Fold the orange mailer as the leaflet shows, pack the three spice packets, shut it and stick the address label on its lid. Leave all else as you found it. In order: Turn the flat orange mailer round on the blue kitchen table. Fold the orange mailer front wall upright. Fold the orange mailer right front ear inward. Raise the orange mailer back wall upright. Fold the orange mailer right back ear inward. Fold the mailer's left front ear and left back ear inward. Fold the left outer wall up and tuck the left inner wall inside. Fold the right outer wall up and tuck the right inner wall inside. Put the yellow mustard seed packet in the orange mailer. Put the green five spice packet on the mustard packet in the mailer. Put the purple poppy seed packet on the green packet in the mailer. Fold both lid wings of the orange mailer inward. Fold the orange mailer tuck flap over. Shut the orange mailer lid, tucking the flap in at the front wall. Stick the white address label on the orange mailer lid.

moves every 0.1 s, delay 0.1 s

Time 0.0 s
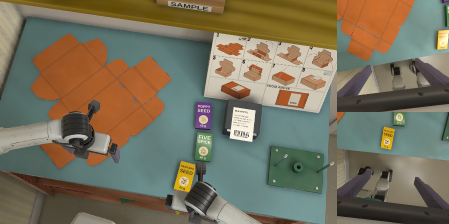C571 R518806281500600500598500479128e575722236 L444805323500600500598500480128e371752309

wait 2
R502500500500501500500
R505500500501503501500e502499492
R508499500501505502500e503497486
R509499499501507503500e503497482
R511499500502509504500e504498478
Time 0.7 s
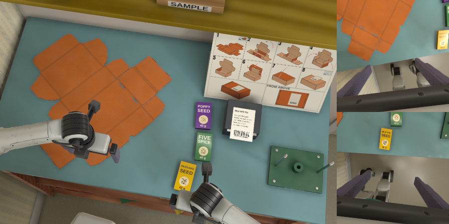C571 R520806281498600501596503474128e576722232 L444805323500600500598500480128e371752309

R512498500503511505500e505499475
R512498499503512506500e506501472
R511498500504513508500e506503470
R509498500504513510500e506506468
R507498500504513511500e506509468
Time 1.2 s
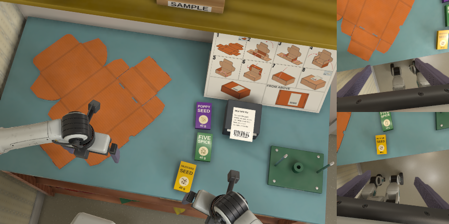C571 R527805281486599509587517453128e579722218 L444805323500600500598500480128e371752309

R505498502505513512500e506512469
R501498503505512513500e506514471
R498498503505511513500e506517474
R495497504505510514500e506519477
R493496505505509514500e506519480
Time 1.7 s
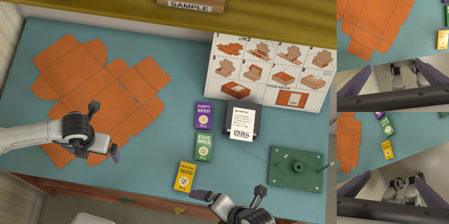C571 R527804283465591524566542438128e583730201 L444805323500600500598500480128e371753309

R492496505504507514500e505519484
R490496505504506513500e505519487
R490496505504505511500e504518491
R490496504503504510500e503515494
R491496504502503509500e503513496
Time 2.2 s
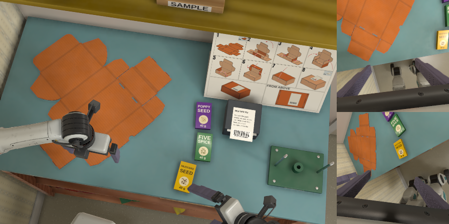C571 R522801286447577536546562436128e586741192 L444805323500600500598500480128e371752309

R493497503502502507500e502511497
R495498502501501504500e502508498
R497499501501500502500
R498500501500500501500
R499500500
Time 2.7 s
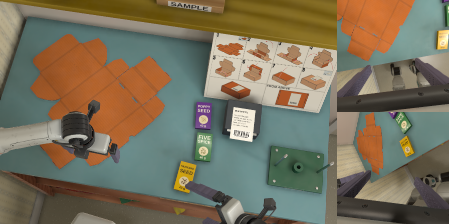C571 R519800287441571540538567436128e587746191 L444805323500600500598500480128e371753309

hold
hold
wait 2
R501499501
R500499502501500501500e502506500
R499499502501499503500e504513501
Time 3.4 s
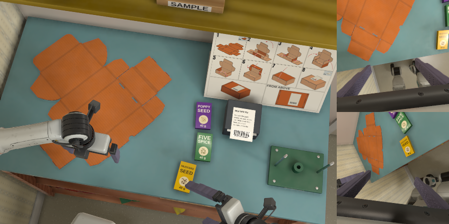C571 R519800287441571540537567436128e587746191 L444805323500600500598500480128e371753309

R499498503501499503500e505516502
R499499504501498503500e505517504
R497499504501497504500e505519507
R495499505501496504500e506522511
R493499505501495503500e507524514
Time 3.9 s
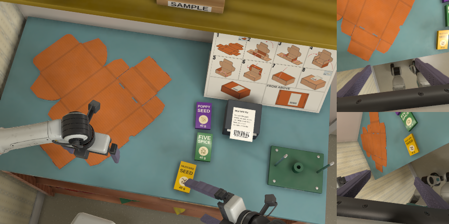C571 R518799289435565538535571439128e590755193 L444805323500600500598500480128e371753309

R490500505501494503500e507523517
R487501506500493502500
R485502506500492501500
R483503505500490500500e503516530 Le501500500
R482504504500488498500e503511534
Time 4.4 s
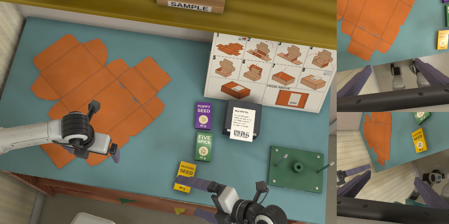C571 R511800292428562529540573445128e593768204 L444805323500600500598500480128e371752309

R482505504500488496500e500507538
R482506503499487494500e499502539
R483507503499487492500e497495540
R486508502500487489500e495488539
R490509502500488487500e492483537 Le500501500
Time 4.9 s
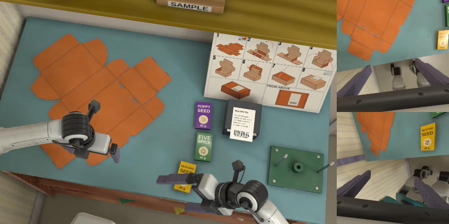C571 R501803294430571510561566456128e593770225 L444805323500600500598500480128e371752309

R495509503500489485500e490479535
R500509504500489484500e488473532
R504508505500491483500e486471529
R509507506501493482500e485470524
R513505507501494482500e484469520
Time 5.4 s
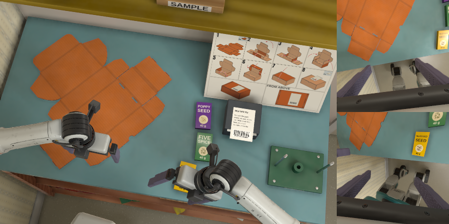C571 R501808296454589498585544471128e587757244 L444805323500600500598500480128e371753309

R516502507502495482500e484468515
R518500508502497483500e484470511
R518498508502498484500e485473508
R518496508501498486500e486476506
R517495507501499488500e488479504
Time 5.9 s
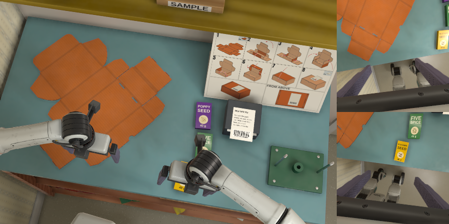C571 R510808300485599498597514479128e578741252 L444805323500600500598500480128e371753309

R514496505501500490500e490483502
R511497504501500492500e492487501
R507497502501500495500e495492500
R503498501e498496500
hold
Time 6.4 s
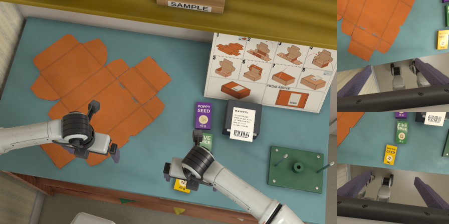C571 R516806302500600500598500479128e573732253 L444805323500600500598500480128e371753309

hold
hold
R500500500
B500500497
B500500488
B500500475
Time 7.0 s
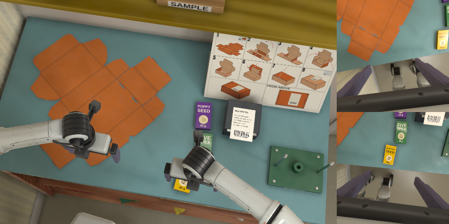C571 R517806302500600500598500479128e573732253 L445805323500600500598500479128e372753310

L501500500 B500500462
R501500499 B500500450
R501500499 L501500500 B500500440
B500500433
L501500499 B500500429
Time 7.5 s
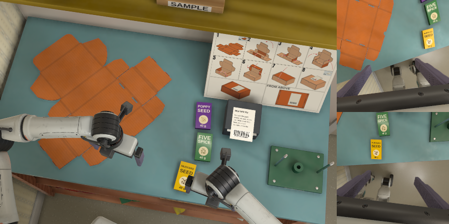C571 R532806289499600500592500461128e578732233 L465805323500600500592500462128e388753322

B500500428
R500500500500500499500 B500500430
B500500434
B500500440
B500500449
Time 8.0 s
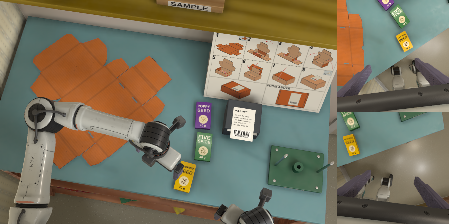C571 R550806266500600500579500438128e579732199 L494805316500600500579500438128e420753335

B500500461
L499500501 B500500474
B500500488
R499500501 L499500501 B506500498
B519500501
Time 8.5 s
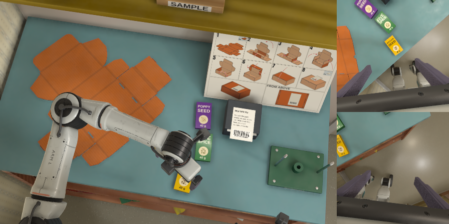C571 R555806255500600500571500430128e576732183 L505805311500600500572500430128e436753339

R501501502 B534500500
B546500500
B552500500
B550500500
B542500500
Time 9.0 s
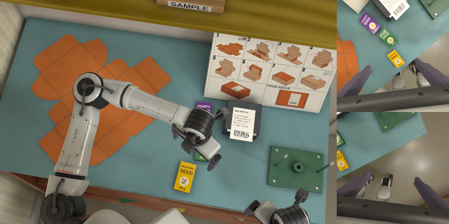C571 R570806271500600500572500430128e589732197 L520805328500600500572500430128e449753353

B528500500
B512500500
B501500505
B498500514
B499500526
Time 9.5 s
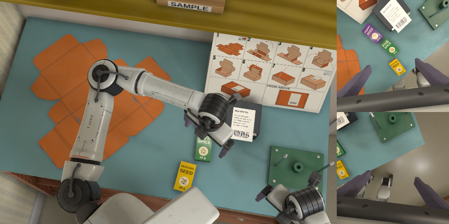C571 R577806280500600500572500431128e599732208 L526805335500600500572500431128e458753362

L500501502 B500500537
R500500502 B500500547
B500500555
L499499500 B500500562
B501500568
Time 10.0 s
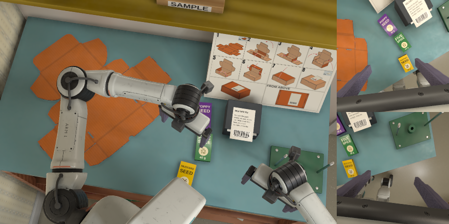C571 R568806296500600500583500444128e601732226 L508805342500600500583500444128e439753358

L499500500 B501500573
R499500500 B500500576
R499500500 B500500577
B500500575
B500500573
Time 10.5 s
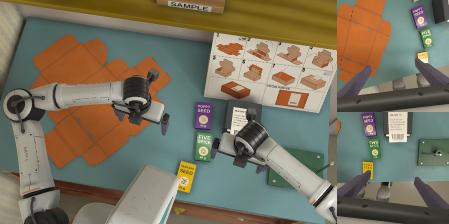C571 R547806320500600500596500470128e599732262 L476805347500600500596500471128e406753342

B500500569
B500500563
B500500556
L501500500 B500500548
R501500500 B500500538
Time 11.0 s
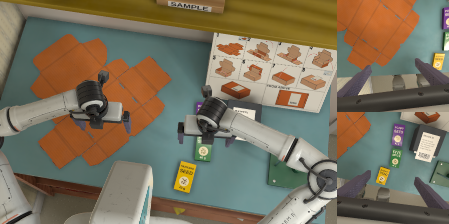C571 R524806334500600500600500495128e588732292 L449805343500600500600500495128e381753320

B500500527
B500500516
R501500499 L501500501 B500500506
hold
R501500500 L501500500
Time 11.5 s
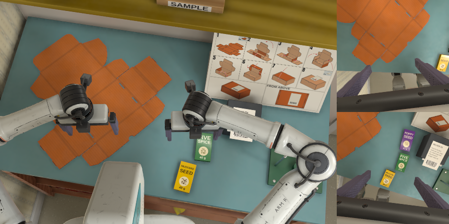C571 R517806337500600500600500502128e583732302 L442805341500600500600500502128e374753311

hold
hold
R493507510500505500460 L499508509500500498460
R486515520500511500460 L498517519500501495460
R480522529500516500460 L496525529500501493460
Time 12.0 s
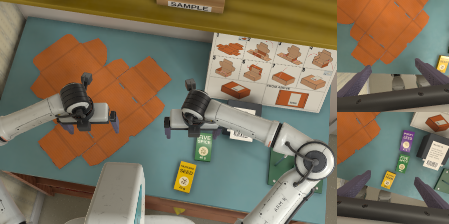C571 R516808340500600500600500496128e582732303 L442807344502600500600498502128e374754312

R476525535500519500500 L496529534500501492500
R475526537500520500460 L496531536500501491500
R475527537501520500460e463510523 L496532536501501491460
R475527537501521501460 L496532536501501491460
R475526538501521501460 L497531536501501491460
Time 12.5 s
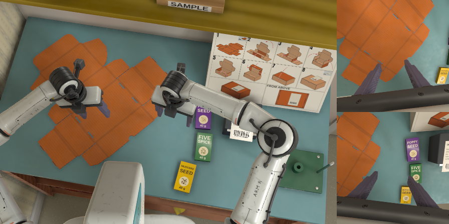C571 R502823359501600499592499461083e564737317 L440824362518598499598482500057e373765312

R475527538501520500460 L497531537501501491460
R475527537501520500460 L497532536501501492472
R475527537502520500469 L498534529501501493500
R477528535502519500500 L499536521501500495500
R484534524501514500500 L499534512502500497500
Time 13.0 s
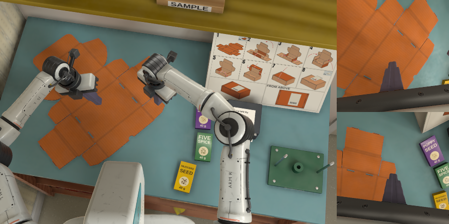C571 R488838380501600499570499429000e541751326 L438842380533594498594467498000e379776315

R491538514501507501500 L500530504
R497532507502503501500 L501522500
R499524502 L501515500
R500519501 L500507500
R500515499 L500503499
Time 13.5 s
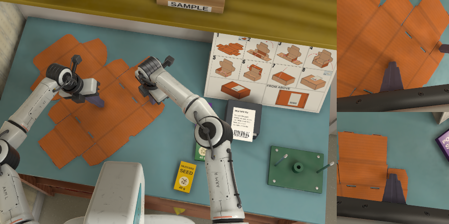C571 R485854385500600500562500422000e529765328 L438855382534594499594466497000e382783315

R501508493 L501501497
R502505484 L503501495
R504506474e520485501 L504501493
R504506466e521482500 L505501490
R504506461e522483498 L506501488
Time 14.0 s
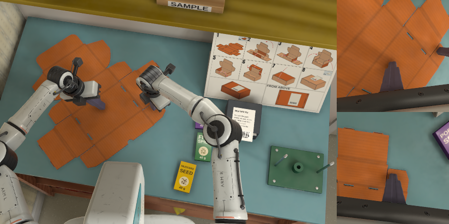C571 R486856379500600502562502421000e535762328 L439855380534594500594466497000e380784315

R504506459e518484498 L507501487
R503506459 L507501485
R501506459 L507501484
R500506459 L507501484
R499506460 L507501484
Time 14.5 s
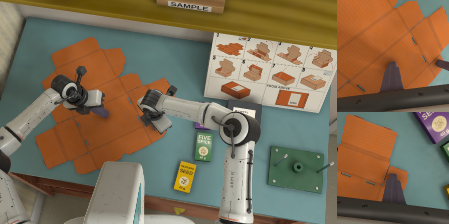C571 R487856359499600502562502422000e544752326 L443855372534594500594466497000e376784312

R498506460 L507501484499500500500
R496506459 L506501484
R494506459 L505501484e493497496
R493506459 L505501485
R492506461e489493499 L504501487
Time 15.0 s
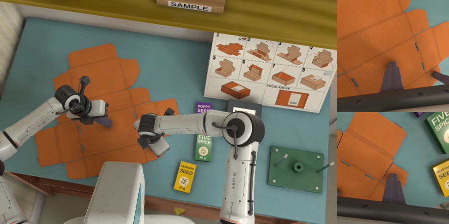C571 R485856340500600502562502421000e546746325 L446855363534594499594466497000e372783309

R492506463e487494499 L504501490
R493506469e488497500 L503501492
R495504476 L502501494
R498495484
R498485492498501500500
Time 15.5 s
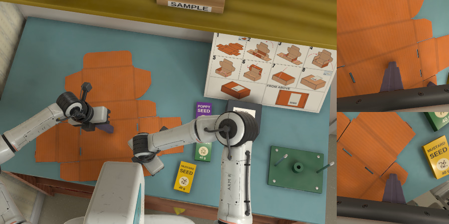C571 R481856325500600501562501422000e540742324 L448855358534594499594466497000e370783308

R491482496499509500500 L500502500500500497500
R483488492499517500500 L499503500500500494500
R476494490500523500500 L499505499500500492500
R474499489500526500500e470495497 L499507499499500491500
R473502488500527500500e469496496 L498509499499500490500
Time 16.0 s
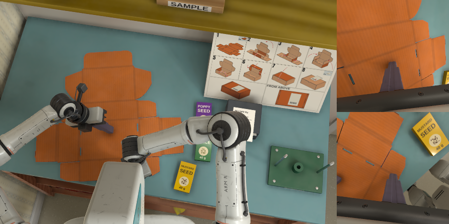C571 R473850321500600500538500407000e536738323 L448855358543590499590457497000e367785305

R474502489500526500500e471498495 L498511499499500490500
R478501492500522500500 L498513498499500492500
R484501494500516500500 L499514498499499495500
R492501497500509501500 L499514498499499498500
hold
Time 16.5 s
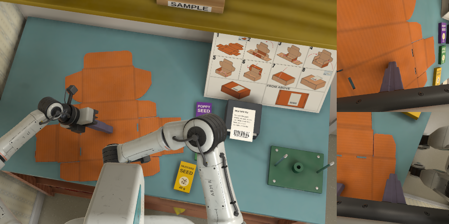C571 R461850316501600500498500400000e521737320 L447855358558581499581442497000e363789300

hold
hold
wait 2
R500501502
hold
R500501502
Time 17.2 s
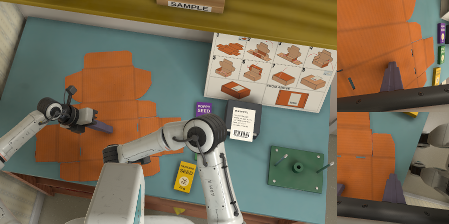C571 R461850316500600501497501400000e521737320 L447855358559581500581441497000e363790299

hold
hold
R500501499499499500500 L499502498
R501502497499498500500 L498492497499499502500
R502501495500497500500 L496491491499495501500
R502501493501496500500 L494495485500492501500
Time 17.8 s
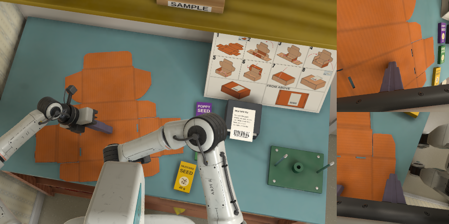C571 R461851315500600500499500400000e521738320 L447854357558582499582442498000e362789299

R502502493500496500500 L494506486500494500500
R503502494500497499500 L498514493
R502502495500497499500 L500517496500499500500
R501502496 L500519495
R501502498499499500500 L500520495
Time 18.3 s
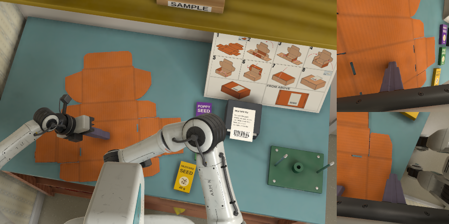C571 R463851312500600500506500400000e520737320 L445855352558581505581442505000e357788293

hold
hold
hold
R500507500
R500514500
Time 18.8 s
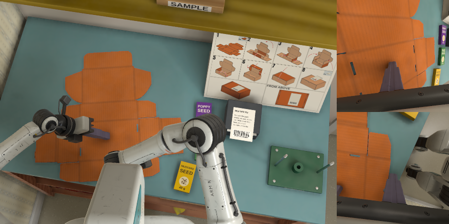C571 R463852311500600500506500400000e520737320 L445855352559581506581441504000e357789292

R500514500
R500511501e498509503
R500506503e504510505
R499504505e506509505
R499504508500500500500e504507503
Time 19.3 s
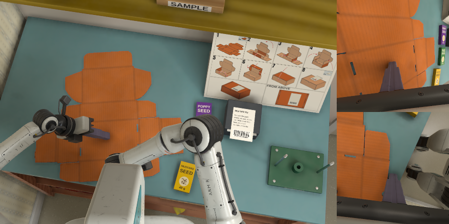C571 R463857310500600500506500400000e520741322 L445855352559581506581441504000e357789292

R499503511
hold
R500502508
R500499507
R500496507
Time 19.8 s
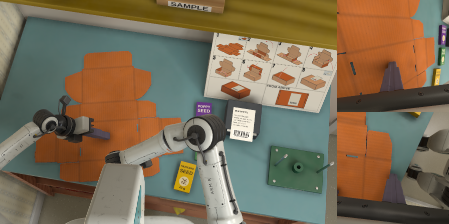C571 R463857312500600499507499400000e521743322 L445855352559581506581441504000e357789292

R499492508
R499489509
R499486511
R499484513
R499483516
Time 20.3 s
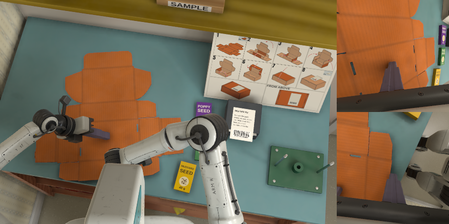C571 R463852312500600498507498400000e523741322 L445855352559581506581441504000e357789292

R499484519
R498485521
R498486524503500502500
R498489527502500508500
R497494531501501514500
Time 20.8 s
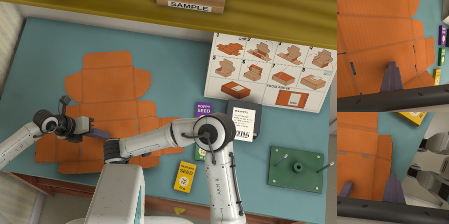C571 R463844318500600498507498400000e527738322 L445855352559581507581441504000e357789292

R497501534501501511500
R498508533
R497510531
R496511529
R493512525
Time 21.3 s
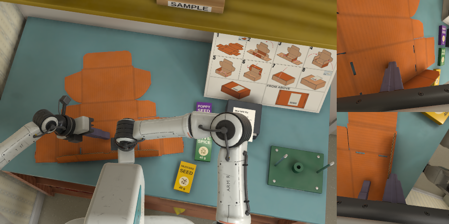C571 R461843332487599498507499400000e537744324 L445855352559581506581441505000e357789292

R489513519501500501500
R490509512
hold
hold
hold
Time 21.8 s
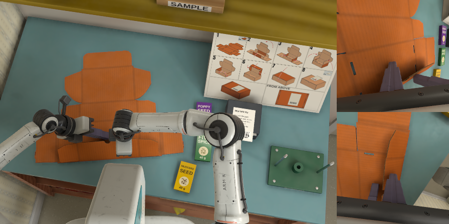C571 R459847339487599499506499400000e534749326 L445855352558581506581441505000e357789292

hold
R505498495
R517495486500499503540e523485496
R531497477500500503540
R538498472500500503540
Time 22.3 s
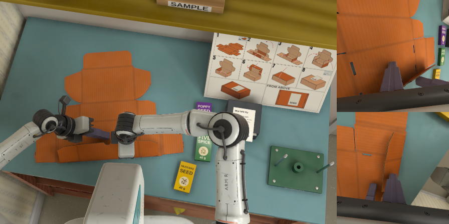C571 R462846336486599499507500400000e538746325 L445855352559581506580441505000e357789292

R540503470499500502540
R540508473499500500540
R535510482499500500531
R528509494
R516506512e512502497
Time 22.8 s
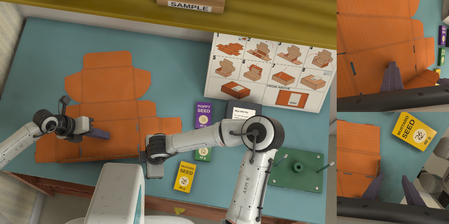C571 R483848322482598500506501400056e557740320 L445855352559581506581441505000e357789292

R503504527
R489503530
R478502525
R468501516
R464501507500500500478
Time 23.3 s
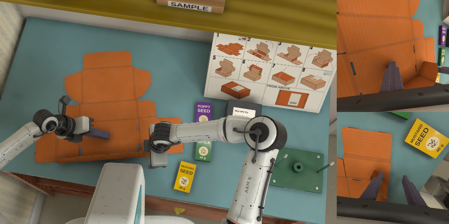C571 R482850333482598499506500400056e557744322 L445855352559581506581441505000e357789292

R466501502
R471500501501500500460
R483501500501500500460
R494501500500500501460
R500501501499500501490
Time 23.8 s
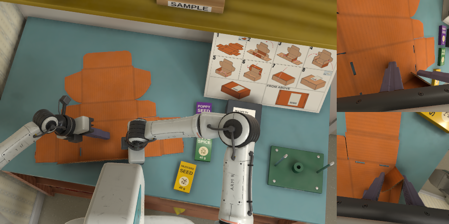C571 R467850334483599499506500400038e542746325 L445855352559581506581441505000e357789292

R501501501500500500493
R501501501500500500500
hold
R500501502
hold
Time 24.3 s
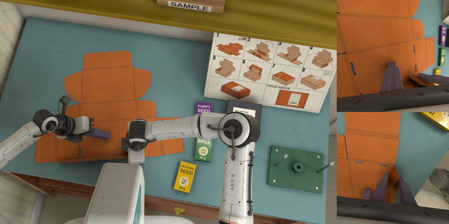C571 R467850333483598499506500400027e543746325 L445855352559581506581441505000e357789292

hold
hold
R500500504500500500534
R500497506
R501486506
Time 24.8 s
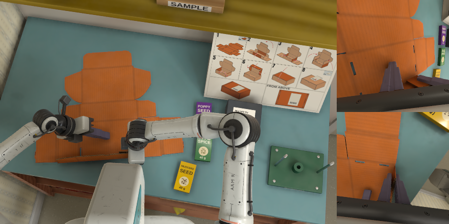C571 R467849334483598499506500400010e543746325 L445855352559581506581441505000e357789292

R504474507500499500495
R507467510500497500490
R510468513500493499500e511486494
R513480521501484496500
R516493527502476494500
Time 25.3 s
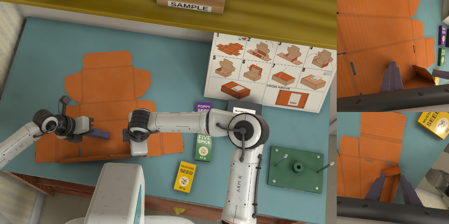C571 R470836338483599499512501401044e548740322 L445855352559581506581441505000e357789292

R518500529503472494500
R518501530503471494500
R518502530503471494500
R517503531503471494500
R516505530502471496500
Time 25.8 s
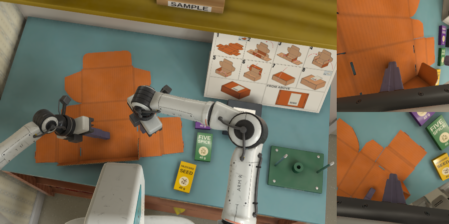C571 R479834353495600498559502420000e548745324 L445855352559581506581441505000e357788292

R515507528501470497500
R514510527501470499500
R511511526501470500500
R511511526501471500500
R511513525500471499500e493513503
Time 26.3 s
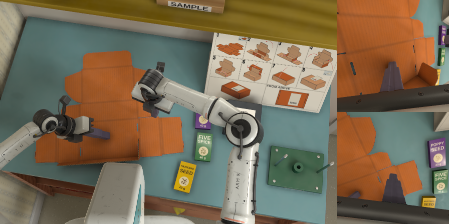C571 R487838368500600500593500464000e547753326 L445855352559581506581441505000e357788292

R510517523500474499500e493513502
R508521519501478500500
R504526512501487500500
R501526505500496500500
R500517502
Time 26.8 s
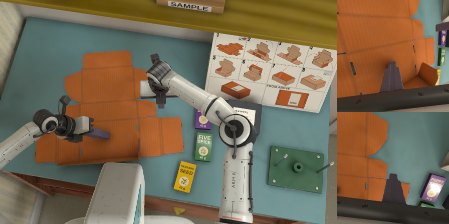C571 R492847378500600500600500506000e544761327 L445855352559581506581441505000e357788292

hold
hold
R499501501
hold
hold
hold
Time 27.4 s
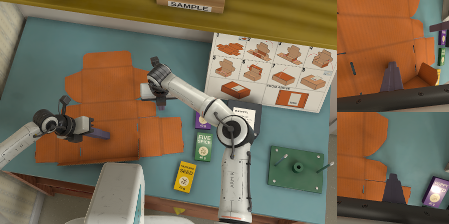C571 R492851378500600500600500506000e543764328 L445855352559581506581441505000e357788292

R499502501
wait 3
R498508502
R496515503
R496516502
R498512502
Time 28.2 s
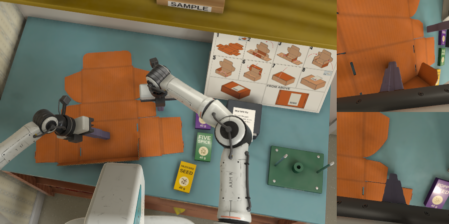C571 R491855379500600500600500507000e542766328 L445855352559581506581441505000e357788292

R498507501
R497505502
R494504501
R491504501
R491503501
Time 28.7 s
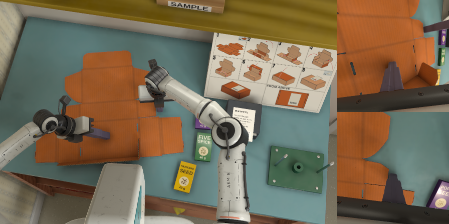C571 R490857379501600500600499506000e540767328 L445855352559581507581441505000e357788292

hold
R494500501
R494497501
R493493500
R492490500
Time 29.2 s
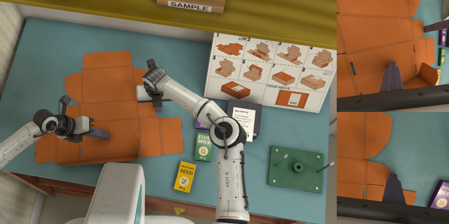C571 R489856379501600500600499506000e539767328 L445855352559581506581441505000e357788292

R490488500
R489487500
R486486500
R483486500
R481487500
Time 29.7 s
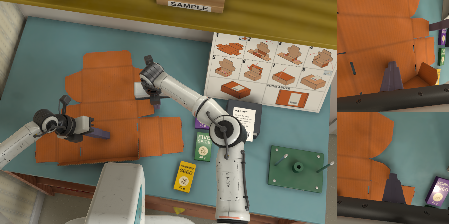C571 R488849379502600500600498506000e538763328 L445855352559581506581441505000e357788292

R479490499500500504500
R475494499499503511500
R473499499497509517500
R479502500496522514500
R481505500494534508500e500502500 L500519494
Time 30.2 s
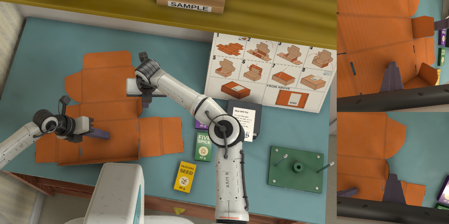C571 R477843378488599499599512500000e538763328 L445855352559581506580441505000e357789292

R482507501492539505500
R484508501492539504500
R485510500491539503500
R486510501490539503500
R486511501490539503500
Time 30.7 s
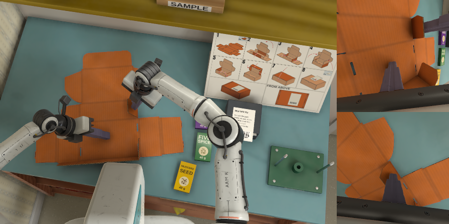C571 R468847377477597498573516434000e536765328 L445855352559581506581441505000e357788292

R486513500489539503500
R487515501489536503500
R489515501491531503500
R493510501495518502500
R499503501498506501540
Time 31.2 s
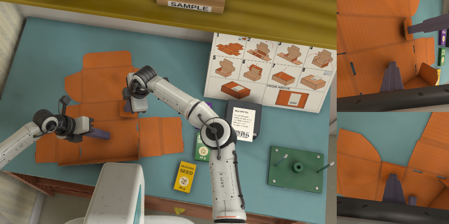C571 R461853377470595498513501401000e533769328 L445855352559581506581441505000e357788292

R505493502500501500540e505490501
R511486502500500500540
R518488500499499499540
R521494498497499498540
R517501499492500494540
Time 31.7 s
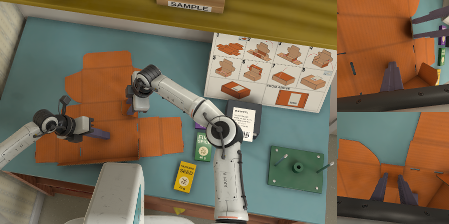C571 R465849377470595498507500400040e537765328 L445855352559581506581441505000e357788292

R510506501488500490540
R503507500491499492531
hold
hold
hold
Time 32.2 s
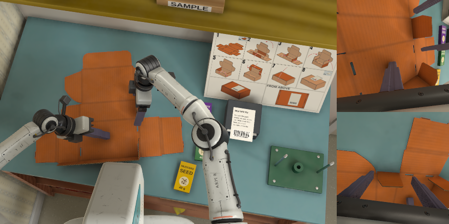C571 R470850376480597485507486401110e527769327 L445855352559581506581441505000e357788292

hold
hold
hold
R500498495
R501495488
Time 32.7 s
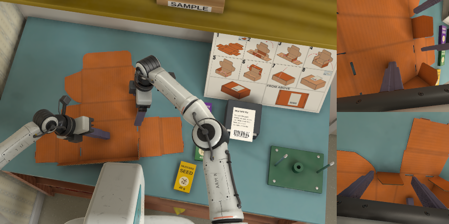C571 R470850376480597485507486401110e527768327 L445855352559581506581441505000e357788292

R501492488
R501488490
R500486486
R500486481
R501487476
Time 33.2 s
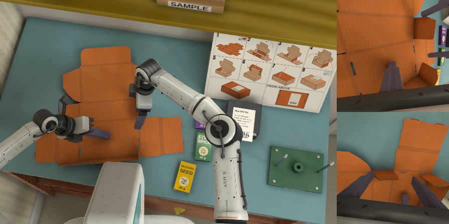C571 R471844371480597487507489401112e536761328 L445855352559581506581441505000e357788292

R501490474
R501494471
R501498469
R502503470
R503508473497499499481e508493497
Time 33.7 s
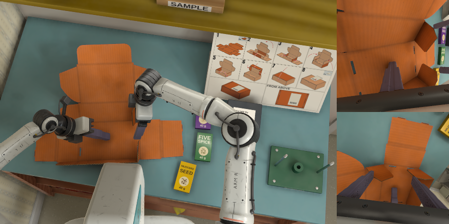C571 R471836358479597489507490401111e546752326 L445855351559581505581441504000e357788292

R503512482503499499500
R503515490509500499461
R503515496505500499500
R502516498499499498460
R501517500498500498460
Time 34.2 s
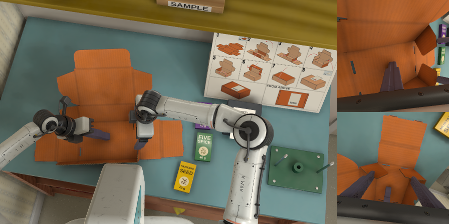C571 R472837351478598500507502400096e551745324 L445855351559581506581441504000e357789293

R502516501498500498464
R503515502
R502513503
R502515503
R502517504
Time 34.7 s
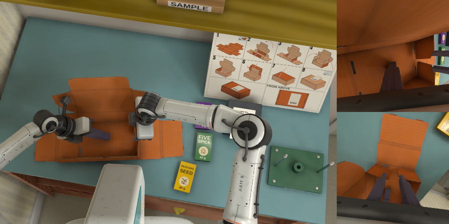C571 R471839351478598500508502400037e551747324 L445855351559581506581441504000e357789293

hold
hold
hold
R505517502498500498491 L498506496
R506517501 L495492495497500502540
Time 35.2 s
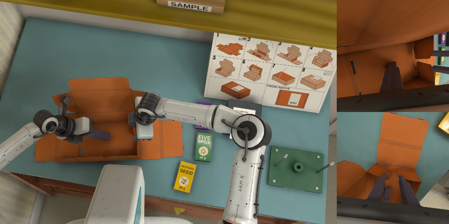C571 R471840351477597500508502400037e550747324 L445855351559581506581441504000e357789293

R507517501 L488476493498501502540
R505514501 L481461496500500500540e486479488
L472463494499500500540e483478482
L465468493499500500540
L463470492499500500540
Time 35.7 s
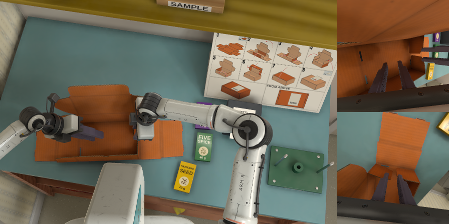C571 R471841351477597499508501400026e551748324 L436841348557582504582443505040e351781287

L464472492499499500540
L469479494497494499540
L476487495493487499529
L483496497490479498500
L488502498488474498500
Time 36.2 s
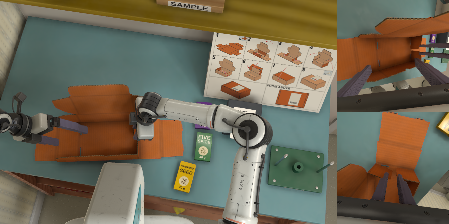C571 R471841351477597499508501400026e551748324 L418828343557582507580442517128e343774273

L490505498487473498500
L491504499488473498500
L490504499488473498500
L489504498488472497500
L490505498488472497500
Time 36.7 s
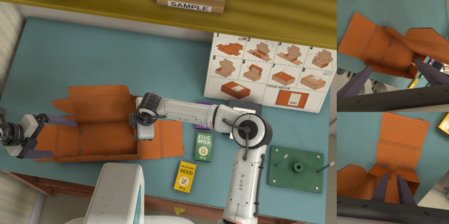C571 R471841351477597499508501400026e551748324 L412829341555582517556449566128e341772264

L490505498487472498500
L490504499487473498500
L490505499488474497500
L493510499491479498500
L495517500494485499500
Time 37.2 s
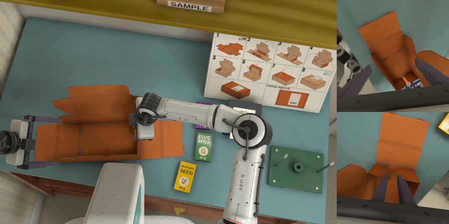C571 R471841351477597499508501400026e551748324 L407831340547584525510466594128e339769257

L497523501496493500500
L499525501498498500500
L500516501
hold
R505514501499501497500
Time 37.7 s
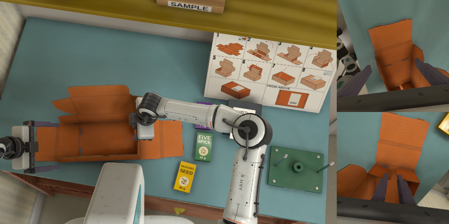C571 R471841351477597499508501400026e551748324 L405840339545586526496473596128e339771257

hold
hold
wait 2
L501502503
hold
hold
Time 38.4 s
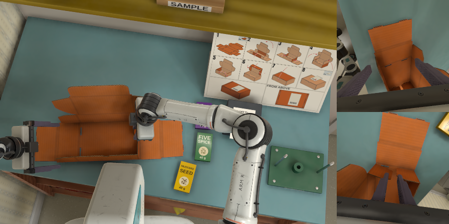C571 R471841351477597500508502400026e551748324 L405840339544586526496472596128e339771257

L500501502
hold
hold
L500501513
L500501525
L500501530e505505525
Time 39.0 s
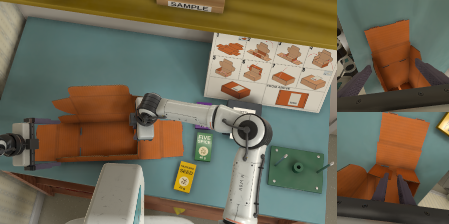C571 R471841351477597500508502400026e551748324 L405841343545586526496472596128e340772259

L499503529498500500500
L499512521490500499500
L501521510482500498500
L504520501483500499500
L507518492486500500462
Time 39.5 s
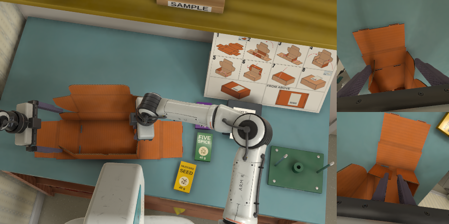C571 R472841351477597500508502400026e551747324 L405846353547588510496490599128e345776276

L510510488493499500500
L512504486498499500460
L508501490
R503513501
L500501501499501500490
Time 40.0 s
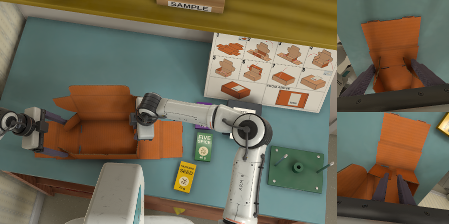C571 R472841351477597500508502400026e551748324 L410849347547588503496499600095e346778279

L500501502500500500460
L500501502500500499490
L500501502500500499490
L500501502500500500490
L500501502500500500471
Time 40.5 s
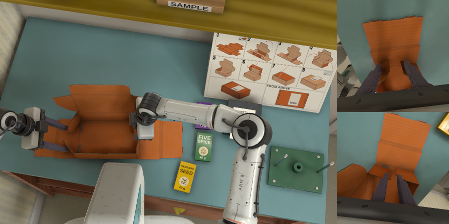C571 R472841351478597500508501400026e551748324 L410849347547588502496500600055e346778279

hold
L501501501
hold
hold
hold
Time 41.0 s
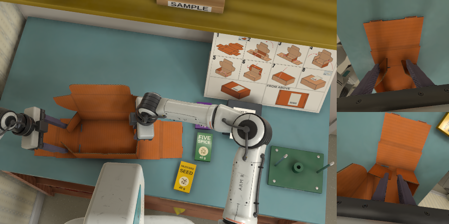C571 R472841351478597500508502400026e551748324 L410849347547588502496499600067e346778279

hold
hold
L501501501
L503501501
L506501502500500501500
L513501503502500502500
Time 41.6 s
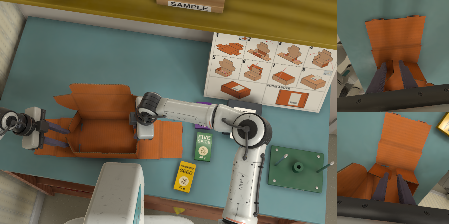C571 R472841351478597500508502400026e551748324 L410849347547588502496499600036e346778279

L519500503504500503500
L523500503505500504500
L524500504506499505534
L523501504506499505500
L524501504506500505540e506499512
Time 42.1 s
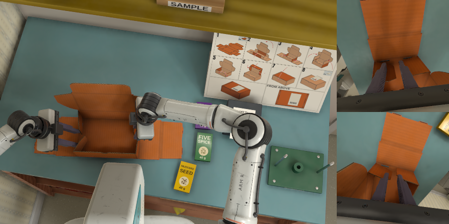C571 R472841351478597500508502400026e551748324 L421849348539591510496491599038e348778282

L522501503505500505540e507499513
L521502501505499504532e507500512
L513502501
hold
hold
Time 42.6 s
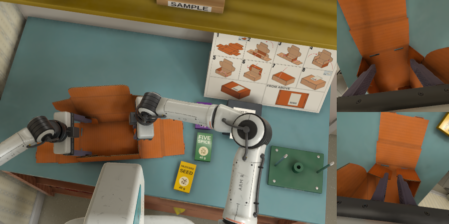C571 R471841351477597500508502400027e551748324 L429849349533593518496483598101e351778288

L502501501500501500490
L502501501500501500490
L501501501500500500490
L501501501500500500490
L500501501500500500490
L500501501500500499490
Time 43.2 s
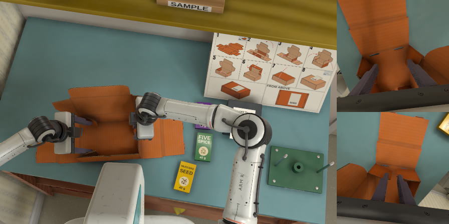C571 R471841351477597500508502400026e551748324 L430849349533593518496482598085e351778288

L500501501500500500490
hold
L500501501500500500490
L500499499500500500490
L499495496499500500490
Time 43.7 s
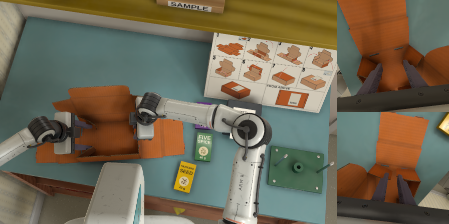C571 R471841351477597500508502400026e551748324 L430849349533593518496482598060e351778288

L495485495
L490474495500500500460
L483466493500500500460
L475465490500500500460
L463476489500501500461
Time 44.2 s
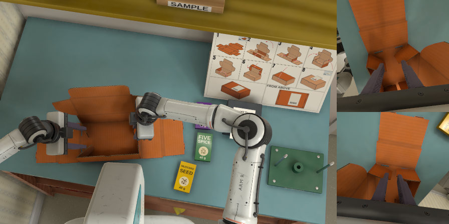C571 R471841351477597500508502400026e551748324 L425838346533593518496482598039e348774283

L455489490499502500500
L458497493499508502500
L466502497500516505500
L473505500501523507500
L478508503502529508500
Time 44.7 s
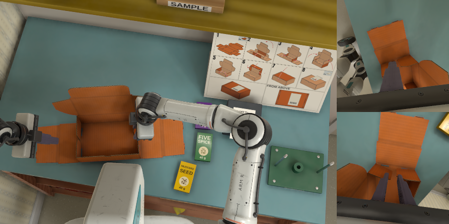C571 R471841351477597500508502400026e551748324 L404831340532594515509482598000e342770268

L481509504502531509500
L481508504502531509500
L481508504503531509500e504498512
L481508504503531509500
L481508503502531509500
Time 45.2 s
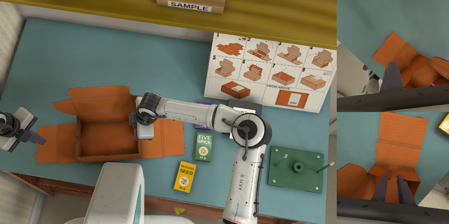C571 R471841351477597500508502400026e551748324 L393835342522598503564483575000e343771273

L481508503502531509500
L481508504502531509500
L481510504502530509500
L484516504502526508500
L488523504502520506500
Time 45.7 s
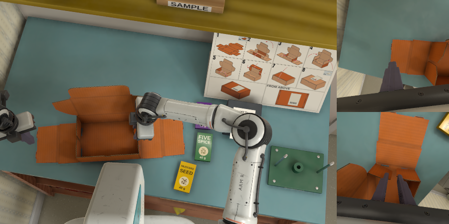C571 R471841351477597500508502400026e551748324 L382839343505600499597495526000e345771277

L493529505501511503500
L498530505500504501500
L500519503
hold
L500501501
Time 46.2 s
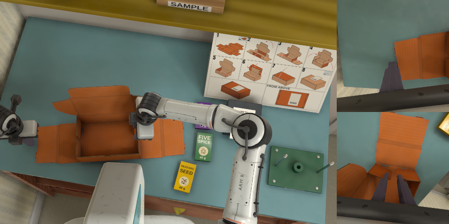C571 R471841351477597500508502400026e551748324 L379852345500600500600500506000e345775278

hold
L500502501
L500508501
L500514500
L500514500
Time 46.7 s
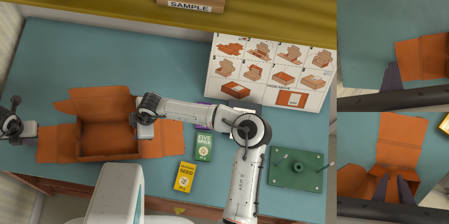C571 R471841351477597500508502400026e551748324 L379853345500600500600500506000e345775278

L500511501
L501506501
L503503502
L507503502
L510502502
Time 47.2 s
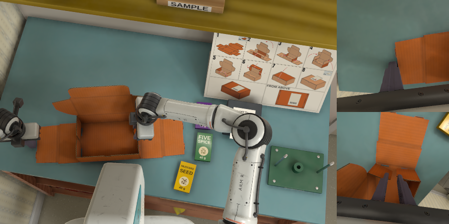C571 R471841351477597500508502400026e551748324 L379857344499600500600501506000e346776279

hold
L506501501
L506498501
L507495501
L505491502
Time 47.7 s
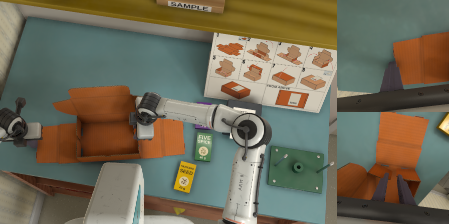C571 R471841351478597500508502400026e551748324 L381857344499600500600501506000e346777280

L504489501
L506487501e500492502
L508486501e500492502
L511485502
L513485502
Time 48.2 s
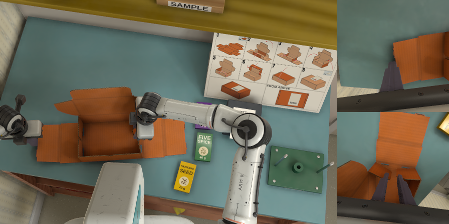C571 R471841352477597500508502400026e551748324 L382850345499600500600501506000e346774280

L515485502
L516488501500500498500
L522498501500500489500
L527510503501500480500
L520521502501500477500
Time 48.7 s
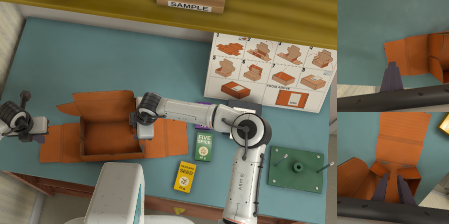C571 R471841352477597500508502400026e551748324 L392844345507600500600493506000e347773282

L511523502501500479500
L508504502501500486500
L512482502501500493500
L519473502501500495500
L526475501500500495540
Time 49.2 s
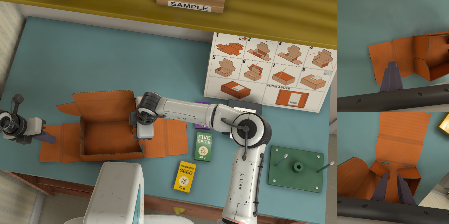C571 R471841352477597500508502400026e551748324 L400847346537593502593463506000e345776276

L528482502500500496500
L525489502500500496540
L515495502500500497540
L505500501500500499540
L500501500500500500530
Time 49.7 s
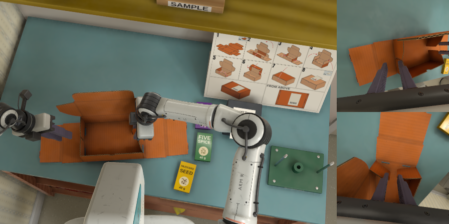C571 R471841352477597500508502400026e551748324 L412838347544590503590456505040e346775279

hold
hold
L503501501
L516503502
L529506502499500502500
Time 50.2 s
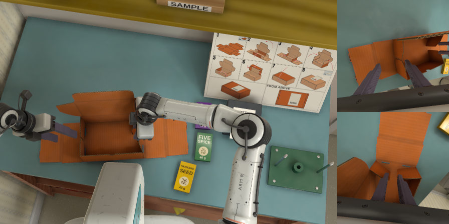C571 R471841352477597500508502400026e551748324 L413838346544590503590456505070e346775279

L533507502499500506500e514500526
L530507501501500509486
L517512497507498515500
L503518494513496521470
L495517492517496520500
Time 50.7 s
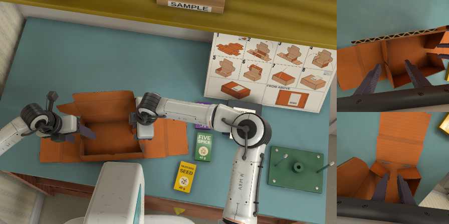C571 R471841352477597500508502400026e551748324 L427843346529595507595470505070e352776291

L491514492519497517468
L487511494519497514500
L487508496517498510476
L492504498510500506500
L494503498502500503500
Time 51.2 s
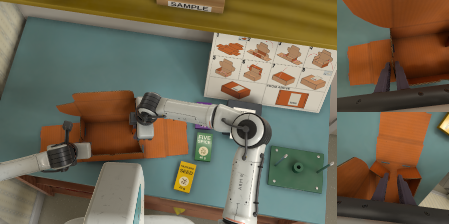C571 R471841351477597500508501400026e551748324 L423849342500591541600497506008e353778290

hold
hold
hold
R505513501 L496504499499501500522
R507515500 L496502498
R509516500 L496491496
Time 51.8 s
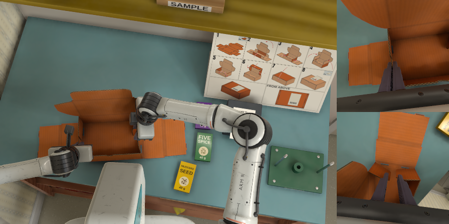C571 R472841351477597499508501400027e551748324 L423849342497590543600500506002e353779291

R510517500 L495476493500501500495
R510517501 L495461492
L491459494
L475472501498500500500
R508517500 L459488507496500500500
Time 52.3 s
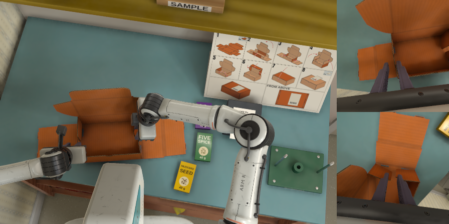C571 R473841351476597500508502400025e553748324 L419834338498590543600500506014e349773287

R506516500 L451501510491500499500
L450509509485500499500
L450515508480500499500
L452519508478500499500
L460525508481500499500
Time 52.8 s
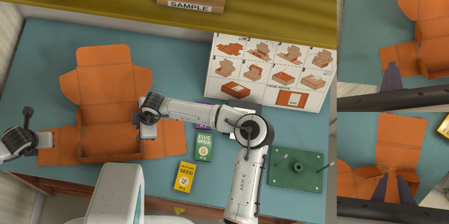C571 R474842351477597498507500400028e553749324 L394835342499598522600500506000e343769272

L470530507486500500500e506502516
L483533506492500501500e505504512
L494530505
L499520503
hold
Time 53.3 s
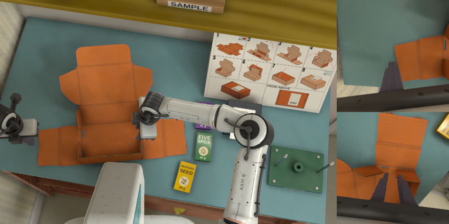C571 R474842351478597498507500400028e553749324 L380850345501600499600499506000e346772279

hold
hold
R503502500 L500503498
R500493499501500496473 L500507496
R485495497502499491500 L501508494500499500500
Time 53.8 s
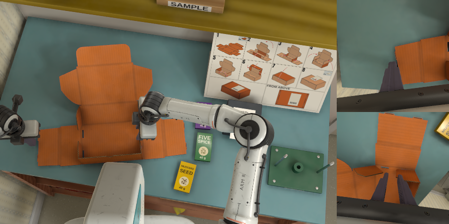C571 R474842351478598498507499400028e553748324 L380852345500600500600500506000e346773279

R473505495502499487500 L500508494500498500500
R478525495501500490500 L499508495
R490538497 L500507497
R497535498 L501506499
R499526499e493511502 L501505499
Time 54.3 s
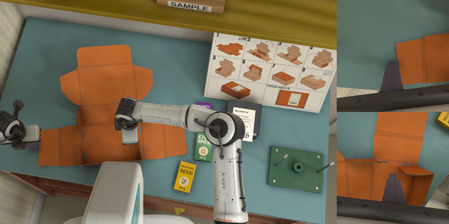C571 R465850349493600499508499400000e534751326 L380856342500600500600500508000e345774277

R499521498e495507501 L501503500
R499517499e497508501 L503503500
R500517499e496511502 L507503500
Re498511502 L509503501
L508502502
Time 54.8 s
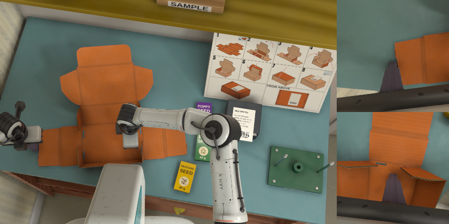C571 R465856348493600500508501400000e532753327 L381857341499600500600501508000e345774278

R499517498499499501500 L506501502
L506499502500500498500
L506496502500500496500
L507491502500501494500
L508489503501501493500
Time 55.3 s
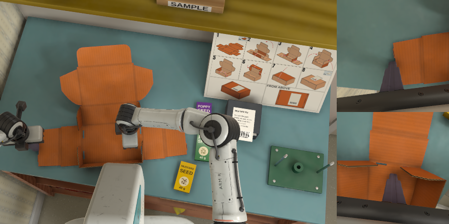C571 R465856348494600500508501400000e532753327 L382856341500600500600500509000e345774278

L510488503500500493500
L512486503500500493500
L514485503501501493500
L516486503501501493500
L518487503
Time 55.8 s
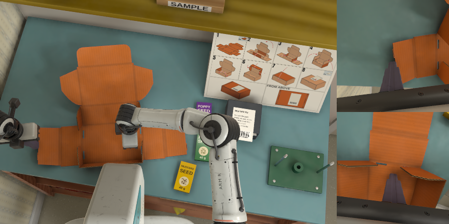C571 R465856348495600501508501400000e532753327 L384849342510600501599490508000e344772275

L520489503500500496500
L515496503
L507501502
hold
hold
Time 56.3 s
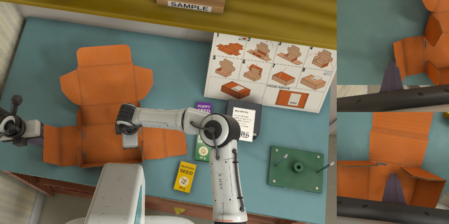C571 R465856348494600501508501400000e532753327 L391844342514599502599486508000e344771276

hold
L512498502500500496500
L522491502500500494500
L523478502
L520467503500500498500
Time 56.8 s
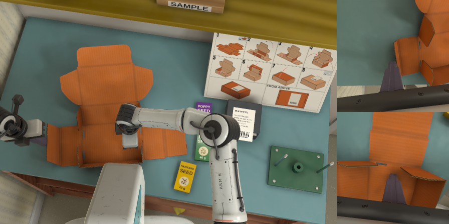C571 R465856348494600501508501400000e532753327 L395842342519598502598481508000e344771277

L526471505500500496500
R500515499 L536483507500500493500
R500503499 L545493508500500492500e509498519
R501487499 L550499509501500491500
R501466500 L551501508501500490500
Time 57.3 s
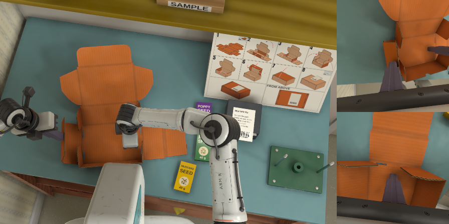C571 R465856348494600500508500400000e532753327 L413829344528596502596472508000e348769284

R502450501500500501540 L550505505501500490500
R503451503499500501540 L545515506501500491500
R505459508498500502540 L540526507501500492500
R509474518495500503540 L534536506501500493500
R512488525493500505540 L528541505501500494500
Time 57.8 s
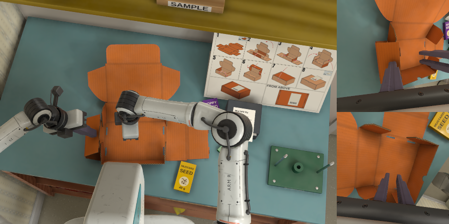C571 R467833350492600499508499400032e539743324 L439835348543590503590457508000e355775294

R513498530492501506540 L517553503
R513504534492501506539 L503565503
R495504498501500498500 L497503505499500500500
hold
R495501494502499498500 L495503505500500503500
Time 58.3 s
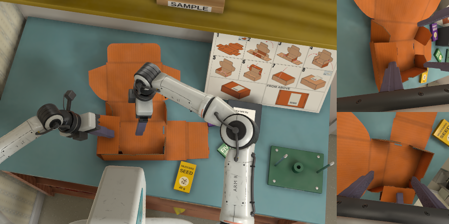C571 R472829358485598490508491401110e543748325 L451838349555584505583445506000e357780296

R501503505
hold
L497506500
hold
L497505500
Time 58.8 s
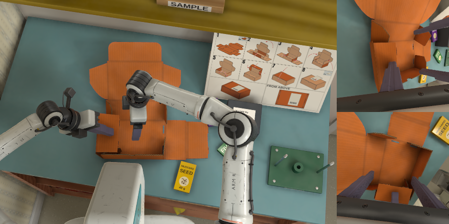C571 R470829357487599492509493401110e542747325 L451837350554584505584446506000e358780297

L497504500
L497503499
L497503499
L498503499
L498503499
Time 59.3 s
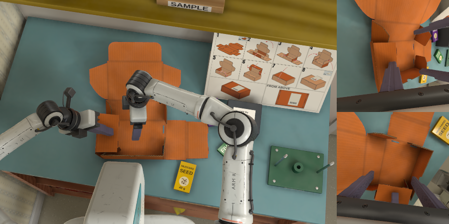C571 R470830357487599492509493401110e542747325 L450837350553584505584446506000e358779297

hold
R507501502499501500500 L491499499
R518500506499502501500 L480494499
R527500509498503502500 L471491499
R531500510498504502500 L467489499
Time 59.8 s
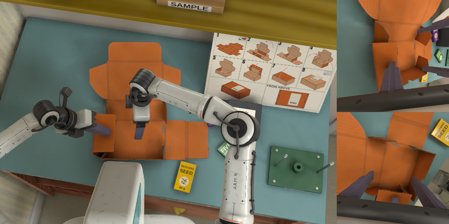C571 R474830358486599491507492401110e545747325 L447835350553585505584447506000e356778295

R531500511498504502500 L464490500
R531500511497504502500 L462491501
R530500511497503502500e519502496 L467488501e488490484
R528500510498503502500 L476481500500500500500
R520500507499502501500 L493475500
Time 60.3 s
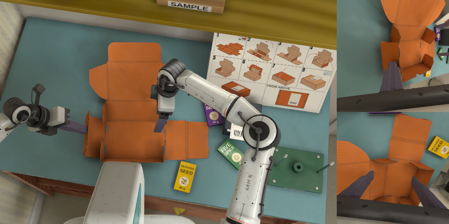C571 R491829364481597487501487401110e558749323 L428829350553585505584447506000e349774285

L514472500500501502500
L533480502500502504500
R500500500500500500500 L545494503499503505500
R500500500 L552503502499504505500
L553505502499504505500
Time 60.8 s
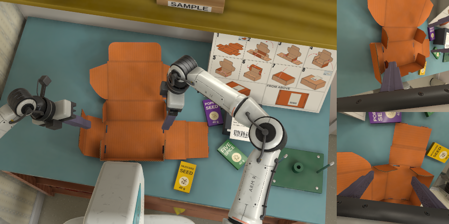C571 R496829366480597487499486401110e561750322 L438818350549587503587451504000e354771294

L547504503500503505500e534494534
L539503502500503504500e529492526
L525501501500502502500e520497516
L510501500
hold
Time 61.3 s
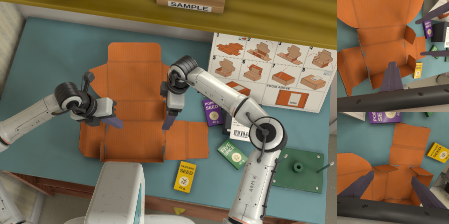C571 R496830366480597487499486401110e561750322 L461820351541591499591459499000e371769311

hold
hold
hold
hold
R501500499 L500499499
hold
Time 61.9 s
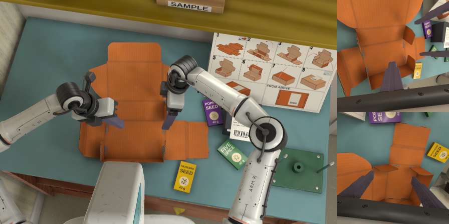C571 R496829366479597487499486401110e561750322 L461820351542591500591458499000e371769311

R500499499
hold
R500500500
L500502500
R500502500 L503513500500500499500
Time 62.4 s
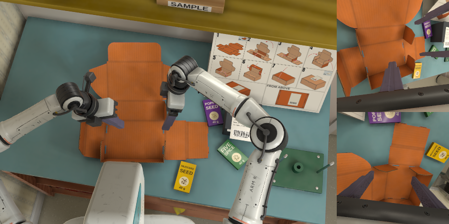C571 R496829365479597487499486401110e562750322 L461820351542591500591458499000e371769311

R500505500 L506525500500500498500
R500507500 L508537500500499497500
R500508500 L510545501500499496500
R500510500 L510548501500500496500
R501511501 L509546501
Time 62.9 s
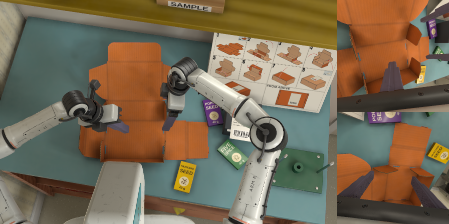C571 R496832365479597487499486401110e562751322 L465836351546589500589454500000e371778310

R501511501 L507539500501500499500
R500511500 L503531499
R500510500 L501522498
R500508500 L501516498e501504499
R500507500 L500515497e500503499
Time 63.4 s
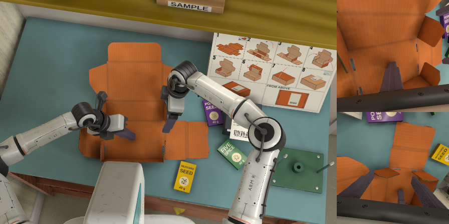C571 R496838366480597487499486401110e562754323 L468855351548588500588452499000e373787309

R500506499 L500519495
R500503494 L500520495
R500499487
R500497482
R500497479
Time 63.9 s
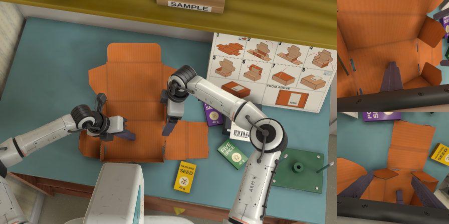C571 R496839363479597488499488401110e563754322 L468856351549587502587451498000e373787309

R500499478
R501501478e508493495
R501503478e506494496
R501505480498500500482
R501508488505500500500
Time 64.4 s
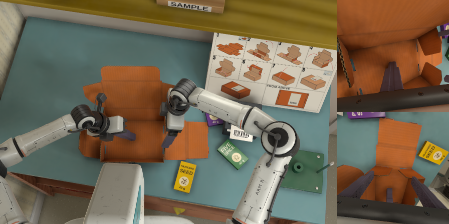C571 R496837351479597489499488401110e569749319 L468856351549587502587451498000e373787309

R502509495511499500462
R502508497508499500500
R502510499502500499463
R502511501
R501509502499500499482
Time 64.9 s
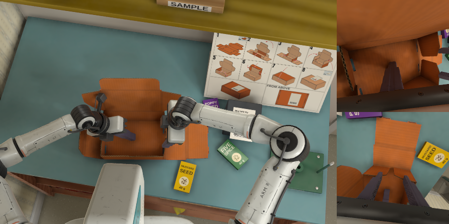C571 R496839348479598501499501400052e573747316 L468856351549587502587451498000e373787309

R502511502
R503511507500500500497
R503513507
R503515507
hold
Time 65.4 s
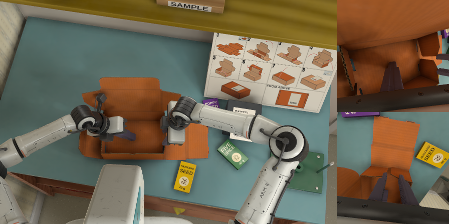C571 R496840347478598498500498400034e573748316 L468856351549587502587451498000e373787309

hold
L499507496
R503515507502501498503 L497494497
R504515507503501498500 L494475499498499503500
L492458505502498504500
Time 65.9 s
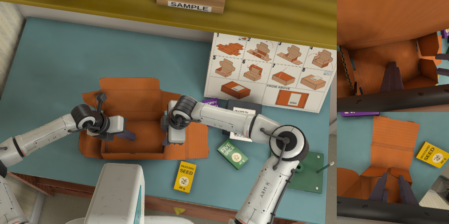C571 R496840347478597497500497400034e573748316 L467855350548588501588452499000e373786309

L486456508509497511500
L480460509514496518500
L473469512515495519500
L468481514513496517500
R503516506 L464495516510497513500
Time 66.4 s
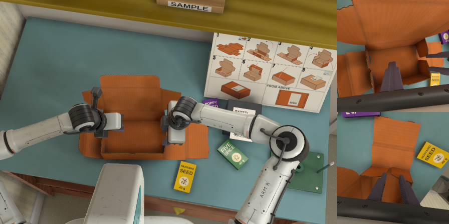C571 R496840347478598499500499400037e573748316 L458833353526594521597474498000e371771311

L465507516508497510500
L476515510505498506500
L489518504502500503500
L497518500500500501500
L499517497
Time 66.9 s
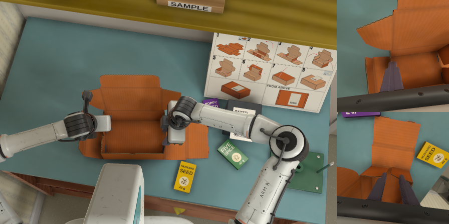C571 R496840347478598499500499400037e573748316 L443835358510593535599490500000e367769308

L500515495e499501499
L500512495e499500499
L500512495e499503499
Le501505500
hold
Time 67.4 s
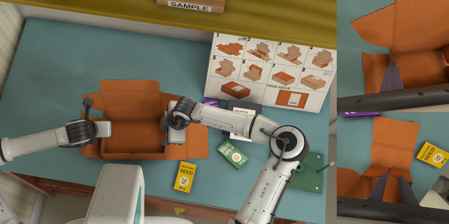C571 R496840347478598498500498400035e573748316 L443840356510593536599490500000e366770307

hold
R503509504 L500510496
R502503502502501498520 L500512493
R501500501 L500510496
R500498502502500499500
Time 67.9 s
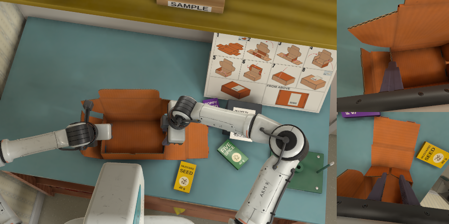C571 R496840347479598499500498400037e573747316 L443841354510593535599490500000e366771306

R499499505
R499502505
R500504504
R500506502500500500492
R501510500
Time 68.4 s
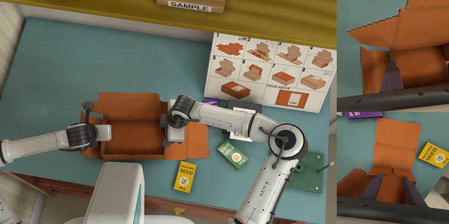C571 R496839349479598500500500400056e573747317 L443841354509593535599490500000e366771306

R502514498
R503515496
hold
hold
hold
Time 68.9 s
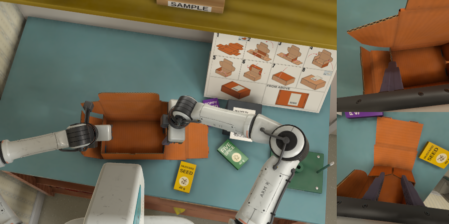C571 R496840349478598501499501400049e573748316 L443841354509593536599490500000e366771306

hold
hold
L499495499
L497481497496500500500
L494465496489501499500
L489458493482502498500
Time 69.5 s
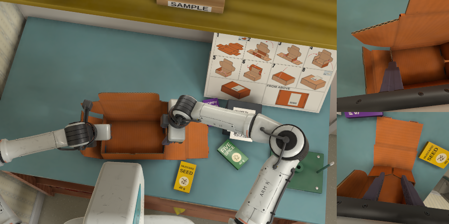C571 R496840349478598500499500400049e573748316 L442837353509594533599490500000e365769306

L483461493481503497500
L476470494484503496500
L466485496488502494500
L459499499493501493500
L467515500496500493500
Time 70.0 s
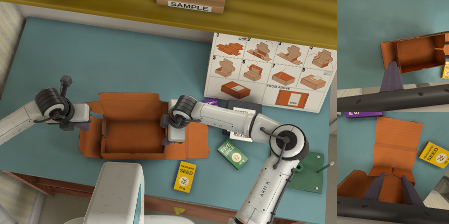C571 R496840349478597500499500400049e573748316 L430819349517598505598483499000e360763301

L481528501497500493500
L494540501498501494500
L502545501500500495500
L504541501501500496500e498513496
Re496501502 L506530501500500496500e499508497
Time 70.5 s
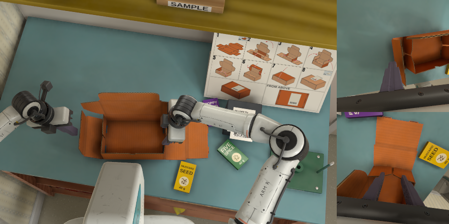C571 R496840349478598500499500400049e573748316 L421836349530595500595470500000e353771292

L513509502500500494500
L522492501500500492540
L527488501500500493500
L526492501500500495540
L517497501500500497540
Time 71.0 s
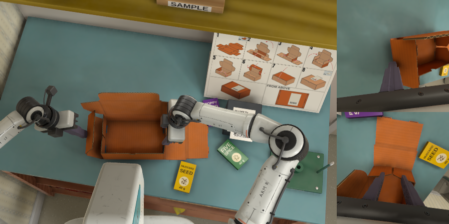C571 R496840349478598500499500400049e573747316 L429839349541591500591459500000e353774292

L507500501500500499540
L502501501500500500540
L501500501500500500534
hold
L503501501
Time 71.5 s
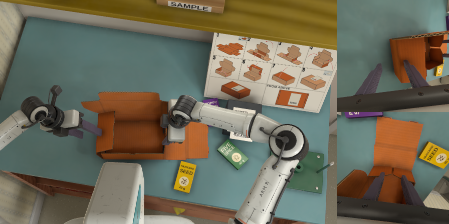C571 R496840349478598500499500400049e573747316 L433838349543590500590457499070e354774293

L516504501500500501500
L530506501500500502500
L535507500499500505500
L531508499501499509487
L517514496507497516500
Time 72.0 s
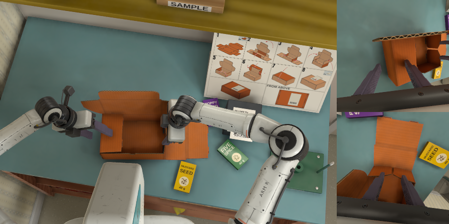C571 R496840349478598500499500400049e573747316 L444840349540592500592460500069e360775300

L503519493514496520470
L495519493518496519500e512493511
L489517492519497517466
L490515491518499513500
L492512491516500509490
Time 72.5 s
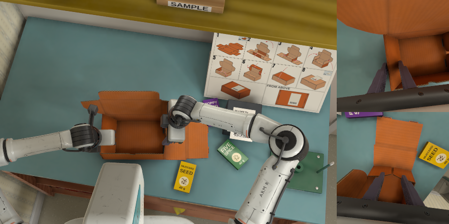C571 R496840349478598500500500400049e573747316 L445847346507596528600493500025e368772308

L491511493508499505475
L493510495500500502500
hold
hold
hold
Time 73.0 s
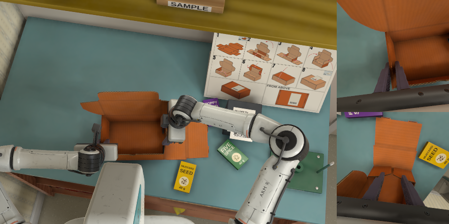C571 R496840349478598500500500400049e573747316 L443848344500589545600500500014e369774309

hold
hold
L498505497
L498503497
L498500497
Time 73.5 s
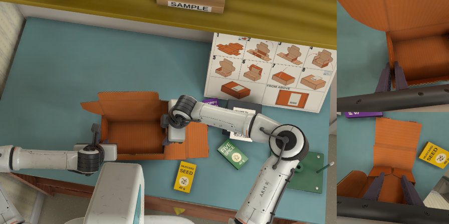C571 R496840349478598500500500400049e573747316 L443848344500589545600500501010e369774309

L498498497
hold
hold
hold
hold
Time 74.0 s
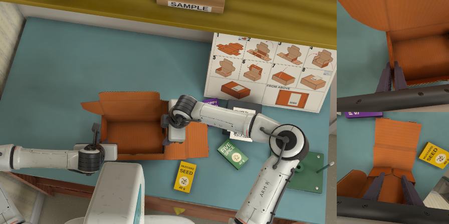C571 R496840349478598500500500400049e573747316 L443847344499590544600501501009e370773310

hold
L499501498
hold
hold
R501500497
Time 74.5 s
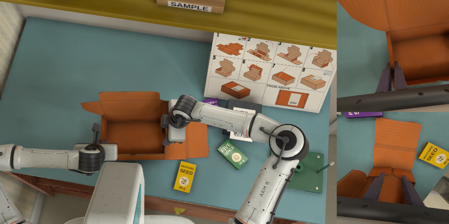C571 R496840349478598500500500400049e573747316 L443847344498590544600502501008e370773310

R499487495502498499460
R492480494509487502460
R486480490515475504460
R483485489518469506462
R480490489519466506500e509498493
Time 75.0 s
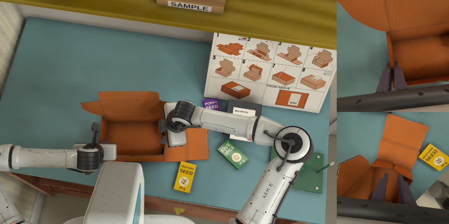C571 R493833346475597507519512403017e576744314 L442847343499591542600501500008e369773309

R472493495519467506500e502501499
R464495503518468506500e494505506
R457498510517470505500
R452500515516472505500
R449501517516472506500
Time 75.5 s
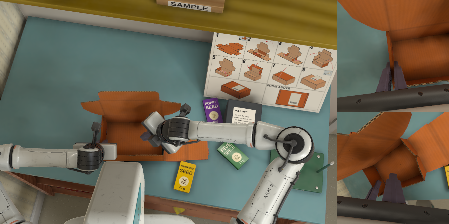C571 R476829345456588519567546442000e574745315 L442847344499591542600501500008e369773309

R450500518516472506500
R453501517515475505500
R456504514512479504500e473518513
R464510509507487503500e474513510
R474514504503495502500e479511507
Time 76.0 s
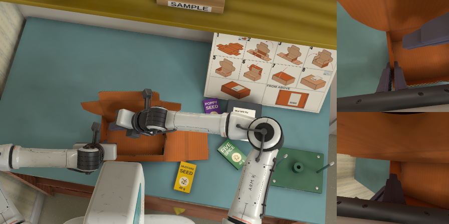C571 R449830353440578516579562494000e559755324 L442847344499591542600501500008e369773309

R487510501
hold
hold
hold
R501506500 L500501500500500500508
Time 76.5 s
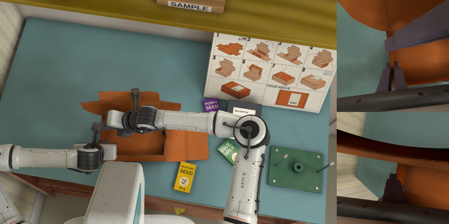C571 R442834354438577515578563500000e553758326 L442848344499591542600501500008e369773309

R501512500
R502516499 L499506499
R504517499 L499510499
R506523499 L499514499
R507529499499500497500 L499519498
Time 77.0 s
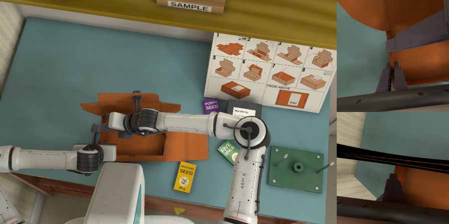C571 R442836354436575516576565500000e554761326 L442848344500590543600500500009e369774309

R506529498 L498517498498500500508
hold
hold
hold
R504515499 L499506500499500501490
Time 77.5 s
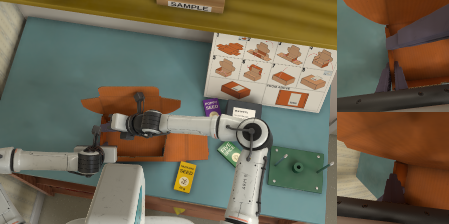C571 R442837354433573516574567501000e555763326 L442852343500590543600500500010e369776309

R504502499
R511488496
R520476493
R533479492e531481488
R544493491 L497505501
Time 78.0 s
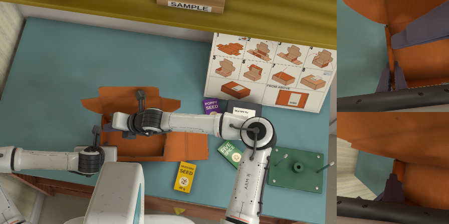C571 R447832352437576515577563500000e559758324 L442852343499590543600501500009e369776309

R549500492 L491505502
R549501492 L484504502
R548501491 L479504502
R547500490 L478504502
R548501491e538503467 L479504502
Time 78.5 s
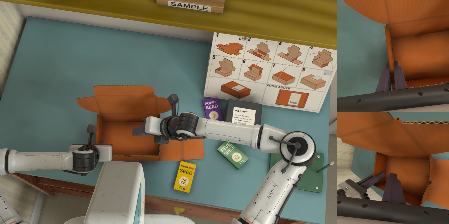C571 R473830348438577516578563500000e583757312 L437852344500590543600500500009e364775305

R548502492499500498500 L478504502
R545504495498499493500 L479504502
R543507499497498486500 L480504502
R541511504495498478500 L487504501
R540514508494498472500e480479519 L494504500
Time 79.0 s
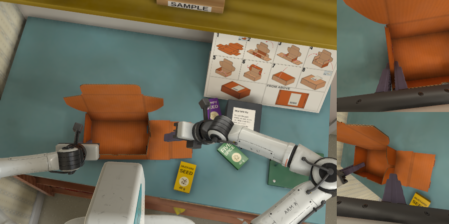C571 R499831344446583513584555500000e598757297 L427852345500590543600500500009e357773297

R539516509494498470500e472477525
R538516509494498471500e469482526
R531522509495498476500e471492524
R522529508497499483500e474500521
R511531506498500491500e485508514
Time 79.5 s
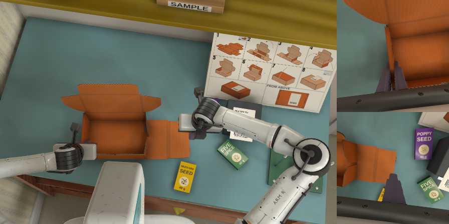C571 R520840348492600502600508500000e585749309 L426852345500590543600500500009e356773296

R503527504e492512509
R500517502
hold
hold
hold
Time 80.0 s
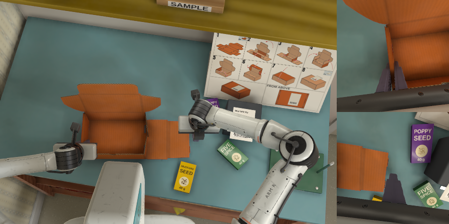C571 R523852350500600500600500500000e580753313 L426852345500590543600501500009e356773296

hold
R497507501 L499505499
R494514502
R495515502 L499506499
R497511501 L499507499
R498506500500501500500 L499508499
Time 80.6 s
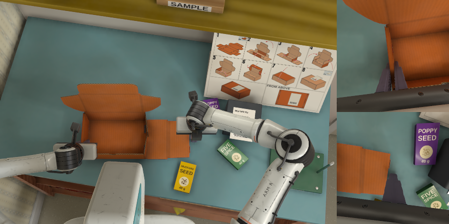C571 R521856350500600500600500500000e578755315 L426852345499590543600501500009e356773296

R496503500 L499509499
R492503500500500500500
R488503500
R489502500 L500509499
R493501500
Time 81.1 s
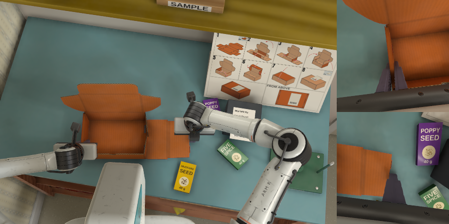C571 R519857350501600500600499499000e576756316 L426852345499591543600501500009e356773296

R493499500500500503500 L501509499
R492496500500500504500
R491491500500500506500
R490488501500499508500
R488486500500499508500
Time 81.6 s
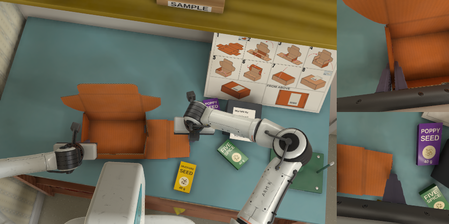C571 R519855350499600500600501499000e578755315 L426852345499590543600501500009e356773296

R487485500500500508500
R484485500500500508500
R481485500500500507500
R478486500500499506500
R478489500500499505500
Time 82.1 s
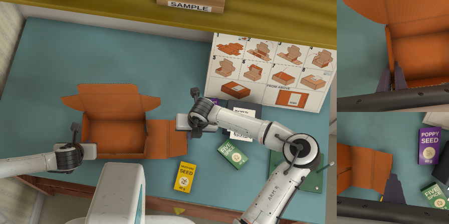C571 R516847350489599501599511499000e582754312 L426852345499590543600501500009e356773296

R483496499
R490502499499500503500e497500502
Re498499501
hold
hold
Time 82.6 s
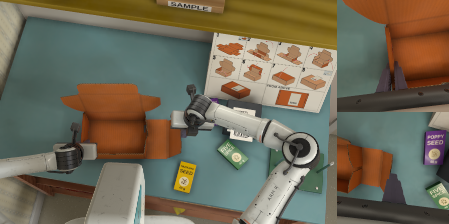C571 R512842350485599501599515499000e581751312 L426852345499590543600501500009e356773296

R509506499500500497500 L501508499
R522508499500500494500 L500507499
R522513500499500494500
R515520500499500495500 L499506499
R506525500
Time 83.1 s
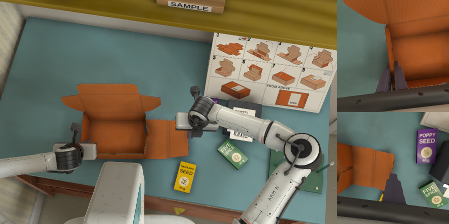C571 R518846350492600500600508499000e582752312 L426852345499590543600501500009e356773296

R499523501
R490508501500500502500
R483491501500500505500
R478482500501500507500
R474480500501500508500
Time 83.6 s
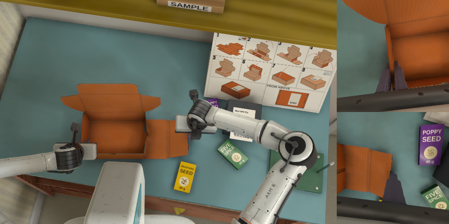C571 R517852350492600500600508499000e581755313 L426852345499590543600501500009e356773296

R479489500
R490499500
hold
hold
hold
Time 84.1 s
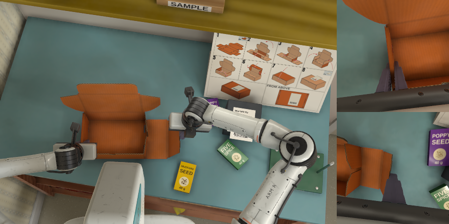C571 R510847350485599500599515499000e580754313 L426852345499590543600501500009e356773296

R486499500500500502500e494499504
R476500501500500505500e491500506
R480512501500500512500
R489521500500500517500
R491505500500500514500
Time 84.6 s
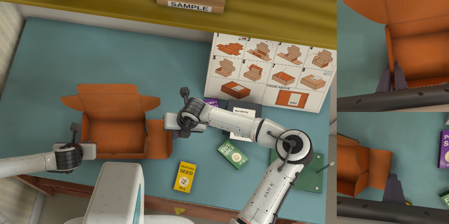C571 R503848350476597501597524499000e580756314 L426852345499591542600501500009e356773296

R486483501500500508500
R477473501500499505500
R472474500500500505540
R470480500500500505500
R473488501500500505540e489495507
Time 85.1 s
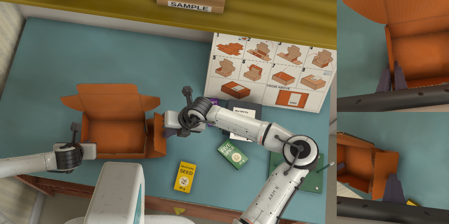C571 R494842350460592500592540499000e583759313 L426852345499591542600501500009e356773296

R483495501500500503540e494497504
R494499501500500501540
R499501501500500500536
hold
hold
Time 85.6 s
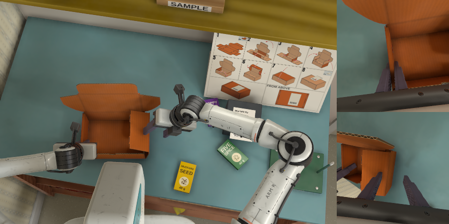C571 R487838350456590500590544499070e580758315 L426852345499591542600501500009e356773296

R497501500
R485503501500500499500
R471506501500500497500
R466507500500500495500
R469508498501500491487
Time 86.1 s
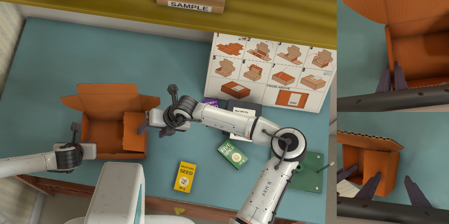C571 R481839350458591500591542499069e574757318 L426852345499591542600501500009e356773296

R483514495507502485500e455478513
R497518493514504480470
R506517492518504480500
R510515492520503483464
R509511490519502488500
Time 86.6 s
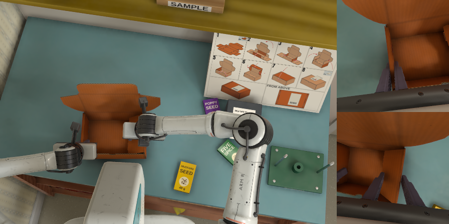C571 R474846348486597519599514500041e549746324 L426852345499591542600501500009e356773296

R507508490516501492490
R507507493509500495490
R504505495501500499490
R503504496498500500492
R501504497497500500493
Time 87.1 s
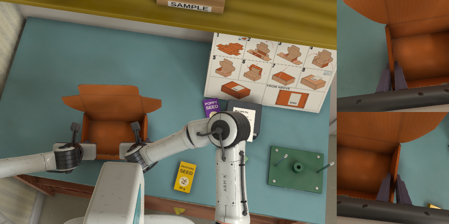C571 R478848346500590545600500499014e536740323 L426852345500591542600501498009e356773296

R501504497497499499493
R500503497497499499494
R500503497497499500495
R500503497498499500495
hold
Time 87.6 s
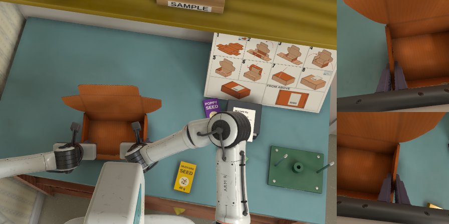C571 R478848346500590544600500498010e536740323 L426852345500591542600501498009e356773296

hold
hold
hold
hold
hold
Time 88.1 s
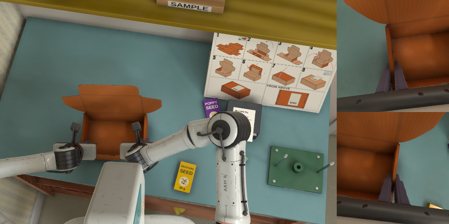C571 R478848346501590544600500498008e536740323 L426852345500591542600501498009e356773296

hold
hold
hold
L499505500500498500515
hold
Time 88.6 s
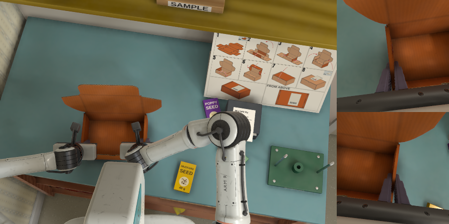C571 R478848346501590544600499498008e536740323 L426852345500591542600501498009e356773296

hold
hold
hold
hold
L500496500
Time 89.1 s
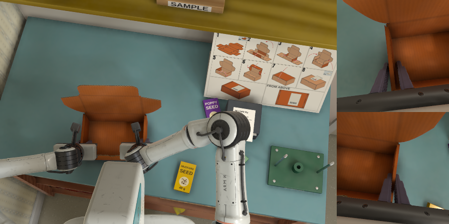C571 R478848345501590544600499499008e536740323 L426854345500591542600501500024e356774296

L500485497
L500472495e496484497
L500461493e495479496
Re503503501 L504458494499501499500e496479496
L515465500497501493500
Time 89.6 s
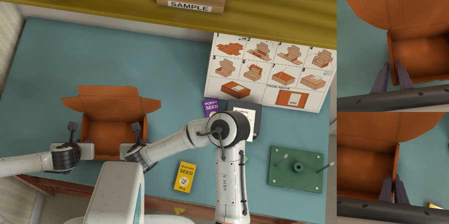C571 R478848345501590544600499499008e535740323 L426842343500591542600500500024e355768295

L529474507495502487497
L539485512493503483500
L545493515492503481500
L548498515492503480500
L548500515492503480497
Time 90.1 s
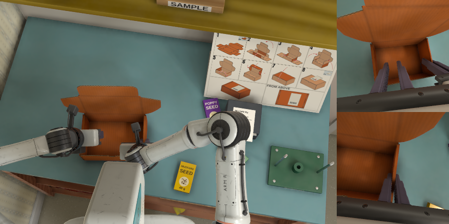C571 R478848345501590544600499499008e536741323 L443829347523592532597476498021e357764298

L548501514492503480500
L547502514493503481497e516515515
L544503512494503483500
L539506509495502486497
L530512505498501492500
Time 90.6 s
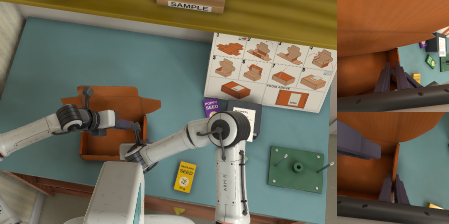C571 R478848345501590544600499499008e536741323 L469830354556581516583444498015e365772306

L520515502500500497497
L509515500
R500503499 L501515500500500500497
R500507499 L497516500
R500512498 L495518499
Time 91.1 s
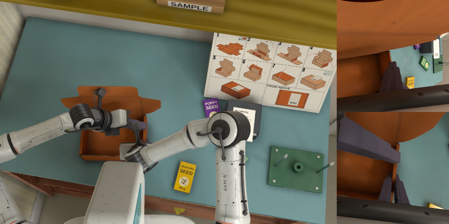C571 R478848345501590544600499499008e536741323 L478836355562577514578437499000e371779310

R501516497 L494525497
R501519497498500500508 L492530497
R501519497 L493530497
R501516497497499501508 L494528497
hold
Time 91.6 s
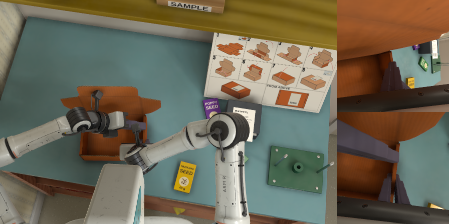C571 R478849345501589545600499499009e535742324 L478837356566574516575434498000e369781308

R501516497497499500508
R501508500
hold
hold
R501505500499500500490 L495515498
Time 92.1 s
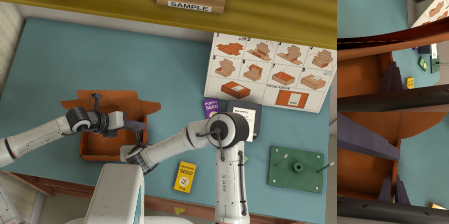C571 R478852344500590543600500499010e535743324 L478838356566573516574433498000e369781307

R501505500499500500515 L497503498
L498501498
L499501499
hold
R500498500 L499498500
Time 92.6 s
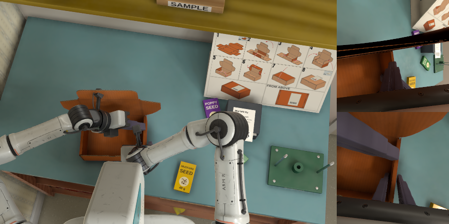C571 R478853344501590543600500499024e535744324 L477838355562577514578437499000e370780309

R500486498 L496488497e496488499
R500473495 L490478495499498500500e489485494
R500461492 L476476492494493500500
R503456488499501500540 L462479490488487500500
R517467479493504501540e526475486 L455482490486484499500
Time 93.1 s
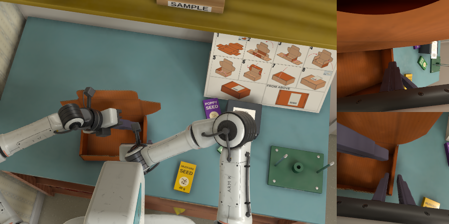C571 R479839341500591542600500499024e538736322 L469829353561578514578438509000e365774306

R532482471487507501540 L454483490485483499500
R542492465484509502536 L454484491484483499500
R547497462483511502500 L455483492483482499540
R548499461482511502500 L457483494482480500500
R545502463482510502500 L460483497481478500500
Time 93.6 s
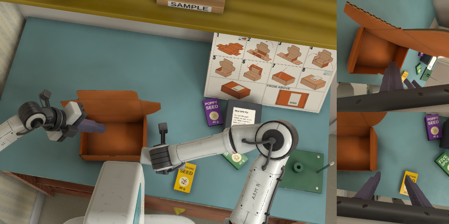C571 R499831324501598518599502484071e561729314 L444819348558581511566446552000e351769290

R534514472486508501500 L464483502478476499500
R522527482491505500500e517516498 L467482506477474499500e497489495
R511533491e502515506 L468482508476473499500e499488498
R503531497e495515511 L470483508476473499500
R500519499e495510508 L474484512478476499500
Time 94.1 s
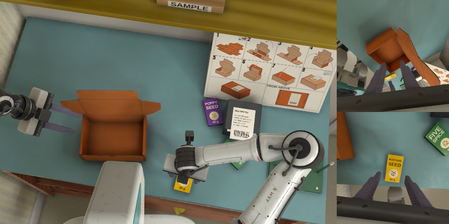C571 R512842313500600500597500474071e578738309 L425808350556583504528477593040e348764284

R500507501e498503503 L479485518482479499500
R500501501 L487488530489486500500
L497493538495494500500
L508504531
L516515519
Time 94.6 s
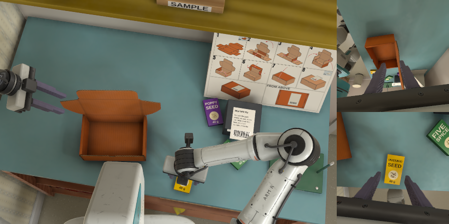C571 R512845313500600501597500474071e577740312 L418802364557582499501501600040e354760293

L521521508
L523524503
L523524501
L520521500500500500460
L511512499
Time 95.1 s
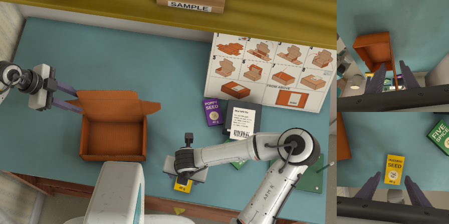C571 R512845313500600501597500474071e577740312 L429814367557582499501500600040e359764300

L503504500
hold
hold
hold
hold
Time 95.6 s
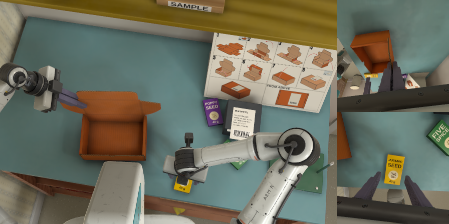C571 R512845313500600501597500474071e577740312 L431816367557582499501500600003e359765300

hold
R501512501
R502524502499501500497e503525508
R502526502e503528508
R501522501
R500513500
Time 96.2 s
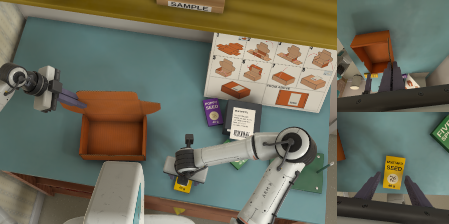C571 R512853314500600499596499473071e577748314 L431816367557582499501500600002e359765300

R500504499501500500497
R500500500
R500499500500500500497
hold
R500500500500500500497
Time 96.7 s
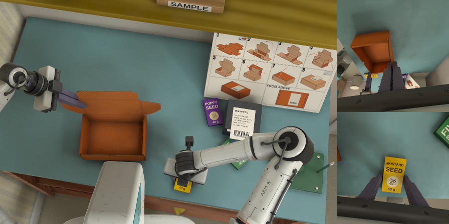C571 R512856313500600500596500473061e576750315 L431816367557582499501500600002e359765300

hold
R500500500500500500497
hold
R500500500500500500497
hold
hold
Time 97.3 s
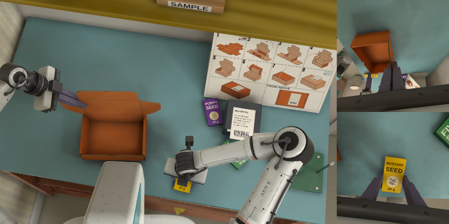C571 R512856314500600500596500473054e577750315 L431816367557582499501500600002e359765300

hold
R500488500
R500473500
R500460500
R498453501
R491457506500498500500e499476491
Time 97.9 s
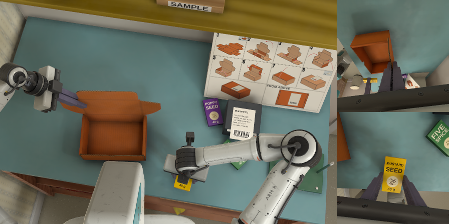C571 R512843314500600500596500473054e579744312 L431816367557582499501500600002e359765300

R481468512500497500500e486481501
R467483520499496500500e469491515
R456494527499494500500e457498523
R452499531500494500500
R451500531501494500500
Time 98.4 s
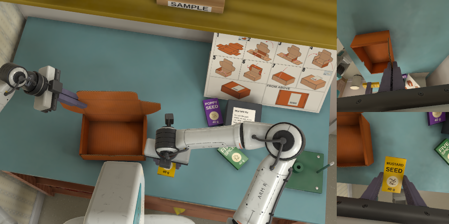C571 R496831324501600499598499481054e568736315 L431816367557582499501500600002e359765300

R451500531501493501500
R451500531501493501500
R451500532501494500500
R452501531501494500500e451513507
R458507527501495501500e457514504
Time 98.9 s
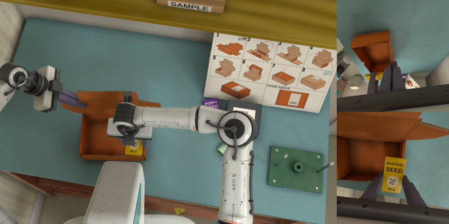C571 R468831341501600499600499493054e541742324 L431816367557582499501500600002e359765300

R467516522501496501500e465518502
R481530514501497501500e477523503
R493541507e489525504
R500542503e494520503
R501536501e496518502
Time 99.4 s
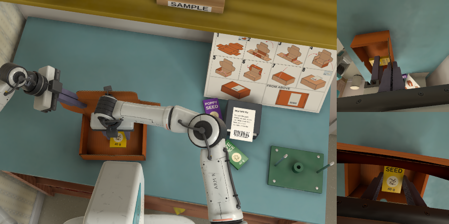C571 R456845348500600499600500499054e524754326 L431816367557582499501500600002e359765300

R500526501
R500517501501500500500
R501508500
hold
hold
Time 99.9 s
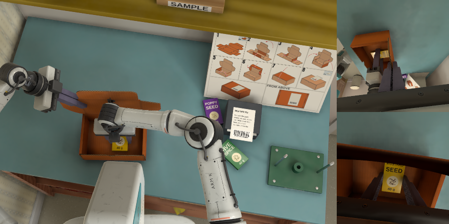C571 R456856348500600500600500499054e522760326 L431816367557582499501500600002e359765300

hold
R500500501500500500516
hold
hold
hold
R500498499
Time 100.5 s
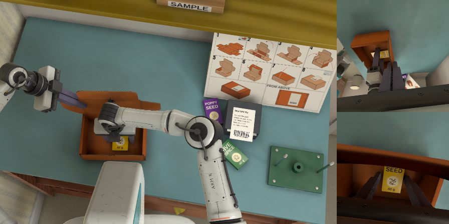C571 R456856349500600500600500499070e522760326 L431816367557582499501500600002e359765300

R500486499
R500472500
R501459500
R503452499
R516460497500497500500
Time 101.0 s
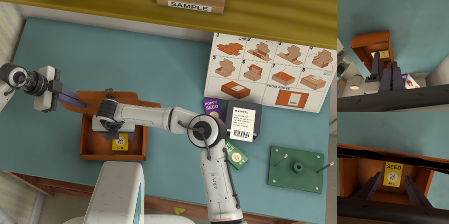C571 R456844349500600500600500499070e525754326 L431816367557582499501500600002e359765300

R532474494499494500500
R547488492499492500500
R556496490500490500500e554488494
R560499489500490499500e556490490
R560499489499490499500e556494486
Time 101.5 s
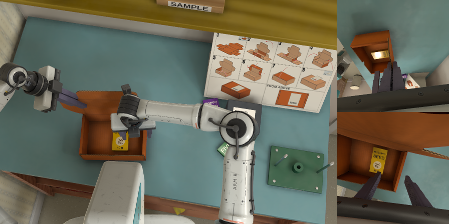C571 R476831345499600501599500511070e546744324 L431816367557582499501500600002e359765300

R560500489499490499500
R560501488499490499500
R560500489499490499500
R560499489499489499500e551504468
R560500489500489499500e548504463
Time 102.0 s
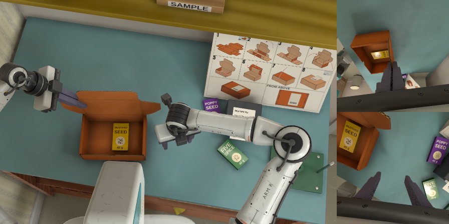C571 R509831339499600501596500530070e577744313 L431816367557582499501500600002e359765300

R560500489500490499500
R560499490499490499500
R561499489499490499500
R560500489500490499500
R556501490500491499500
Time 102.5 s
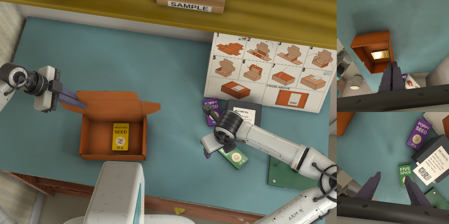C571 R542830333499600500588501548070e603751289 L431816367557582499501500600002e359765300

R539509493499494498500
R521515497499497498500
R508511500
L500500500
hold
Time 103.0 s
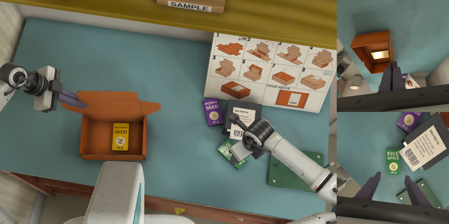C571 R560835330500600500582500557070e610758275 L431816367557582499501500600002e359765300

R500500500500500500500
hold
R500502500
R499509501e498497504
R497518501500499500500
R498525501
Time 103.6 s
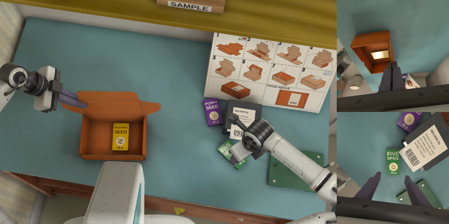C571 R560836330500600500582500557070e610758275 L431816367557582499501500600002e359765300

R500530500e500510504
R500529500e499511505
R500527500501500500497
R500523500
R500518500
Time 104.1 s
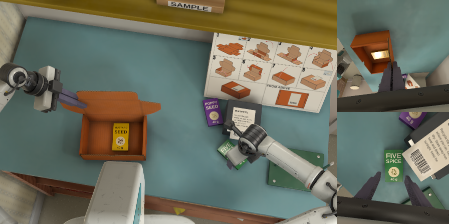C571 R559852330500600500582500558070e609762279 L431816367557582499501500600002e359765300

R500509500
R500502500
R500500500500500500497
hold
R500500500500500500497
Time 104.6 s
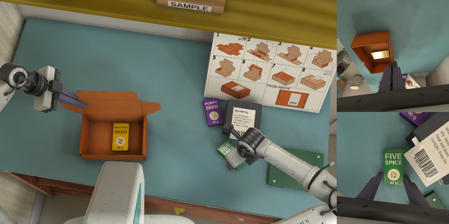C571 R559856330500600500582500558064e609763280 L431816367557582499501500600002e359765300

hold
R500500500500500500497
hold
R500500500500500500497
hold
hold
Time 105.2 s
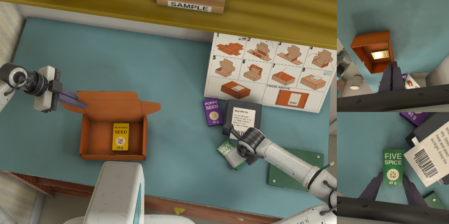C571 R559856330500600500582500558058e609763280 L431816367557582499501500600002e359765300

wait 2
R498494489
R496486479
R496477479
R497469483
R496460491499501500500
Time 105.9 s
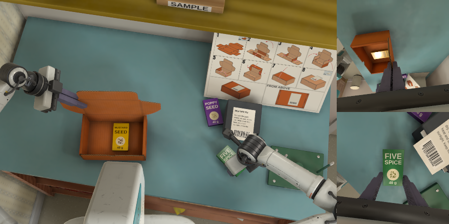C571 R558849322500600501582499558057e611763274 L431816367557582499501500600002e359765300

R494455498
R480465504499503500500e493483518
R464479509499506500500e486476536
R452491512500509500500
R445498513500510500500
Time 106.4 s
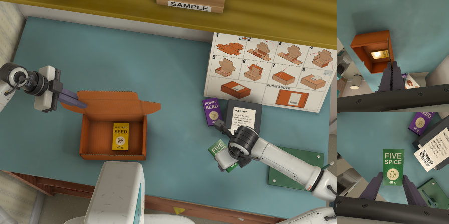C571 R546831324501600500586499552057e609756278 L431816367557582499501500600002e359765300

R442500513500510501500
R441500513500510501500e458484549
R442500513500510501497e454486544
R442500514500511501500e451490539
R442500514500511501500e449494534
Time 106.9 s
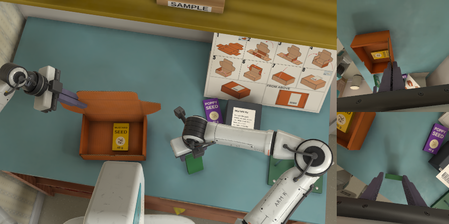C571 R514831331501600500594499534055e586747307 L431816367557582499501500600002e359765300

R442500514501510501500e448497529
R442500514501510501497e447498524
R442500513500510501500
R447500513501509501497
R470501508501505501500
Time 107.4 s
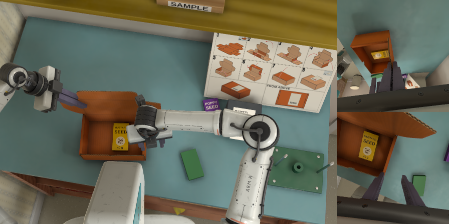C571 R482831338501600499599499515048e556745322 L431816367557582499501500600002e359765300

R492500503501501501497
hold
R500500500500500500497
hold
R500500500500500500497
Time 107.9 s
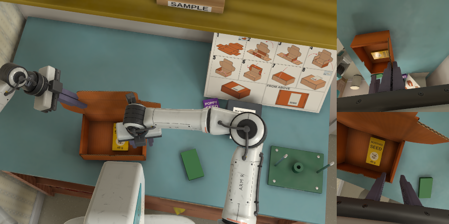C571 R477831338501600500599499512042e548745324 L431816367557582499501500600002e359765300

hold
R500500500500500500497
hold
R500500500500500500497
hold
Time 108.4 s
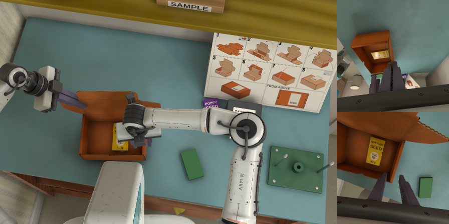C571 R477831338501600500599499512033e548745324 L431816367557582499501500600002e359765300

R501500500500500500497
hold
R500500500500500500497
hold
R500500500500500500497
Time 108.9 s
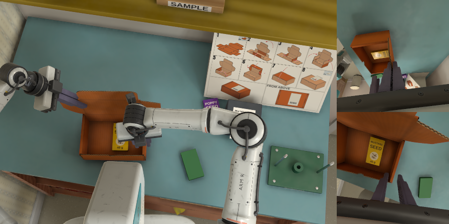C571 R478831339501600500599499512027e549745324 L431816367557582499501500600002e359765300

hold
R500500500500500500497
hold
R500500500500500500497
hold
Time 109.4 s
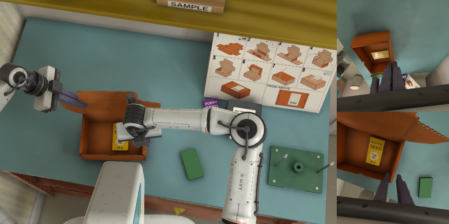C571 R478831339501600500599499512018e549745324 L431816367557582499501500600002e359765300

R500500500500500500497
hold
R500500500500500500497
hold
R500500500500500500497
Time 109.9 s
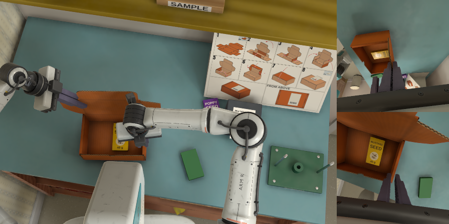C571 R478831339501600500599499512012e549745324 L431816367557582499501500600002e359765300

hold
R500500500500500500497
hold
R504500499500499500540
R516500494500498500540
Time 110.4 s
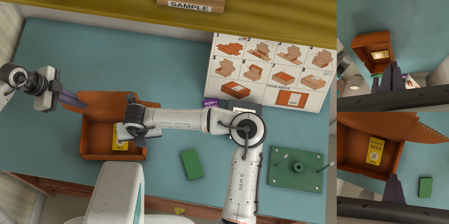C571 R478831338501600500599499512000e549745324 L431816367557582499501500600002e359765300

R530501489500496500540
R544501485500494500540
R553501482500493501540
R557501480500493501540e556499473
R554505481500493500500
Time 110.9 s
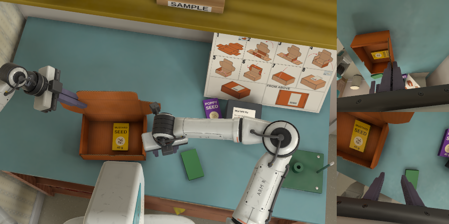C571 R499831331499600500598500522059e568745318 L431816367557582499501500600002e359765300

R544517485499495499500
R533527491499497499500
R521531496
R512527499
R506515500
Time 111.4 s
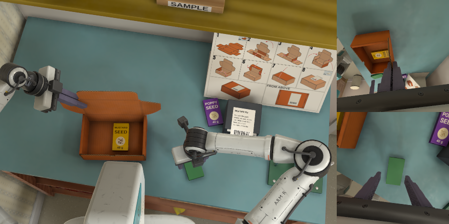C571 R518843325499600500596501529070e588752307 L431816367557582499501500600002e359765300

hold
hold
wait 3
R499499501
hold
hold
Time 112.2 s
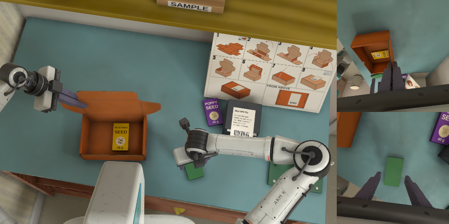C571 R519845326500600500596500528070e588753307 L431816367557582499501500600002e359765300

R500512502
R500524504500500500497e494508507
R500526503
R499521501
R500513499
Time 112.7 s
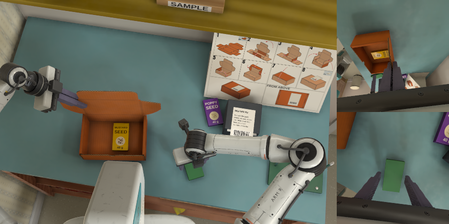C571 R519853327500600500596500529070e586756310 L431816367557582499501500600002e359765300

R500504500500500500497
hold
R500500500500500500497
hold
R500500500500500500497
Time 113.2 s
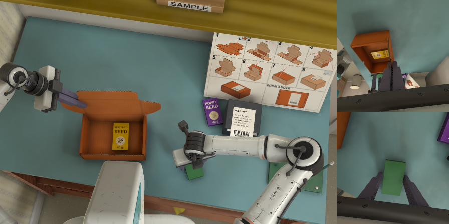C571 R519856327500600500596500528061e586758310 L431816367557582499501500600002e359765300

hold
R500499500500500500497
hold
R500500500501500500497
hold
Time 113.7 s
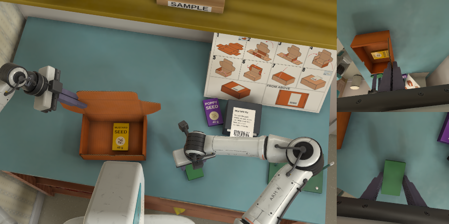C571 R519856327500600500596500528055e586758310 L431816367557582499501500600002e359765300

R500500500500500500500
hold
hold
R500486500
R500470500
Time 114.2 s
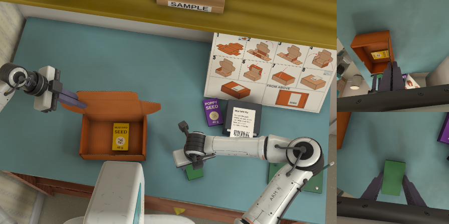C571 R519856327500600500596500528054e586758310 L431816367557582499501500600002e359765300

R500456500
R497450500
R485458505499502500500e490477502
R471472511499504500500
R456486517500506500500
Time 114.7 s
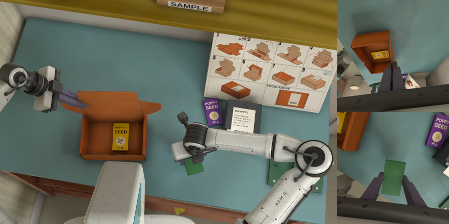C571 R516835328500600500596500527054e586748307 L431816367557582499501500600002e359765300

R446495521500507500500
R442499521500508500500e443497528
R441500521500508500500e442500523
R441500522501508501500e442504518
R442500522501508501500e442506513
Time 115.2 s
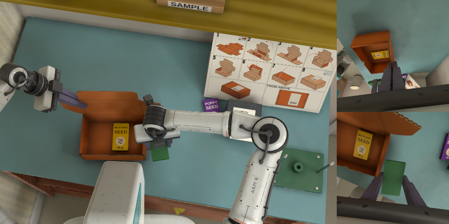C571 R487831338501600499599499514054e558745322 L431816367557582499501500600002e359765300

R443501523501508501500e443508508
R446504521501507501500e445511504
R461517516501505501500
R477531510501504501500
R491539506
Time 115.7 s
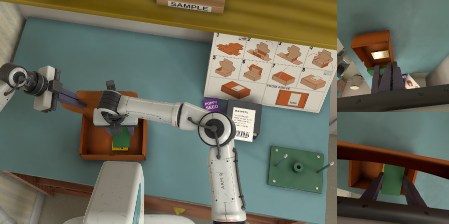C571 R458834349500600499600500501054e528751326 L431816367557582499501500600002e359765300

R498539503
R501530501
R500519500
R500509500
hold
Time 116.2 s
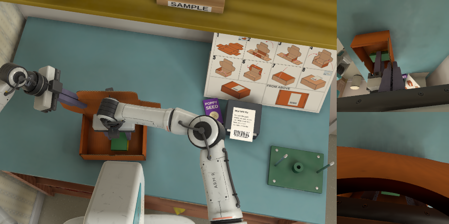C571 R456851350500600500600500499054e524761327 L431816367557582499501500600002e359765300

hold
hold
R500500501500500500516
hold
hold
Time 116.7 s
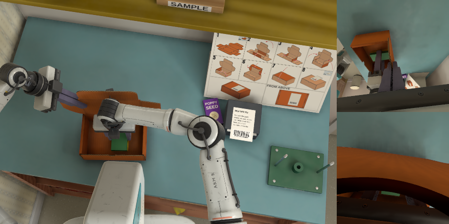C571 R456852350500600500600500499054e524761327 L431816367557582499501500600002e359765300

hold
hold
hold
R500492500
R500479500
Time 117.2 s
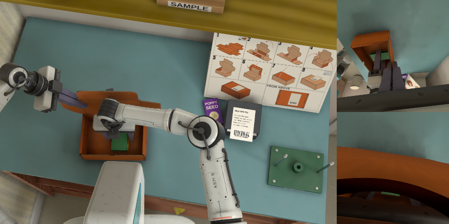C571 R456851350500600500600500499070e524761327 L431816367557582499501500600002e359765300

R502467500
R506457500
R518461499
R536476499e535478498
R551490500e547485497
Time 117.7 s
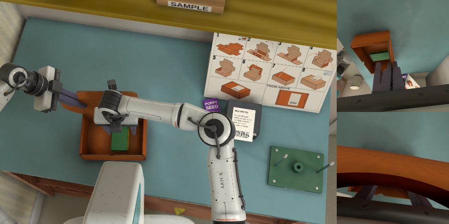C571 R462833350499600500600501499070e530752326 L431816367557582499501500600002e359765300

R558497500
R560499499
R561499499
R560500501
R558500505499499499500e544499482
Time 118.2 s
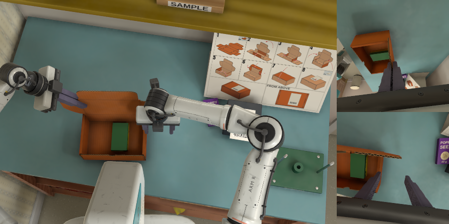C571 R494831350499600500600501499070e559747322 L431816367557582499501500600002e359765300

R554499515500497499500
R548499527500495499500
R544500537499494499500
R541500543500493499500
R538499546501493499500
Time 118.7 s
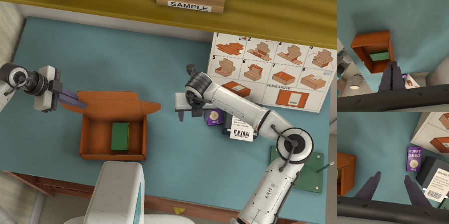C571 R522831364499600499600501507070e577749314 L431816367557582499501500600002e359765300

R537499547500492499500
R530504538500494499500
R517514522501497499500
R506515509
R501508503501499500500
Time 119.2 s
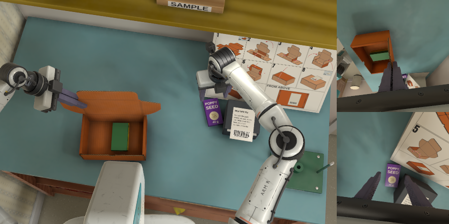C571 R537834382500600499599500517070e574755318 L431816367557582499501500600002e359765300

hold
hold
hold
R498510499500500500497e499500500
R497521498
R498529499
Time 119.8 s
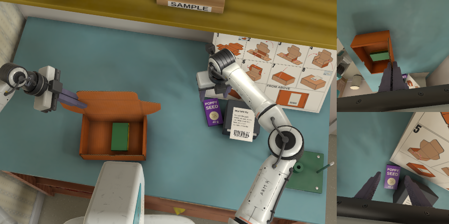C571 R537837382500600500598500518070e574756318 L431816367557582499501500600002e359765300

R499532500
R500530499
R500526499
R499519498
R498513495
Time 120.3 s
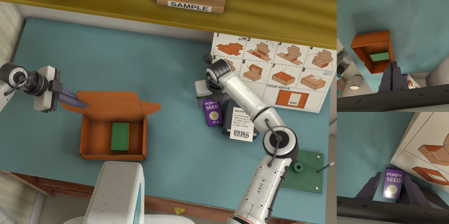C571 R536853382500600499598500518067e572764319 L431816367557582499501500600002e359765300

R497507490
R496502487501500500497
R495499486
R497499486
R498500491
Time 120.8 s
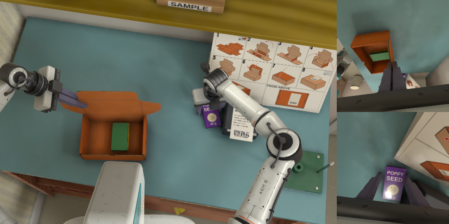C571 R535856376500600501598500518064e576764318 L431816367557582499501500600002e359765300

hold
hold
R500500500499500500497
hold
R500500499500500500497
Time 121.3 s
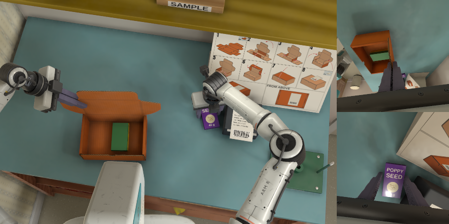C571 R534856374500600500598500518061e577764317 L431816367557582499501500600002e359765300

hold
R501500500500500500497
hold
R500500500500500500497
hold
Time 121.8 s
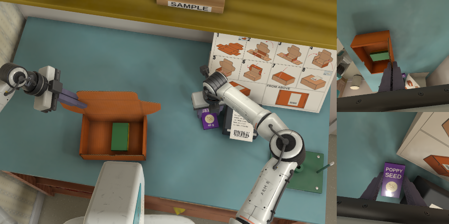C571 R534856374500600500598500518054e577764317 L431816367557582499501500600002e359765300

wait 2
R498486498
R496471496
R494457495e504476495
R491451492
R484457484
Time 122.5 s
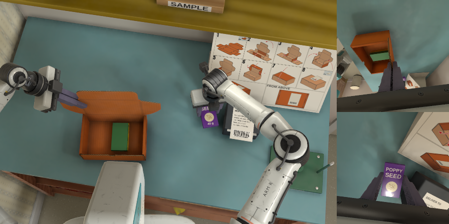C571 R533845372500600500598500518054e578758316 L431816367557582499501500600002e359765300

R476470475
R467485466
R459495461
R453499466499501500500e481491509
R449500475499502500500e470491514
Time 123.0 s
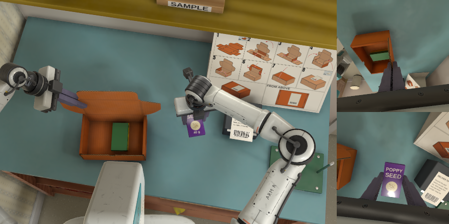C571 R517831357500600501598500518054e578749314 L431816367557582499501500600002e359765300

R444500486499504500500e461496518
R441499495500505501500e453499519
R439500500500506501500e449499516
R438500501500506501500
R438500501500506501500
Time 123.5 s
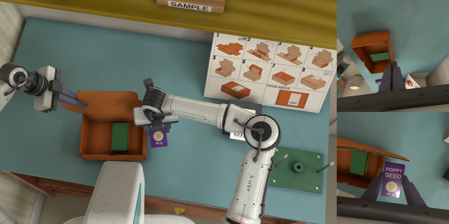C571 R486831350500600500600500510054e554747323 L431816367557582499501500600002e359765300

R441501501500506501500
R451509502501505501500
R464520502501504500500
R481530503
R494535503
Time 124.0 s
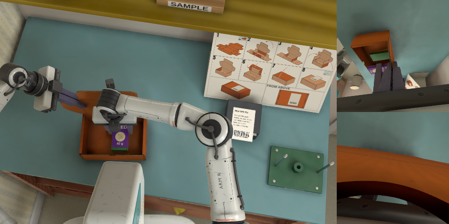C571 R457835351501600500600499499054e526752326 L431816367557582499501500600002e359765300

R500529503
R501519501
R500508500
R501502500
R501500501500500501500
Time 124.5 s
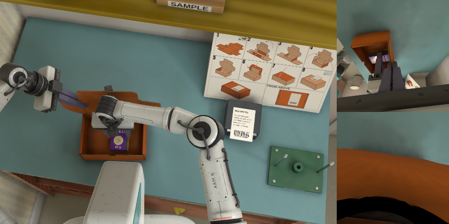C571 R456848351500600500600500499054e523760326 L431816367557582499501500600002e359765300

hold
hold
R500500499500500500516
hold
hold
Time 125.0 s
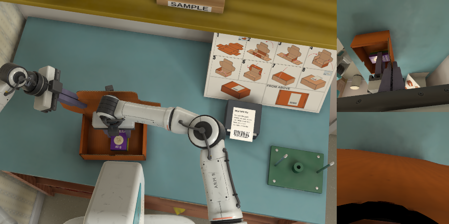C571 R456848351499600500600501499054e524760327 L431816367557582499501500600002e359765300

hold
R500497501
R500486501
R501474500500500500474e502481498
R506466499e507477498
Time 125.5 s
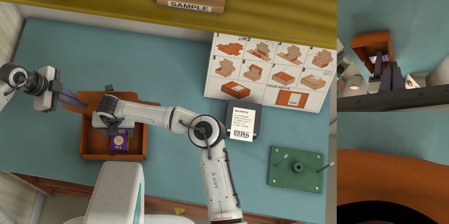C571 R456845352499600500600501499070e524759327 L431816367557582499501500600002e359765300

R514463498
R527472496
R540483495
R547489494
R548491494
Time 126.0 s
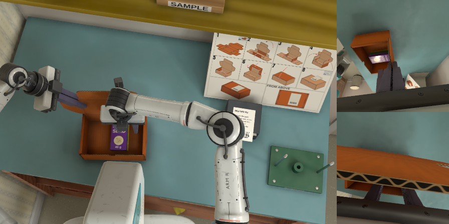C571 R467830350499600501600501499044e538747326 L431816367557582499501500600002e359765300

R545493495498503500500
R540494497497507501500
R527495500495515504500e530499491
R515496503493522506500e522502493
R509497505491525508500e519506495
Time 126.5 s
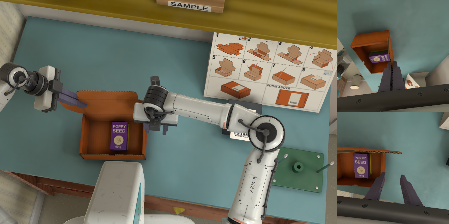C571 R490825348495600497599504486044e561745321 L431816367557582499501500600002e359765300

R507497506491527509500
R507497506491528509500
R506497506491527509500
R506497506492527508500
R506497506492528508500
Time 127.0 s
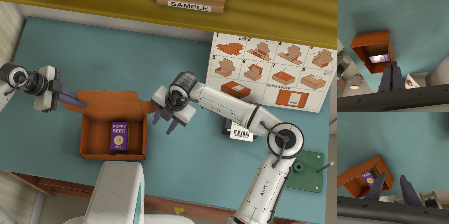C571 R494824351474596488578513438044e572749317 L431816367557582499501500600002e359765300

R506497506491528509500
R507497506491527509500e522505486
R507497506492527509500e521503485
R506497506492527509500e520504485
R506497510492525508500
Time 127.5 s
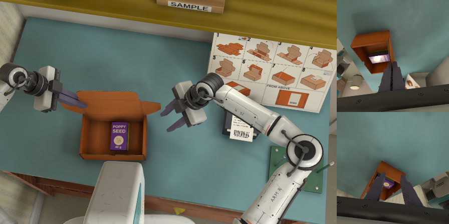C571 R497822355453588492532509406044e584752310 L431816367557582499501500600002e359765300

R505497515493522507500
R504497527496514505500
R502497538498507502500
R496498541
R490500537
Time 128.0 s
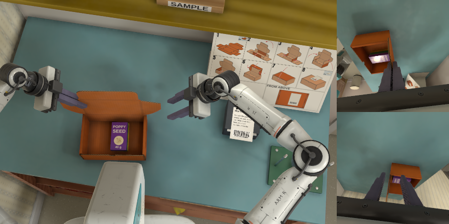C571 R500820367443582501499500400044e586755309 L431816367557582499501500600002e359765300

R482503521
R476504505e483497510
R484502499
hold
R500500500
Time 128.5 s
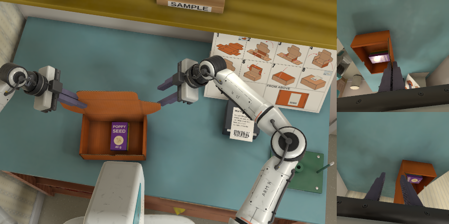C571 R491821377443582501499500400044e575756317 L431816367557582499501500600002e359765300

hold
R499500498
R498500489
R497500480
R492500476
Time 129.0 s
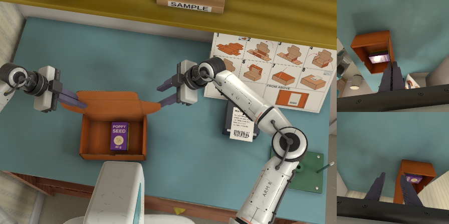C571 R491821375443582501498500400044e576755316 L431816367557582499501500600002e359765300

R485500476
R478500480
R473500485
R470500492
R469499498500500501484
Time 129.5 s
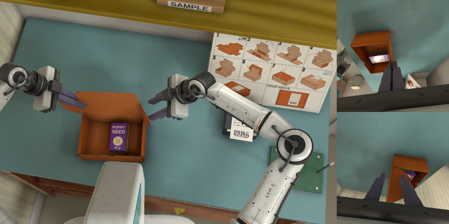C571 R483821364443582501499500400044e577753315 L431816367557582498502500600002e359765300

R471499502
R474500503500501501460
R484500503500501501460e486496506
R495500505500500500460e494498502
R500500507e496501502
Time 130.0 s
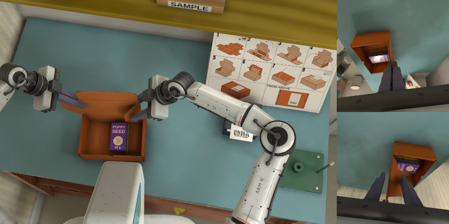C571 R469821364443582501498500400044e567752320 L431816367557582499502500600002e359765301

R501500507500500500466
R500500503
hold
hold
hold
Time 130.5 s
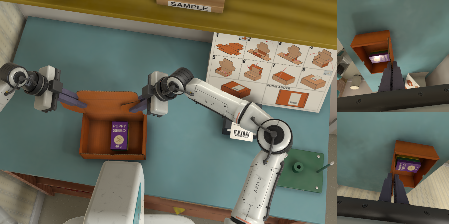C571 R469821366443582500499499400007e566752321 L431816367557582499501500600002e359765300

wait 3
R501500501
hold
hold
L500500499499500500540
L500500499499500500540
R501500501 L500500500499500500540
L500500500500500500540
L500500500500500500519
hold
L494495500
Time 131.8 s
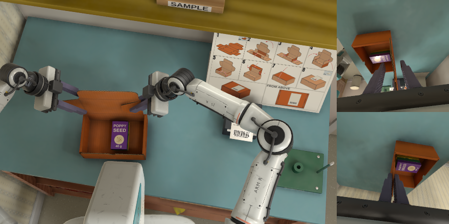C571 R469821366443582500499500400007e566752321 L431816367557582499501500600044e359765300

L484487501
L473479503
L465474503
L468478513
L479490530
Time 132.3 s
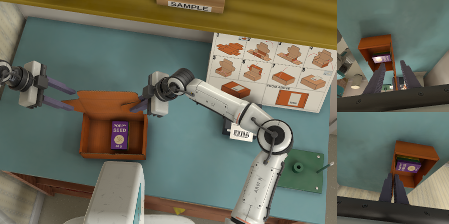C571 R469821366443582500499500400007e566752321 L420808368557582499501500600044e357763298

L491509533
L497528521
L499538508
L499536500
L500526498
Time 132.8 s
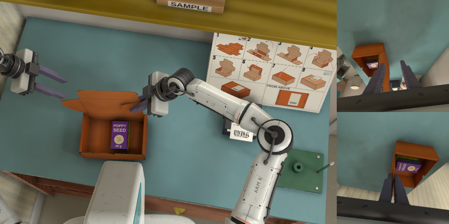C571 R469821366443582501499500400007e566752321 L414815379557582499501501600044e365765306

hold
L500502500
hold
hold
L501500489
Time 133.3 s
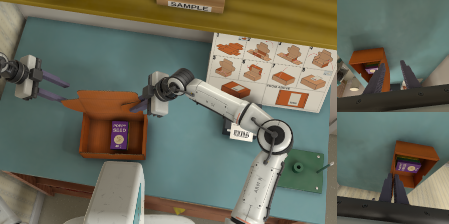C571 R469821366443582501499500400007e566752321 L414821379557582499501500600044e364768305

L503500478
L507500474e481496481
L514500475
L521499479
L526499484
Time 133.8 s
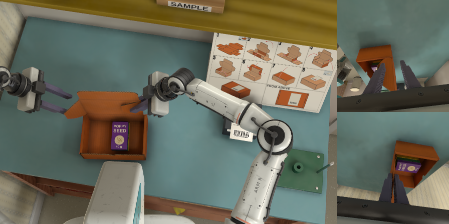C571 R469821366443582500500500400007e566752321 L418822368556583500501500600044e357767297

L529499491
L530499496499500499484
L529500499
L525501501500500500460
L516501502500500500469
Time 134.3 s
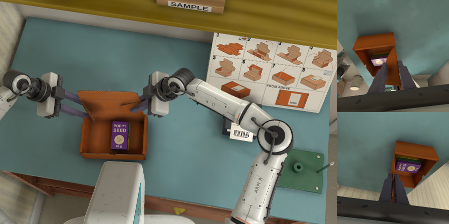C571 R469821366443582500500500400007e566752321 L433821365556583500501500600021e358768299

R498500503501503501500 L508500502
L505500504
L505500505
hold
hold
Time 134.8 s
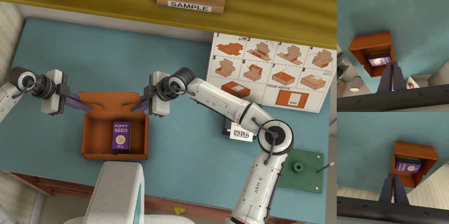C571 R470821366443582500499499400007e567752321 L435821367556583499502500600005e360767302

hold
R495500500501501501529
hold
hold
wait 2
R500500501
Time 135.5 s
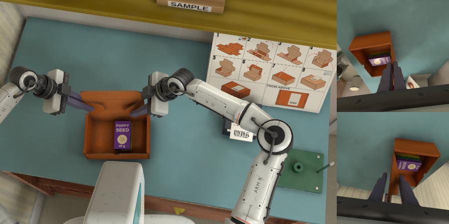C571 R469821366443582500499500400036e566752321 L436821367556583499501500600005e361768302

R502500498500501500514
R503499493
R510496491
R520492493
R530486497
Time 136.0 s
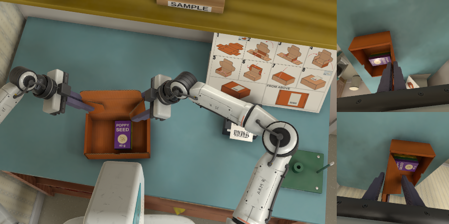C571 R472820363443582501498500400050e569751319 L436821367556583499501500600005e361768302

R538479499501500500500 L500500500
R536474507505500499522
R527473518510500497500
R516472529515500496500
R507471536519501495500e496480496
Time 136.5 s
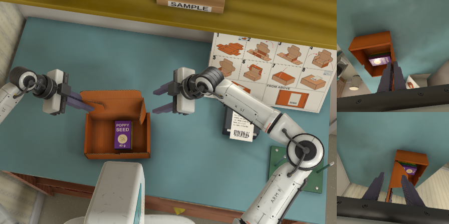C571 R489807368445583511498512401053e582747311 L436821367556583499501500600005e361768302

R494471533518501494500
R479472524513501493500
R466474516508502493500
R458474510504503494500
R454477505502503493500
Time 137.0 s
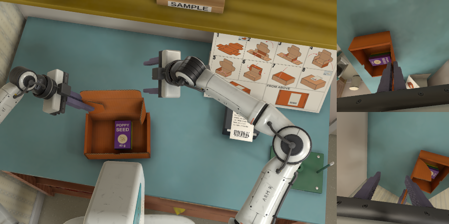C571 R479792382455583532499536407072e571736313 L436821367556583499501500600005e361768302

R453483503500503492500
R456490501499503492500e440485505
R462496498498503492500e445490501
R474499497499503494500e462497501
R489500498e484500501
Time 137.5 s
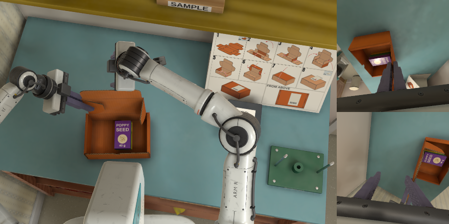C571 R456785382470590533499534406072e540727317 L436821367556583499501500600005e361768302

R499500500e498500500
hold
hold
R501501491500498500500
R503502481500496500500
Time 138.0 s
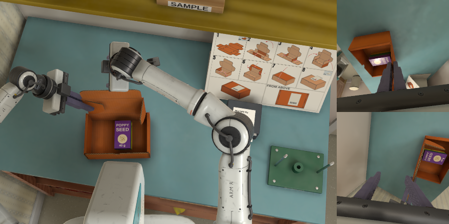C571 R455785382471590533499534406072e536727317 L436821367556583499501500600005e361768302

R503504477
R502509476499499500500
R501515478494500498500
R501521482490500496500
R501527487486501494500
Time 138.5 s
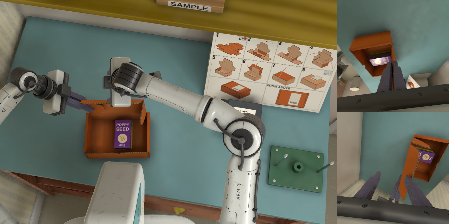C571 R456789370471591528501530405071e542724315 L436821366556583499502499600006e361768302

R501530491484501493500
R500530494485501493500
R500528495488500494500
R500526497491500496500
R500523497494500498500
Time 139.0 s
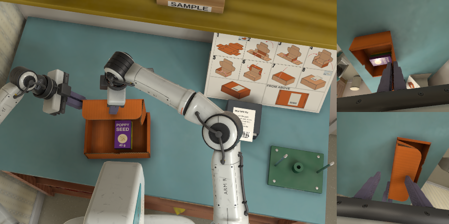C571 R456802366481598504502504400071e531734320 L436821367556583499502500600005e361768302

R500515498
R500507500499500500500
hold
hold
L499500501500499500530
hold
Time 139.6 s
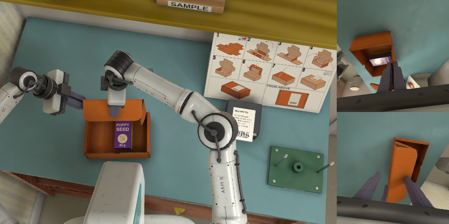C571 R456807365482598499502500400072e529738322 L436821367556583499502500600005e361768302

hold
hold
hold
hold
L501500499500500499514
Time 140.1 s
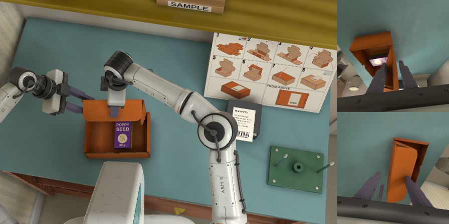C571 R456807365482598499502500400072e529738322 L435821367556583499501500600036e361768302

L499500495
L495499491
L487497492
L478496493499500501460
L470499491499500501460
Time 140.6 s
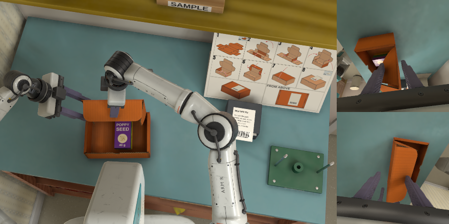C571 R456807365482598499502499400072e529738322 L431820364557582499501500600050e358768299

L469503488500500502460
L482512478500499506500
L499521468500499510500
L508526467500498510471e492498488
L511528473500498508500e496499493
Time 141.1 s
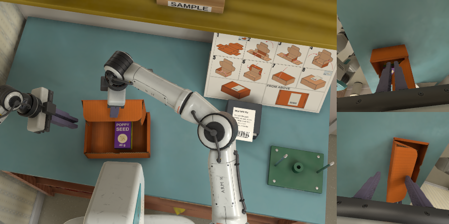C571 R456807365482598499502499400072e529738322 L423827352548588500499500600000e351768289

L511526484500499505500
R500503500500500500500 L508524495
R500508491497500500500 L505521500
R500515481493500500500 L502516501
R500520476492500500500 L500509500
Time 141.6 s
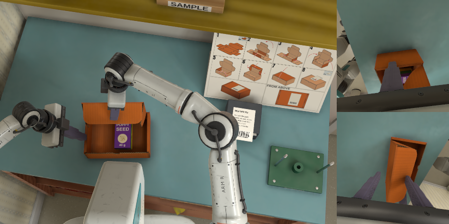C571 R456809362483598496502496400072e529738322 L427839346543591501498500600000e350770288

R500525476493500500500e506505502
R500528477499500500500e509499500
R500528479505500500500
R501527481509500500500
R501528482510500499500
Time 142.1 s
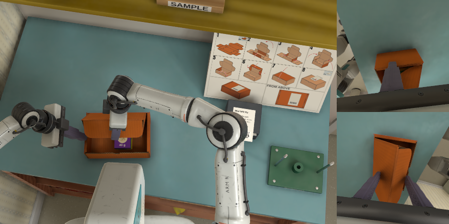C571 R456821349482598495502495400073e534739323 L427839346543590502498499600000e350770288

R500518491506500500500
hold
R500503501
hold
R500504501500500500500
R501510501506501500500
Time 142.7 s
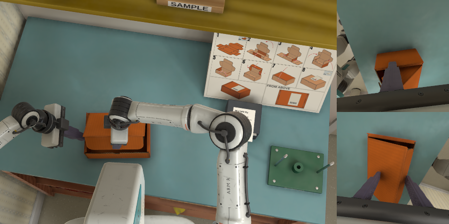C571 R456826345482598504502504400073e536735321 L427839346544590502498499600000e350770288

R501516501512501500500
R501519499511500499500
R501519498505500499508
R501515496495501499500
R501511495486501500500
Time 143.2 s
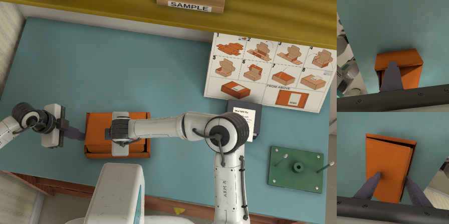C571 R456833343482597519501520402072e532730319 L427839346543590502498499600000e350770288

R500510494485500500500
R500510493489500500500
R500510494494500500500
R500511496
R500508498
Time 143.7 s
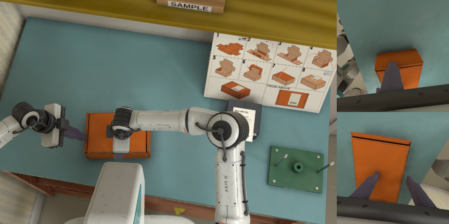C571 R457838340482598501501501400081e535740323 L427839346544590502498499600000e350770288

R500506498498500499500
hold
hold
R500498499 L498495498495497498500
R500490499498500500460 L499482496490492495524
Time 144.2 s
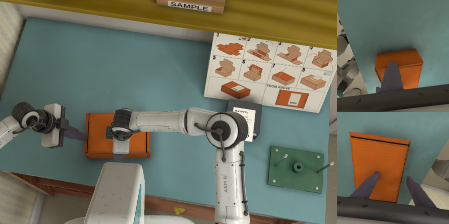C571 R457838339482598502501502400081e534739323 L427839346543590502498499600000e350770288

R503479505499500500460 L512472493487488491500
R508473512499500499460 L527472486485485488500
R514476527499500497500 L542480483483483487500e503498505
R519480539500500495500 L552487482481483486500
R521482545500500494460e495502501 L556489481481483486500
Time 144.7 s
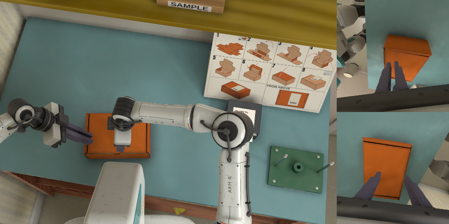C571 R460828345485599500501500400060e538737322 L438827340560580492477527593021e350769288

R521482546500500494460e490502501 L556489480482483486500
R521483545501500494500 L555489480482482486500
R521484544501500494500 L556490482482482485500
R518485539501500494500 L556492488483483485500
R513488530501500495500 L557494495483484486500
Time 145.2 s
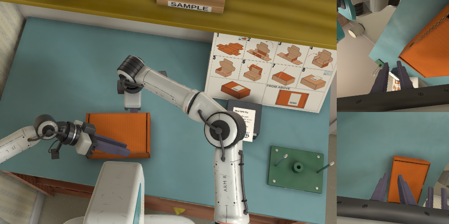C571 R472818370495600499501499400018e532740323 L469821330581557491462565566024e353773292

R507494517 L557497503484484487500
L558499510485484488500e530509530
L558500515485484488500e537509532
L558501517485485488500e541510531
L558502517485485488500
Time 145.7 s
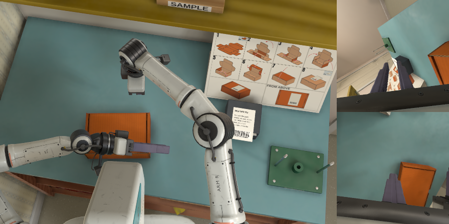C571 R475815378500600500501500400000e527743323 L501819332594535503466589530024e368780307

R500500500 L557503518486485488500
L553507517488487490500
L547514514490489493500
L540523511495493496500
L532530509499496498500
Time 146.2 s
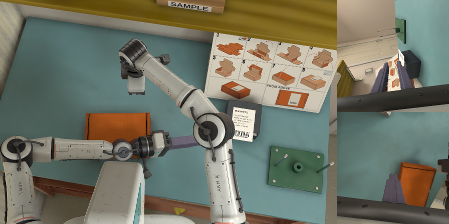C571 R475815378500600500501500400000e527743323 L531823340596519519481598498024e394788319

L525531508500498499500
L519527506
L510516503
hold
L500501501
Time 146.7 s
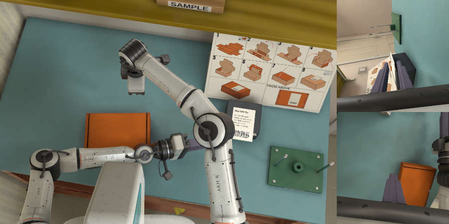C571 R475815378500600500501500400000e527743323 L544836343596517522484599496024e407807314

hold
L501501501
L507501502
L514502503
L518503504
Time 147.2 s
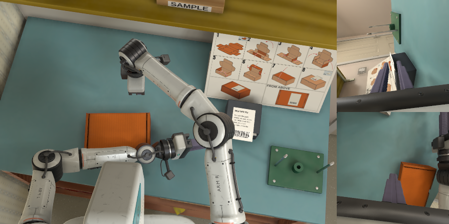C571 R475815378500600500501500400000e527743323 L546837344596517522483599496024e409807314

L519504504
L518504504
L516503504
L510502502
L503501501
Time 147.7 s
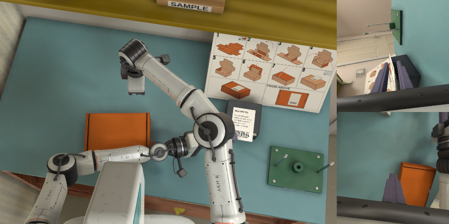C571 R475815378500600500501500400000e527743323 L556838346596517522483599496024e419811312

hold
L499500500500500500476
L500500500
hold
hold
hold
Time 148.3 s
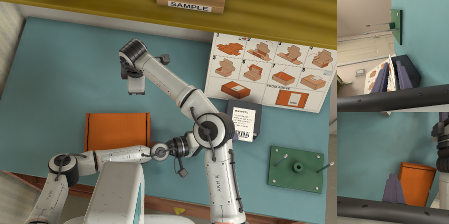C571 R475815378500600500501500400000e527743323 L556838346596517522483599496012e420811312

hold
hold
hold
L500497500
L500490500
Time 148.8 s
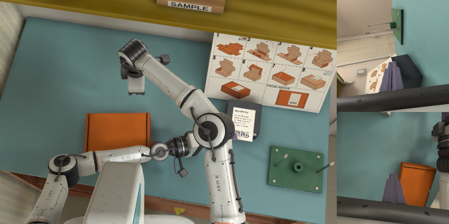C571 R475815378500600500501500400000e527743323 L556837346596516522484599497000e420811312

L500482500
L499479498
L492473496
L483470493
L465479489500498500500e469461512
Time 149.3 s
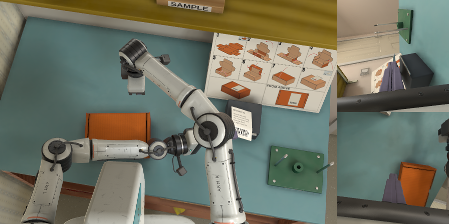C571 R476815378500600500501500400000e527743323 L553826345596517522483599496000e418796320

L449490485500497500500
L443494483500498500500
L442495482500498500500
L442496484500498500500
L442496486500498500500e443497476
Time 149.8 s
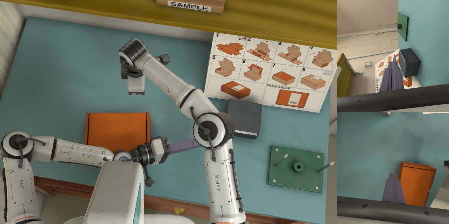C571 R475815378500600500501500400000e527743323 L524820337594518527483598495000e393782320

L441498490500498500500e443498469
L441498494501498499500e441504459
L441499498500498499500e444513448
L444499502500498499500
L458501503500498500500
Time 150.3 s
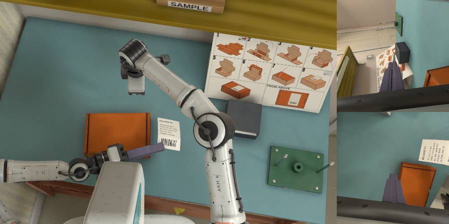C571 R475815378500600500501500400000e527742323 L492818333593517532484599494000e362782301

L474503503
L482502503
L481502504501499501500
L480501503
L482500503500499499500
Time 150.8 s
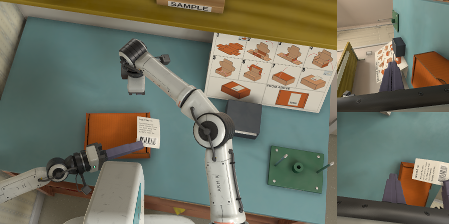C571 R475815378500600500501500400000e527742323 L477819335592518534483598494000e351796277

R497503496 L473501504500498499500
R491507489 L456500507500497500500
R485511481 L455505506
R479515473 L470514504501499499500
R477518471 L486521503
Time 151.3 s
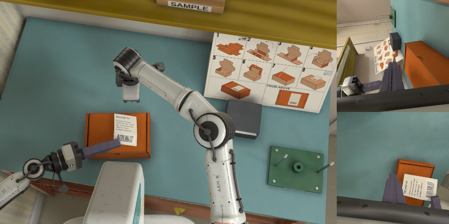C571 R471818372500600500501500400000e527742323 L458822337591518537483598493000e346798259

R477520472 L496526502500499500500
R481522478 L499526501
R487523488 L500522500
R493518496 L500515500
L500507501
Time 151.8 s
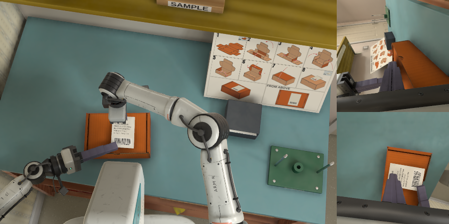C571 R461830361500600500501500400000e524744323 L456834338591517538484598493000e350806255

R500501500
hold
L500500500
R500505500
R500514500e497505501
R500519500e496506501
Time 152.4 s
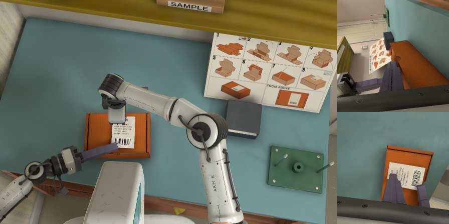C571 R460832361500600500501500400000e523745324 L456835338591518538484598493000e350806254

R500516500
R500513500 L500499500
R500512500 L500497500
R500515500 L500498500500500500512
L500499499
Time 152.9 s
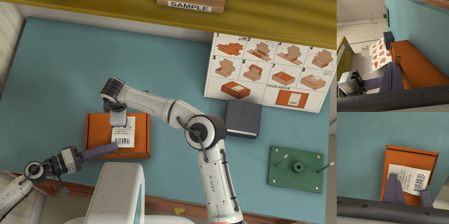C571 R460838361500600501501501400000e522747324 L456834338591518538484598494000e350806255

hold
hold
hold
hold
L495499500
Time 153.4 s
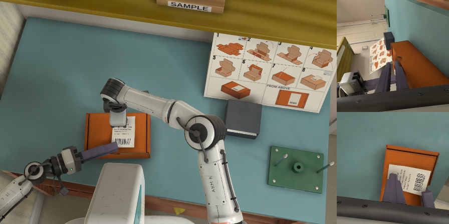C571 R460838361500600501501501400000e522748324 L456834337591518538483598494012e350806255

L488497496
L481495494499500501500
L478493495498500503500
L478488497496501508500
L477482499493501516500
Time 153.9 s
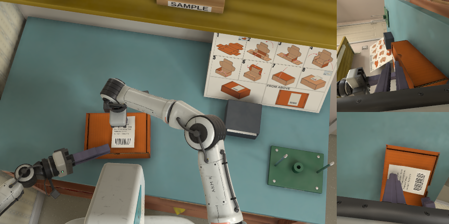C571 R460838361500600501501501400000e522748324 L449832335590520538481598492012e346799250

L477481501492500519500
L480484501493500517500
L486490502495500511500
L493497502497499505500
hold
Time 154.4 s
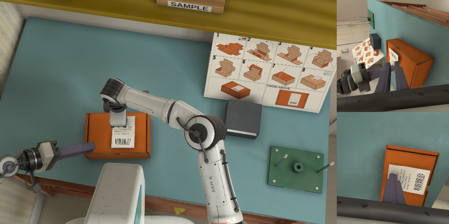C571 R460838361500600501501501400000e522748324 L438823334580549534454587482012e339774253

L500501502
hold
hold
hold
L499502504
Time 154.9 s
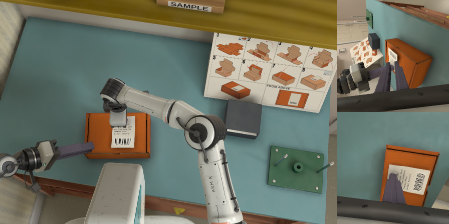C571 R460838361500600501501501400000e522748324 L438822334580550534453586481012e339774253

hold
hold
R500505499
R500497496 L500501502
R500494486
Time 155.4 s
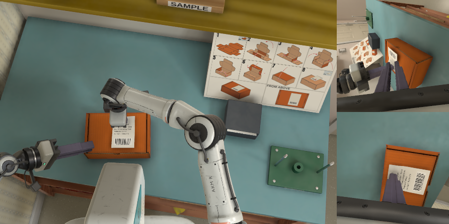C571 R460838361500600501501501400000e522747324 L438823335580550534454586481012e339774253

R500494477
R501498479
R500503485
R500507492
R500510497
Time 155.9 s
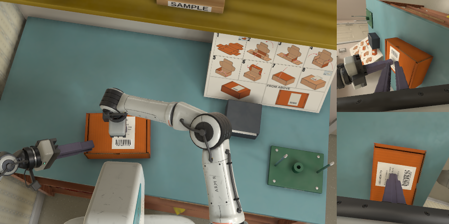C571 R460837352500600501501501400000e525743323 L438823335580550533454586481012e339774253

R500512499
R500513499
R500514499
hold
hold
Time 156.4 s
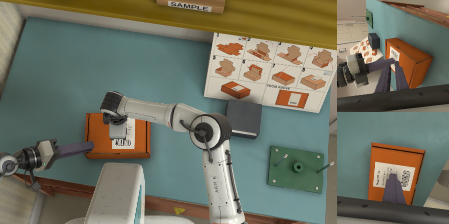C571 R460838351500600501501501400000e525743323 L438823335580550534454586481012e339774253

hold
R500505499
R500496497
R500493487
R500493478
R500498479
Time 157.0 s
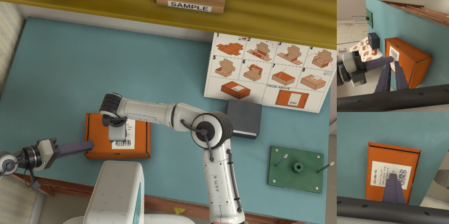C571 R460836347500600500501500400000e526742323 L438823335580550533454586481012e339775253

R500503485
R500507492e498498499
R501510497e497501500
R500512499
R500512500
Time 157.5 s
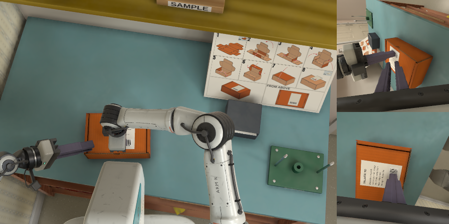C571 R461838341500600501501501400000e526739322 L438823335580550533454586481012e339774253

R500513500
hold
hold
hold
R500502500 L493494501497501506538
R503490500499500500540 L484488501494501514500
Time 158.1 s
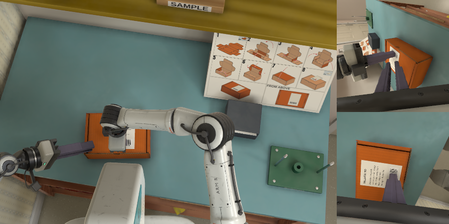C571 R461839341500600501501501400000e526739322 L437823334579551533453586480012e339775253

R513477503499500500540 L476482500491500521500
R524469505500500500540 L472479499490500524500
R533468508500500500538 L474482501491499522500
R538468510 L480487501493499517500
R540467510 L489492500496500510500
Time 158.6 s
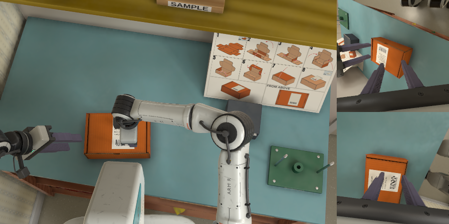C571 R472825344500600500501500400050e537733320 L424813335554581523425558469050e341779263

R539467509e535485487
R533472507e528488488 L500501500
R526479506e520492490
R514489504
hold
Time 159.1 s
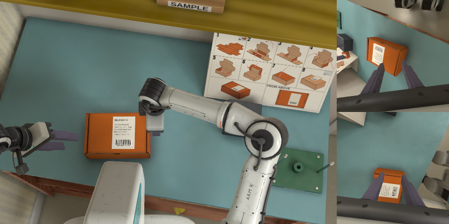C571 R490810349500600500501500400050e554726314 L423812335549585520422553468050e343781268

R500500500
hold
hold
hold
L500500499
L500499498
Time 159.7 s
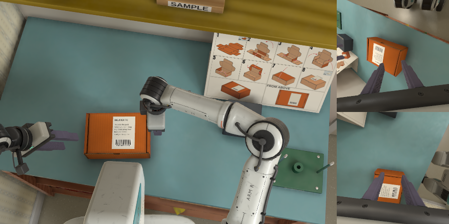C571 R490809349500600500501500400050e555726314 L423812335549585520422553468050e343781268

hold
hold
hold
hold
hold
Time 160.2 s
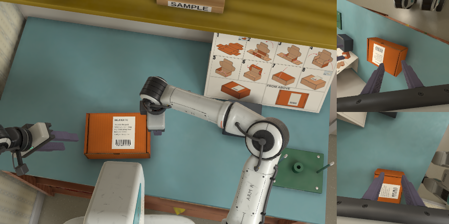C571 R490810349500600500501500400050e555726314 L423811334549585520422553468050e343780268

hold
hold
hold
hold
hold
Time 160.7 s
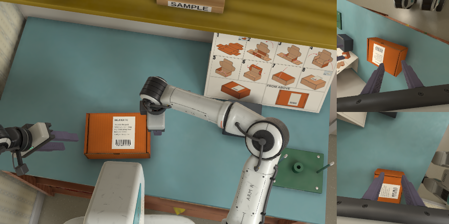C571 R490810349500600500501500400050e555726314 L423811334549585520422553468050e343780268

done
